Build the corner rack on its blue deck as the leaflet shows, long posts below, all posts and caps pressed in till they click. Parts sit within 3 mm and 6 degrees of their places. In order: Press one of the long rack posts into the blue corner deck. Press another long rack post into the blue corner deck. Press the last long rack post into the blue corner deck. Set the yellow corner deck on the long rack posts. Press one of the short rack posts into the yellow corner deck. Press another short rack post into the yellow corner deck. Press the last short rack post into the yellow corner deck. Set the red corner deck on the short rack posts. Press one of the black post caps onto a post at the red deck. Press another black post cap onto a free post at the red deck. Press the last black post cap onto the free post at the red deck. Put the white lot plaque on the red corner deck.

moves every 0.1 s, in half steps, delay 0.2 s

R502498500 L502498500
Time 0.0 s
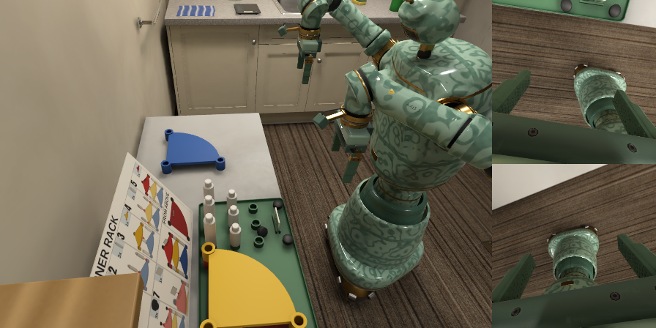C541 R554619504501600500499500600110e581572570 L565629397500600500498500600110e619583351

hold
B502501501
R500500500 L500500500 B504502503
B506503505
B508505506
B509506507
B511506509
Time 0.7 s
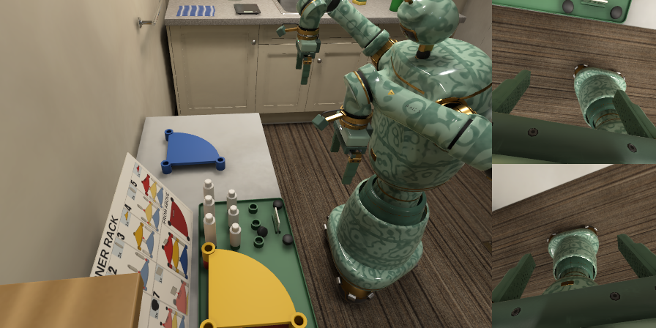C541 R551619502501600500498500600110e577572568 L564629395500600500497500600110e618583349

B513507510
B514508511
B516509512
B517510514
B518511515
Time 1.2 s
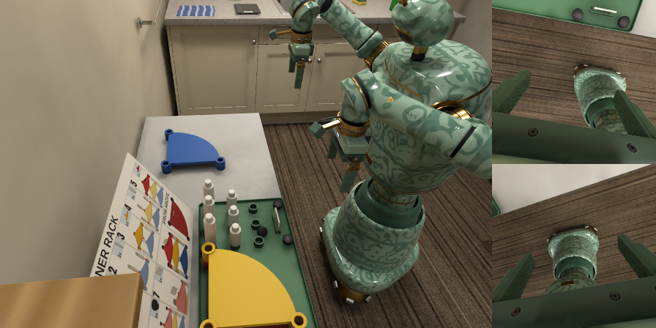C541 R544619493501600500494500600110e567572560 L561629387500600500493500600110e616583343

B519511515
B521512516
B522513517
B523513518
B524514519
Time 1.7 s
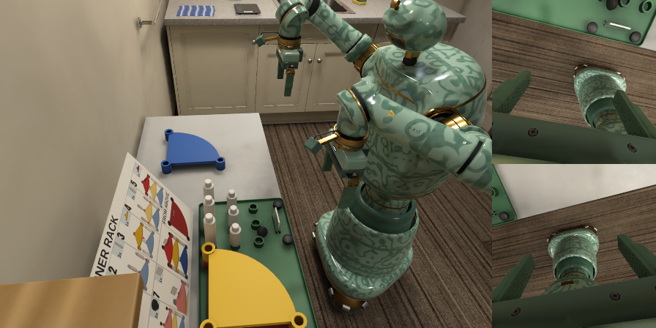C541 R533619479501600500488500599110e551572547 L556629375500600500487500599110e614583333

B524514519
B524514519
B524514519
B525515519
B525515520
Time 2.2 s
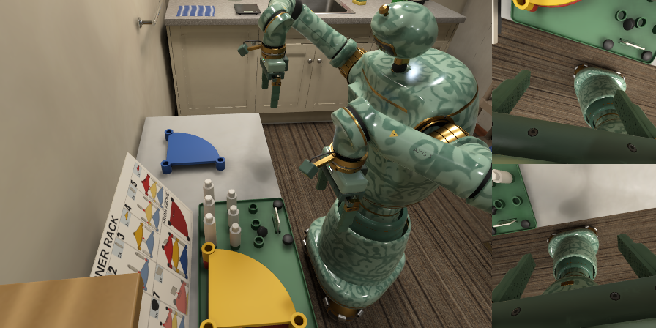C541 R520619461501600500481500598110e534572530 L551629358500600500480500598110e612583321

B525514520
B524514519
B524514518
B524514518
B523514519
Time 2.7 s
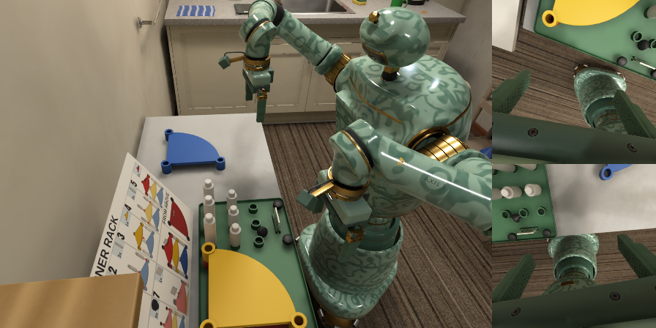C541 R508619442501600500474500596110e517572511 L547629341501600500473500596110e610583309

B522513518
R504498502 B522512517
B520511516
B519511515
B518511514
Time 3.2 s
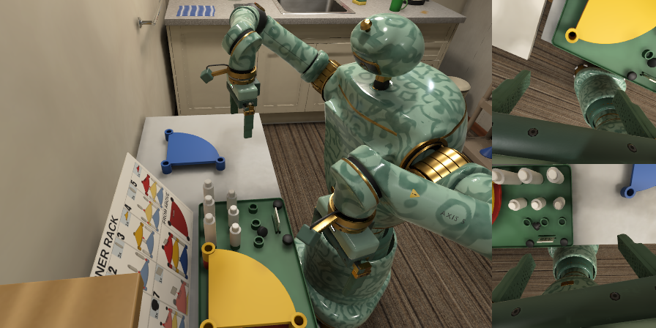C541 R499619423501600501467500594110e503572493 L544629326500600500466500594110e610583298

B517510513
B515509512
B513507510
B512507509
B510506508
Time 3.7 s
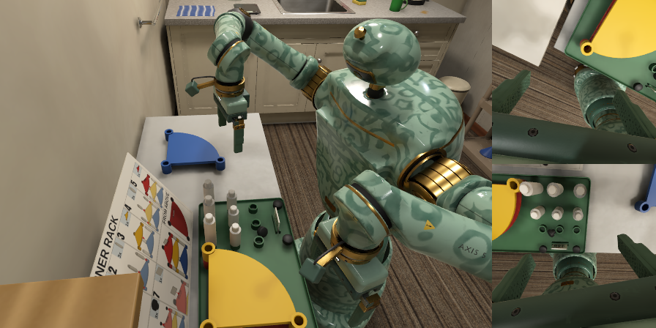C541 R493619409501600501462500593110e494572480 L543629314501600500462500592110e610583290

B509505507
B507504505
B505503504
hold
hold
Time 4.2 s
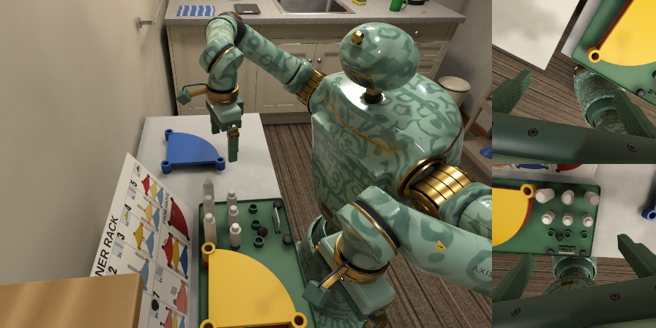C541 R490619401501600501460500592110e490572473 L543629308501600500459500591110e611583286

hold
hold
hold
R502498501 L502498501
R503490502e504492500 L502490501e500496500
R503474502e509478501 L503476502e502484501
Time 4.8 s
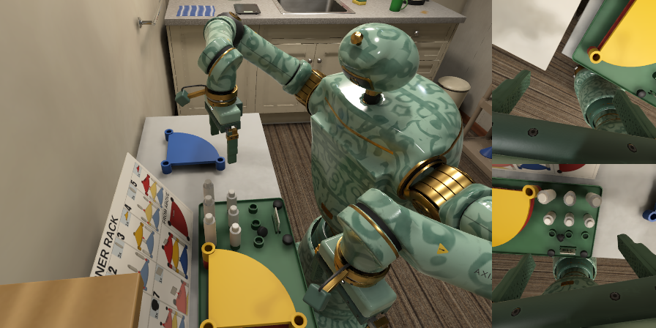C541 R490619401501600501460500591110e490572473 L543629307501600500459500591110e611583286

R503460502499500502500e513464501 L503460502499500502500e503472502
R504450500e516456501 L503450502e504462505
R503452502e516458498 L503452502e501460506
R500458500e514460500 L502458501e502462504
R500462500e513460499 L500464500e502462504
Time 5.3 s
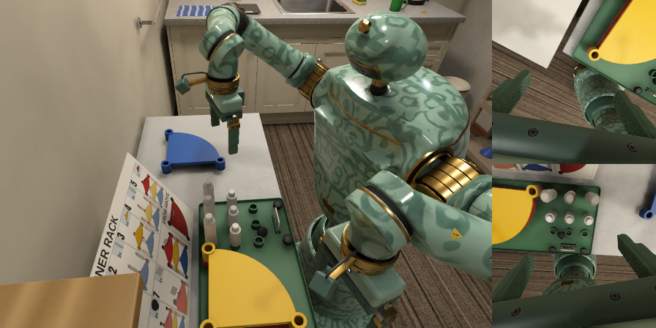C541 R491609401500600500460500591110e493562473 L544619308500600499459501591110e611575287

R502460501e513458499 L500460500e501460506
R500456500e514456500 L502456501e503458507
R500462500e513460499 L502460501e501460506
R500462500e511462498 L500462500e501462506
R499464502e510464499 L498464499e500464504
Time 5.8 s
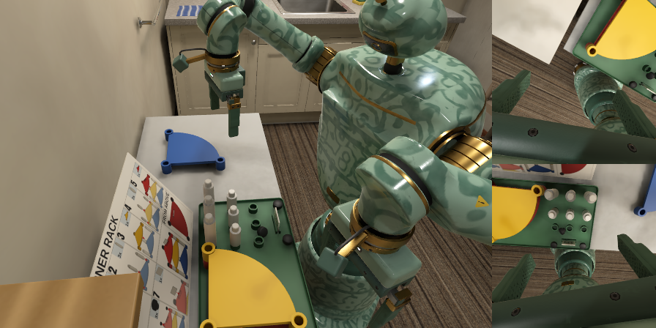C541 R491598401500600500460500591110e497551473 L544608308500600499459501591110e612563288

R499464502e511462498 L498464499e500466504
R498470499500500500500e509466497 L500470500501500498500e499470502
R498482499e504474498 L500482500e500476500
R498494499501500498500
L499500502
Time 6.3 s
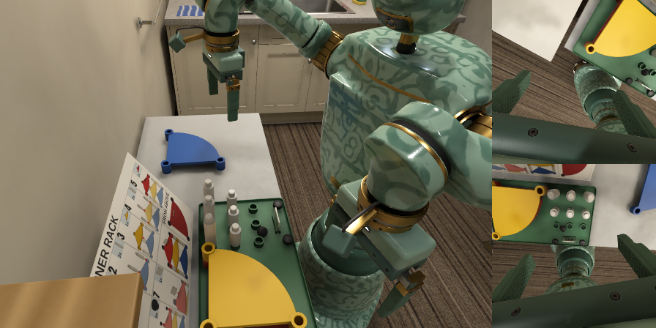C541 R491589401501600500460500591110e500541472 L543599307501600500459500591110e611554289

R500500500
hold
hold
E494502
E473511
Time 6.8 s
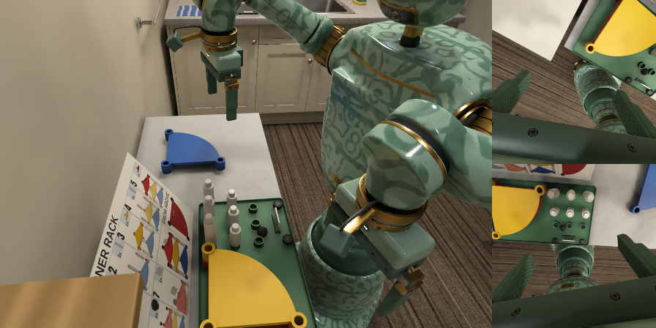C541 R490589401501600501460500591110e499541472 L543599307501600500459500591110e611554289

E443524
E416535
E408539
E422533
E452520
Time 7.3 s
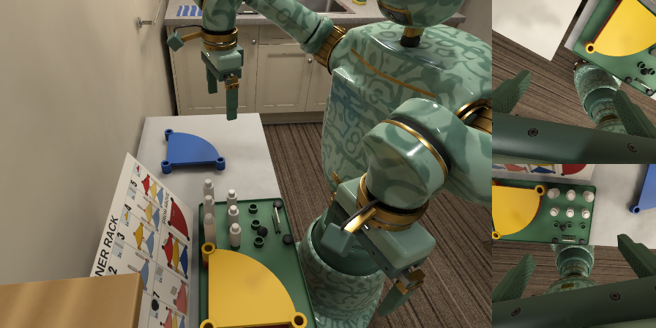C541 R490589401501600501460500591110e499541472 L543599307501600500459500591110e611554289

hold
hold
hold
hold
hold
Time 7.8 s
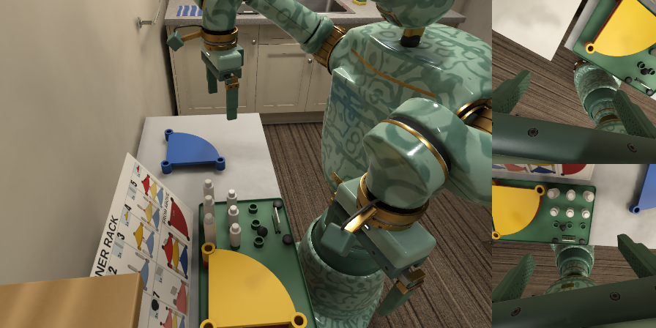C541 R490589401501600501460500591110e499541472 L543599307501600500459500591110e611554289

hold
R497522506498498502460
R491548509498496504460
R485572513498494504460
R480590516497490506482
R480600518497490506500
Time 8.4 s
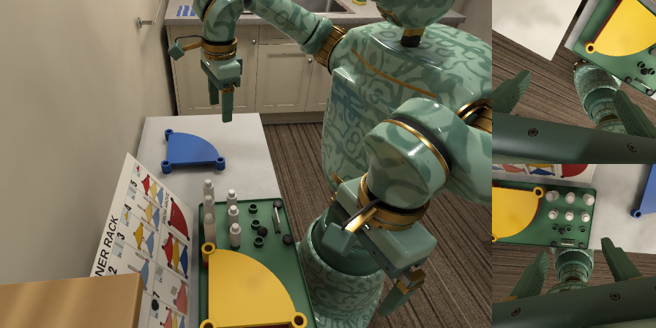C541 R489599402499600499457500590055e496546475 L543599307501600500459500591110e611554289

R480602518495490506500
R478602518495490508500
R478604518497490508500
R478602518497490506500
R480602518495490506500
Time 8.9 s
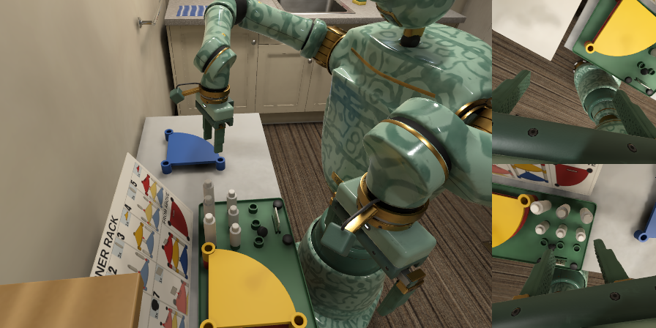C541 R483627407494600496448500586052e491562481 L543599307501600500459500591110e611554289

R480600518495490508500
R480592516497490508500
R487570513
R491546509498496504500
R495522506
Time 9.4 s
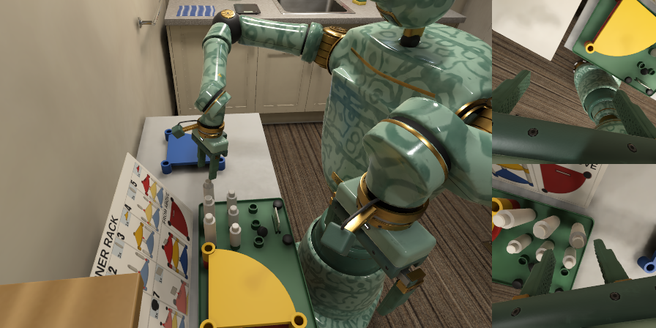C541 R478653411489599492441500581052e489575484 L543599307501600500459500591110e611554289

hold
hold
hold
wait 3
R502496500
hold
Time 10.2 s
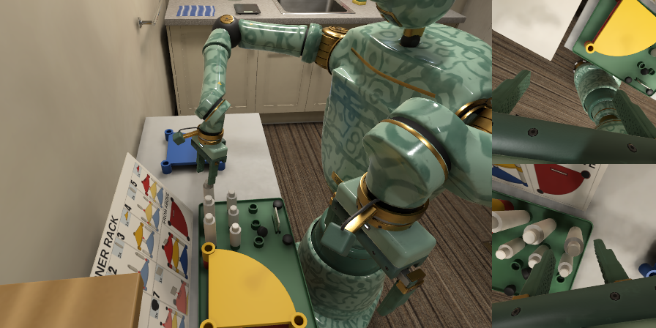C541 R477656412488599491440500580052e489577485 L543599307501600500459500591110e611554289

R500498500
R500500500
R502504500
R506520501502498498500
R508538501502498496500
R504554500
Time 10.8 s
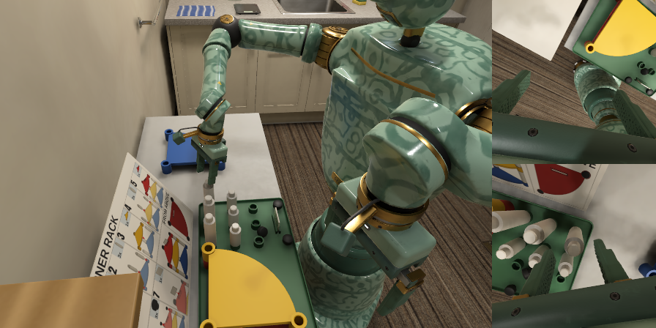C541 R477657412488599491440500580052e489578484 L543599307501600500459500591110e611554289

R502562502500500498500
R502552502
R502536500
R500516500
hold
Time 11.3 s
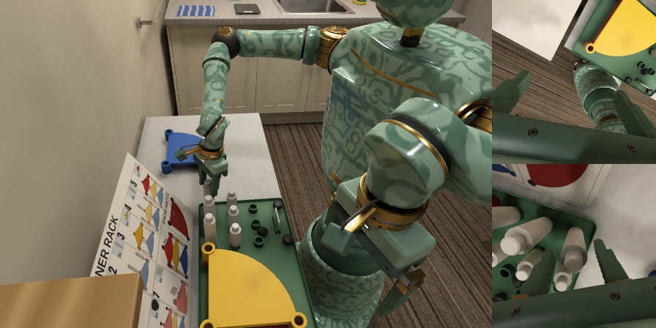C541 R478671412491599492440500580052e488586482 L543599307501600500459500591110e611554289

hold
R502498502500500500468
hold
hold
R500500500
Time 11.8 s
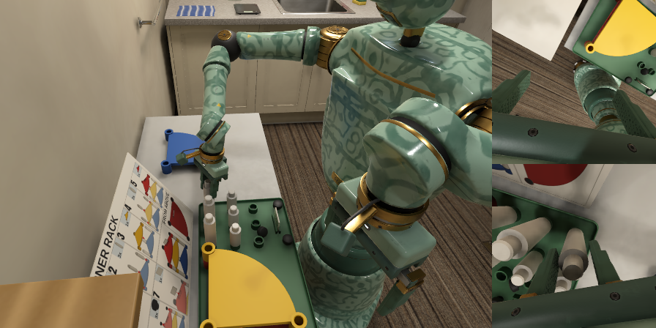C541 R478672412491599492440501580031e488586482 L543599307501600500459500591110e611554289

R500496500
R500476500
R500454502500502500500
R494440518500508500500
R484436537500514500500
R467456563500524500500
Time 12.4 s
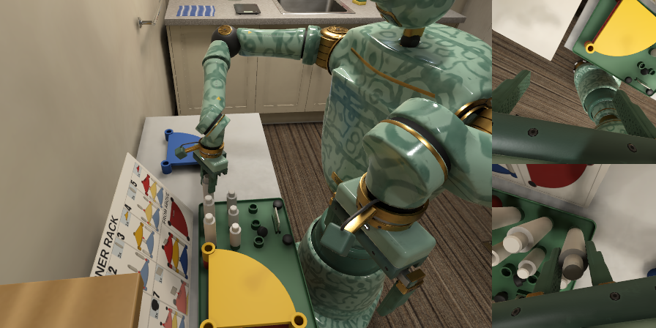C541 R477664414490599492442500581030e489581485 L543599307501600500459500591110e611554289

R457480584500532500500
R452492594500536500500
R452496596500536502500
R452498596500536502500
R452496596502538500500
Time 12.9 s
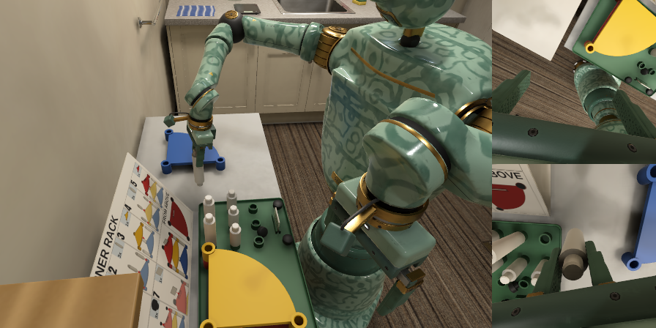C541 R466657436488599495468501595030e494578503 L543599307501600500459500591110e611554289

R452496596502538500500
R452498596500536500500
R452498596500536502500
R452498596502538502500
R452496596502538500500
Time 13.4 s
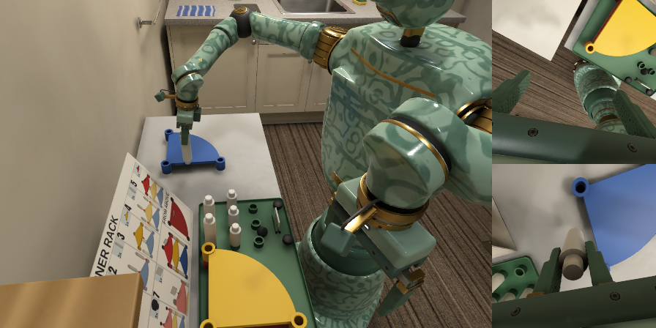C541 R452657462487599499502501600030e501579517 L543599307501600500459500591110e611554289

R454496596500536500500
R454496596500536502500
R454498594502536502500
R454498594502536500500
R454498592502536500500
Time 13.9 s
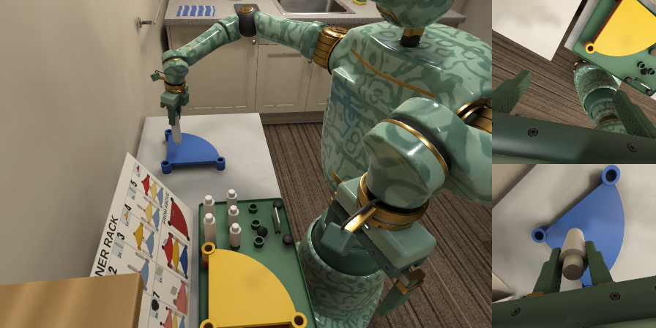C541 R439656488487599504537501593030e505581522 L543599308501600500459500591110e611554289

R455498590502536502500
R459502584500532502500
R470510559500524502500
R480514536502514502500
R490510515502506500500
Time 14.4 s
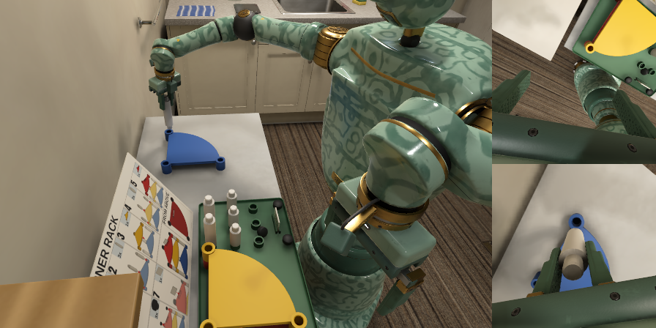C541 R428658511489599508564501577030e502584518 L543599308501600500459500591110e611554289

hold
hold
hold
R500514496
R501528494
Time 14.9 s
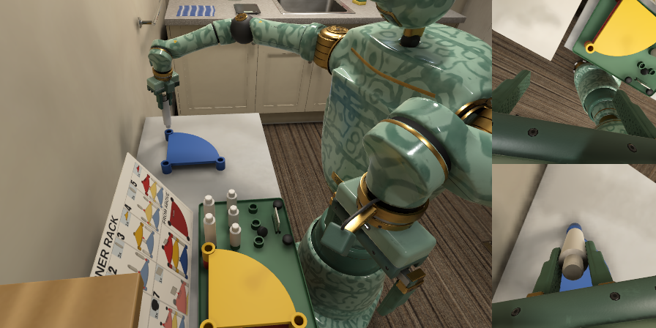C541 R426659513490599509566500575030e501585516 L543599307501600500459500591110e611554289

R501530494
R500526498500500502500
R500526500
R500526500
R500522500
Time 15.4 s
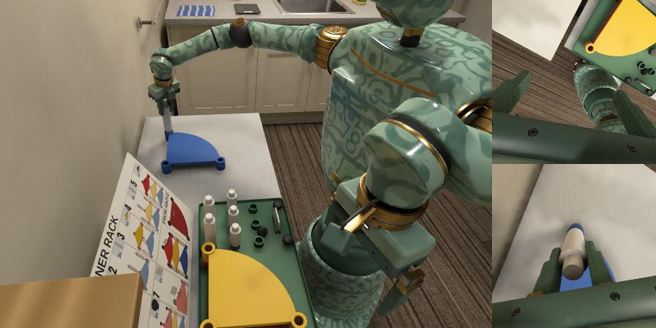C541 R426667512489599509566500575030e500588514 L543599307501600500459500591110e611554289

R502522500
R502526500
R500530502
R500530500
R504528500
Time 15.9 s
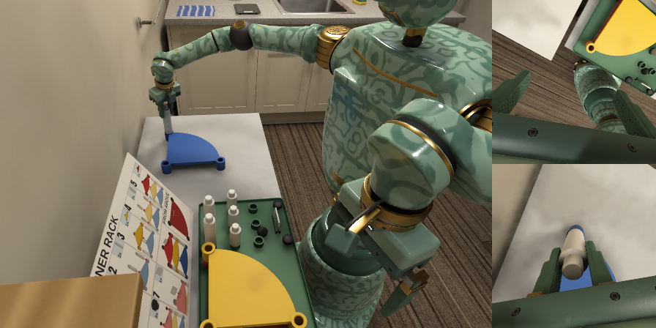C541 R426668512488599510566500575031e500590513 L544599307500600500459500591110e611554289

R502518500
R502510500
R504504498
R504500498
R502498498
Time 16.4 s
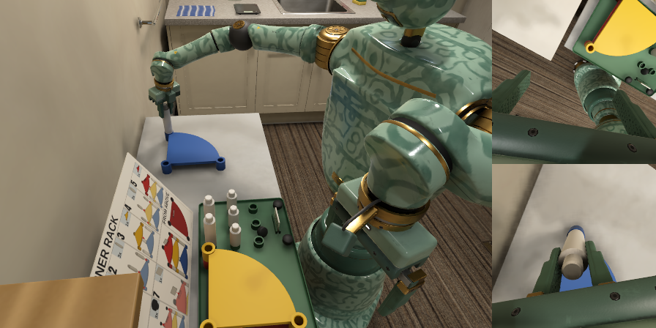C541 R426668512488599510566501575030e500589514 L543599307501600500459500591110e611554289

hold
hold
R502498500500500498521
hold
hold
R502500500
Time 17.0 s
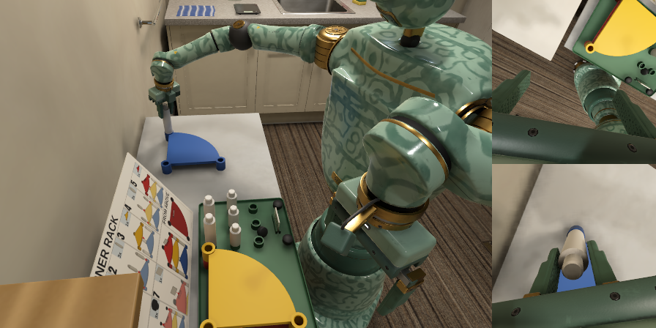C541 R426668512489599510566500575051e500589514 L543598307501600500459500591110e611554289

R502490498
R502468498
R507444491
R512426477498500500500e514456522
R518424462498500498500
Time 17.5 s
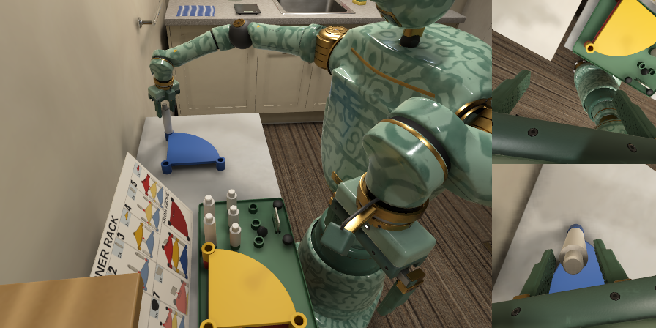C541 R426663511489599510566500575051e501586516 L543599307501600500459500591110e611554289

R528436441498498498500
R536454423498498498500
R539472414498498496500
R541488410498498496500
R544498408496498496500
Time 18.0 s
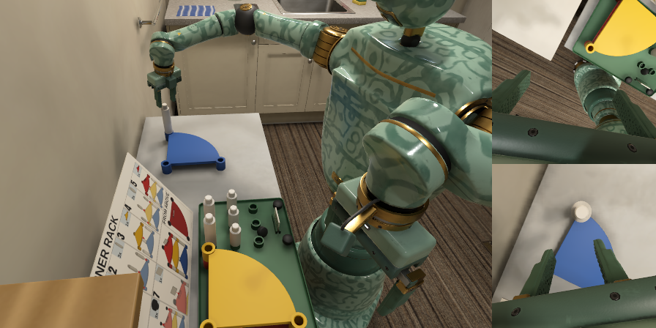C541 R433647496490599508565500576051e504577520 L543599307501600500459501591110e611554289

R544504408496496496500
R544508406
R544508406496498498500
R544506408496498498500
R544506406496498496500
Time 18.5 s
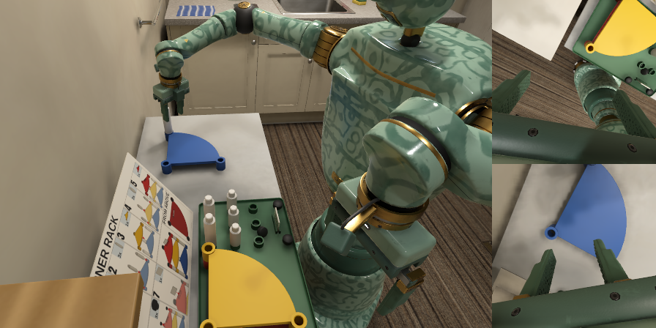C541 R445647471493600507563499578051e500576515 L543599307501600500459501591110e611554289

R544508408496498496500
R542508408496496498500e477498453
R542506408496496498500e475496445
R544506408
R546506408496498498500
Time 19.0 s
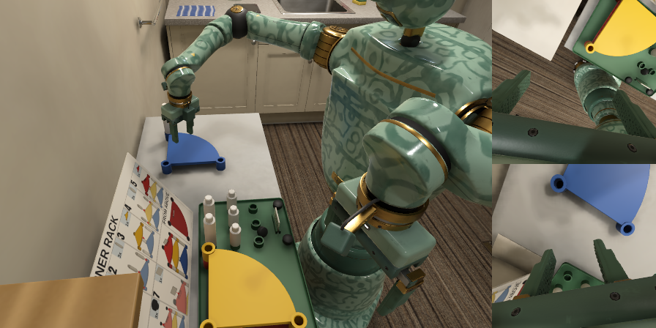C541 R457649445495600504561500579051e494576502 L543599307501600500459501591110e611554289

R544506408496496496500
R544506408
R544506408496498498500
R544506408496498498500
R543508410496498498500
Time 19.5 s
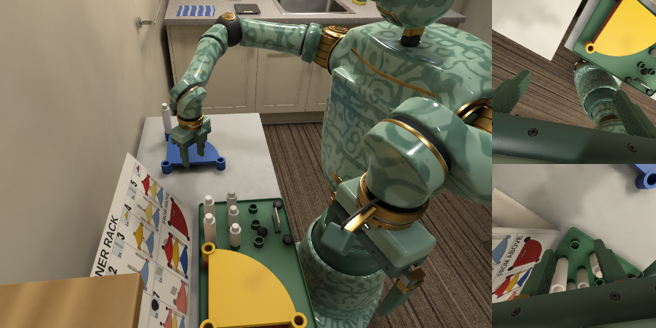C541 R469651420498600502559499580051e489578484 L543599307501600500459501591110e611554289

R539510415496498498500
R533514433498498498500
R523518456498498498500
R510514477
hold
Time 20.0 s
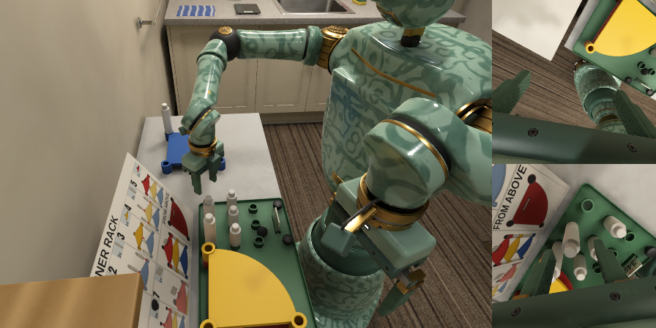C541 R480655398501600501558499581051e488582466 L543599307501600500459500591110e611554289

R502502500
R502500502
hold
hold
R500518502
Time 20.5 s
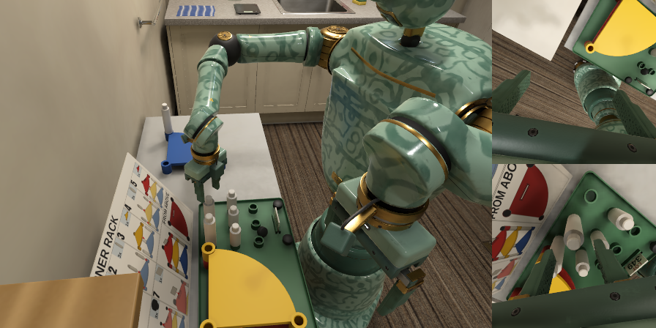C541 R480656396501600500558500582051e488583466 L543599307501600500459500591110e611554289

R498540502
R498556502
R500562502
R502552500
R502534500
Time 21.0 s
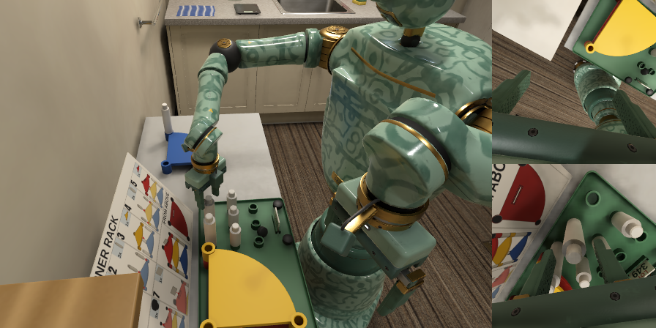C541 R480668396501600500558499582051e489589464 L543599307501600500459500591110e611554289

R500516502
hold
hold
hold
R500498500500500500468
hold
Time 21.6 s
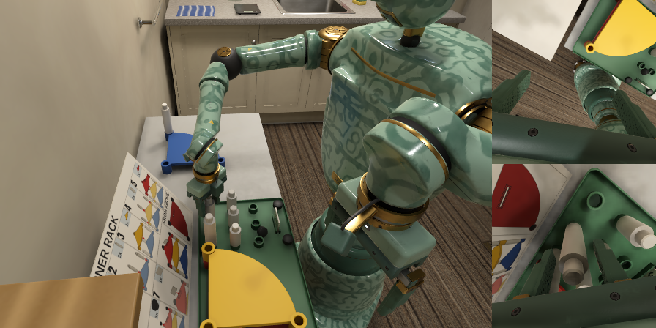C541 R480672396501600500558500582051e489592464 L543599307501600500459500591110e611554289

hold
hold
R502488500
R502466500
R498442504
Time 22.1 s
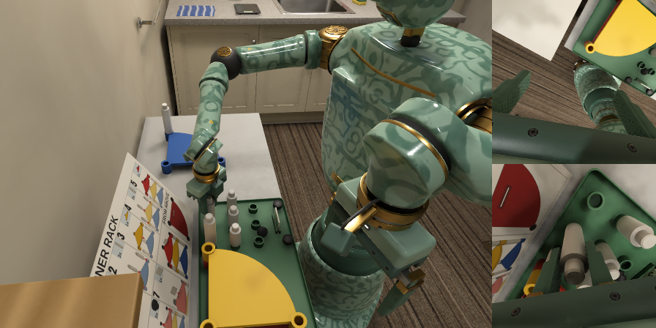C541 R480672396501600500558499582031e489591464 L543599307501600500459500591110e611554289

R493420511500498500500
R483414526500496500500
R467426547500494500500
R455450564502492498500
R446476577502490498500
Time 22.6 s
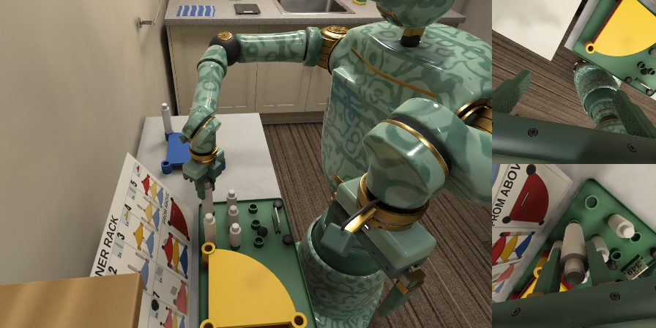C541 R477654400500600499556500583031e488579472 L543599307501600500459500591110e611554289

R439494584500488500500
R441506586500488502500
R441510584502488502500
R439512584502488500500
R439512582502488500500
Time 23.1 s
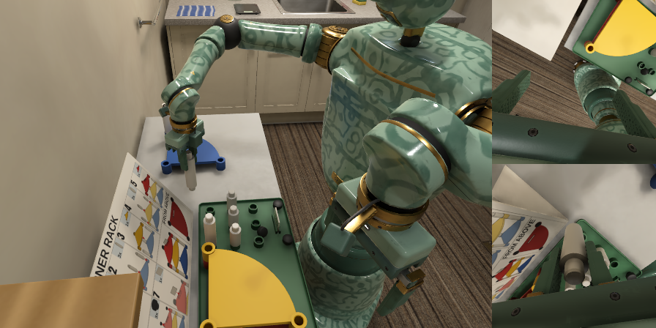C541 R461650422501600499547500588031e489577488 L543599307501600500459500591110e611554289

R441512584502490502500
R441512586500490502500
R441512584500488500500
R442514580502488500500
R446516577502490502500
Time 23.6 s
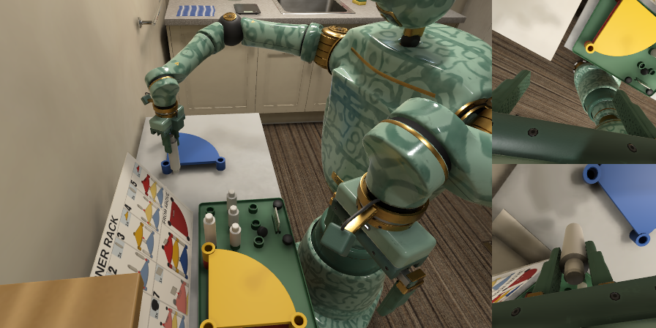C541 R444654445501600500537500593031e492579497 L543599307501600500459500591110e611554289

R455518564500492502500
R469520543500494502500
R486518521
hold
R500500500
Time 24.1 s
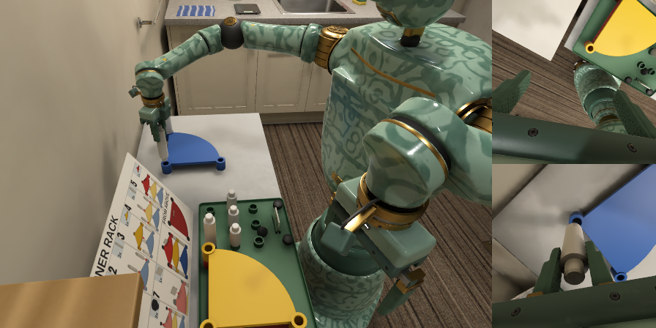C541 R432659462500600500530500595031e492583498 L543599308501600500459500591110e611554289

hold
hold
R506512501500498498500
R508524503
R506528503
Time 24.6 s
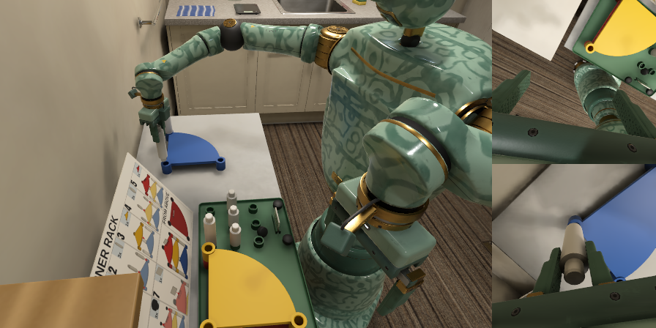C541 R433661462500600500529500596031e492584497 L543599307501600500459500591110e611554289

R504524500
R502524500
R500526500
R500524500
R500520500
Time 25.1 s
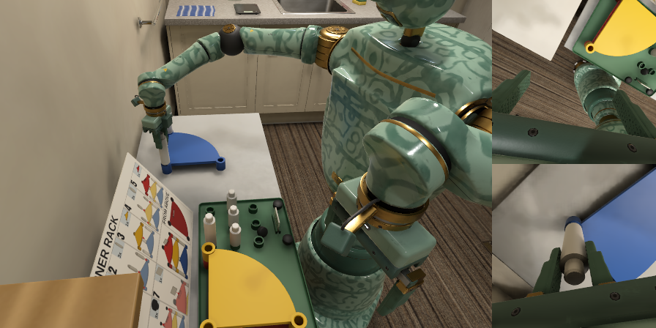C541 R433668462501600500529500596031e492588496 L543599307501600500459500591110e611554289

R502524502 L500500500
R502528502
hold
hold
R502518502
R502508502
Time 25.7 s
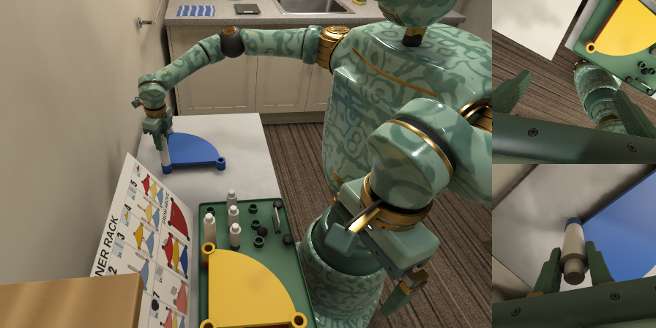C541 R433668462500600500529500596031e492588495 L544599307500600500459500591110e611554289

R502502500
R502498500
hold
hold
R502498500500500500521
hold
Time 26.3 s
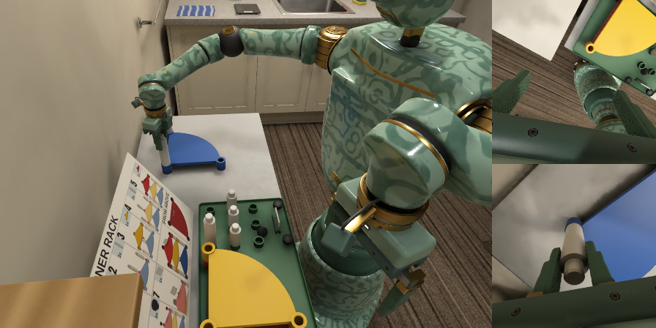C541 R433668462500600500529500596031e492588496 L543599307501600500459500591110e611554289

hold
hold
R500486500
R500466500
R502444498
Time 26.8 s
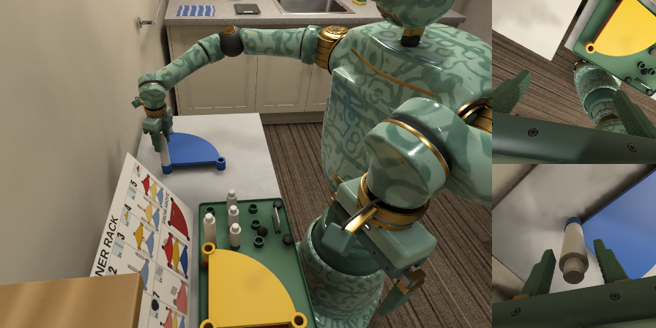C541 R433668462501600500529500596052e492587497 L543599307501600500459500591110e611554289

R507430491
R519434472500498500500
R534458445502494502500
R544480424502492504500
R549494413500492504500
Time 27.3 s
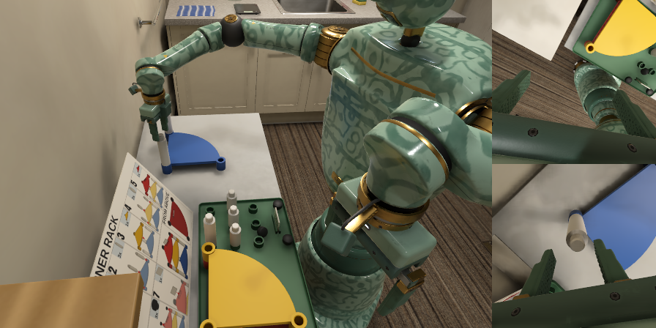C541 R436653457500600500528500596052e492579499 L543599307501600500459500591110e611554289

R551500411500490504500
R553502411500490504500
R554502409500490504500
R554502407500490504500
R553502409500490504500
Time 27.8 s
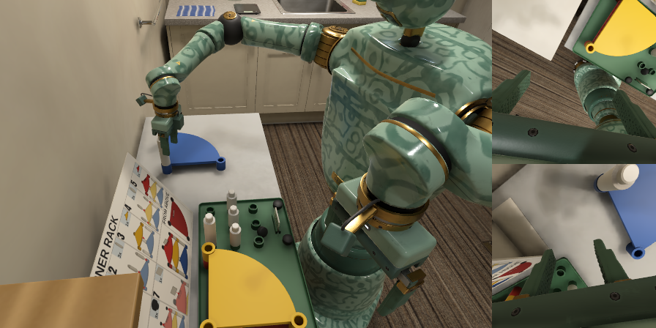C541 R450652434495600501519500598052e490577491 L543599307501600500459501591110e611554289

R553502411500490504500
R553502409500490504500
R553502409500490504500
R553502411500490504500
R553502409500490504500
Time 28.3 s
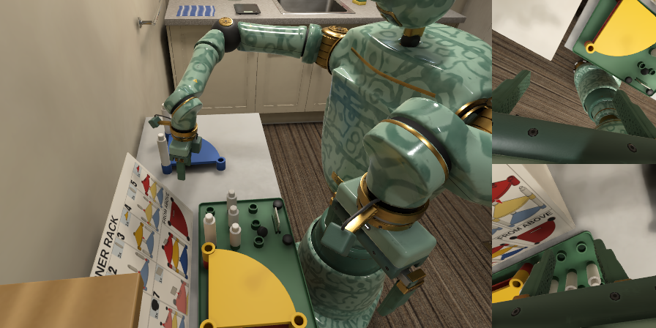C541 R465653408491600501510500600052e488578473 L543599307501600500459501591110e611554289

R553502411500492504500
R551504415500492504500
R541510432500492504500
R527516456
R514516477500498502500
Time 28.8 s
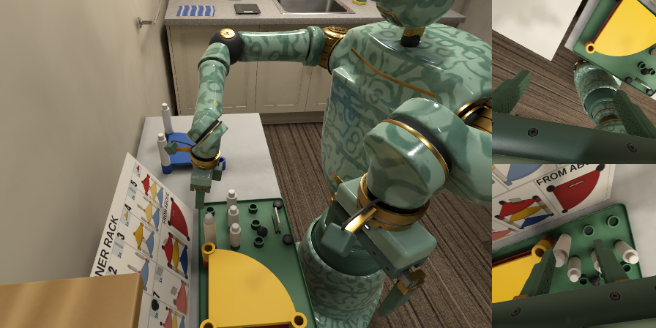C541 R479654384487599500501500600052e491579452 L543599307501600500459501591110e611554289

hold
hold
hold
R502518502500498498500
R502540502
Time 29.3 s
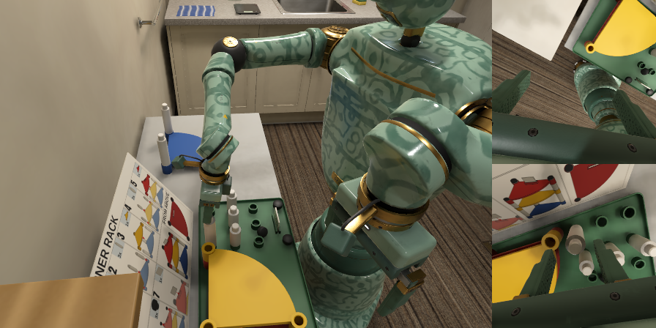C541 R481656380486599500500500600052e492580449 L543599307501600500459500591110e611554289

R502554502498498498500
R502558500
R500550502
R500534500
R500516500
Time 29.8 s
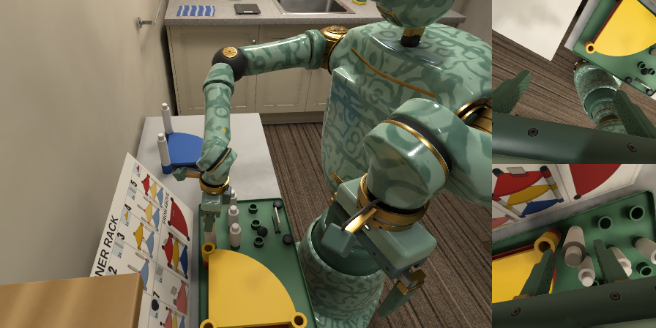C541 R482669380488599500498500600052e492589448 L543599307501600500459500591110e611554289

hold
hold
R502498502500500500468
hold
hold
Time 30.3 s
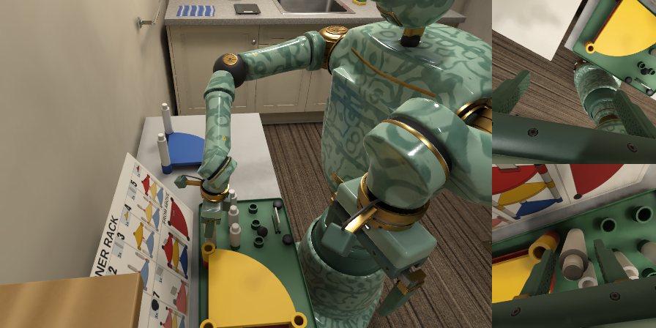C541 R482672380488599499498500600049e492590448 L543599307501600500459500591110e611554289

hold
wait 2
R500480500
R500456502
R501434508500502500500
R502420518500506500500
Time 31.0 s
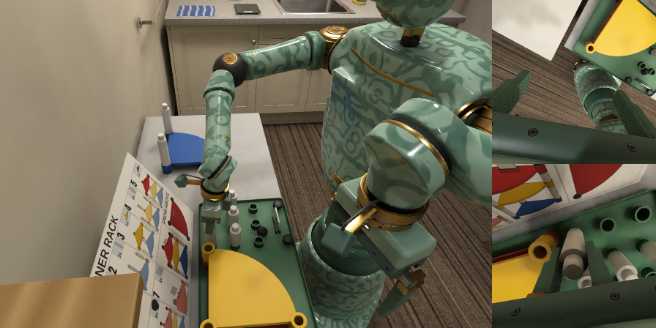C541 R482669380488599499498500600030e492587448 L543599307501600500459500591110e611554289

R502426542500510500500
R503442567500516500500e485466565
R501464585502520500500
R500486597502522500500
R502500601500524500500
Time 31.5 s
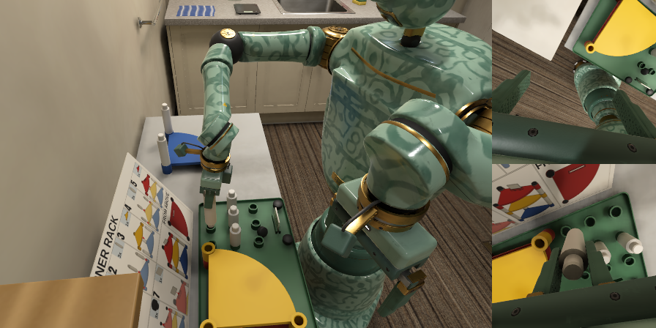C541 R482651391487599500508501600030e489576463 L543599307501600500459500591110e611554289

R504506601500526500500
R502508601502526500500
R502510601502524500500
R502510603502524500500
R502508603502524500500
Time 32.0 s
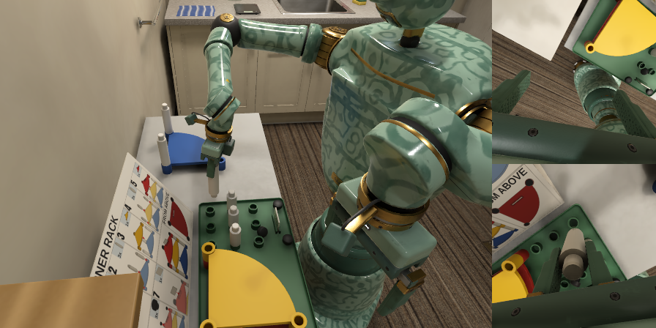C541 R482652418487599504530501595030e490576488 L543599307501600500459500591110e611554289

R502508601500524500500
R502508601500524500500
R502508599502524500500
R502508601502524500500
R502510595502522500500
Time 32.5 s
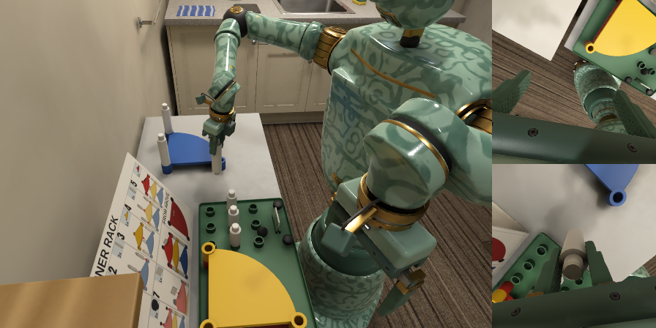C541 R482654446488599506551501586030e499577513 L543599307501600500459500591110e611554289

R503514585502520500500
R500518560502516500500
R500520536
R500512516500504500500
R502502504500502500500
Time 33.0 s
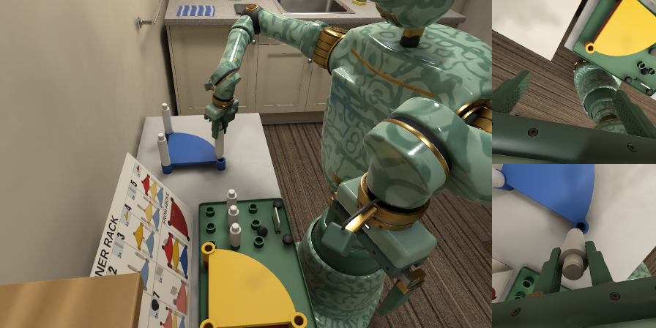C541 R483658467489599509565500576030e510581528 L543599308501600500459500591110e611554289

hold
hold
R502512502
R504526504
R504528502
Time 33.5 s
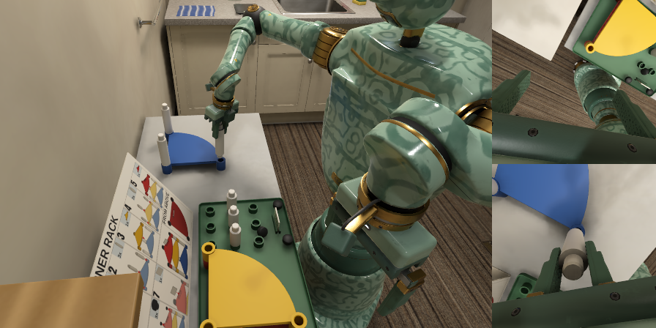C541 R483659469489599509566500575030e511581528 L543599307501600500459500591110e611554289

R502524500
R502524500
R500528500498498500500
R500522500
R502520500500500500500
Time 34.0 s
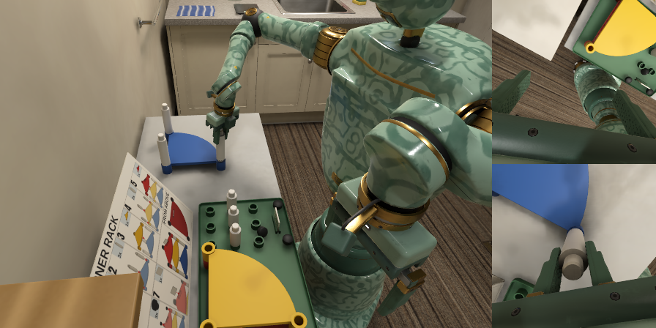C541 R483667469489599509566500575030e510584527 L543599307501600500459500591110e611554289

R502524500
R502528500
hold
hold
R502518502
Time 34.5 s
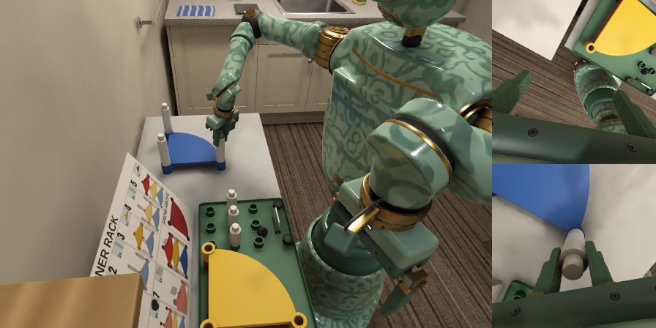C541 R483668469489599510566500575030e509584526 L544599307500600500459500591110e611554289

R502508502
R502504500
R504498500
hold
hold
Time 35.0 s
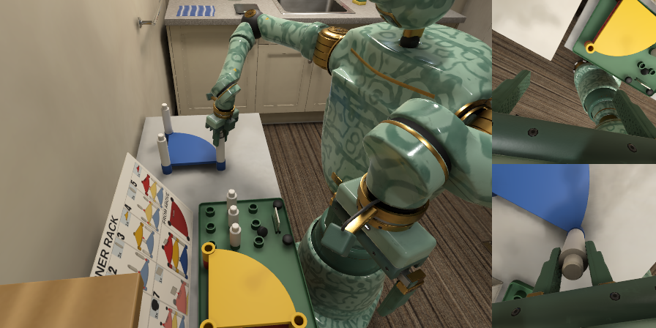C541 R483668469489599509566500575030e510584527 L543599307501600500459500591110e611555289

hold
R500498500500500500523
hold
hold
hold
R502488500
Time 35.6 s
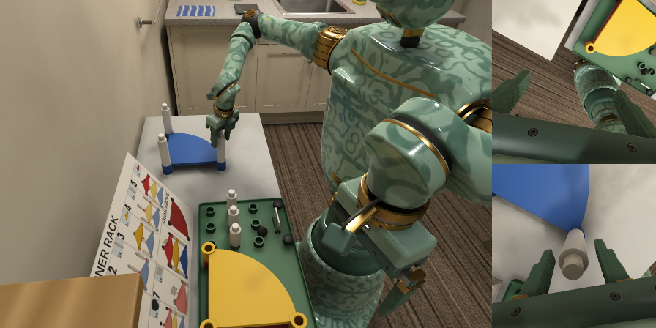C541 R483668469490599509566500575053e510584527 L543599307501600500459500591110e611554289

R502466500
R500444496
R501428490
R501432470e487472487
R500454442
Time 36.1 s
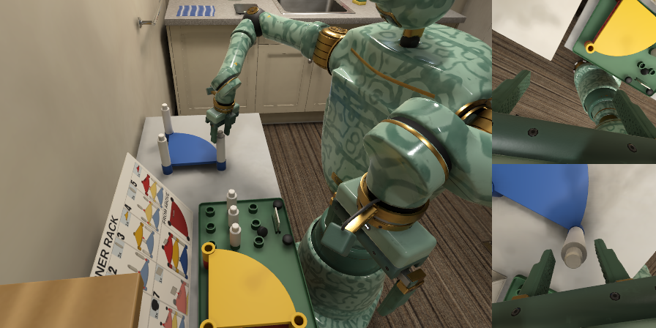C541 R483659468490599509566500575053e512581529 L543599307501600500459500591110e611554289

R498482419
R498506405
R498518399498498500500
R498522397
R498522397
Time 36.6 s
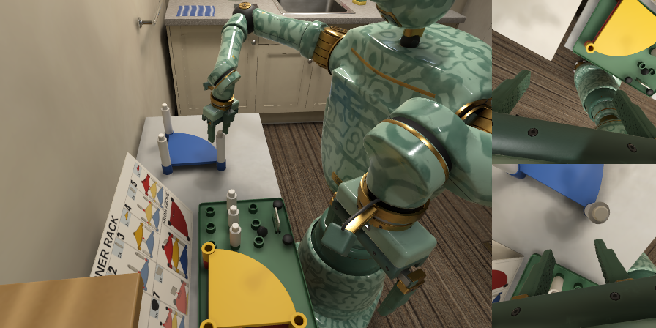C541 R483652449490599510566499575053e498577510 L543599307501600500459501591110e611554289

R498522399
R498522399
R498522397498498500500
R498522399
R498522399
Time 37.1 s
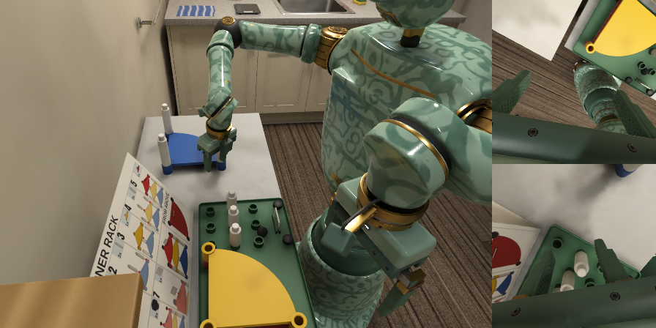C541 R482658421490599509565499576053e488582482 L543599307501600500459501591110e611554289

R498522401
R498522399
R498524399
R496522401498498502500
R496522405
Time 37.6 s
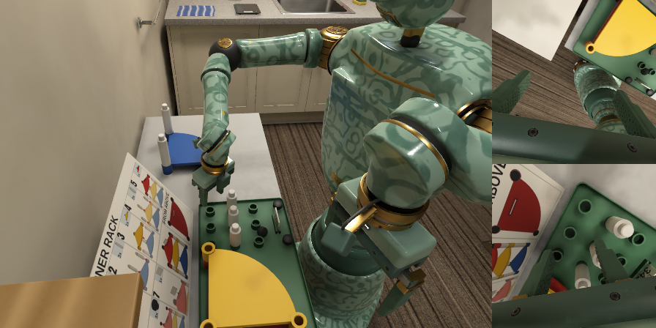C541 R482664393491599509565499576053e490588454 L543599307501600500459501591110e611554289

R497524407
R498526425
R497526451
R496520478
R497512494498498500500
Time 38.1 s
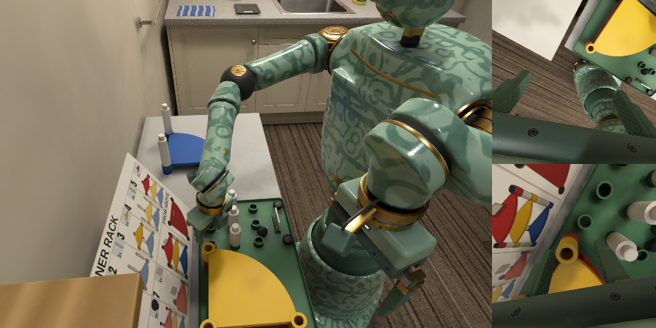C541 R482671369491599509564499577053e501595431 L543599307501600500459500591110e611554289

R498502500
hold
hold
R500516502500502500500
R500534502
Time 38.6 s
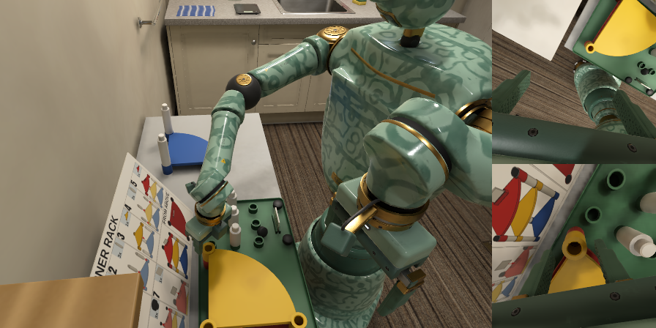C541 R481673367491599508564500577053e502596430 L543599307501600500459500591110e611554289

R500546502
R500548500498500500500
R502540500
R500528500
R500514500
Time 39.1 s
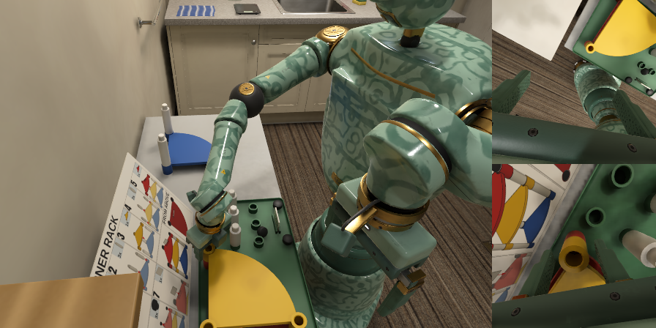C541 R481684367491599507564500576053e505603428 L543599307501600500459500591110e611554289

hold
hold
R500498502500500500470
hold
hold
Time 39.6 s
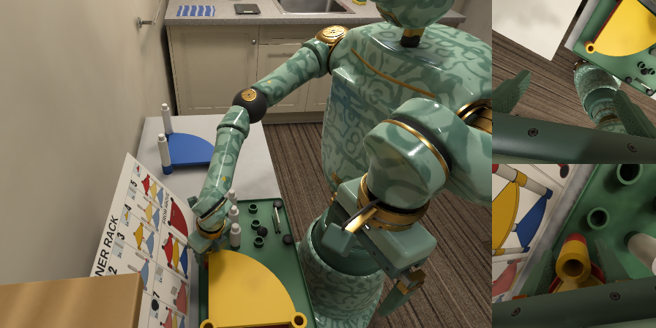C541 R481687367491599507564500576052e506605428 L543599307501600500459500591110e611554289

hold
hold
R500492500
R500486500
R502482498
R502482498
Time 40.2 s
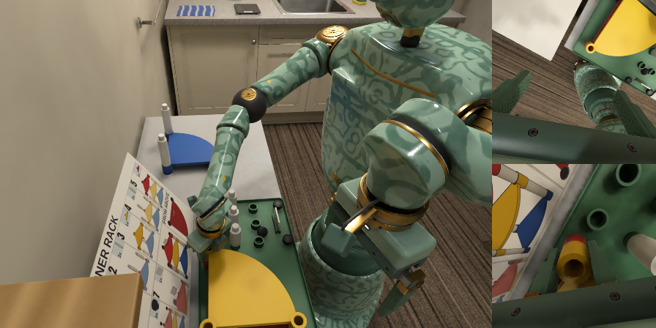C541 R481685367491599508564500576036e506604428 L543599307501600500459500591110e611554289

hold
R502492500
hold
hold
R500488502496500498500
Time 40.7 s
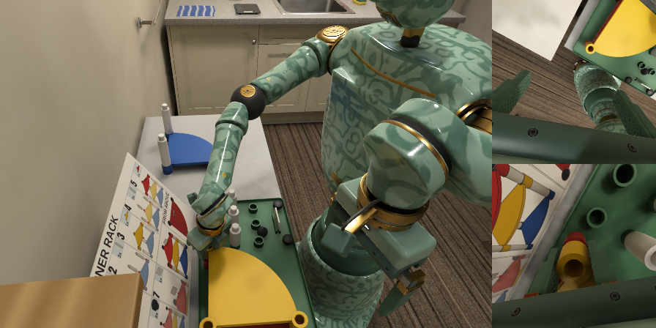C541 R481683367491599508564500576036e505602428 L543599307501600500459500591110e611554289

R500476502
R500460504
R499448506
R495440514
R492438521
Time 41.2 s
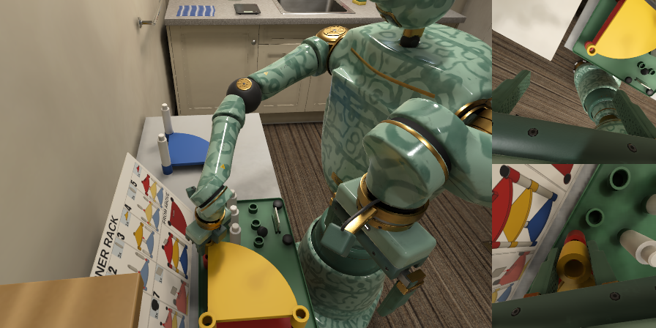C541 R481675368491599507564501577036e501597431 L543599307501600500459500591110e611554289

R489440533
R486444541
R483450549
R480458554e476476558
R477466564e477480566
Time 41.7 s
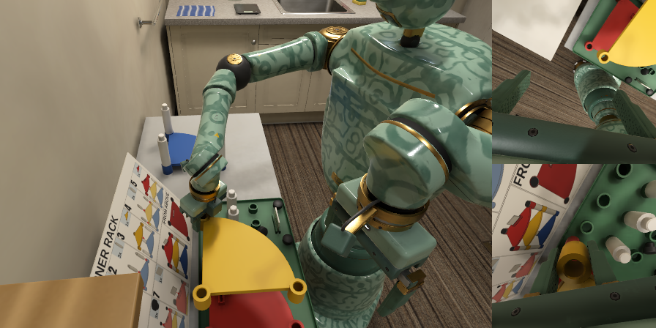C541 R477660378491599507564501577036e494586443 L543599307501600500459500591110e611554289

R475472572e479480570
R472480578498500498500e481484572
R470484581e484488575
R469488585e490488579
R471490586e494492576
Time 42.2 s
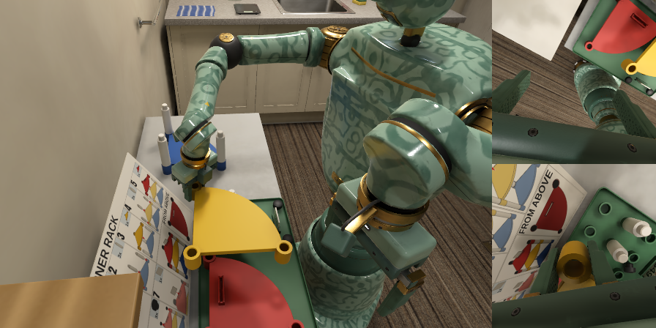C541 R470653398491599507564500577036e488581463 L543599307501600500459500591110e611554289

R471492586500500498500
R469492583
R469492583
R471492584498500500500
R471492584
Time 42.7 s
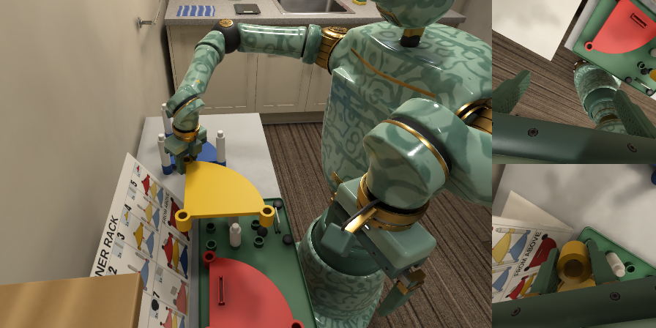C541 R461651421491599507563500577036e489578483 L543599307501600500459500591110e611554289

R469490583
R470490581500500498500
R471492584
R471492584
R471490584
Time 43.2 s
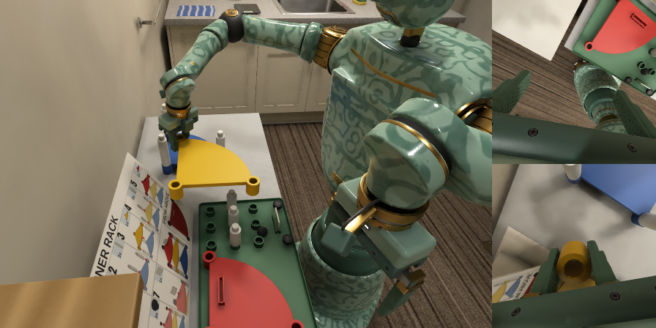C541 R452650444491599507562500578036e493577501 L543599307501600500459500591110e611554289

R471490584498500498500
R472492582
R472492582
R469490583
R471490584
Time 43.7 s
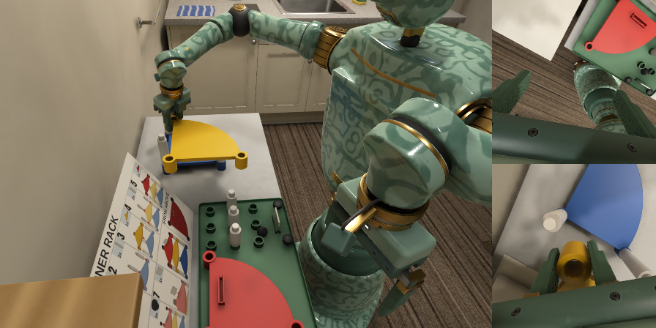C541 R444648467491599506562500579036e499577513 L543599307501600500459500591110e611554289

R471492584498500500500
R472492582
R472490582
R472490582500500498500
R472490582
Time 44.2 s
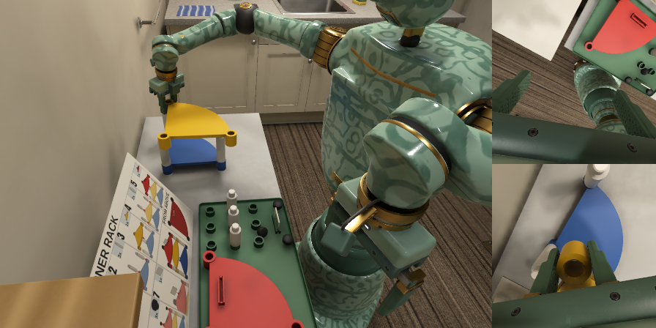C541 R435646490491599506561501579036e504577520 L543599307501600500459500591110e611554289

R474494576
R477498570
R482506556
R486514541
R492520523
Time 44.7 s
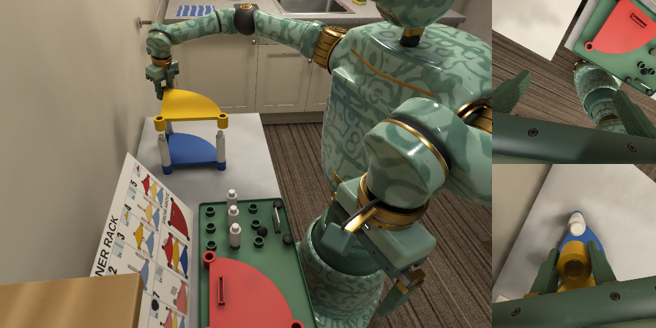C541 R428646510491599506561501579036e503579519 L543599307501600500459500591110e611554289

R497520510
R502510502
hold
hold
hold
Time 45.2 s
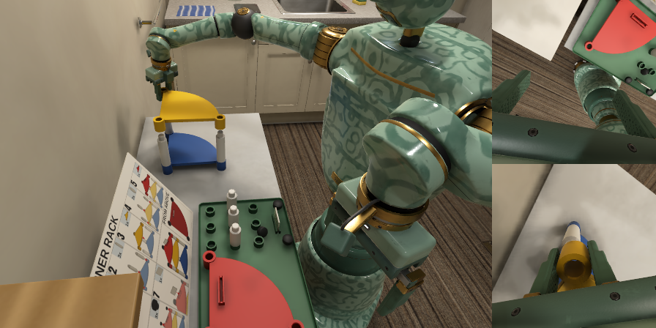C541 R426650513491599507561501579036e502581518 L543599307501600500459500591110e611554289

hold
R502498500
R500502498498498498500
R499510492498496498500
R497516490
R499520492496498498500
R501522494
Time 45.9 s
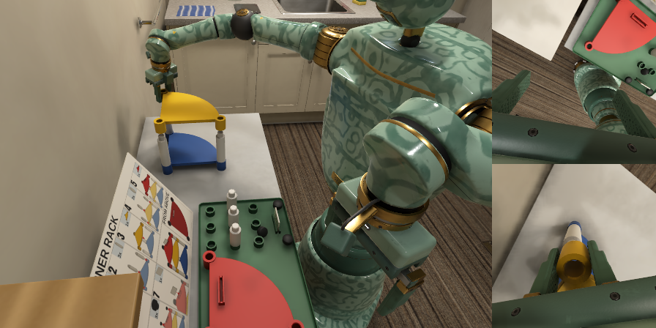C541 R426653512491599506560500580036e501582516 L543599307501600500459500591110e611554289

R500526498
R502524498
R502520498
R502512498
R502504500
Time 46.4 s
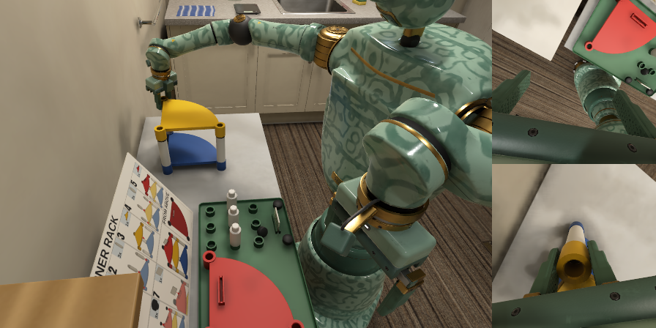C541 R425660511491599506560501580036e500586514 L543599307501600500459500591110e611554289

hold
hold
R500498500
hold
hold
hold
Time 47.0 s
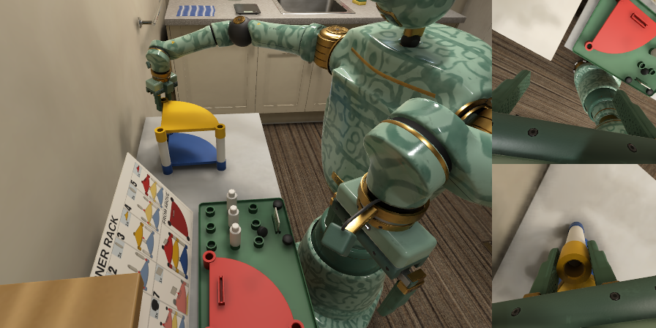C541 R425660511492599506560501580036e500586514 L543599307501600500459500591110e611554289

R502500500500500500516
hold
hold
hold
R502490500
R502472500
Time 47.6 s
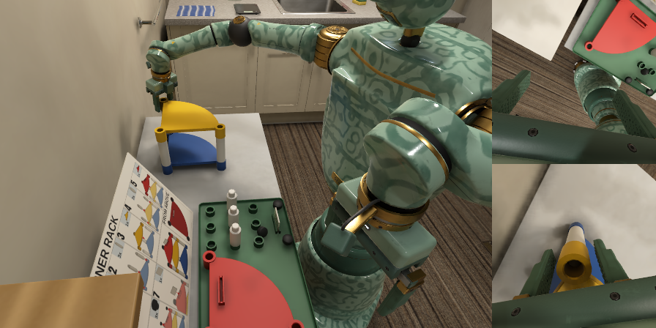C541 R425660511491599506560501580052e500586514 L543599307501600500459500591110e611554289

R502450498
R505430494
R514426481
R532446459
R546472438
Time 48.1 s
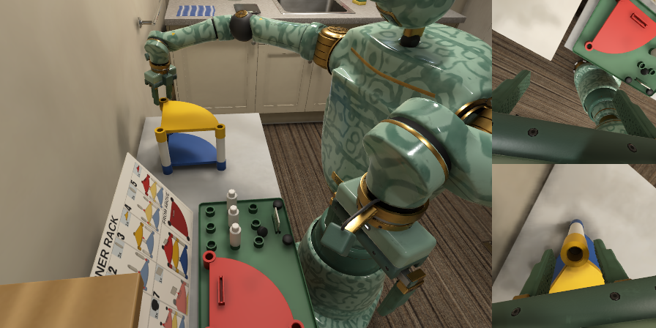C541 R426648510491599506559501580052e502579518 L543599307501600500459500591110e611554289

R556492423500498500500
R561504416
R561508414500500500500
R561510412
R561510414500500500500
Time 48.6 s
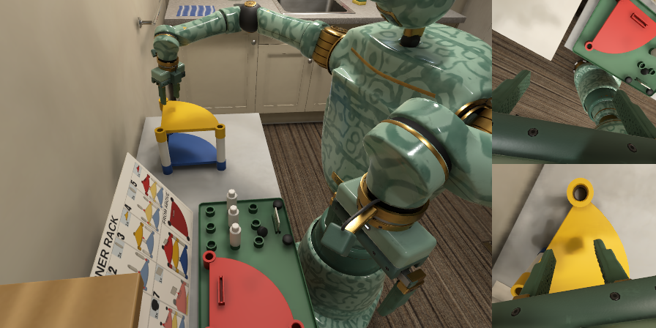C541 R440643491491599506559500581052e507577524 L543599307501600500459500591110e611554289

R563510412
R565510412500498500500
R563510412
R563510412e475496467
R563510412500500500500e470492457
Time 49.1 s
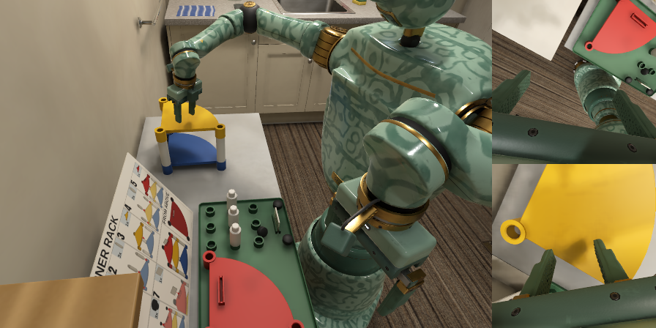C541 R457646468490599507558500581052e504577520 L543599307501600500459501591110e611554289

R561510414
R563510412
R563508412498498500500
R563508414
R563512414500500500500
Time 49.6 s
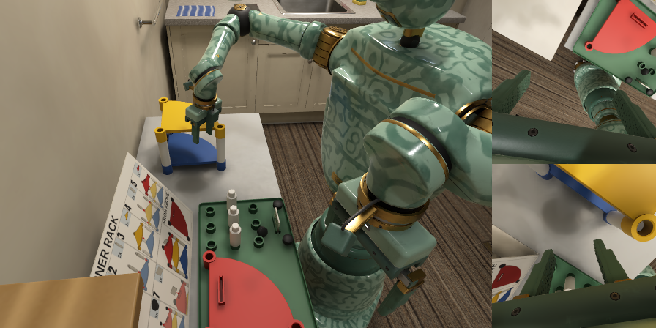C541 R475648444489599508558500581052e496577506 L543599307501600500459501591110e611554289

R561518416500500500500
R559532418
R551548429
R539566448
R526572466500498500500
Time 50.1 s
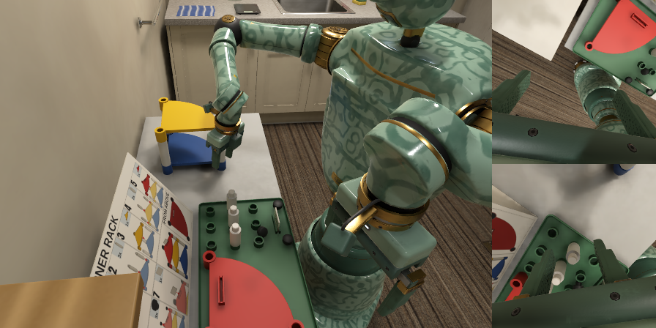C541 R491655421489599509558499581052e489582484 L543599307501600500459501591110e611554289

R512558485
R502538496
R500518500
hold
hold
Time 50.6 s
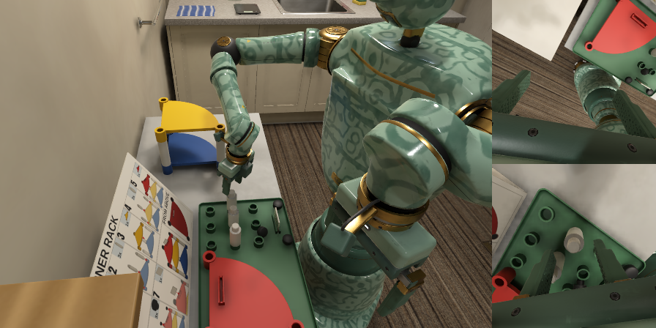C541 R496670415489599509557499582052e488590477 L543599307501600500459500591110e611554289

R500516502498500500500
R498536502
R498550502
R500554500
R502548500
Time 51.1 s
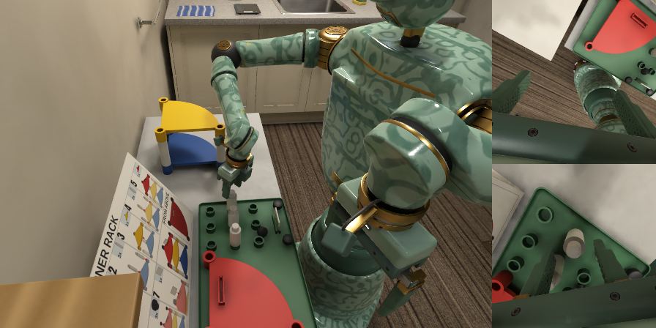C541 R495675415489599508557500582052e489595476 L543599307501600500459500591110e611554289

R502532500
R500514500
hold
hold
R500500502500500500468
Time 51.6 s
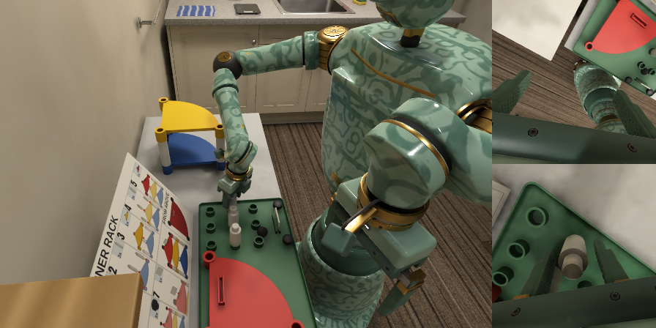C541 R495684415489599508558500582052e490599475 L543599307501600500459500591110e611554289

hold
hold
hold
R502496500
R502476500
R500450500
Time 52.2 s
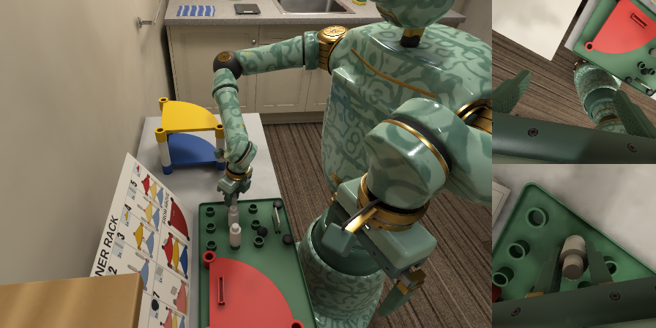C541 R495684415489599508558500582030e490599475 L543599307501600500459500591110e611554289

R498426504
R495406508
R488398517500502498500
R481400528
R474406542500502500500
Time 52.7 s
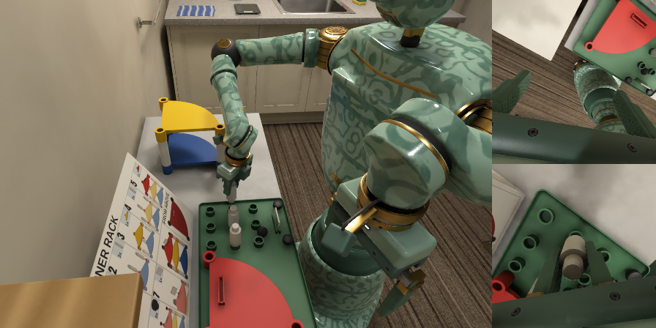C541 R494666416489599507557500582030e488586481 L543599307501600500459500591110e611554289

R464414553
R457426564502502500500
R450438573
R444450581502504500500
R441462582
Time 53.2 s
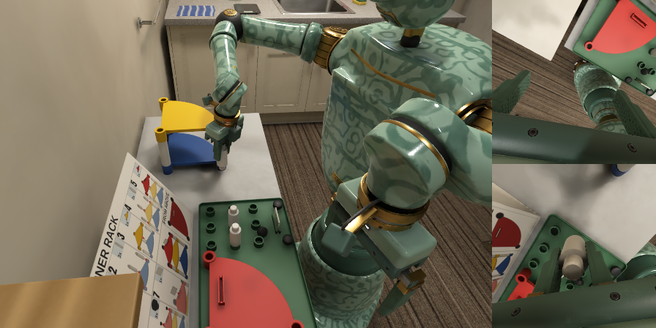C541 R485643430489599508559500581030e493573499 L543599307501600500459500591110e611554289

R439474586502504500500
R439482588
R439488588500502500500
R439492588500504500500
R439494590
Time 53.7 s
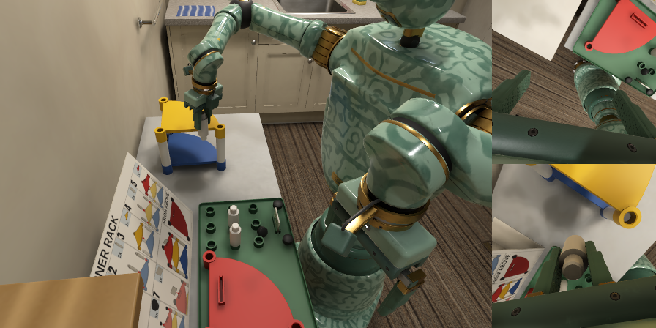C541 R468635452490599508561500579030e502571516 L543599307501600500459500591110e611554289

R439496590502502500500
R437496588502504502500
R437494588502504502500
R439494588
R439494590502502500500
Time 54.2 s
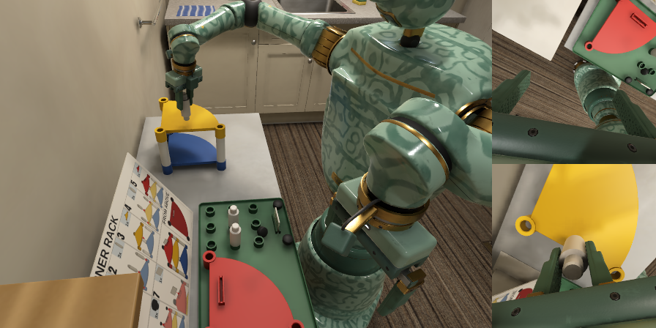C541 R451634476490599508563500577030e508573524 L543599307501600500459500591110e611554289

R439494588502504500500
R437496588502504502500
R439498584
R446500579502502502500
R460508556
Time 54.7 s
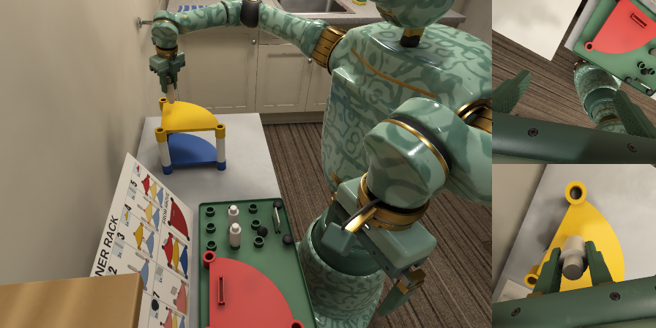C541 R434632501490599508565500576030e506574522 L543599307501600500459500591110e611554289

R474514534
R488510517
hold
hold
R498512498502502500500
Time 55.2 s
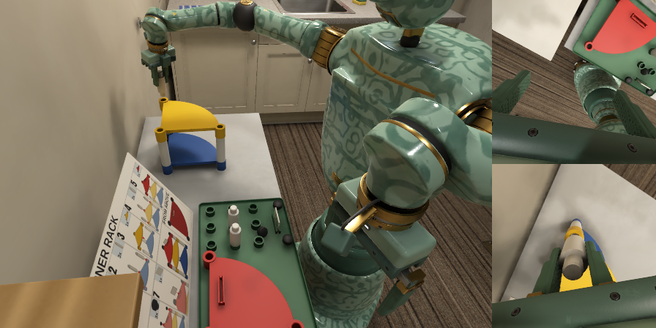C541 R426635512490599509566500575030e503575519 L543599307501600500459500591110e611554289

R496526496
R498528496
R502524500
R502524502
R500526500
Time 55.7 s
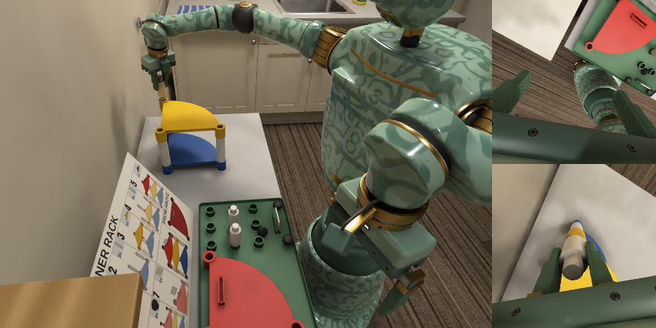C541 R426639511490599510566499575030e502577518 L543599307501600500459500591110e611554289

R500524500
R500522500
R500526500
R500530500
hold
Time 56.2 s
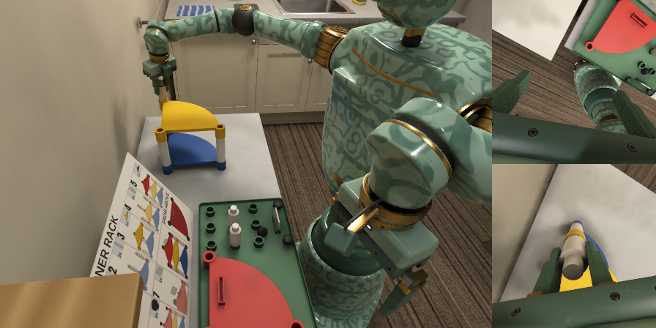C541 R426643511489599509566500575030e502579517 L544599307500600500459500591110e611554289

R500528500
R500520500
R500510500
R500504500
R500500500
hold
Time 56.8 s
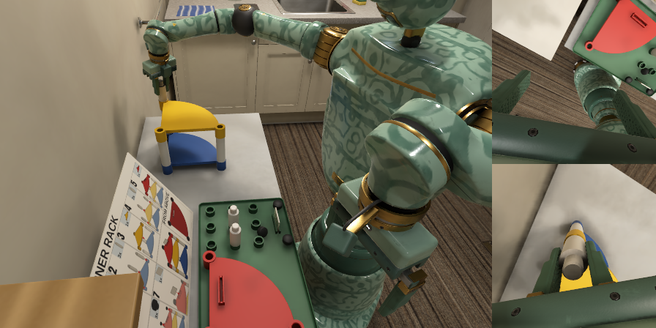C541 R426643511489599510566500575030e502578518 L543599307501600500459500591110e611554289

hold
R500500500500500500521
hold
hold
hold
R502486498
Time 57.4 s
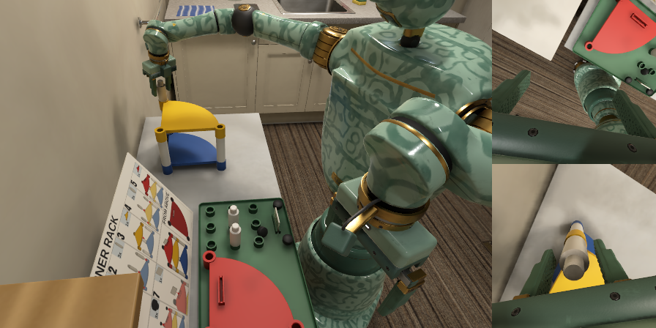C541 R425643511489599509566500575051e502578518 L543599307501600500459500591110e611554289

R504464496
R509446487
R519432470
R533442451498502498500
R545468430
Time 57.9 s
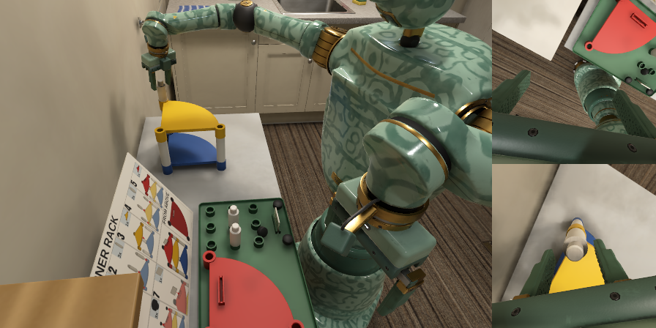C541 R428632508489599509566500575051e504574520 L543599307501600500459501591110e611554289

R553496417498502498500
R555518411496502498500
R557528411496502496500e498502500
R557534411496502496500e495502493
R555534411496502498500
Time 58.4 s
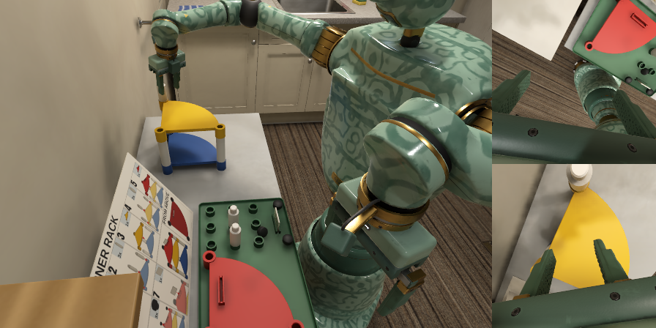C541 R442632486492599508568500573051e506573522 L543599307501600500459501591110e611554289

R557536411496502498500
R555534411496502498500
R557536411496502496500
R557536411496502496500
R555534411496502498500
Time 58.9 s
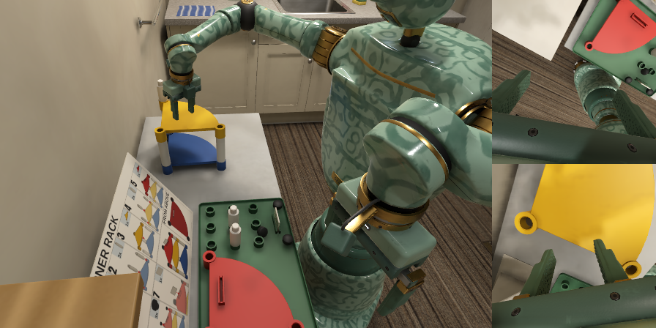C541 R457641462494600506569500572051e502575517 L543599307501600500459501591110e611554289

R555534411496502498500
R557534411496502498500
R557534413496502498500
R555534413496502498500
R555534411496502498500
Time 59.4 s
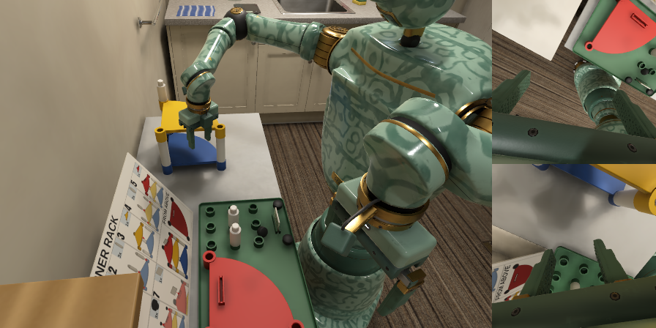C541 R473651438496600504571500570051e494579503 L543599307501600500459501591110e611554289

R557534411496502498500
R555534415496502498500
R555534413496502498500
R555532417496502498500
R552534419496502498500
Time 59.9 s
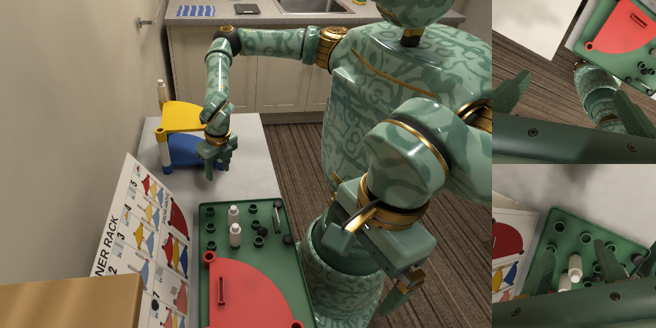C541 R488660414499600502573500569051e489587483 L543599307501600500459501591110e611554289

R543534434
R526532458
R514524479498500500500
hold
hold
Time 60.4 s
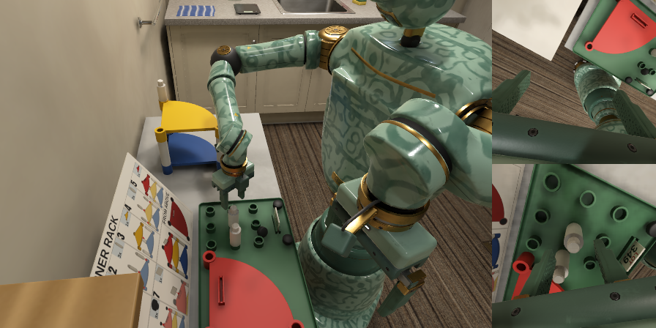C541 R498669399500600501573500568051e489594467 L543599307501600500459500591110e611554289

hold
hold
hold
R500500502
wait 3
R500518500498502498500
R500540500498502496500
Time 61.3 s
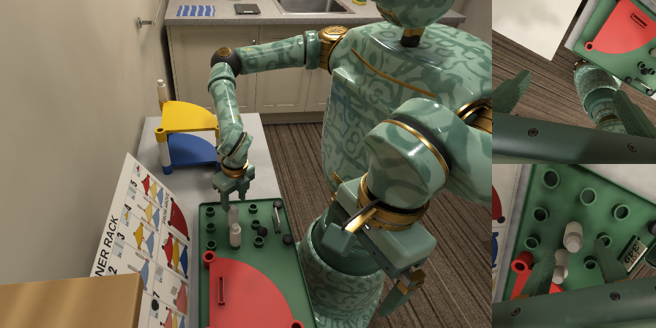C541 R498669399500600500573500568051e489594468 L543599307501600500459500591110e611554289

R500554500
R500558500
R502548500
R502534500
R500516500
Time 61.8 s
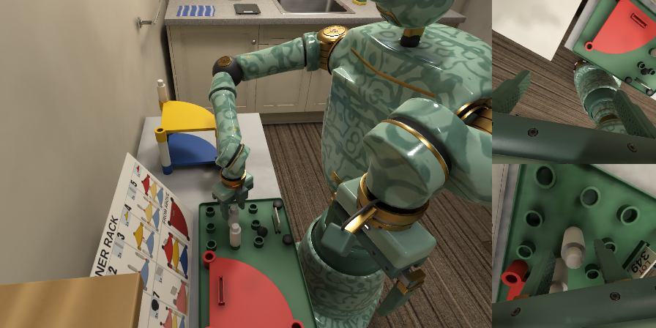C541 R498681398502600500574499567051e491602466 L543599307501600500459500591110e611554289

hold
hold
hold
R500498500500500500468
hold
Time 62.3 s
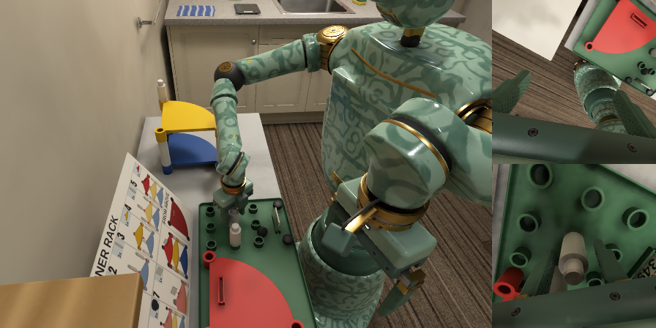C541 R498685398502600500574499567051e491604466 L543599307501600500459500591110e611554289

hold
hold
R502488502
R502466502
R498440504
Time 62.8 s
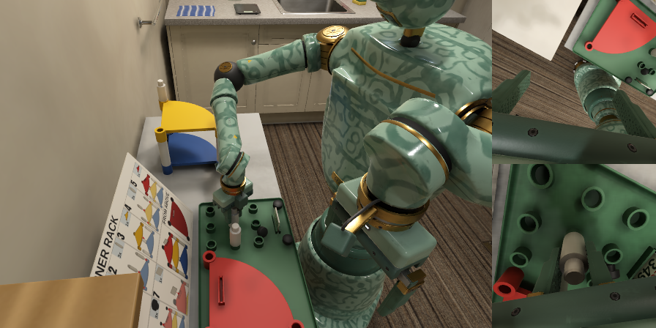C541 R498684398502600500574499567030e491603466 L543599307501600500459500591110e611554289

R491416509
R480410522
R464412537500502500500
R451428551
R437442562502502500500
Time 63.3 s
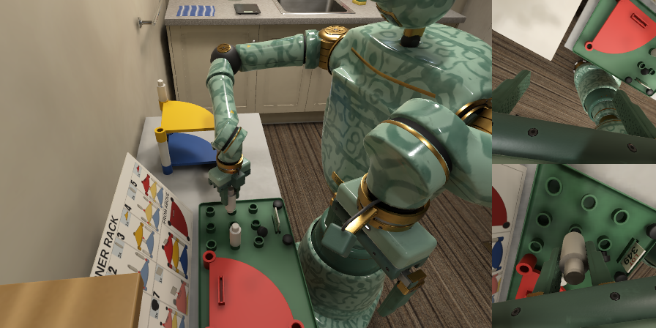C541 R493663403501600499574500567030e488590474 L543599307501600500459500591110e611554289

R433456568502504500500
R431462569
R428464571502504500500
R428466571
R428466571500504502500
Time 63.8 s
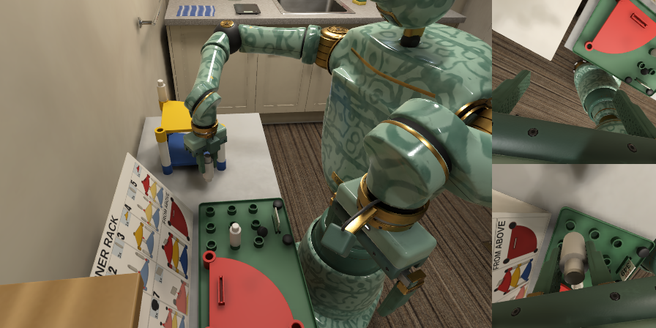C541 R474650421502600500576499565030e490581490 L543599307501600500459500591110e611554289

R428466571
R430466571502504502500
R430466571
R428466571502502500500
R428466571502504500500
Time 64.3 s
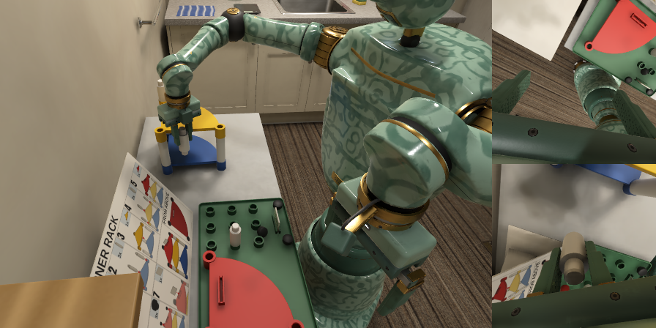C541 R454641441501600500578500563030e493576501 L543599307501600500459500591110e611554289

R433468570
R435470568500502502500
R444480555500502502500
R460496538502502502500
R480506520
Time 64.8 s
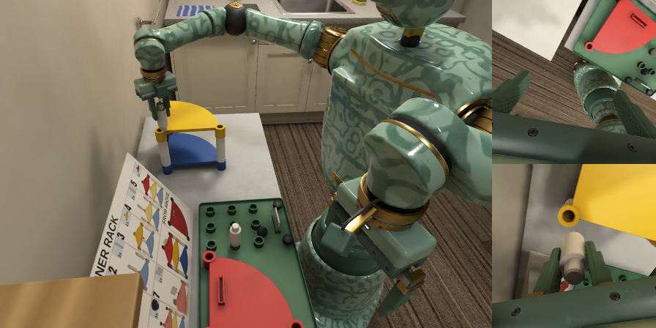C541 R436633459500600499580500561030e494573502 L543599307501600500459500591110e611554289

R493504507
hold
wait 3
R502500498
hold
hold
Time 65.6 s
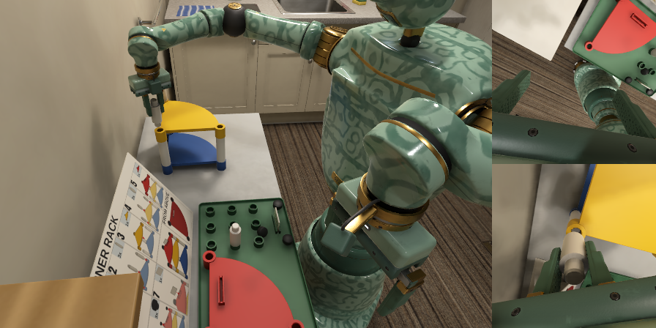C541 R433634461500600500580500560030e494573501 L543599307501600500459500591110e611554289

hold
R504512502500502500500
R506524503
R504528502
R502526500498500500500
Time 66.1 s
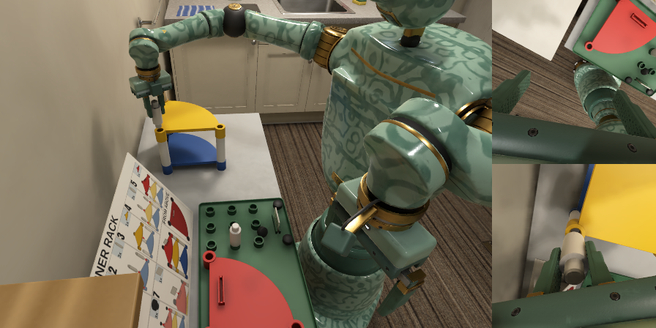C541 R434637461500600500580500560030e494575501 L543599307501600500459500591110e611554289

R502524500
R502526500
R500522500
R500518500
R500524500
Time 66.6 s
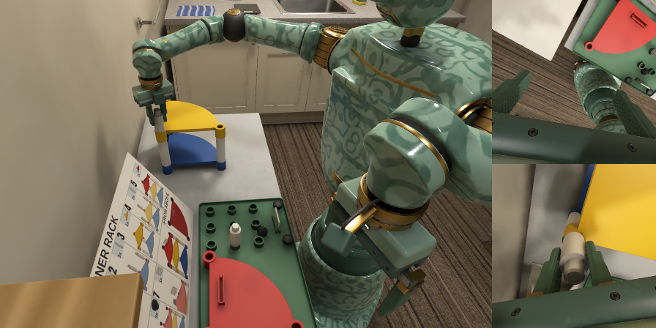C541 R434643461500600499580501559030e493578502 L543598307501600500459500591110e611554289

R500528500
hold
hold
R502516500
R502506500
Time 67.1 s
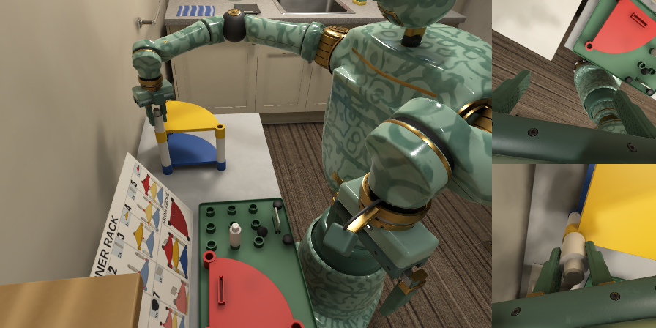C541 R434643461500600500581500559030e493578501 L543599307501600500459500591110e611554289

R502502500
R502496500
hold
hold
R502496500502500500522
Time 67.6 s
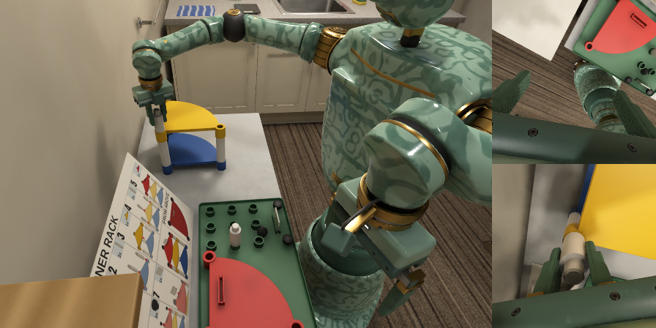C541 R434643461500600499580501559030e494578502 L543599307501600500459500591110e611554289

hold
hold
hold
R500496500
R502478498
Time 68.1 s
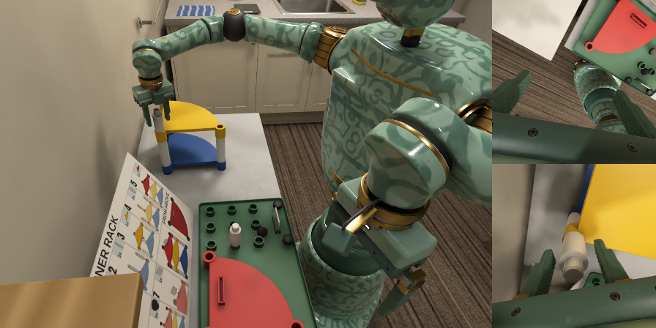C541 R434643461500600500581500559052e494577502 L543599307501600500459500591110e611554289

R507456495
R516440484
R528438467
R543460448502502500500
R555486433504504502500
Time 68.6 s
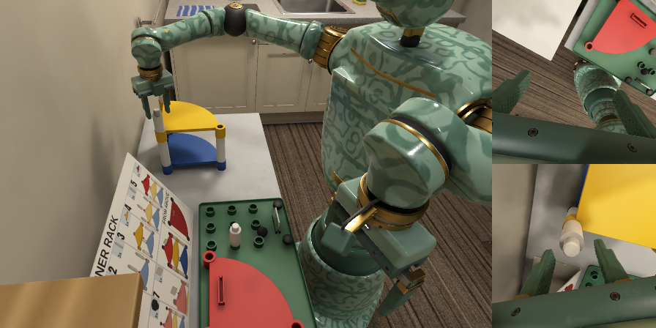C541 R437631457500600500580500559052e494572502 L543599307501600500459500591110e611554289

R560512426
R562530426502502500500
R564540426504502500500
R562538426504502502500
R560538426502502502500
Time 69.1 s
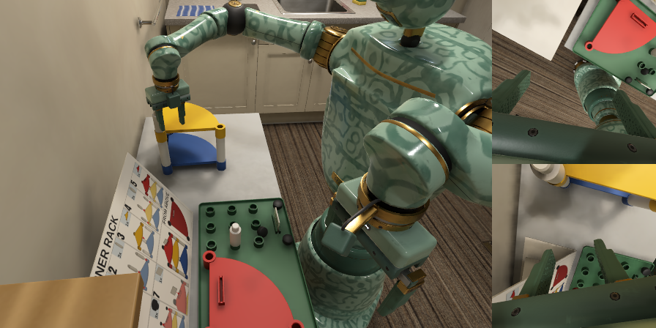C541 R454635438498600504582499557052e492572497 L543599307501600500459501591110e611554289

R562540426502502502500
R562540428502504502500
R562540428502504500500
R562540426502502500500
R562540426502502502500
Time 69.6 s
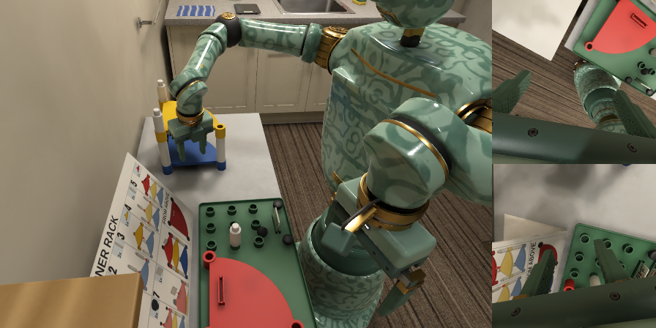C541 R470646418496600507584499555052e489578483 L543599307501600500459501591110e611554289

R562540428502502502500
R562540428502502502500
R560540428502502502500
R562540428502502502500
R559540430502502502500
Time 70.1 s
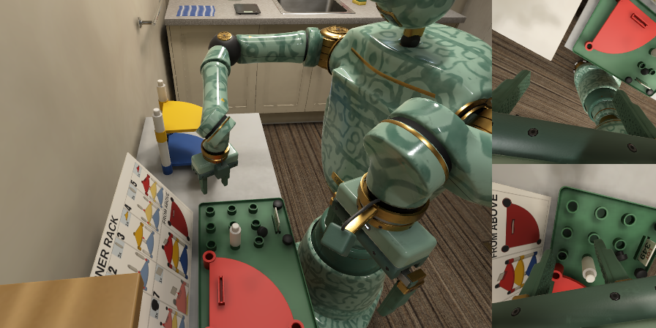C541 R487658397494599510585499553052e489585462 L543599307501600500459501591110e611554289

R553540437502502502500
R538536458
R523530476
R509516491
R502504498500500500500
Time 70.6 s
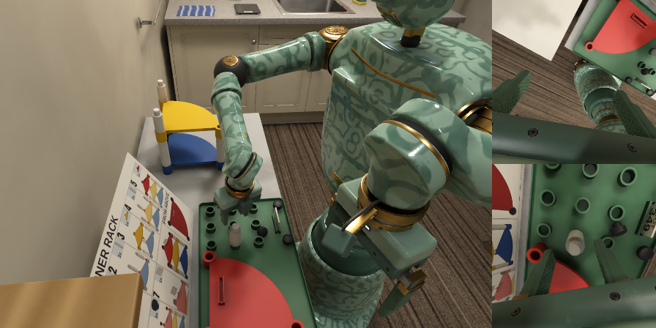C541 R499668383493599512586499552052e494592445 L543599307501600500459500591110e611554289

hold
hold
R498518500
R498540500498502500500
R500556502
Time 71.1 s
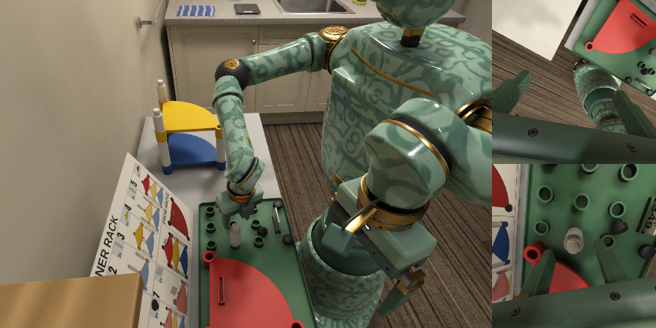C541 R499670383493599512586499552052e494594444 L543599307501600500459500591110e611554289

R500558502
R500550500
R500532500
R500516500
hold
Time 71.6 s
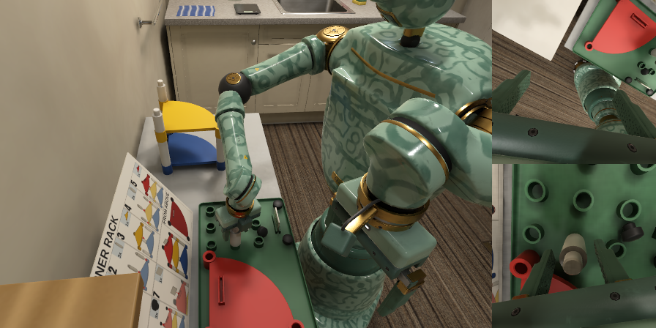C541 R499684382494599512586499551052e496602443 L543599307501600500459500591110e611554289

hold
hold
hold
R500498502500500500468
hold
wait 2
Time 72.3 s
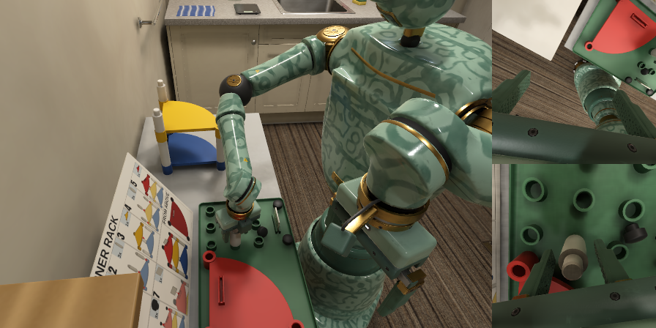C541 R499684383494599512586500551035e497602443 L543599307501600500459500591110e611554289

hold
hold
R502478500
R502452502
R499428508
R496414520
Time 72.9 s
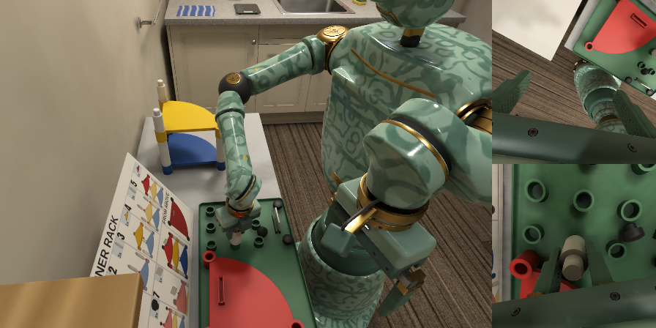C541 R499679383493599511586500551031e495599444 L543599307501600500459500591110e611554289

R494412540500502498500e477448546
R490420559e475452564
R486434579502502500500e478456578
R485448589502504500500
R482458595
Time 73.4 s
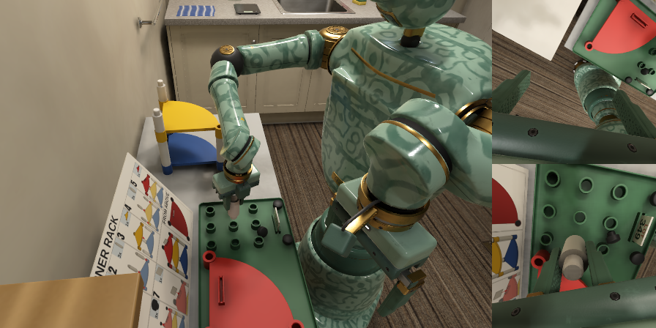C541 R497658396493599511587500550031e489585459 L543599307501600500459500591110e611554289

R482464599502504498500
R482466599
R484466599502504500500
R484466601
R482468601502504500500
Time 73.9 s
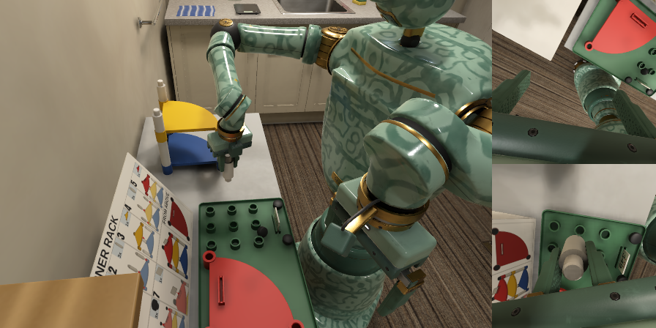C541 R492647422494599512588500547031e489577486 L543599307501600500459500591110e611554289

R482468599
R482466599502504500500
R482466601
R484468599502504498500
R484470597
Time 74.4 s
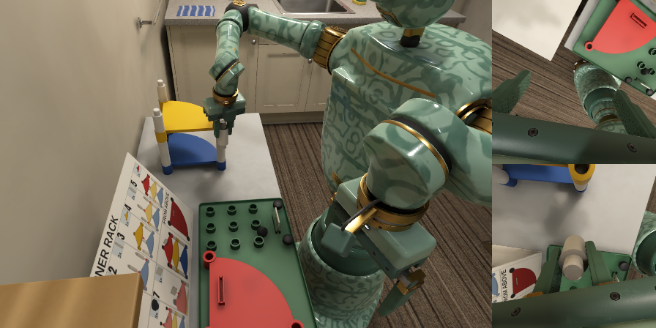C541 R487638448494599512590500544031e500572513 L543599307501600500459500591110e611554289

R485476587502502500500
R487490567502502500500
R492504543502502500500
R496506522
hold
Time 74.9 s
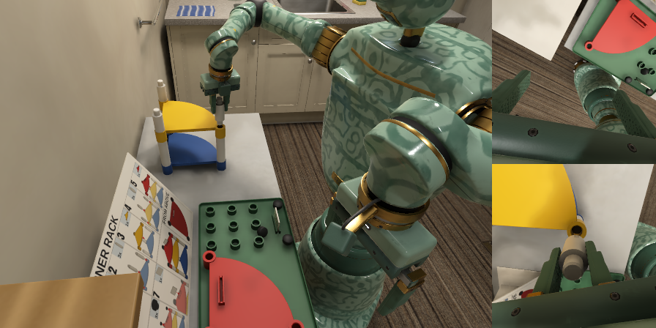C541 R483634468495599512591500542031e512574529 L543599307501600500459500591110e611554289

hold
R504512502
R504526504
R504528504
R502524502
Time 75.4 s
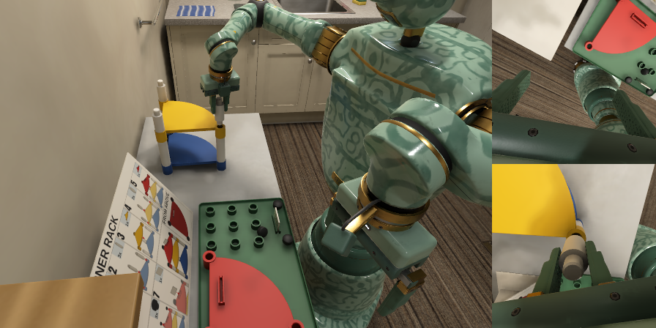C541 R483637469495599513591499542031e513576530 L543599307501600500459500591110e611554289

R502526500
R500528500
R500524500
R500522500
R502526502
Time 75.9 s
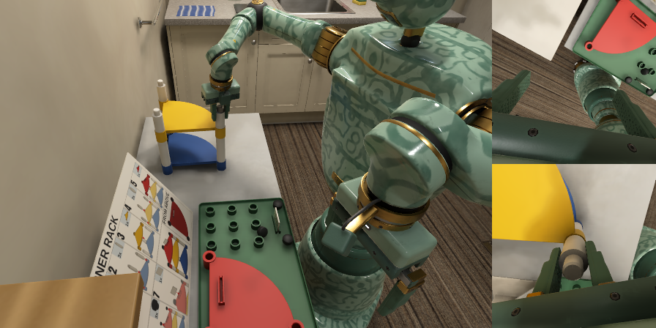C541 R483643469495599513591500542031e512577529 L543598307501600500459500591110e611554289

R502530502
hold
hold
R500520504
R502512504
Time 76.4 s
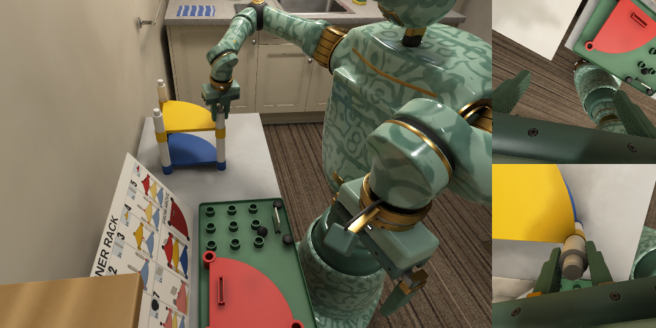C541 R483643469494599513591500542031e512577529 L544599307501600500459500591110e611554289

R502506502
R502502500
R502500500
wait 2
R502500500500500500515
hold
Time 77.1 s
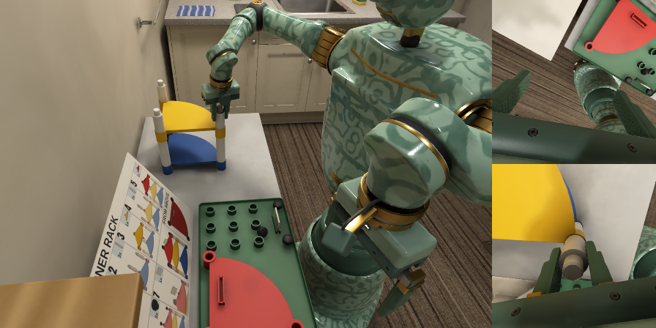C541 R483643470495599512591500542031e512577529 L543599307501600500459500591110e611554289

R500500500
hold
R500488500
R502466500
R502444496
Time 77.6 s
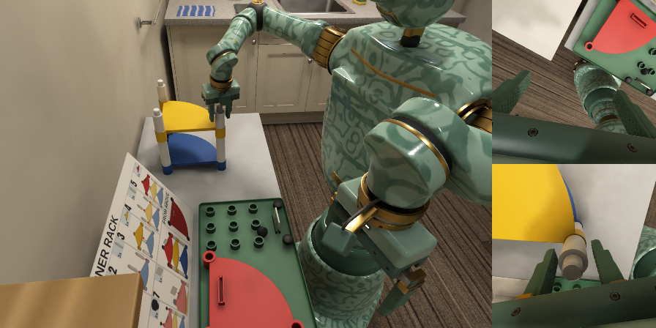C541 R483643470495599513591500542046e512577530 L543599307501600500459500591110e611554289

R503428490
R503438474498502500500
R503466450494504499500
R504496426490506499500
R505522410488508499500e455494447
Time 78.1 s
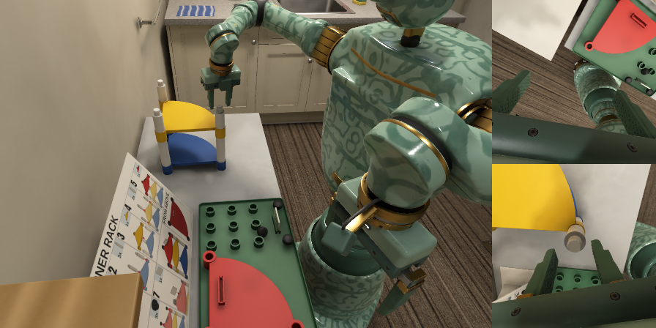C541 R484628465494599511591501541046e510572526 L543599307501600500459501591110e611554289

R506536404488508499500e452500437
R506540402486506499500
R506542400486506499500
R508542400486508499500
R506542402486508499500
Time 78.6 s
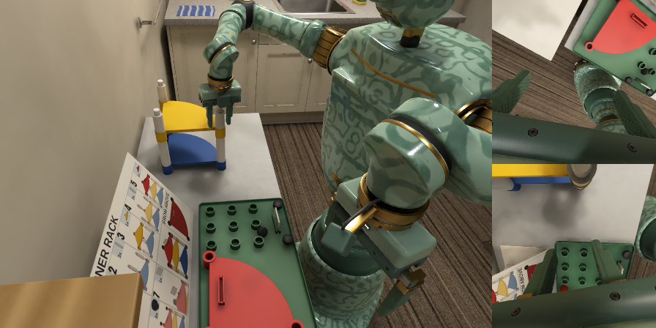C541 R485635440496600501594503535046e497574509 L543599307501600500459501591110e611554289

R506542402486506499500
R506542402486506499500
R506542402486508499500
R506542402486508497500
R506542402484506496500
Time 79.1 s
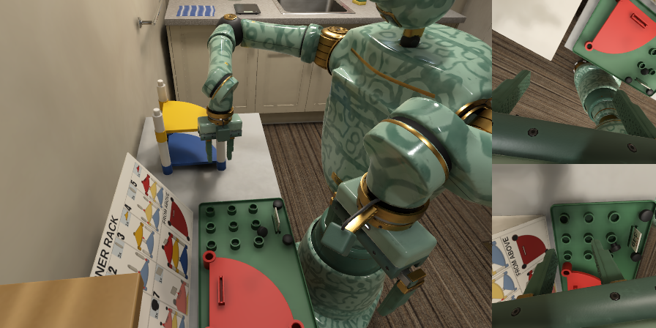C541 R487646413498600490596504528046e489582488 L543599307501600500459501591110e611554289

R506542402486506499500
R506540404486508499500
R506540404486508499500
R506542402486506499500
R506542404486506497500
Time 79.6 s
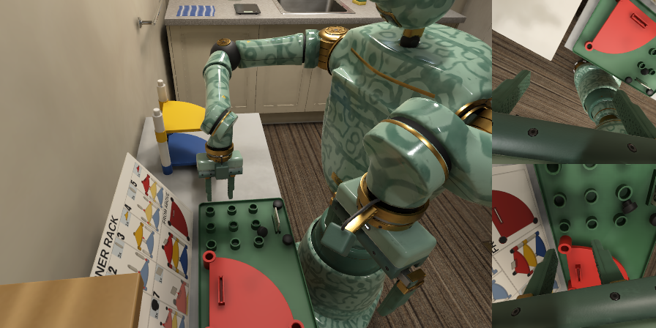C541 R489658386501598479598504520046e489594467 L543599307501600500459501591110e611554289

R506540404486508497500
R506540404486508497500
R506542404488506497500
R506542406488506499500
R505542412488506499500
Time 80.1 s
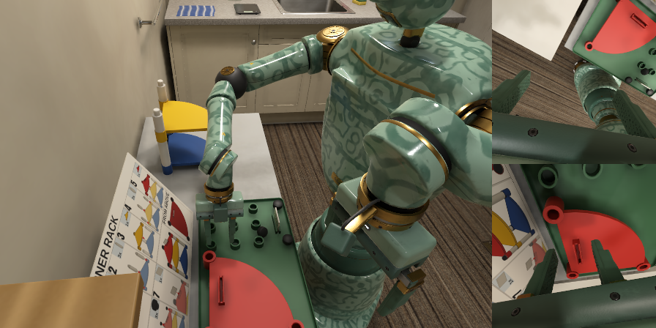C541 R491669359503595468599501514046e496605446 L543599307501600500459501591110e611554289

R503540430490506499500
R502536456492504499500
R500524478
R499510494
R498502500
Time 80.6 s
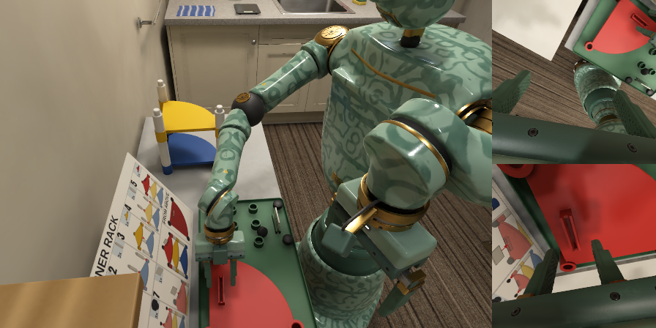C541 R492679341504592460600500509046e507612430 L543599307501600500459500591110e611554289

hold
hold
R502514498498500498500
R502528496
R502530498498500498500
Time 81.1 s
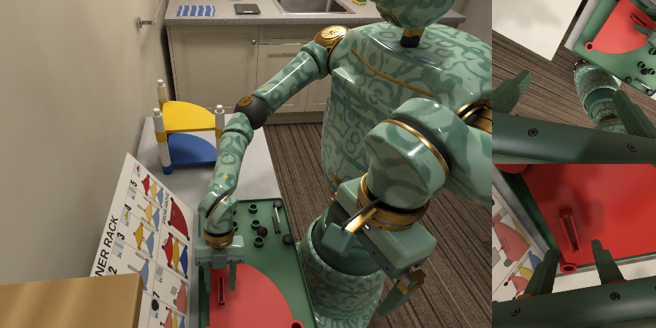C541 R492680340504591460600500509046e508613430 L543599307501600500459500591110e611554289

R502526500
R502514500
hold
hold
R500500502500502500461
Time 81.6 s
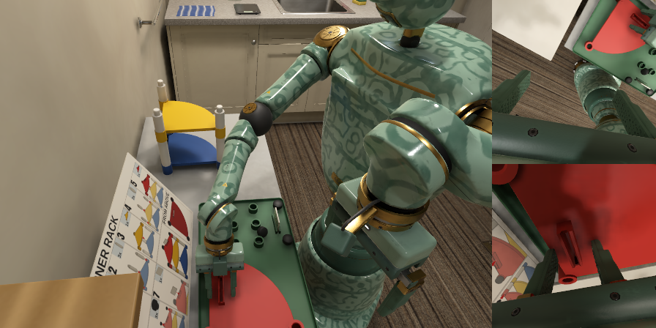C541 R492687339505591459600499509046e511615428 L543599307501600500459500591110e611554289

hold
R500500500500500500500
hold
R500486500
R500464500
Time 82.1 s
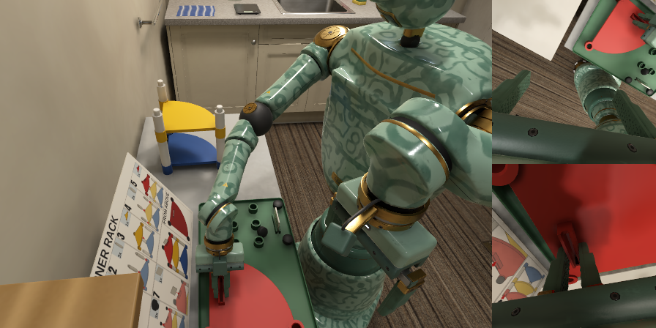C541 R492687339505591459600499509014e511615428 L543599307501600500459500591110e611554289

R500436502
R502410504
R499394510
R494392518
R491392525
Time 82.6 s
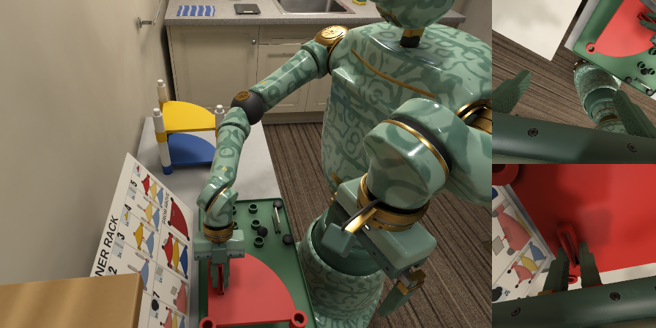C541 R492669341504591459600499509014e503606433 L543599307501600500459500591110e611554289

R488394535
R485398545
R483406553
R480414562
R477422572500498500500
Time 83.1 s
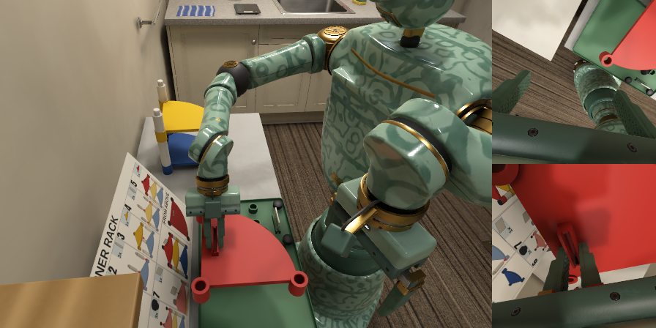C541 R488642351504591459600499509014e493591446 L543599307501600500459500591110e611554289

R472428580e480470574
R469438585
R467448591
R466456593
R466462595500498498500
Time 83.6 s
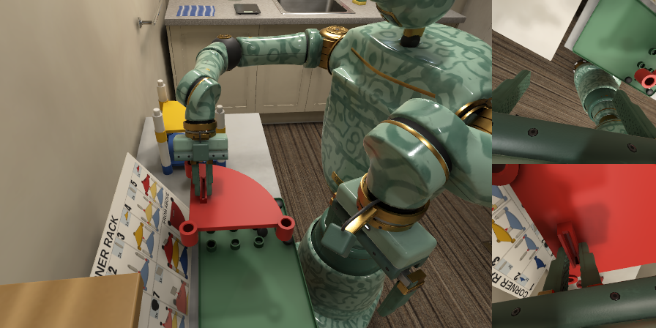C541 R480624373504591459600500510014e488582467 L543599307501600500459500591110e611554289

R466470599
R466476601
R465480603500500500500
R464486601
R463490603
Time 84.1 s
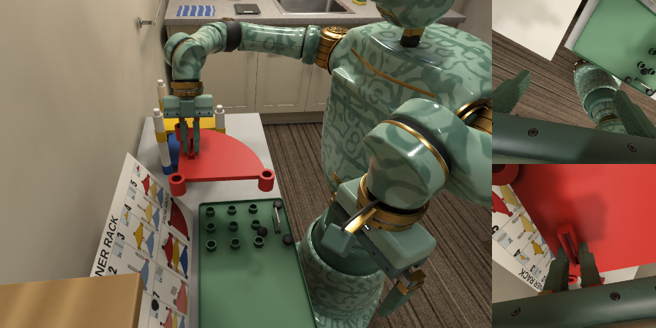C541 R470617400504591459599500511014e490579490 L543599307501600500459500591110e611554289

R463490603500498498500
R463492603
R463492603500500500500
R465492603
R463492603500500500500
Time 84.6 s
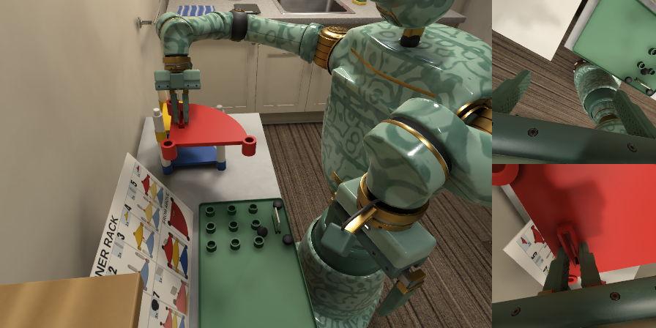C541 R460615428505591459599500512014e497578509 L543599307501600500459500591110e611554289

R463494603
R463494605500498500500
R465492603
R465492603
R463492603
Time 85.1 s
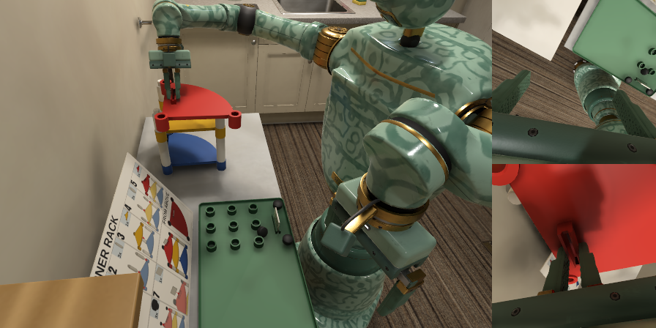C541 R450614456505591459599501514014e504578521 L543599307501600500459500591110e611554289

R464494601502500500500
R466498595
R474502580
R482512556500500500500
R491512531
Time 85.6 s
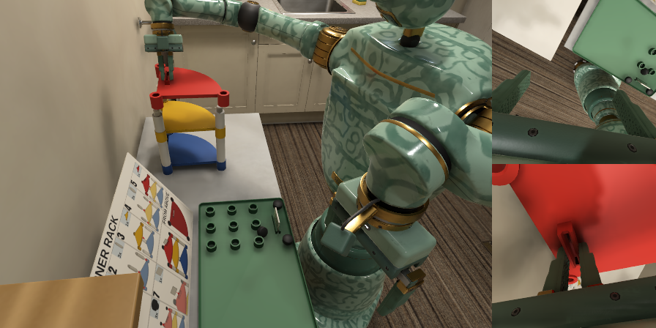C541 R441614481505591460599501514014e506577523 L543599307501600500459500591110e611554289

R497506512
hold
R502496500500500498500
hold
hold
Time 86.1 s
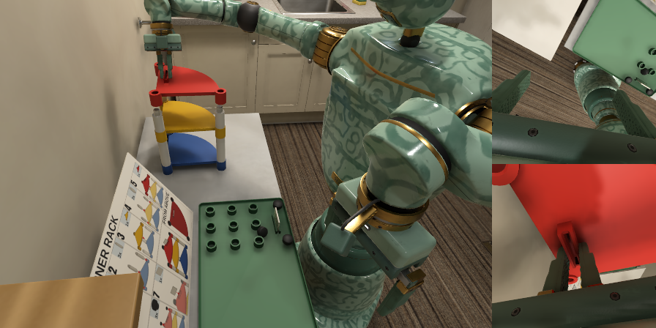C541 R439616485505591460599501514014e506577523 L543599307501600500459500591110e611554289

R498506498498500498500
R494512495498498496500
R494518495
R496522496
R500522498
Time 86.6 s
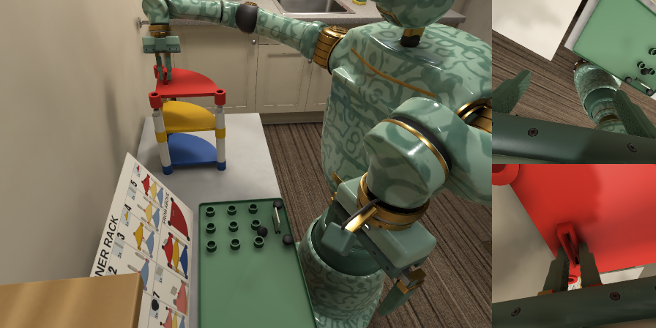C541 R438619484507591459599499515014e505578521 L543599307501600500459500591110e611554289

R502522500
R502522502
R502518500498500498500
R502508500
hold
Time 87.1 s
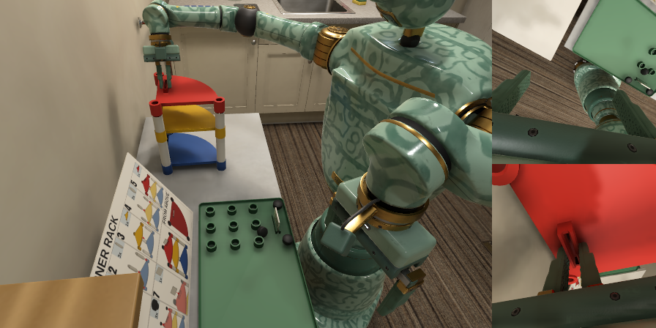C541 R438625484507591459599499515014e505580521 L543599307501600500459500591110e611554289

hold
hold
R502502500500500500529
hold
hold
hold
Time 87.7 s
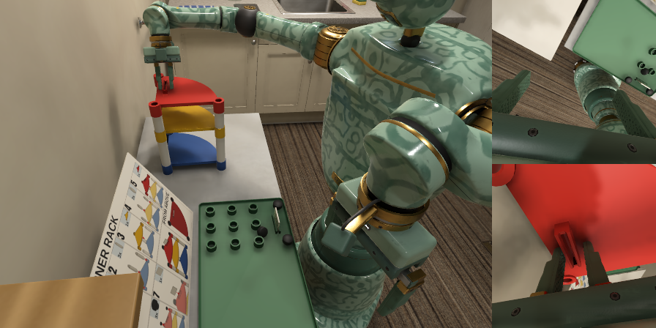C541 R438625484507591459599499515043e505580521 L543599307501600500459500591110e611554289

R500490500
R500468498
R507442493500498500500
R516424486502494502500
R529430473503490506500
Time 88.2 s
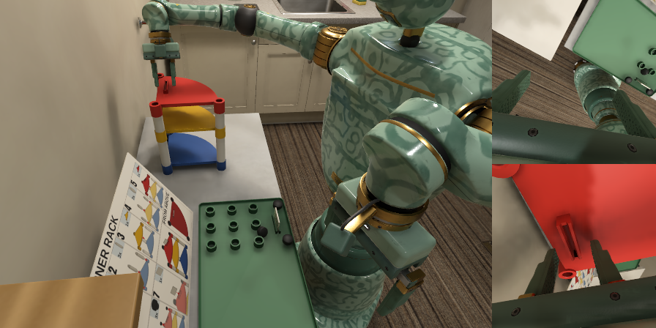C541 R438619484507591459599499515043e505578521 L543599307501600500459501591110e611554289

R545454456503484508500
R556482445505478509500
R565508436507474511500
R567530432507474511500
R569544433505474511500
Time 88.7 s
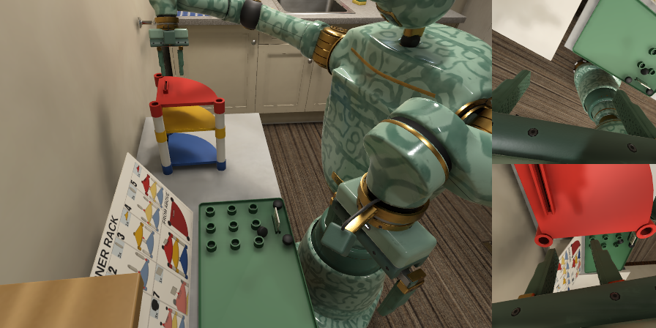C541 R451609471506593465595506532043e509576525 L543599307501600500459500591110e611554289

R567550432505474509500e507508509
R567552434505474509500
R565550434505474509500
R565552434505474509500
R565552434505472509500
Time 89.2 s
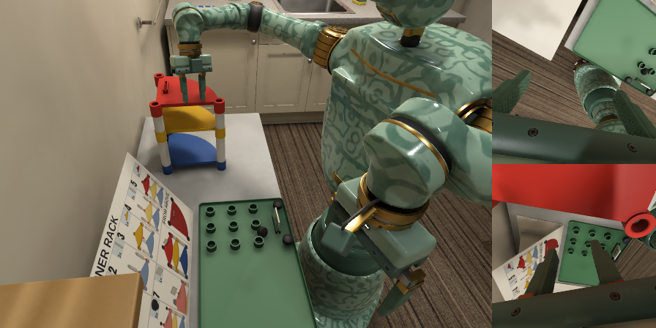C541 R469623453505596472583512554043e509579526 L543599307501600500459500591110e611554289

R567550434505474507500
R567550434505474507500
R565550434505474507500
R563550436507474507500
R565550436507474507500
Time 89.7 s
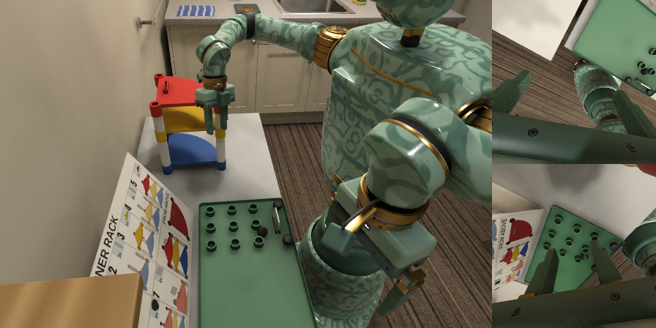C541 R487637435504598479566514574043e502583517 L543599307501600500459501591110e611554289

R567552434505474507500
R565550436506474505500
R567550434508472505500
R565550434508474505500
R565550434506474505500
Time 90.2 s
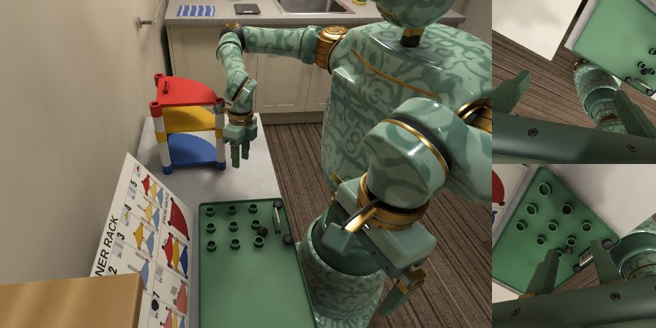C541 R505651417503599487544511589043e491589495 L543599307501600500459501591110e611554289

R565548436506474505500
R565550436506474503500
R567550436506472503500
R567550436508472503500
R565550436508474503500
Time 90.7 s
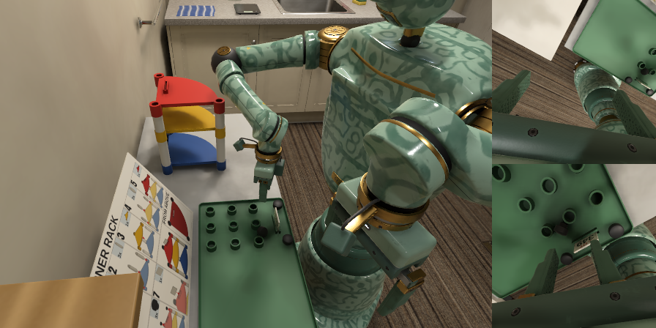C541 R523666399501600494519505598043e489597466 L543599307501600500459501591110e611554289

R556556443506478503500
R547568455504480500500
R531566471502486500500
R513554487
R502534498
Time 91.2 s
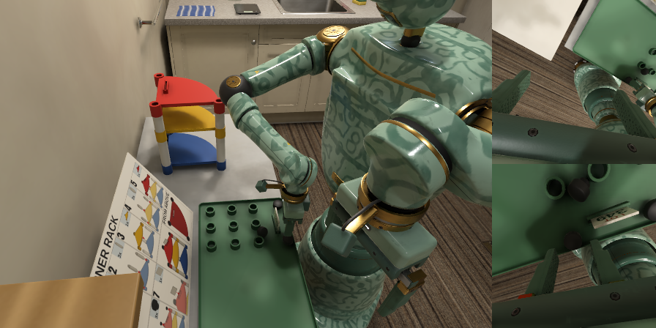C541 R538682386500600500499500600043e498606442 L543599307501600500459500591110e611554289

R500514502
hold
hold
R500518504
R497536506500498500500
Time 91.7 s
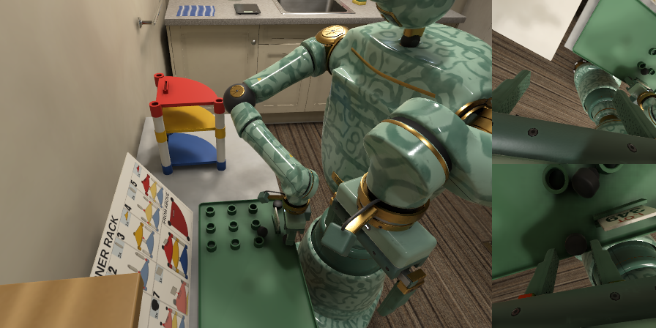C541 R538687385500600500499500600043e499609442 L543599307501600500459500591110e611554289

R498540504
R498532502
R500518502
hold
hold
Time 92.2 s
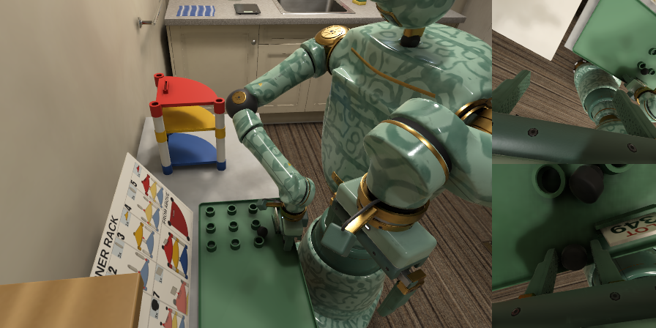C541 R537696386500600500498500600043e501614443 L543599307501600500459500591110e611554289

hold
R502498500500500500477
hold
hold
R500500500
R500488500
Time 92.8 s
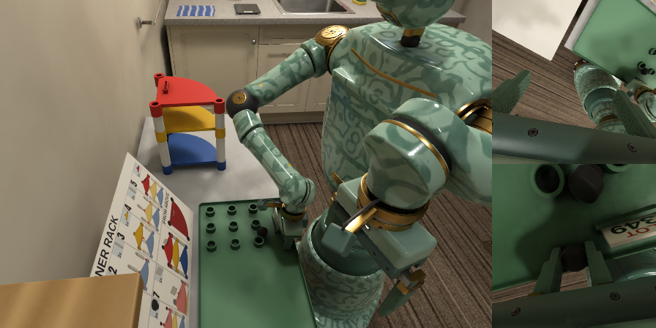C541 R538695386500600500498500600030e501614443 L543599307501600500459500591110e611554289

R500466500
R495458487
R485466466
R475482445
R469504427500502502500
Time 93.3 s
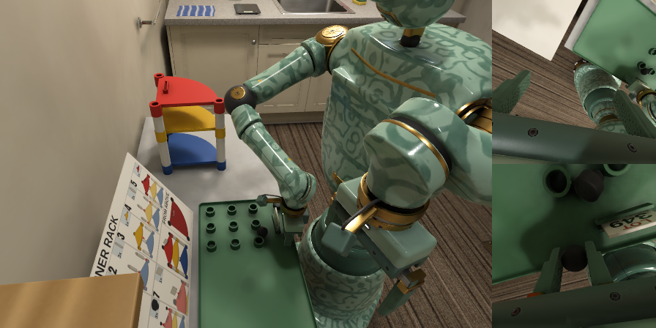C541 R536688383500600500498500600030e500609441 L543599307501600500459500591110e611554289

R469520430
R479526454
R490520477
R497510492
hold
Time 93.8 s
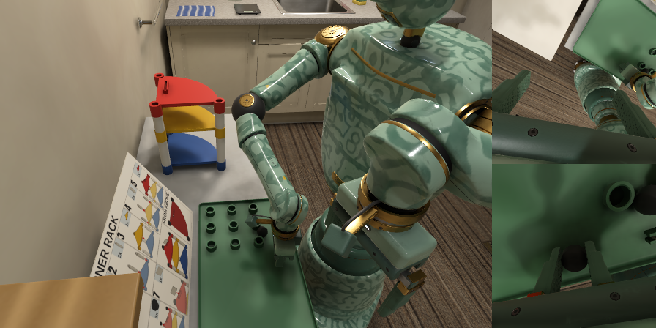C541 R530692368500600500499500600030e506611431 L543599307501600500459500591110e611554289

hold
hold
R500506502
R500510502
R500512500
R500510500
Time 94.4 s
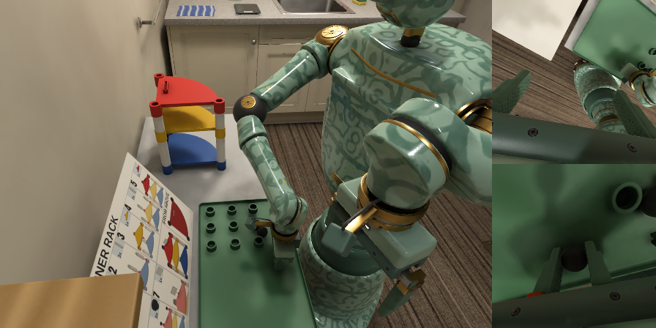C541 R529694368500600500499500600030e507612431 L543599307501600500459500591110e611554289

R500506500
hold
hold
R502500502500500500514
hold
hold
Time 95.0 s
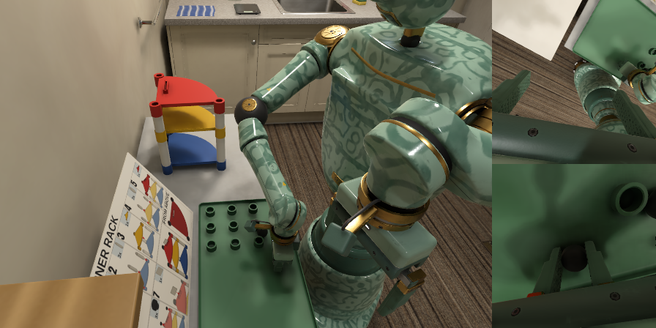C541 R529696368500600500499500600030e507613431 L543599307501600500459500591110e611554289

hold
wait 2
R500478500e496494504
R500456500500498500500
R500444500500490502500
R500442500501482506500
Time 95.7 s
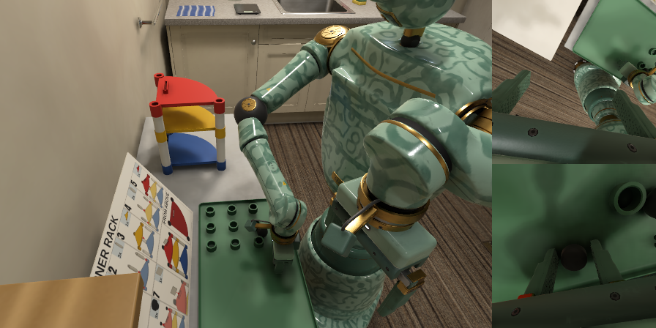C541 R529693368500600500499500600044e506610432 L543599307501600500459500591110e611554289

R500458500501474508500
R502482500499468508500
R502496498499468508500
R502502498497468508500
R500508500497468508500
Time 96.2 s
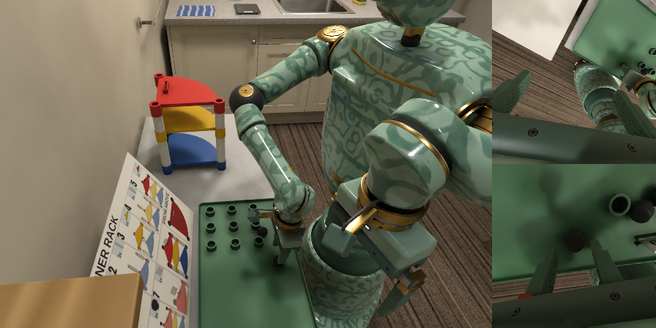C541 R530683368494600499477500597044e504602430 L543599307501600500459500591110e611554289

R500510500497472508500
R502514500497478506500
R502516500500486504500
R502510500500494502500
hold
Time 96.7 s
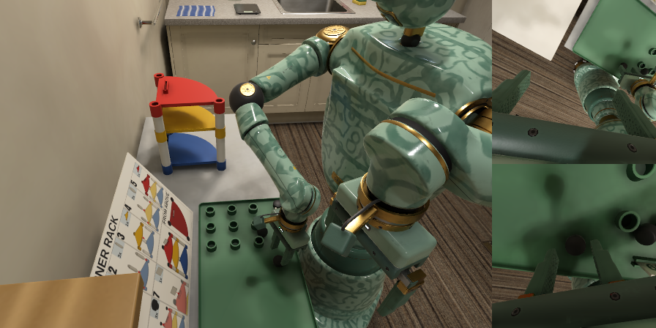C541 R530686368488599494453500588044e504602429 L543599307501600500459500591110e611554289

hold
R500514502
R500530502
R500532502
R500526502e503524506
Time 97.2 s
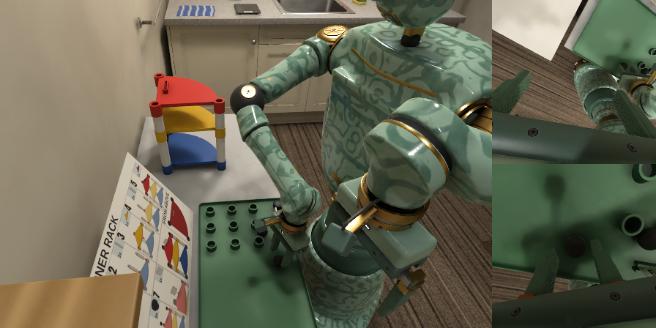C541 R530689368488599494452500588044e505604429 L543599307501600500459500591110e611554289

R502514502
hold
hold
hold
R502500500500500500476
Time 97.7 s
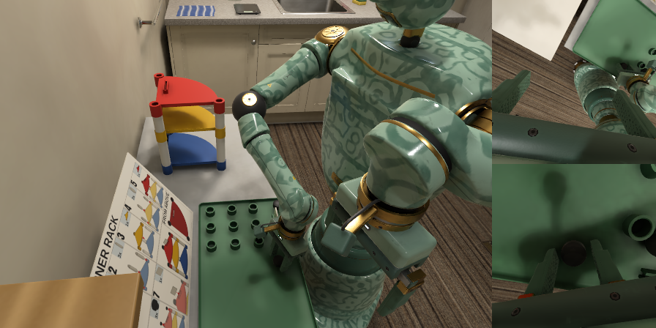C541 R530693368488599494452500588044e506607429 L543599307501600500459500591110e611554289

hold
hold
hold
R500488500
R500466502
R498438504
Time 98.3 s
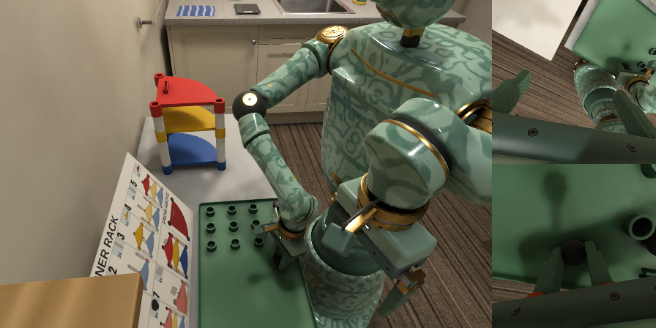C541 R530693368488599494452500588030e506607429 L543599307501600500459500591110e611554289

R495412508500502498500
R491400513500506498500
R486396523500508500500
R479398530500508500500
R474404540502510500500e473442546
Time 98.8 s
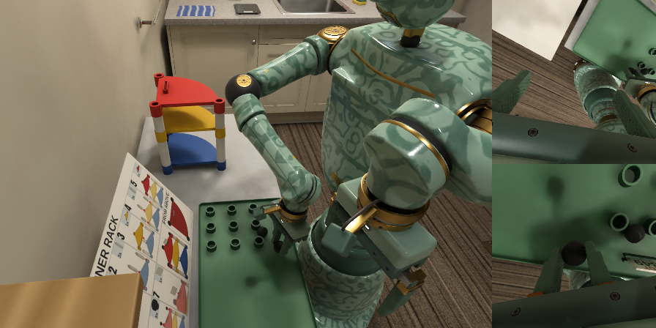C541 R528672370488599493454501589030e499590433 L543599307501600500459500591110e611554289

R467410547502514500500e472446557
R462416554500516498500
R455422564500518498500
R451430569502520500500
R446438575502522500500
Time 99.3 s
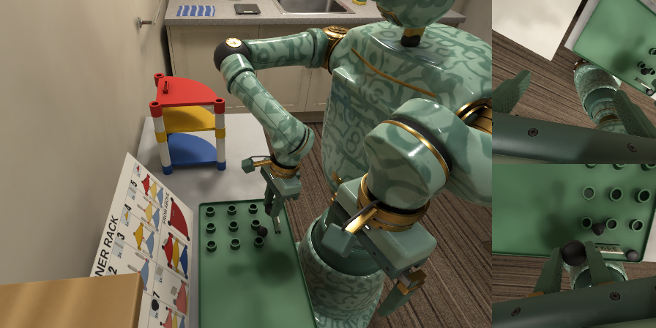C541 R519647382488599494465501593030e492575450 L543599307501600500459500591110e611554289

R446448579502522500500
R441454582502524500500
R439460584502524500500
R441468584500524500500
R439472588500526500500
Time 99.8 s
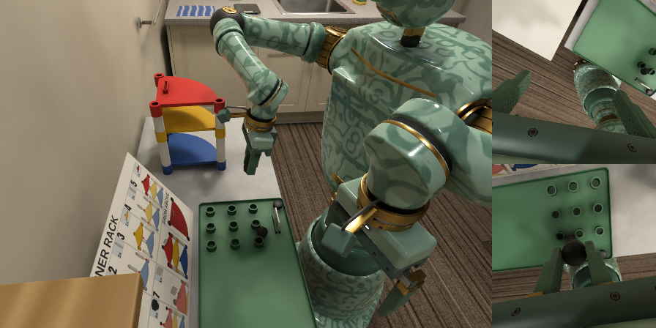C541 R504632403487599497485501599030e490566476 L543599307501600500459500591110e611554289

R437476590502526500500
R437478588502526500500
R437480588502526500500
R437480590502526500500
R437480590502526500500
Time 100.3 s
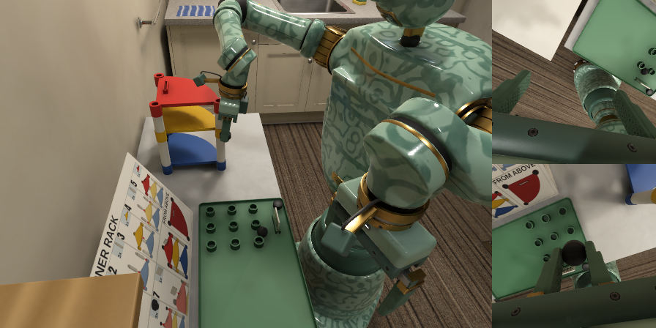C541 R487625427487599500508501600030e495564501 L543599307501600500459500591110e611554289

R437482590502526500500
R439482590502526500500
R439480588500524500500
R439480588500524500500
R437480590502526500500
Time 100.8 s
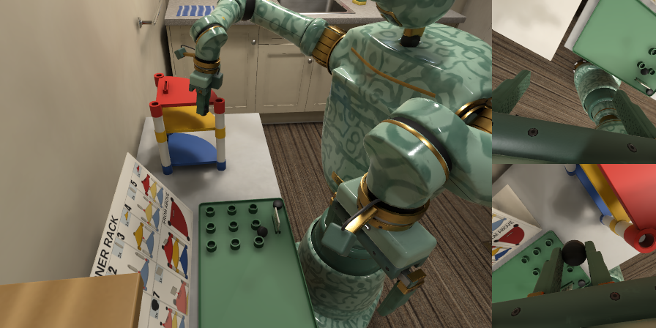C541 R470620451488599504532501595030e504565517 L543599307501600500459500591110e611554289

R437482590502526500500
R437482590502526500500
R439480590502526500500
R439480588502526500500
R437480590502526502500
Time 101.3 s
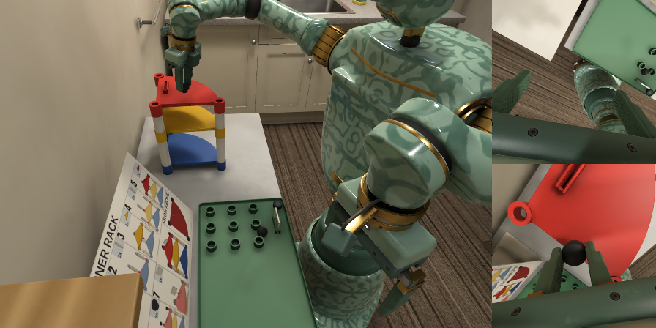C541 R452615474489599506553500585030e509566523 L543599307501600500459500591110e611554289

R439482588502526502500
R439482590502526500500
R439484590502524500500
R443500583502522502500
R453524570502520502500
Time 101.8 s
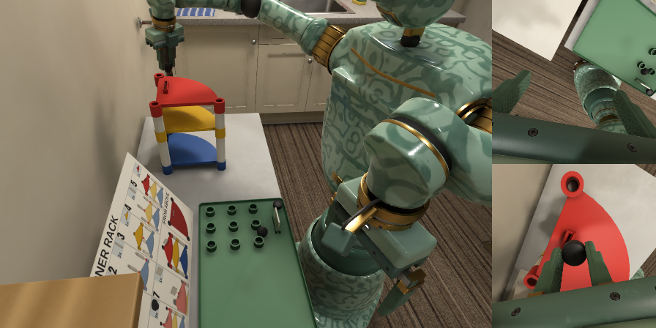C541 R435609498492599509572500570030e506564520 L543599307501600500459500591110e611554289

R465540549502514500500
R481544524
R493534509502502502500
hold
hold
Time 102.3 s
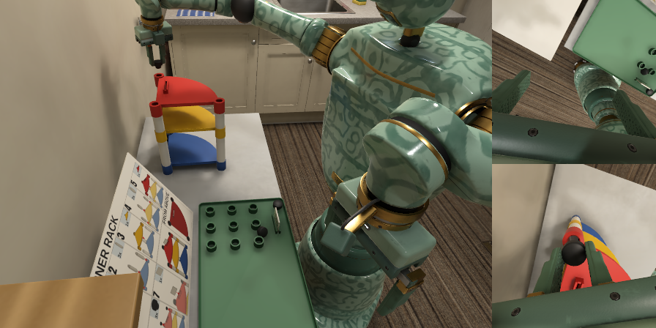C541 R426617511493599510580500560030e502568515 L543599307501600500459500591110e611554289

hold
hold
R500510496502500500500
R501520494
R500522496
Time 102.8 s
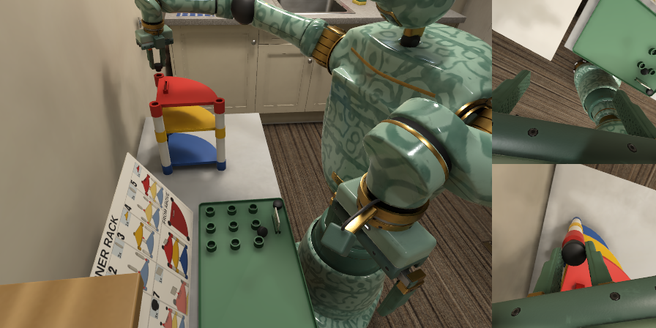C541 R426619511492599511580500560030e502569515 L543599307501600500459500591110e611554289

R500520498
R500520500
R502522500
R500520500
R500522500
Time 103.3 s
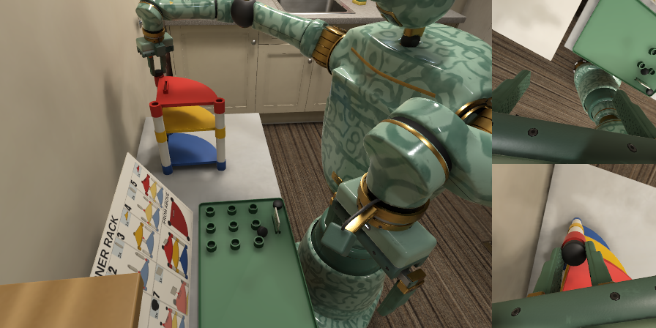C541 R426625511492599511580500560030e502571516 L543599307501600500459500591110e611554289

R500528502500500498500
R500532502
hold
hold
R502520500
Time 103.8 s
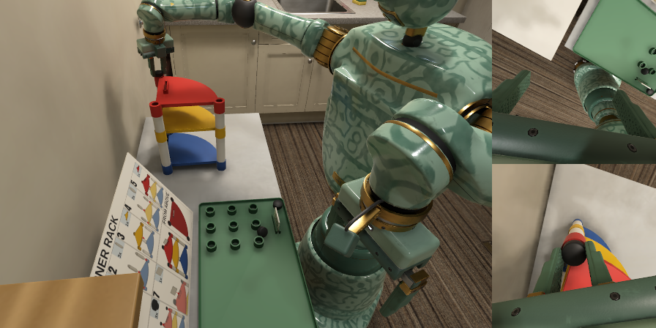C541 R426625511490599512580500560030e502571516 L544599307500600500459500591110e611554289

R502510500
R502504500
R502500500
hold
hold
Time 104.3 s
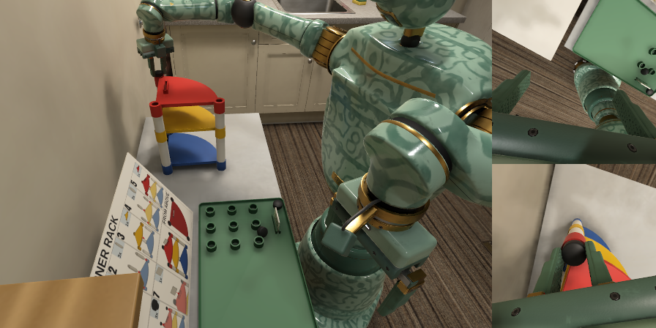C541 R426625511491599512580500560030e502571516 L543599307501600500459500591110e611554289

R500500500500500498514
hold
hold
hold
R502486500
R502464498
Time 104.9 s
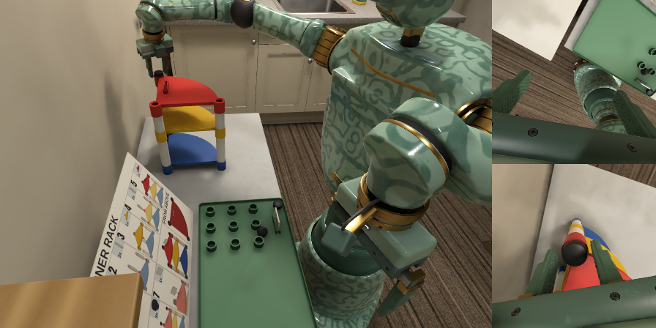C541 R425625511492599512580499560044e501571515 L543599307501600500459500591110e611554289

R509446491498500502500
R521434476498502502500
R536442457498502502500
R551470435496504504500
R560496422493504505500
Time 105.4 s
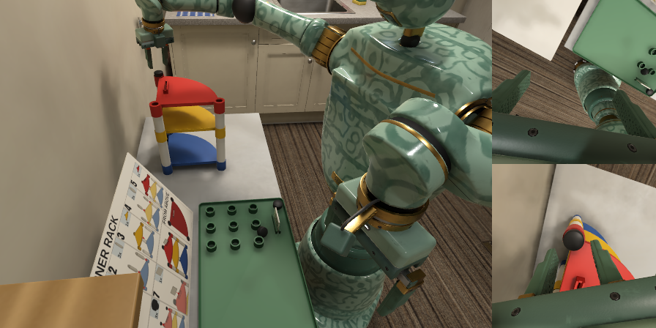C541 R428613507491599511581501559044e504565518 L543599307501600500459500591110e611554289

R565512418492504503500
R567518416492504503500
R567520416492504503500
R567522416492504503500
R567522414492504503500
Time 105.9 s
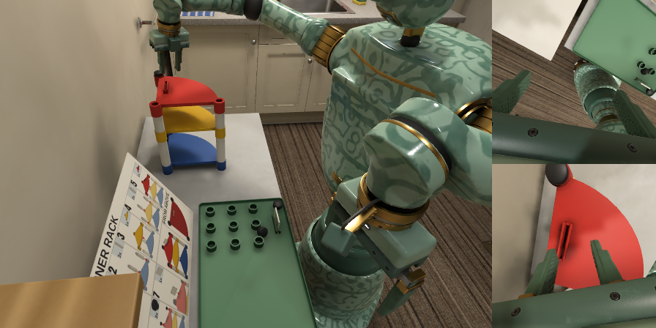C541 R445613486487599506582508556044e510569526 L543599307501600500459500591110e611554289

R567522414490504503500
R567522416490504503500
R567520416492504503500
R565520414492504503500
R567522414490504503500e479494472
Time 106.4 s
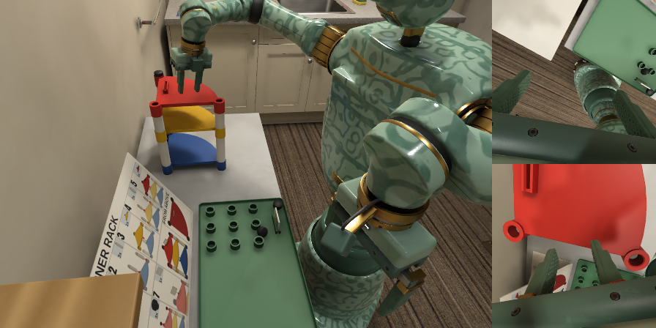C541 R463619463483598500584515552044e509571525 L543599307501600500459501591110e611554289

R567522414490504503500
R567520414492504503500
R567522414492504501500
R567522414490502501500
R567524414490502503500
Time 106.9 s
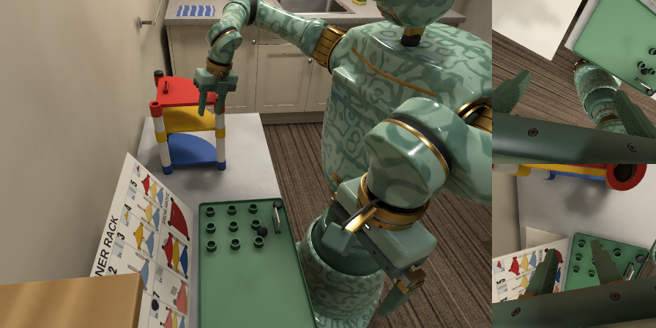C541 R481624440479598494585522547044e501570514 L543599307501600500459501591110e611554289

R567526416492504503500
R567532416492504503500
R565538418490502501500
R562546422490502501500
R560554428492504503500
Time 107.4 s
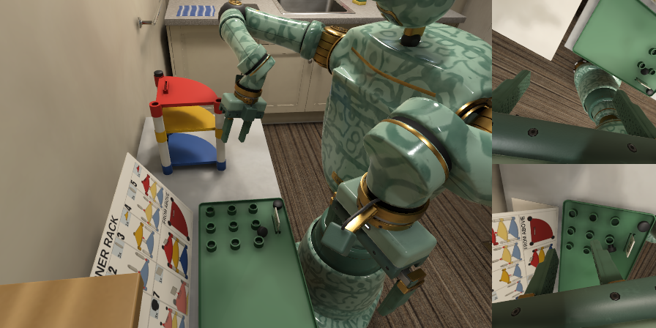C541 R499632417475596488586528543044e491573490 L543599307501600500459501591110e611554289

R555562431494504503500
R551572435494502501500
R546580444492500501500
R539590454494500501500
R532596463496502500500e512546437
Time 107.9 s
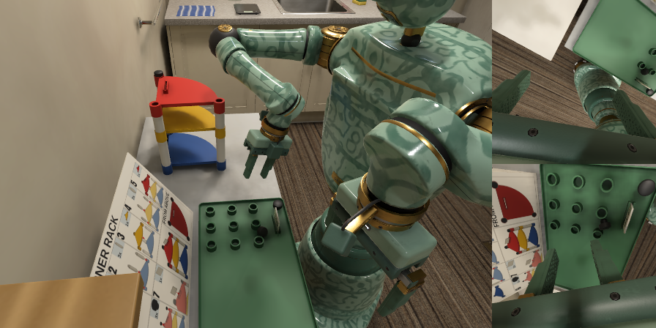C541 R514649399472595483587532538044e488585465 L543599307501600500459500591110e611554289

R523598472496502500500e514528443
R516596482e514540461
R509584491
R504564496
R502536500
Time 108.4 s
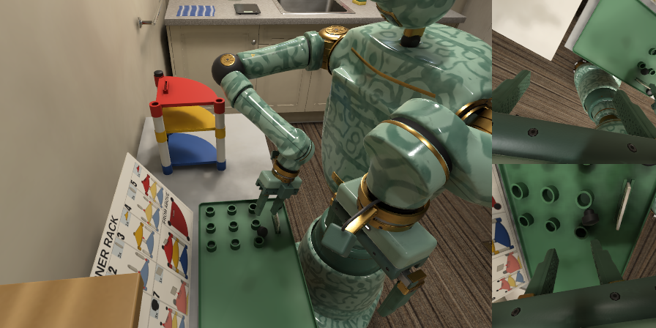C541 R521674391472594481587534536044e492597452 L543599307501600500459500591110e611554289

R502514500
R502504500
hold
hold
hold
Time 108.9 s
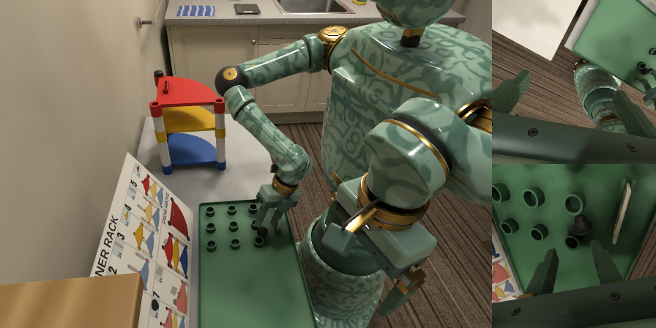C541 R521681390472594480587534536044e493601452 L543599307501600500459500591110e611554289

R498512502500502498496
R494526501502504496500
R496534502
R500536502
R500532502500502500500
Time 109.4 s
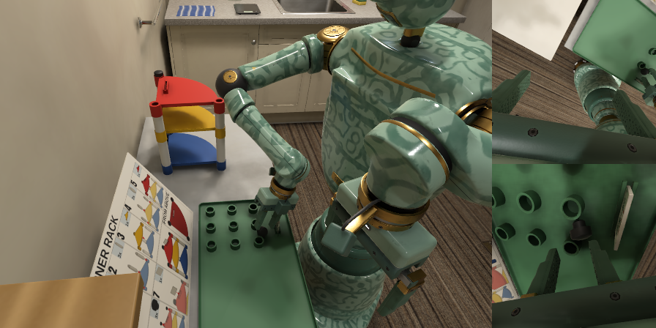C541 R520686391473595482588532535040e494604452 L543599307501600500459500591110e611554289

R500526500
R500518500
R500514502
hold
hold
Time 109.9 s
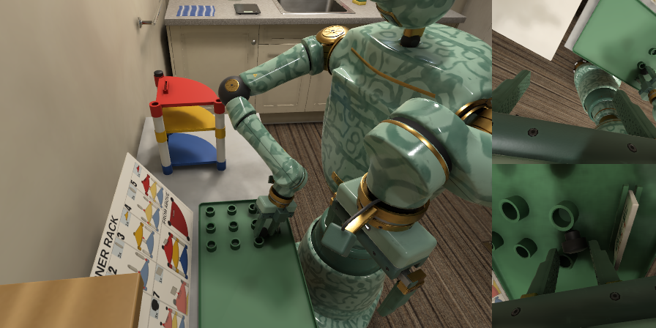C541 R520693391473595482589532534040e495609452 L543599307501600500459500591110e611554289

hold
hold
R502500500500500500480
hold
R502500500
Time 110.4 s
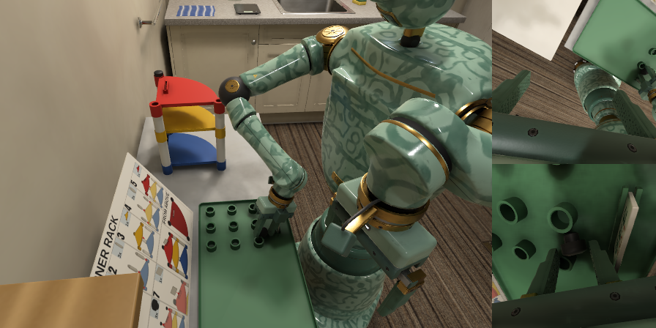C541 R520693391473595482589532534030e495609452 L543599307501600500459500591110e611554289

hold
R500496500
R500476500
R500452500
R495428506498500500500
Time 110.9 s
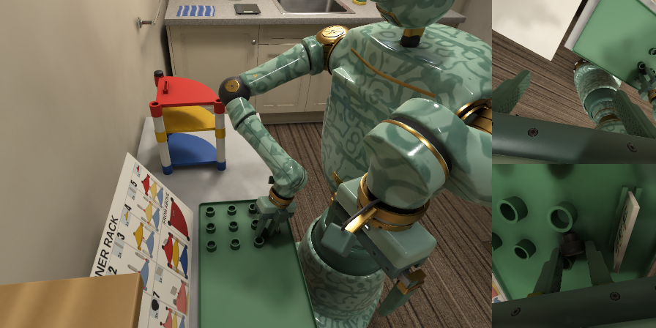C541 R520691391473595482589532534030e495607452 L543599307501600500459500591110e611554289

R485408513494500499500
R472406523490502497500
R456412536488504495500
R443426544484504494500
R434438552481504494500
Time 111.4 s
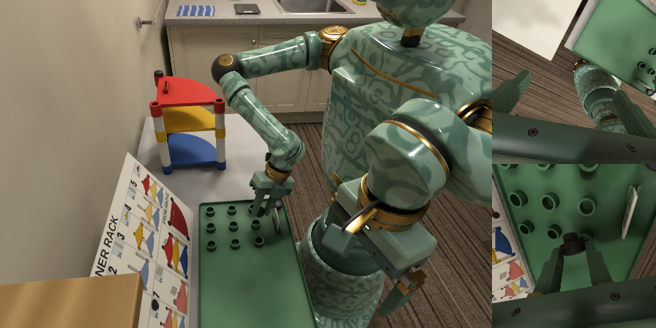C541 R514668396475594476590532531030e489592465 L543599307501600500459500591110e611554289

R428444557477504492500
R428448559477504492500
R428452559479506492500
R428452557479506492500
R428452557479504492500e552480602
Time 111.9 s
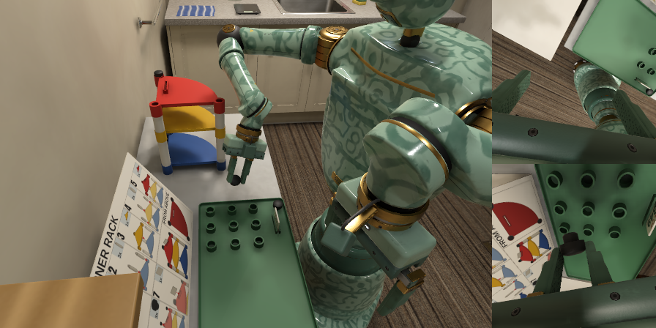C541 R495653410480589458593530520030e494586503 L543599307501600500459500591110e611554289

R428450559477504490500
R428450559477504490500
R430452557479504490500
R430452557479502488500
R430450557479502488500
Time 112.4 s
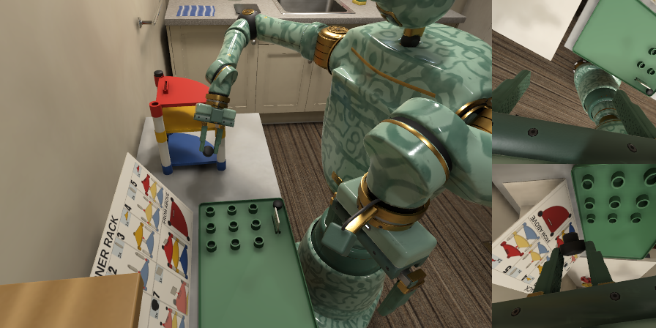C541 R474639426486579440596525510030e508583525 L543599307501600500459500591110e611554289

R430450557479502488500
R432450557479502488500
R432448557479502486500
R432450557479502486500
R430450557479500488500
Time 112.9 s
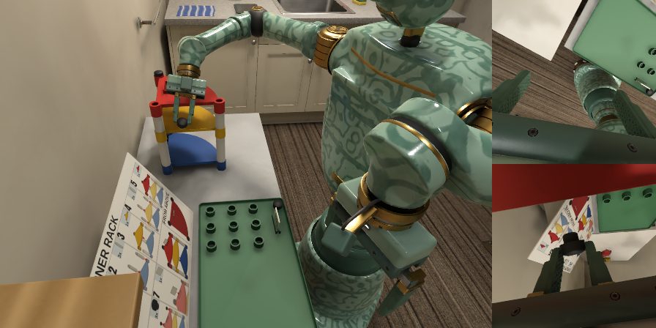C541 R454625442494567426599514504030e513583530 L543599307501600500459500591110e611554289

R430450557479500488500
R434458554481502488500
R441472548483502488500
R461498532489500493500
R478518518496500496500
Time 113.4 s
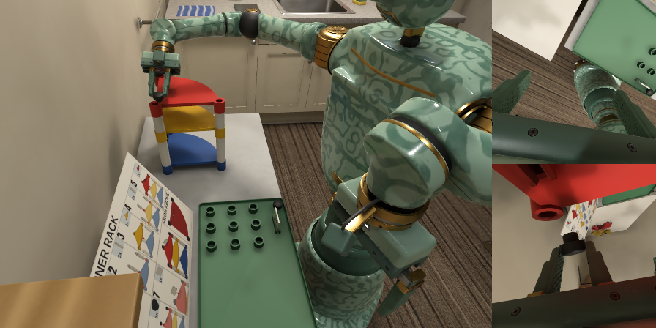C541 R436613457501552414600502502030e506583523 L543599307501600500459500591110e611554289

R491516507
R498506502500500500500
hold
R502500500
hold
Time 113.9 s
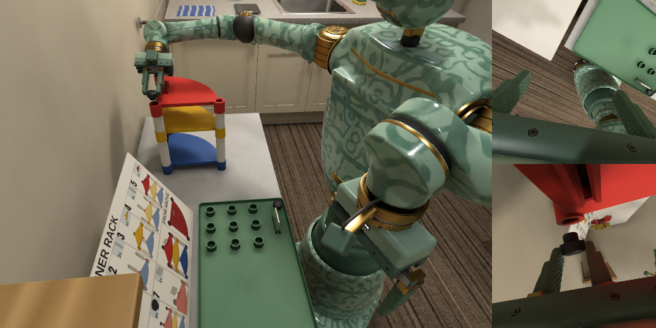C541 R433616460502550413600500502030e503584519 L543599307501600500459500591110e611554289

R502500500
R504510500
R508520501500502500500e505498509
R506522501e505500507
R504518500
R500520498
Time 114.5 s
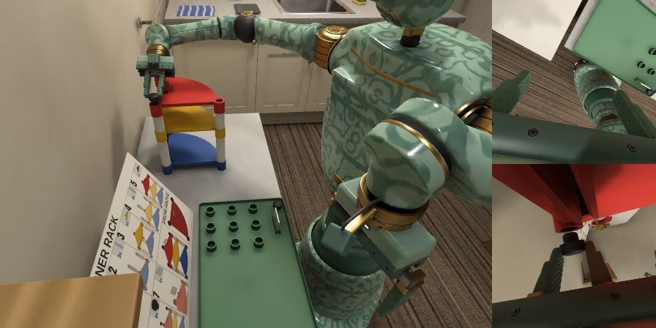C541 R434620460501550413600500501030e504585521 L543599307501600500459500591110e611554289

R500522500
R500518500
R502520500
R502524500
R502524498
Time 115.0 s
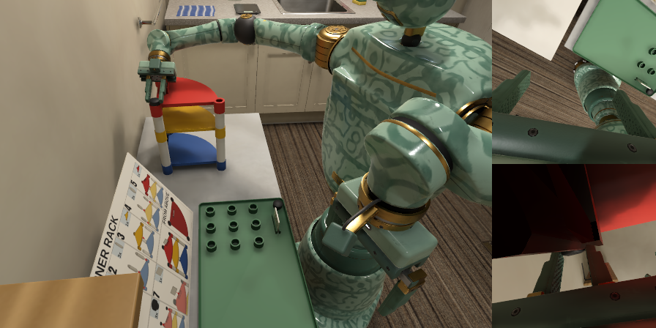C541 R434623460500548412600500501030e504586520 L543599307501600500459500591110e611554289

hold
hold
R502516500
R502508500
R502502498
R502500498
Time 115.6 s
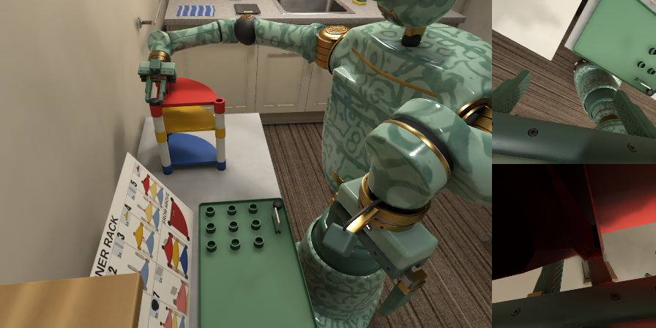C541 R434623460500549413600500501030e504586520 L543599307501600500459500591110e611554289

R502498498
hold
hold
R502498498500500500514
hold
hold
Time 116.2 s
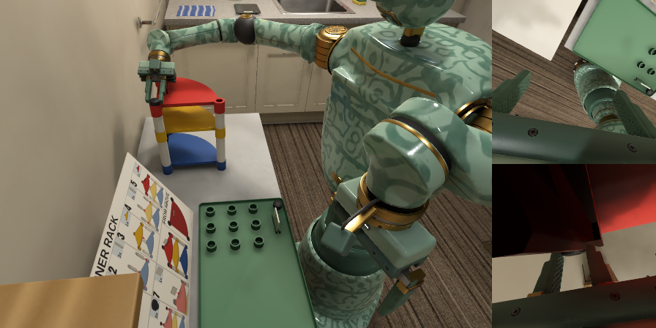C541 R434623460500550413600500501030e504586520 L543599307501600500459500591110e611554289

hold
R500488502
R502466502
R510448497504500496500
R525440489509502493500
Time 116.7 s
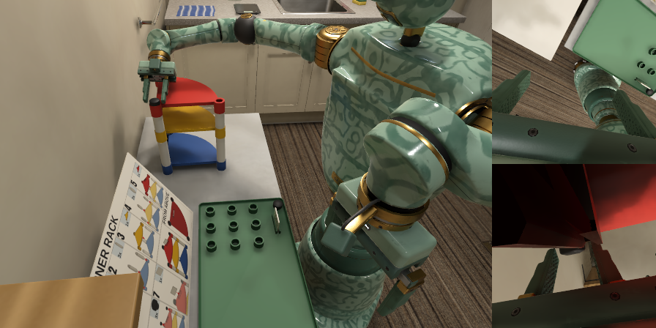C541 R434621459501550413600500501044e504585521 L543599307501600500459501591110e611554289

R544456482515504487500
R565488474522506482500
R575520469526508481500
R579538470526510479500
R579544470526512479500
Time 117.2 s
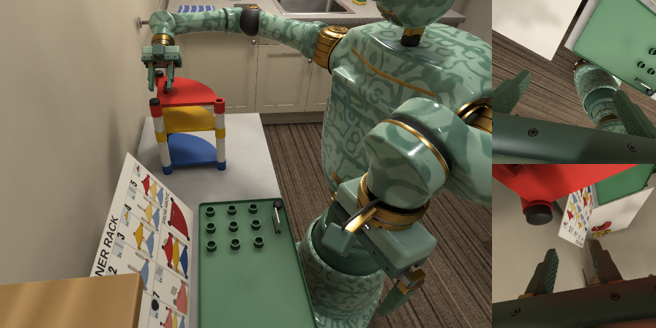C541 R445612455504562421599489496044e510580528 L543599307501600500459500591110e611554289

R580546468528512479500
R582546468528512481500
R579546470528514483500
R579546470530516483500
R580546468530516483500e482490482
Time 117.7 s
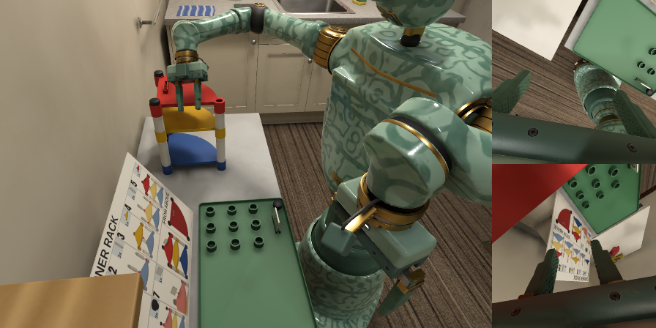C541 R467625446509579439595474480044e514580531 L543599307501600500459500591110e611554289

R580544468530516483500
R579544470530516485500
R579544470529516487500
R579544470529518489500
R579544470531518489500
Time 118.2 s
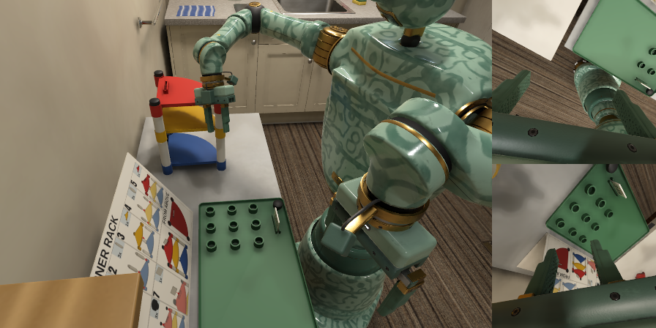C541 R489638437514592463586470458044e507579524 L543599307501600500459501591110e611554289

R579544470531518491500
R579544470529520493500
R579546470529520493500
R579552470531518493500e456518395
R575560471531518495500e463524386
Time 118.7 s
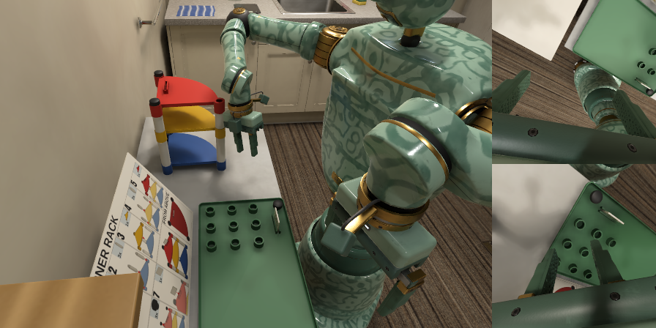C541 R512650429518598488574479436044e494581503 L543599307501600500459501591110e611554289

R571570473526518499500
R563580476524516498500
R548586483518512500500
R533590489512508501500
R521580494506504501500
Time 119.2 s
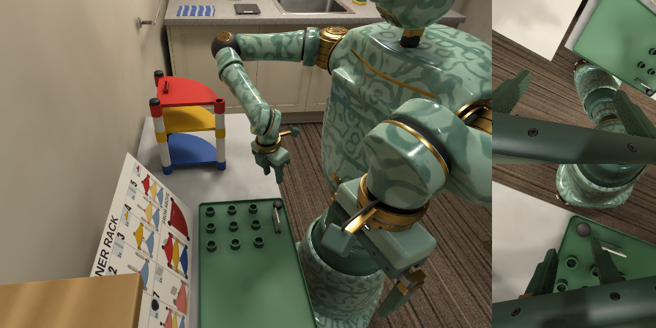C541 R531670422520597512563496422044e489593475 L543599307501600500459500591110e611554289

R508558497502502500500
R502536500
hold
hold
R500498500
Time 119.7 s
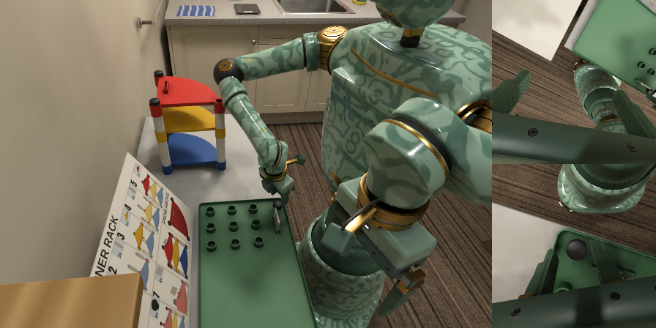C541 R534686421521596516560501420044e491603470 L543599307501600500459500591110e611554289

hold
R500506500
R500520498
R500528496
R500528498
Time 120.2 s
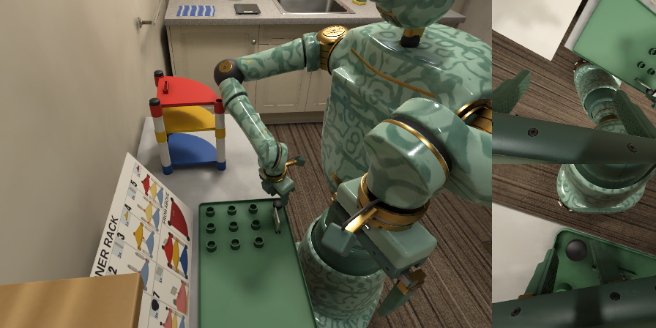C541 R534688421521597516560500420044e491604469 L543599307501600500459500591110e611554289

R500518500
R500508500
hold
hold
hold
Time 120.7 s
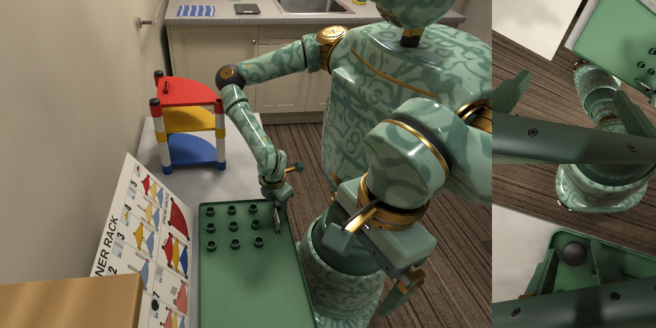C541 R534693420521597516560500420044e492607468 L543599307501600500459500591110e611554289

R500498500500500500476
hold
hold
hold
R502488502
R502468502
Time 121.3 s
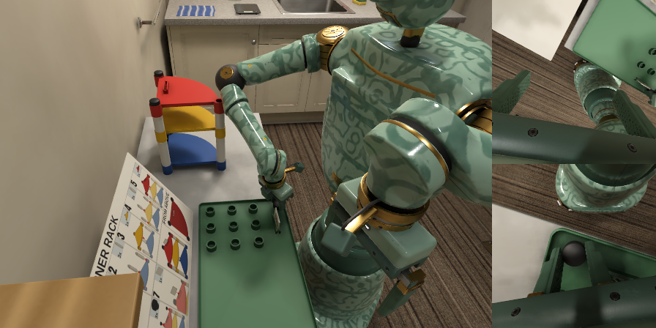C541 R534692420521597516560500420030e492607468 L543599307501600500459500591110e611554289

R498444502
R496422504
R493408507500500498500
R489404513
R482404518
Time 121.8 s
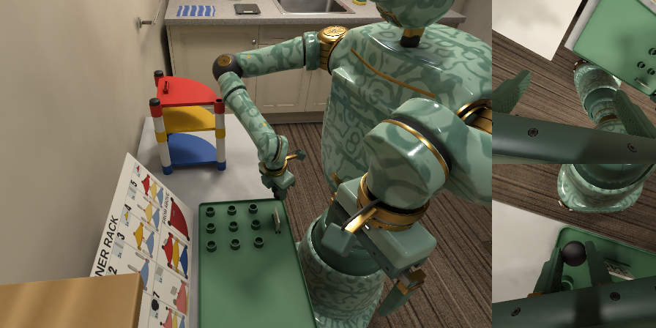C541 R533676421521597515560500420030e489596472 L543599307501600500459500591110e611554289

R477404524500498500500
R473408529
R466412535502498498500
R458416540502498498500
R453422545502496500500
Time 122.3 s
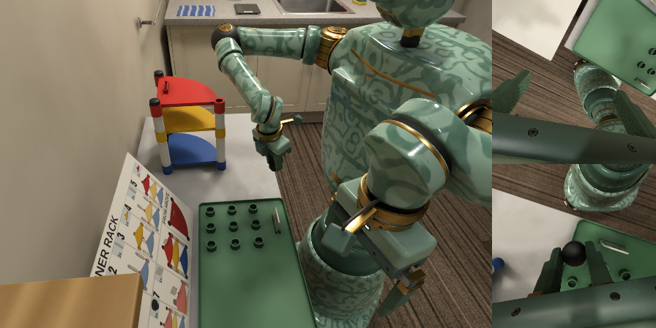C541 R526650428521597515561499421030e489579485 L543599307501600500459500591110e611554289

R448428553
R444436557502496500500e531452573
R440444560
R437448562502496500500
R435452564502496500500
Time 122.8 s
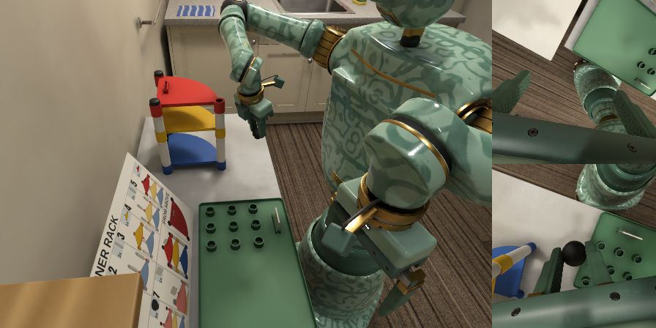C541 R511631442520597516563499423030e497566505 L543599307501600500459500591110e611554289

R433452566502496500500
R435454566502496500500
R435454564502496500500
R437460562502496500500
R442472556
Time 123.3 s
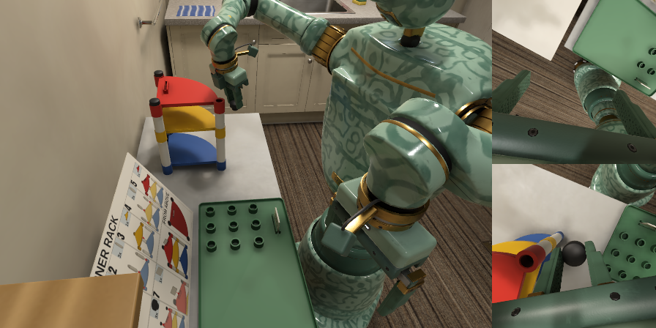C541 R493618459520597516566499425030e506562519 L543599307501600500459500591110e611554289

R455492544502498500500
R473512527
R487518513
hold
R500502502
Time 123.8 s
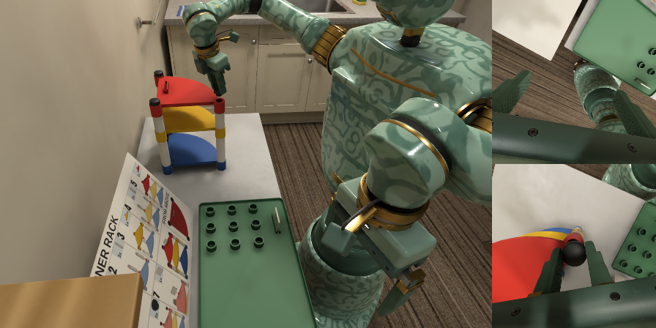C541 R483617469520596517568499426029e509562522 L543599307501600500459500591110e611554289

hold
hold
R502510502500498502500
R506520505
R504522504
R502520502
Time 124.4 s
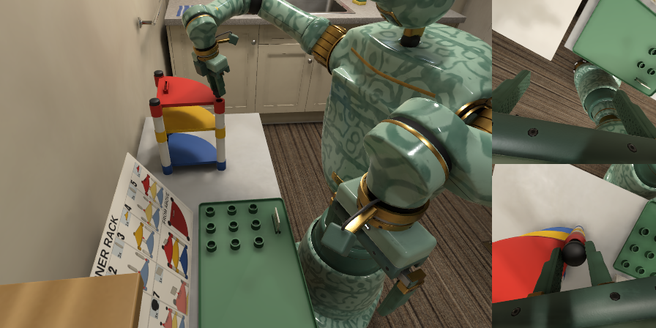C541 R484619469519597518568500427029e509563523 L543599307501600500459500591110e611554289

R500520500
R500520500
R502520500
R502520500
R500526502
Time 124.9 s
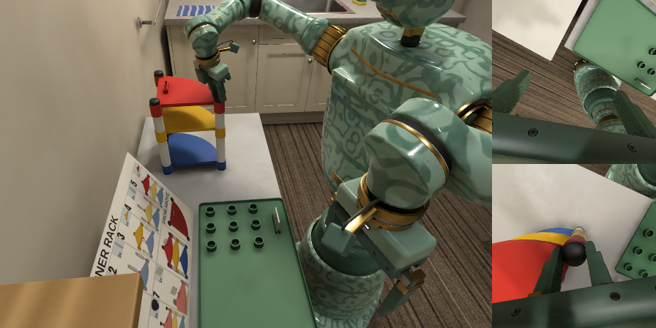C541 R484624470518597518568500427029e509565523 L543599307501600500459500591110e611554289

R500530502
R500530502498500500500
R500528504
R500520504
R500510504
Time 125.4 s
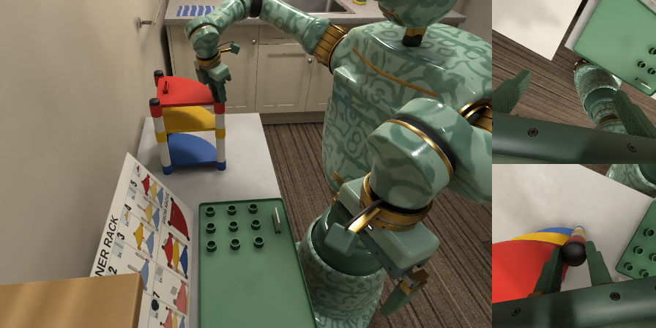C541 R484625469518597518568501427030e508565523 L544599307500600500459500591110e611554289

R500504502
R500500500
hold
hold
R502500500500500500514
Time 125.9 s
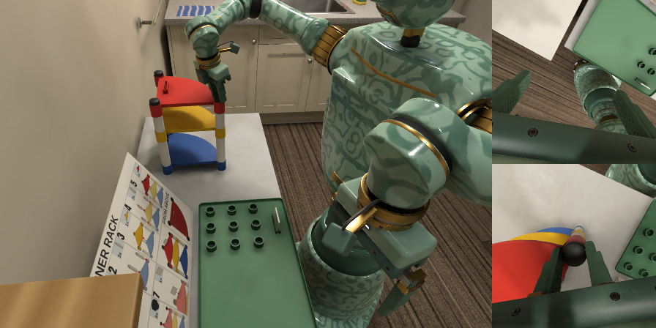C541 R484624470518597517568500427030e509566523 L543599307501600500459500591110e611554289

hold
hold
R500498502
R500486500
R500464500e503478494
R507446495500496500500
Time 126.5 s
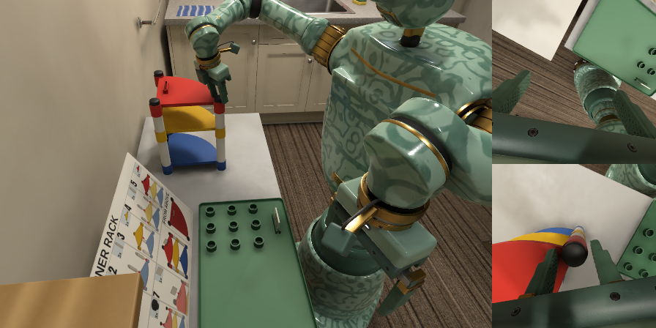C541 R484624470518597517568500427044e509565523 L543599307501600500459500591110e611554289

R514438483500492500500
R526456466500488498500
R537492450500480498500
R544528438500474500500
R547552432500474500500
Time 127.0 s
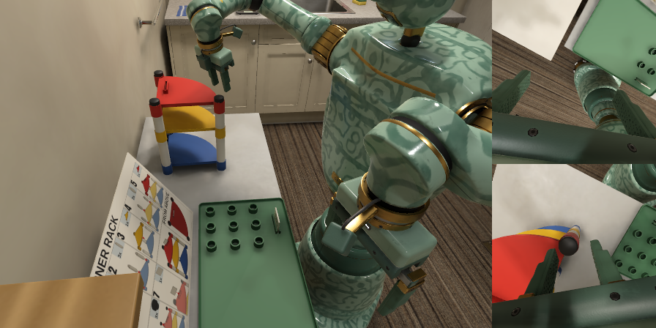C541 R488612464517597518573500432044e508558519 L543599307501600500459501591110e611554289

R549564433500474498500
R549568433498472500500
R549570433498472500500
R549568433498474498500
R547568430498474498500
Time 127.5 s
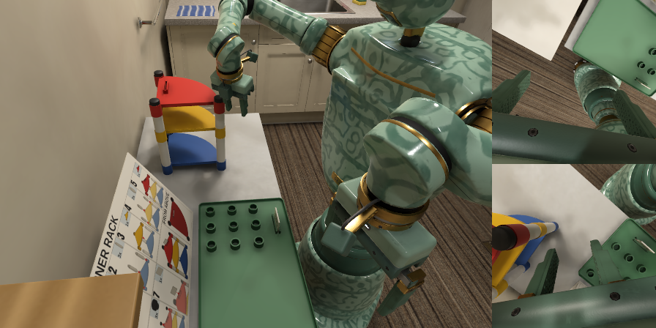C541 R501627446512597523589500453044e497562503 L543599307501600500459501591110e611554289

R547570432498474500500
R549570433498474500500
R549568433498472500500
R549570431498472500500
R549570431498474500500
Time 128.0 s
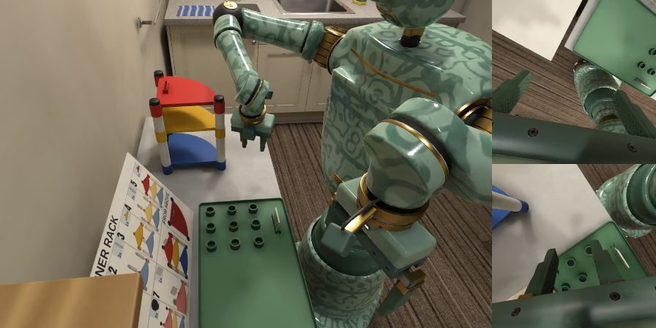C541 R514646428507596526597499477044e489572476 L543599307501600500459501591110e611554289

R547570432498474500500
R547570432498472500500
R542572440498476500500
R535578449498480500500
R524574464498486500500
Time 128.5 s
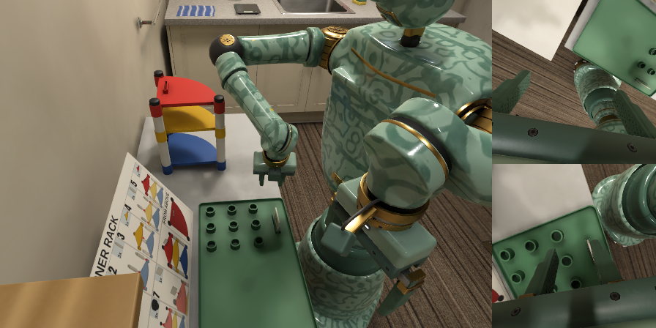C541 R527665410500596527600499503044e492585449 L543599307501600500459501591110e611554289

R512558483
R505536494498498500500
R502516498
hold
hold
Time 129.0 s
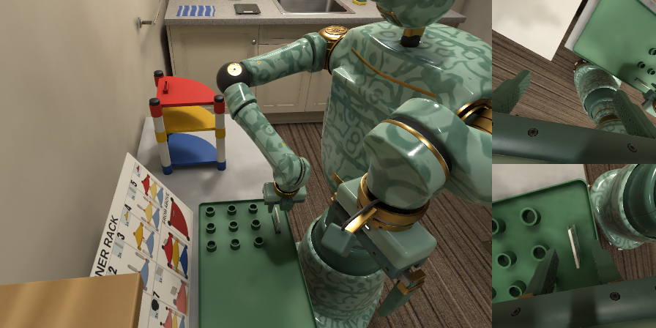C541 R532680403498596527599498511044e495594442 L543599307501600500459501591110e611554289

hold
R499508506506498501500
R497520512510498499500
R497532512508500499500
R499542508504500498500
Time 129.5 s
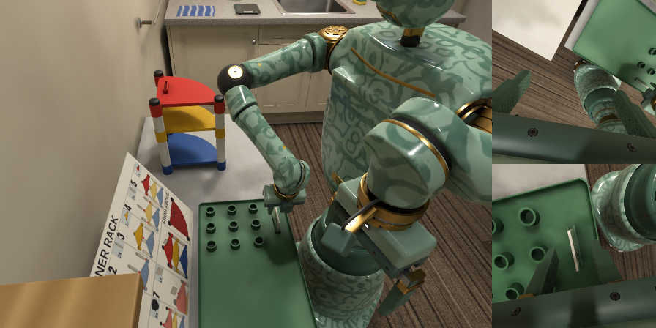C541 R531682404498595530599498512044e496595440 L543599307501600500459500591110e611554289

R500538504
R500528502
R500514500
hold
hold
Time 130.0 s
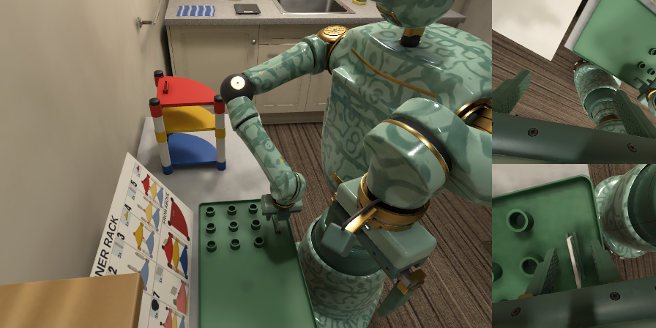C541 R531691405499595532599497512044e498601440 L543599307501600500459500591110e611554289

hold
R502498500500500502460
R502498500500500500460
R500500500500500500460
R500500502500500500489
hold
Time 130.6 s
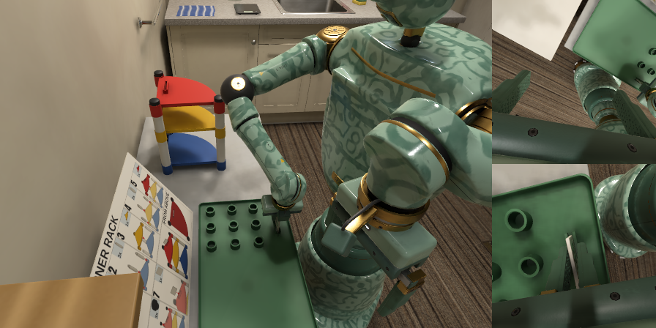C541 R531691405499595532599497512003e498601440 L543599307501600500459500591110e611554289

hold
R500488500
R500466500
R500438500
R498414502
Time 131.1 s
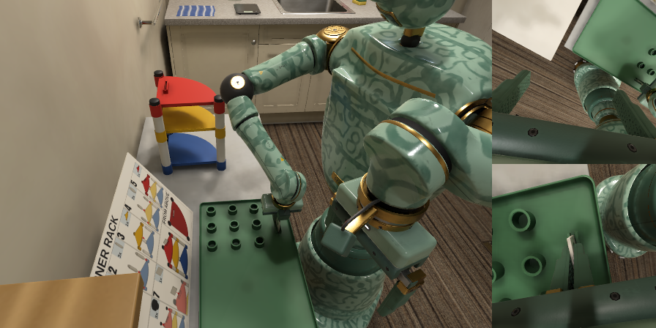C541 R531688405499595532599497512003e497599440 L543599307501600500459500591110e611554289

R495402508
R491396513
R484394516
R478396522
R469400529502500500500
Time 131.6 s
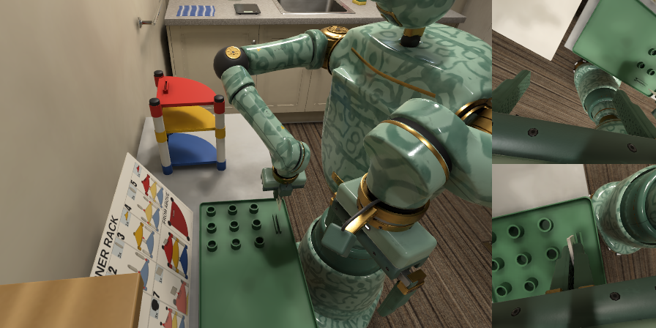C541 R529661408499595531599497512003e493580446 L543599307501600500459500591110e611554289

R462406534
R456412540
R449418547
R444424553502498500500
R438432558502498502500
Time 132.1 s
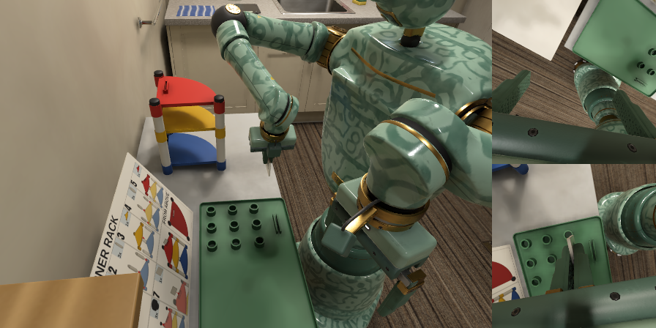C541 R517636417499595531599497512003e491561463 L543599307501600500459500591110e611554289

R433442562
R429448565
R425456567504500500500
R425462567504498502500
R420468570
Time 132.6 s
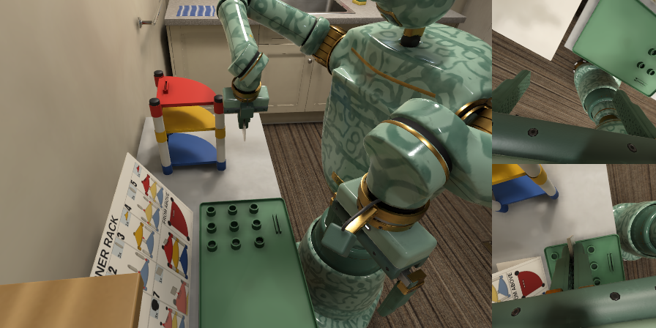C541 R499621434498595532599498513003e496550486 L543599307501600500459500591110e611554289

R420474572
R420478572
R420480572
R420480572504498502500e514506538
R418480572e508516535
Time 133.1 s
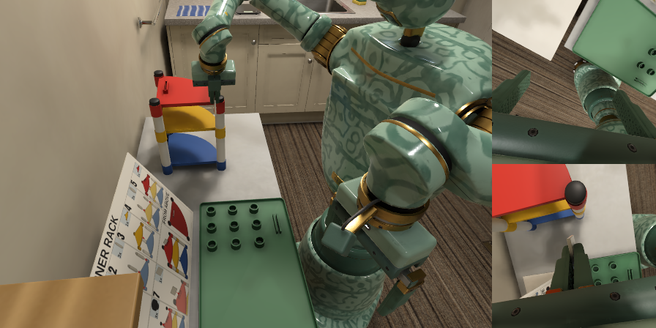C541 R477614453497595532599498514003e503547502 L543599307501600500459500591110e611554289

R420480574e505522531
R420482574502500502500e503524526
R420482574e501516514
R420480572504498502500e500506504
R422484571e492514499
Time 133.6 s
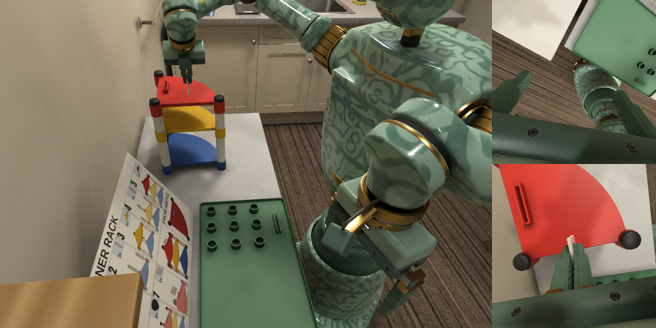C541 R455608472496595532599499515003e504552510 L543599307501600500459500591110e611554289

R427494567e488518495
R440508554
R465522533
R484522516
R495512508
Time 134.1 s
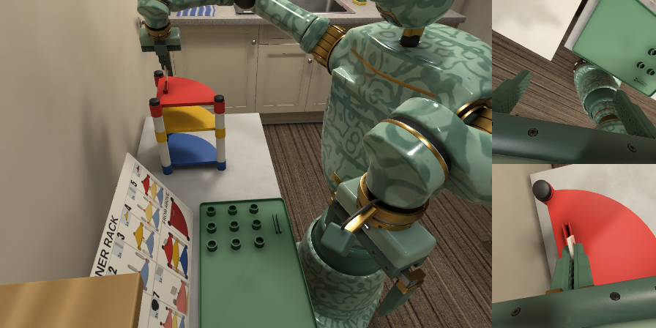C541 R439609487495594533599500516003e502556509 L543599307501600500459500591110e611554289

hold
hold
R500500500
R500504502502500500500
R498506504
R498508504504502500500
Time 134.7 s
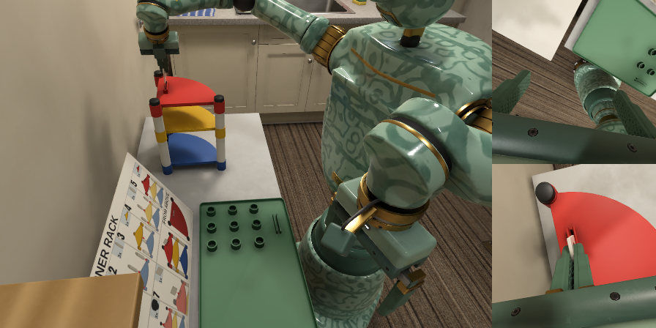C541 R438611488495594534599500516003e501557509 L543599307501600500459500591110e611554289

R500510504
R499510506504502500500
R499510506
R497508506502500502500
R497508506504500502500
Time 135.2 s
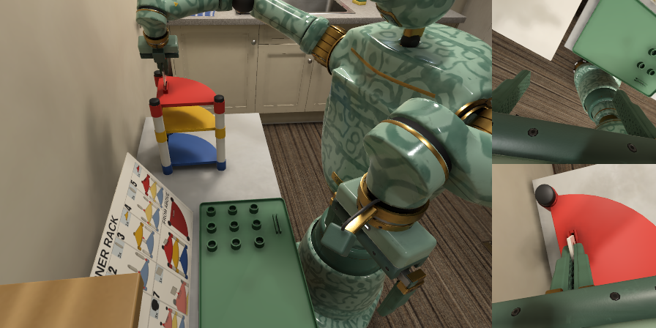C541 R437614489495593537599500514003e501558508 L543599307501600500459500591110e611554289

R500510504504502500500
R500510502
R500508500
R500506500
R502506498
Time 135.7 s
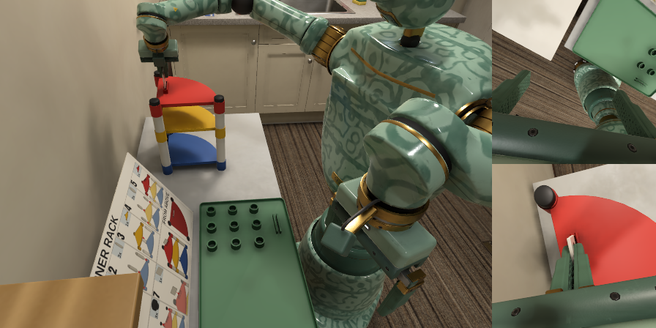C541 R437616490495592539599500514003e500559508 L543599307501600500459500591110e611554289

R500506498
R500506498498500500500
R500506500494500499500
R500508502490500499500
R500510504488500499500
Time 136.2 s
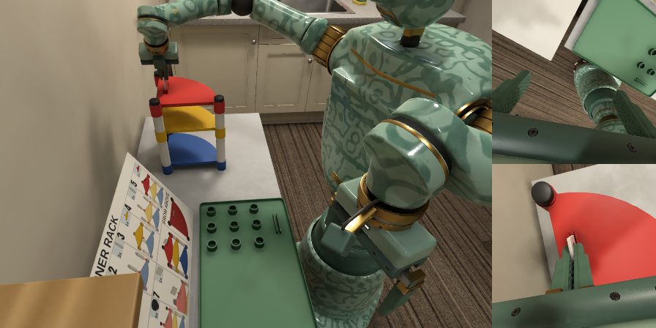C541 R437618489495593537599500514003e500560509 L543599307501600500459500591110e611554289

R500510504490500499500
R500510502
R500508500
hold
hold
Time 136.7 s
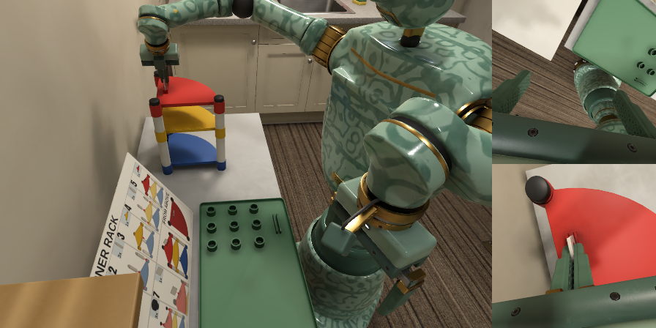C541 R437621490496595531599500514003e501563511 L543599307501600500459500591110e611554289

R500502500500500500540
R500502500500500500540
R500500500500500500540
R502498500500500500540
R502498500500500500540
R502498500500500500527
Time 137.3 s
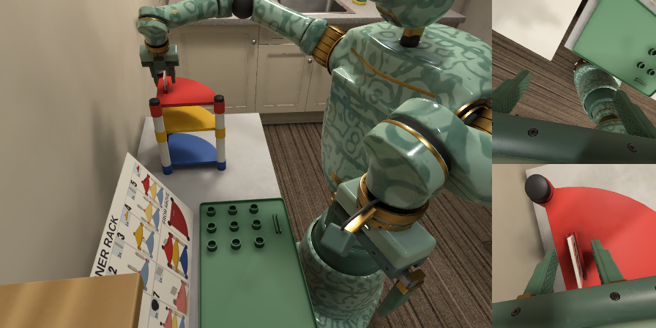C541 R437621490496595531599500514069e501563511 L543599307501600500459500591110e611554289

hold
hold
R500496502
R500480502
R504462500
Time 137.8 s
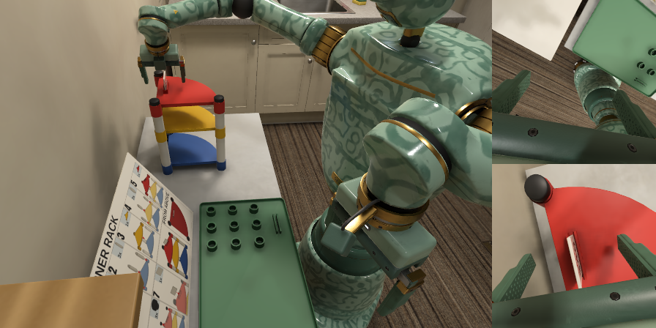C541 R437621490496595531599500514109e501563511 L543599307501600500459500591110e611554289

R514446499
R530440499
R554448499
R572460501
R584466503500502500500
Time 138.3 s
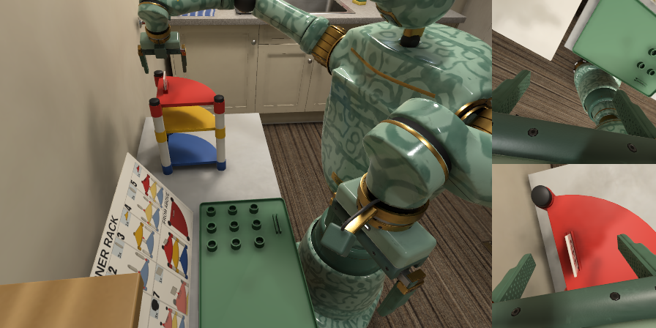C541 R441609490496595531599500514109e505556514 L543599307501600500459500591110e611554289

R586468501
R580470500e532508539
R570474499
R552480499
R536488500
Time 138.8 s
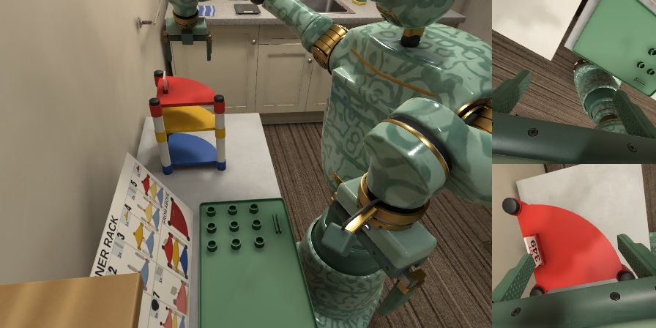C541 R463600490495595531599501514109e515556527 L543599307501600500459500591110e611554289

R518494500
hold
hold
hold
hold
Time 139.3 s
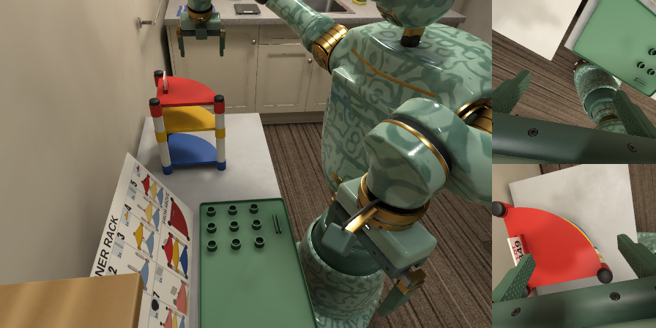C541 R469597490496595531599500514109e517556528 L543599307501600500459500591110e611554289

hold
hold
hold
hold
hold
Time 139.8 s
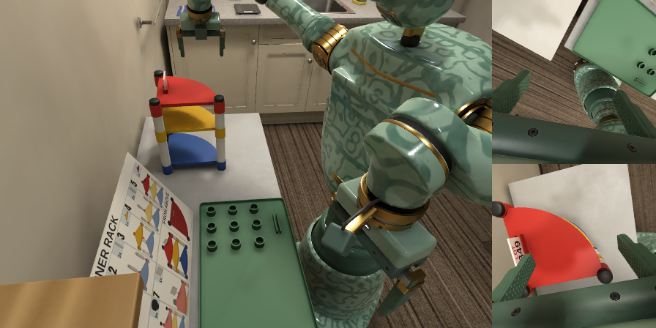C541 R469597490496595531599500514109e517556528 L543599307501600500459500591110e611554289

hold
hold
hold
hold
hold
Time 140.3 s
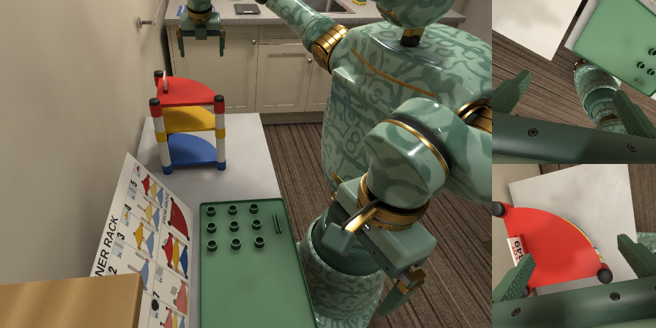C541 R469597490496595531599500514109e517556528 L543599307501600500459500591110e611554289

done
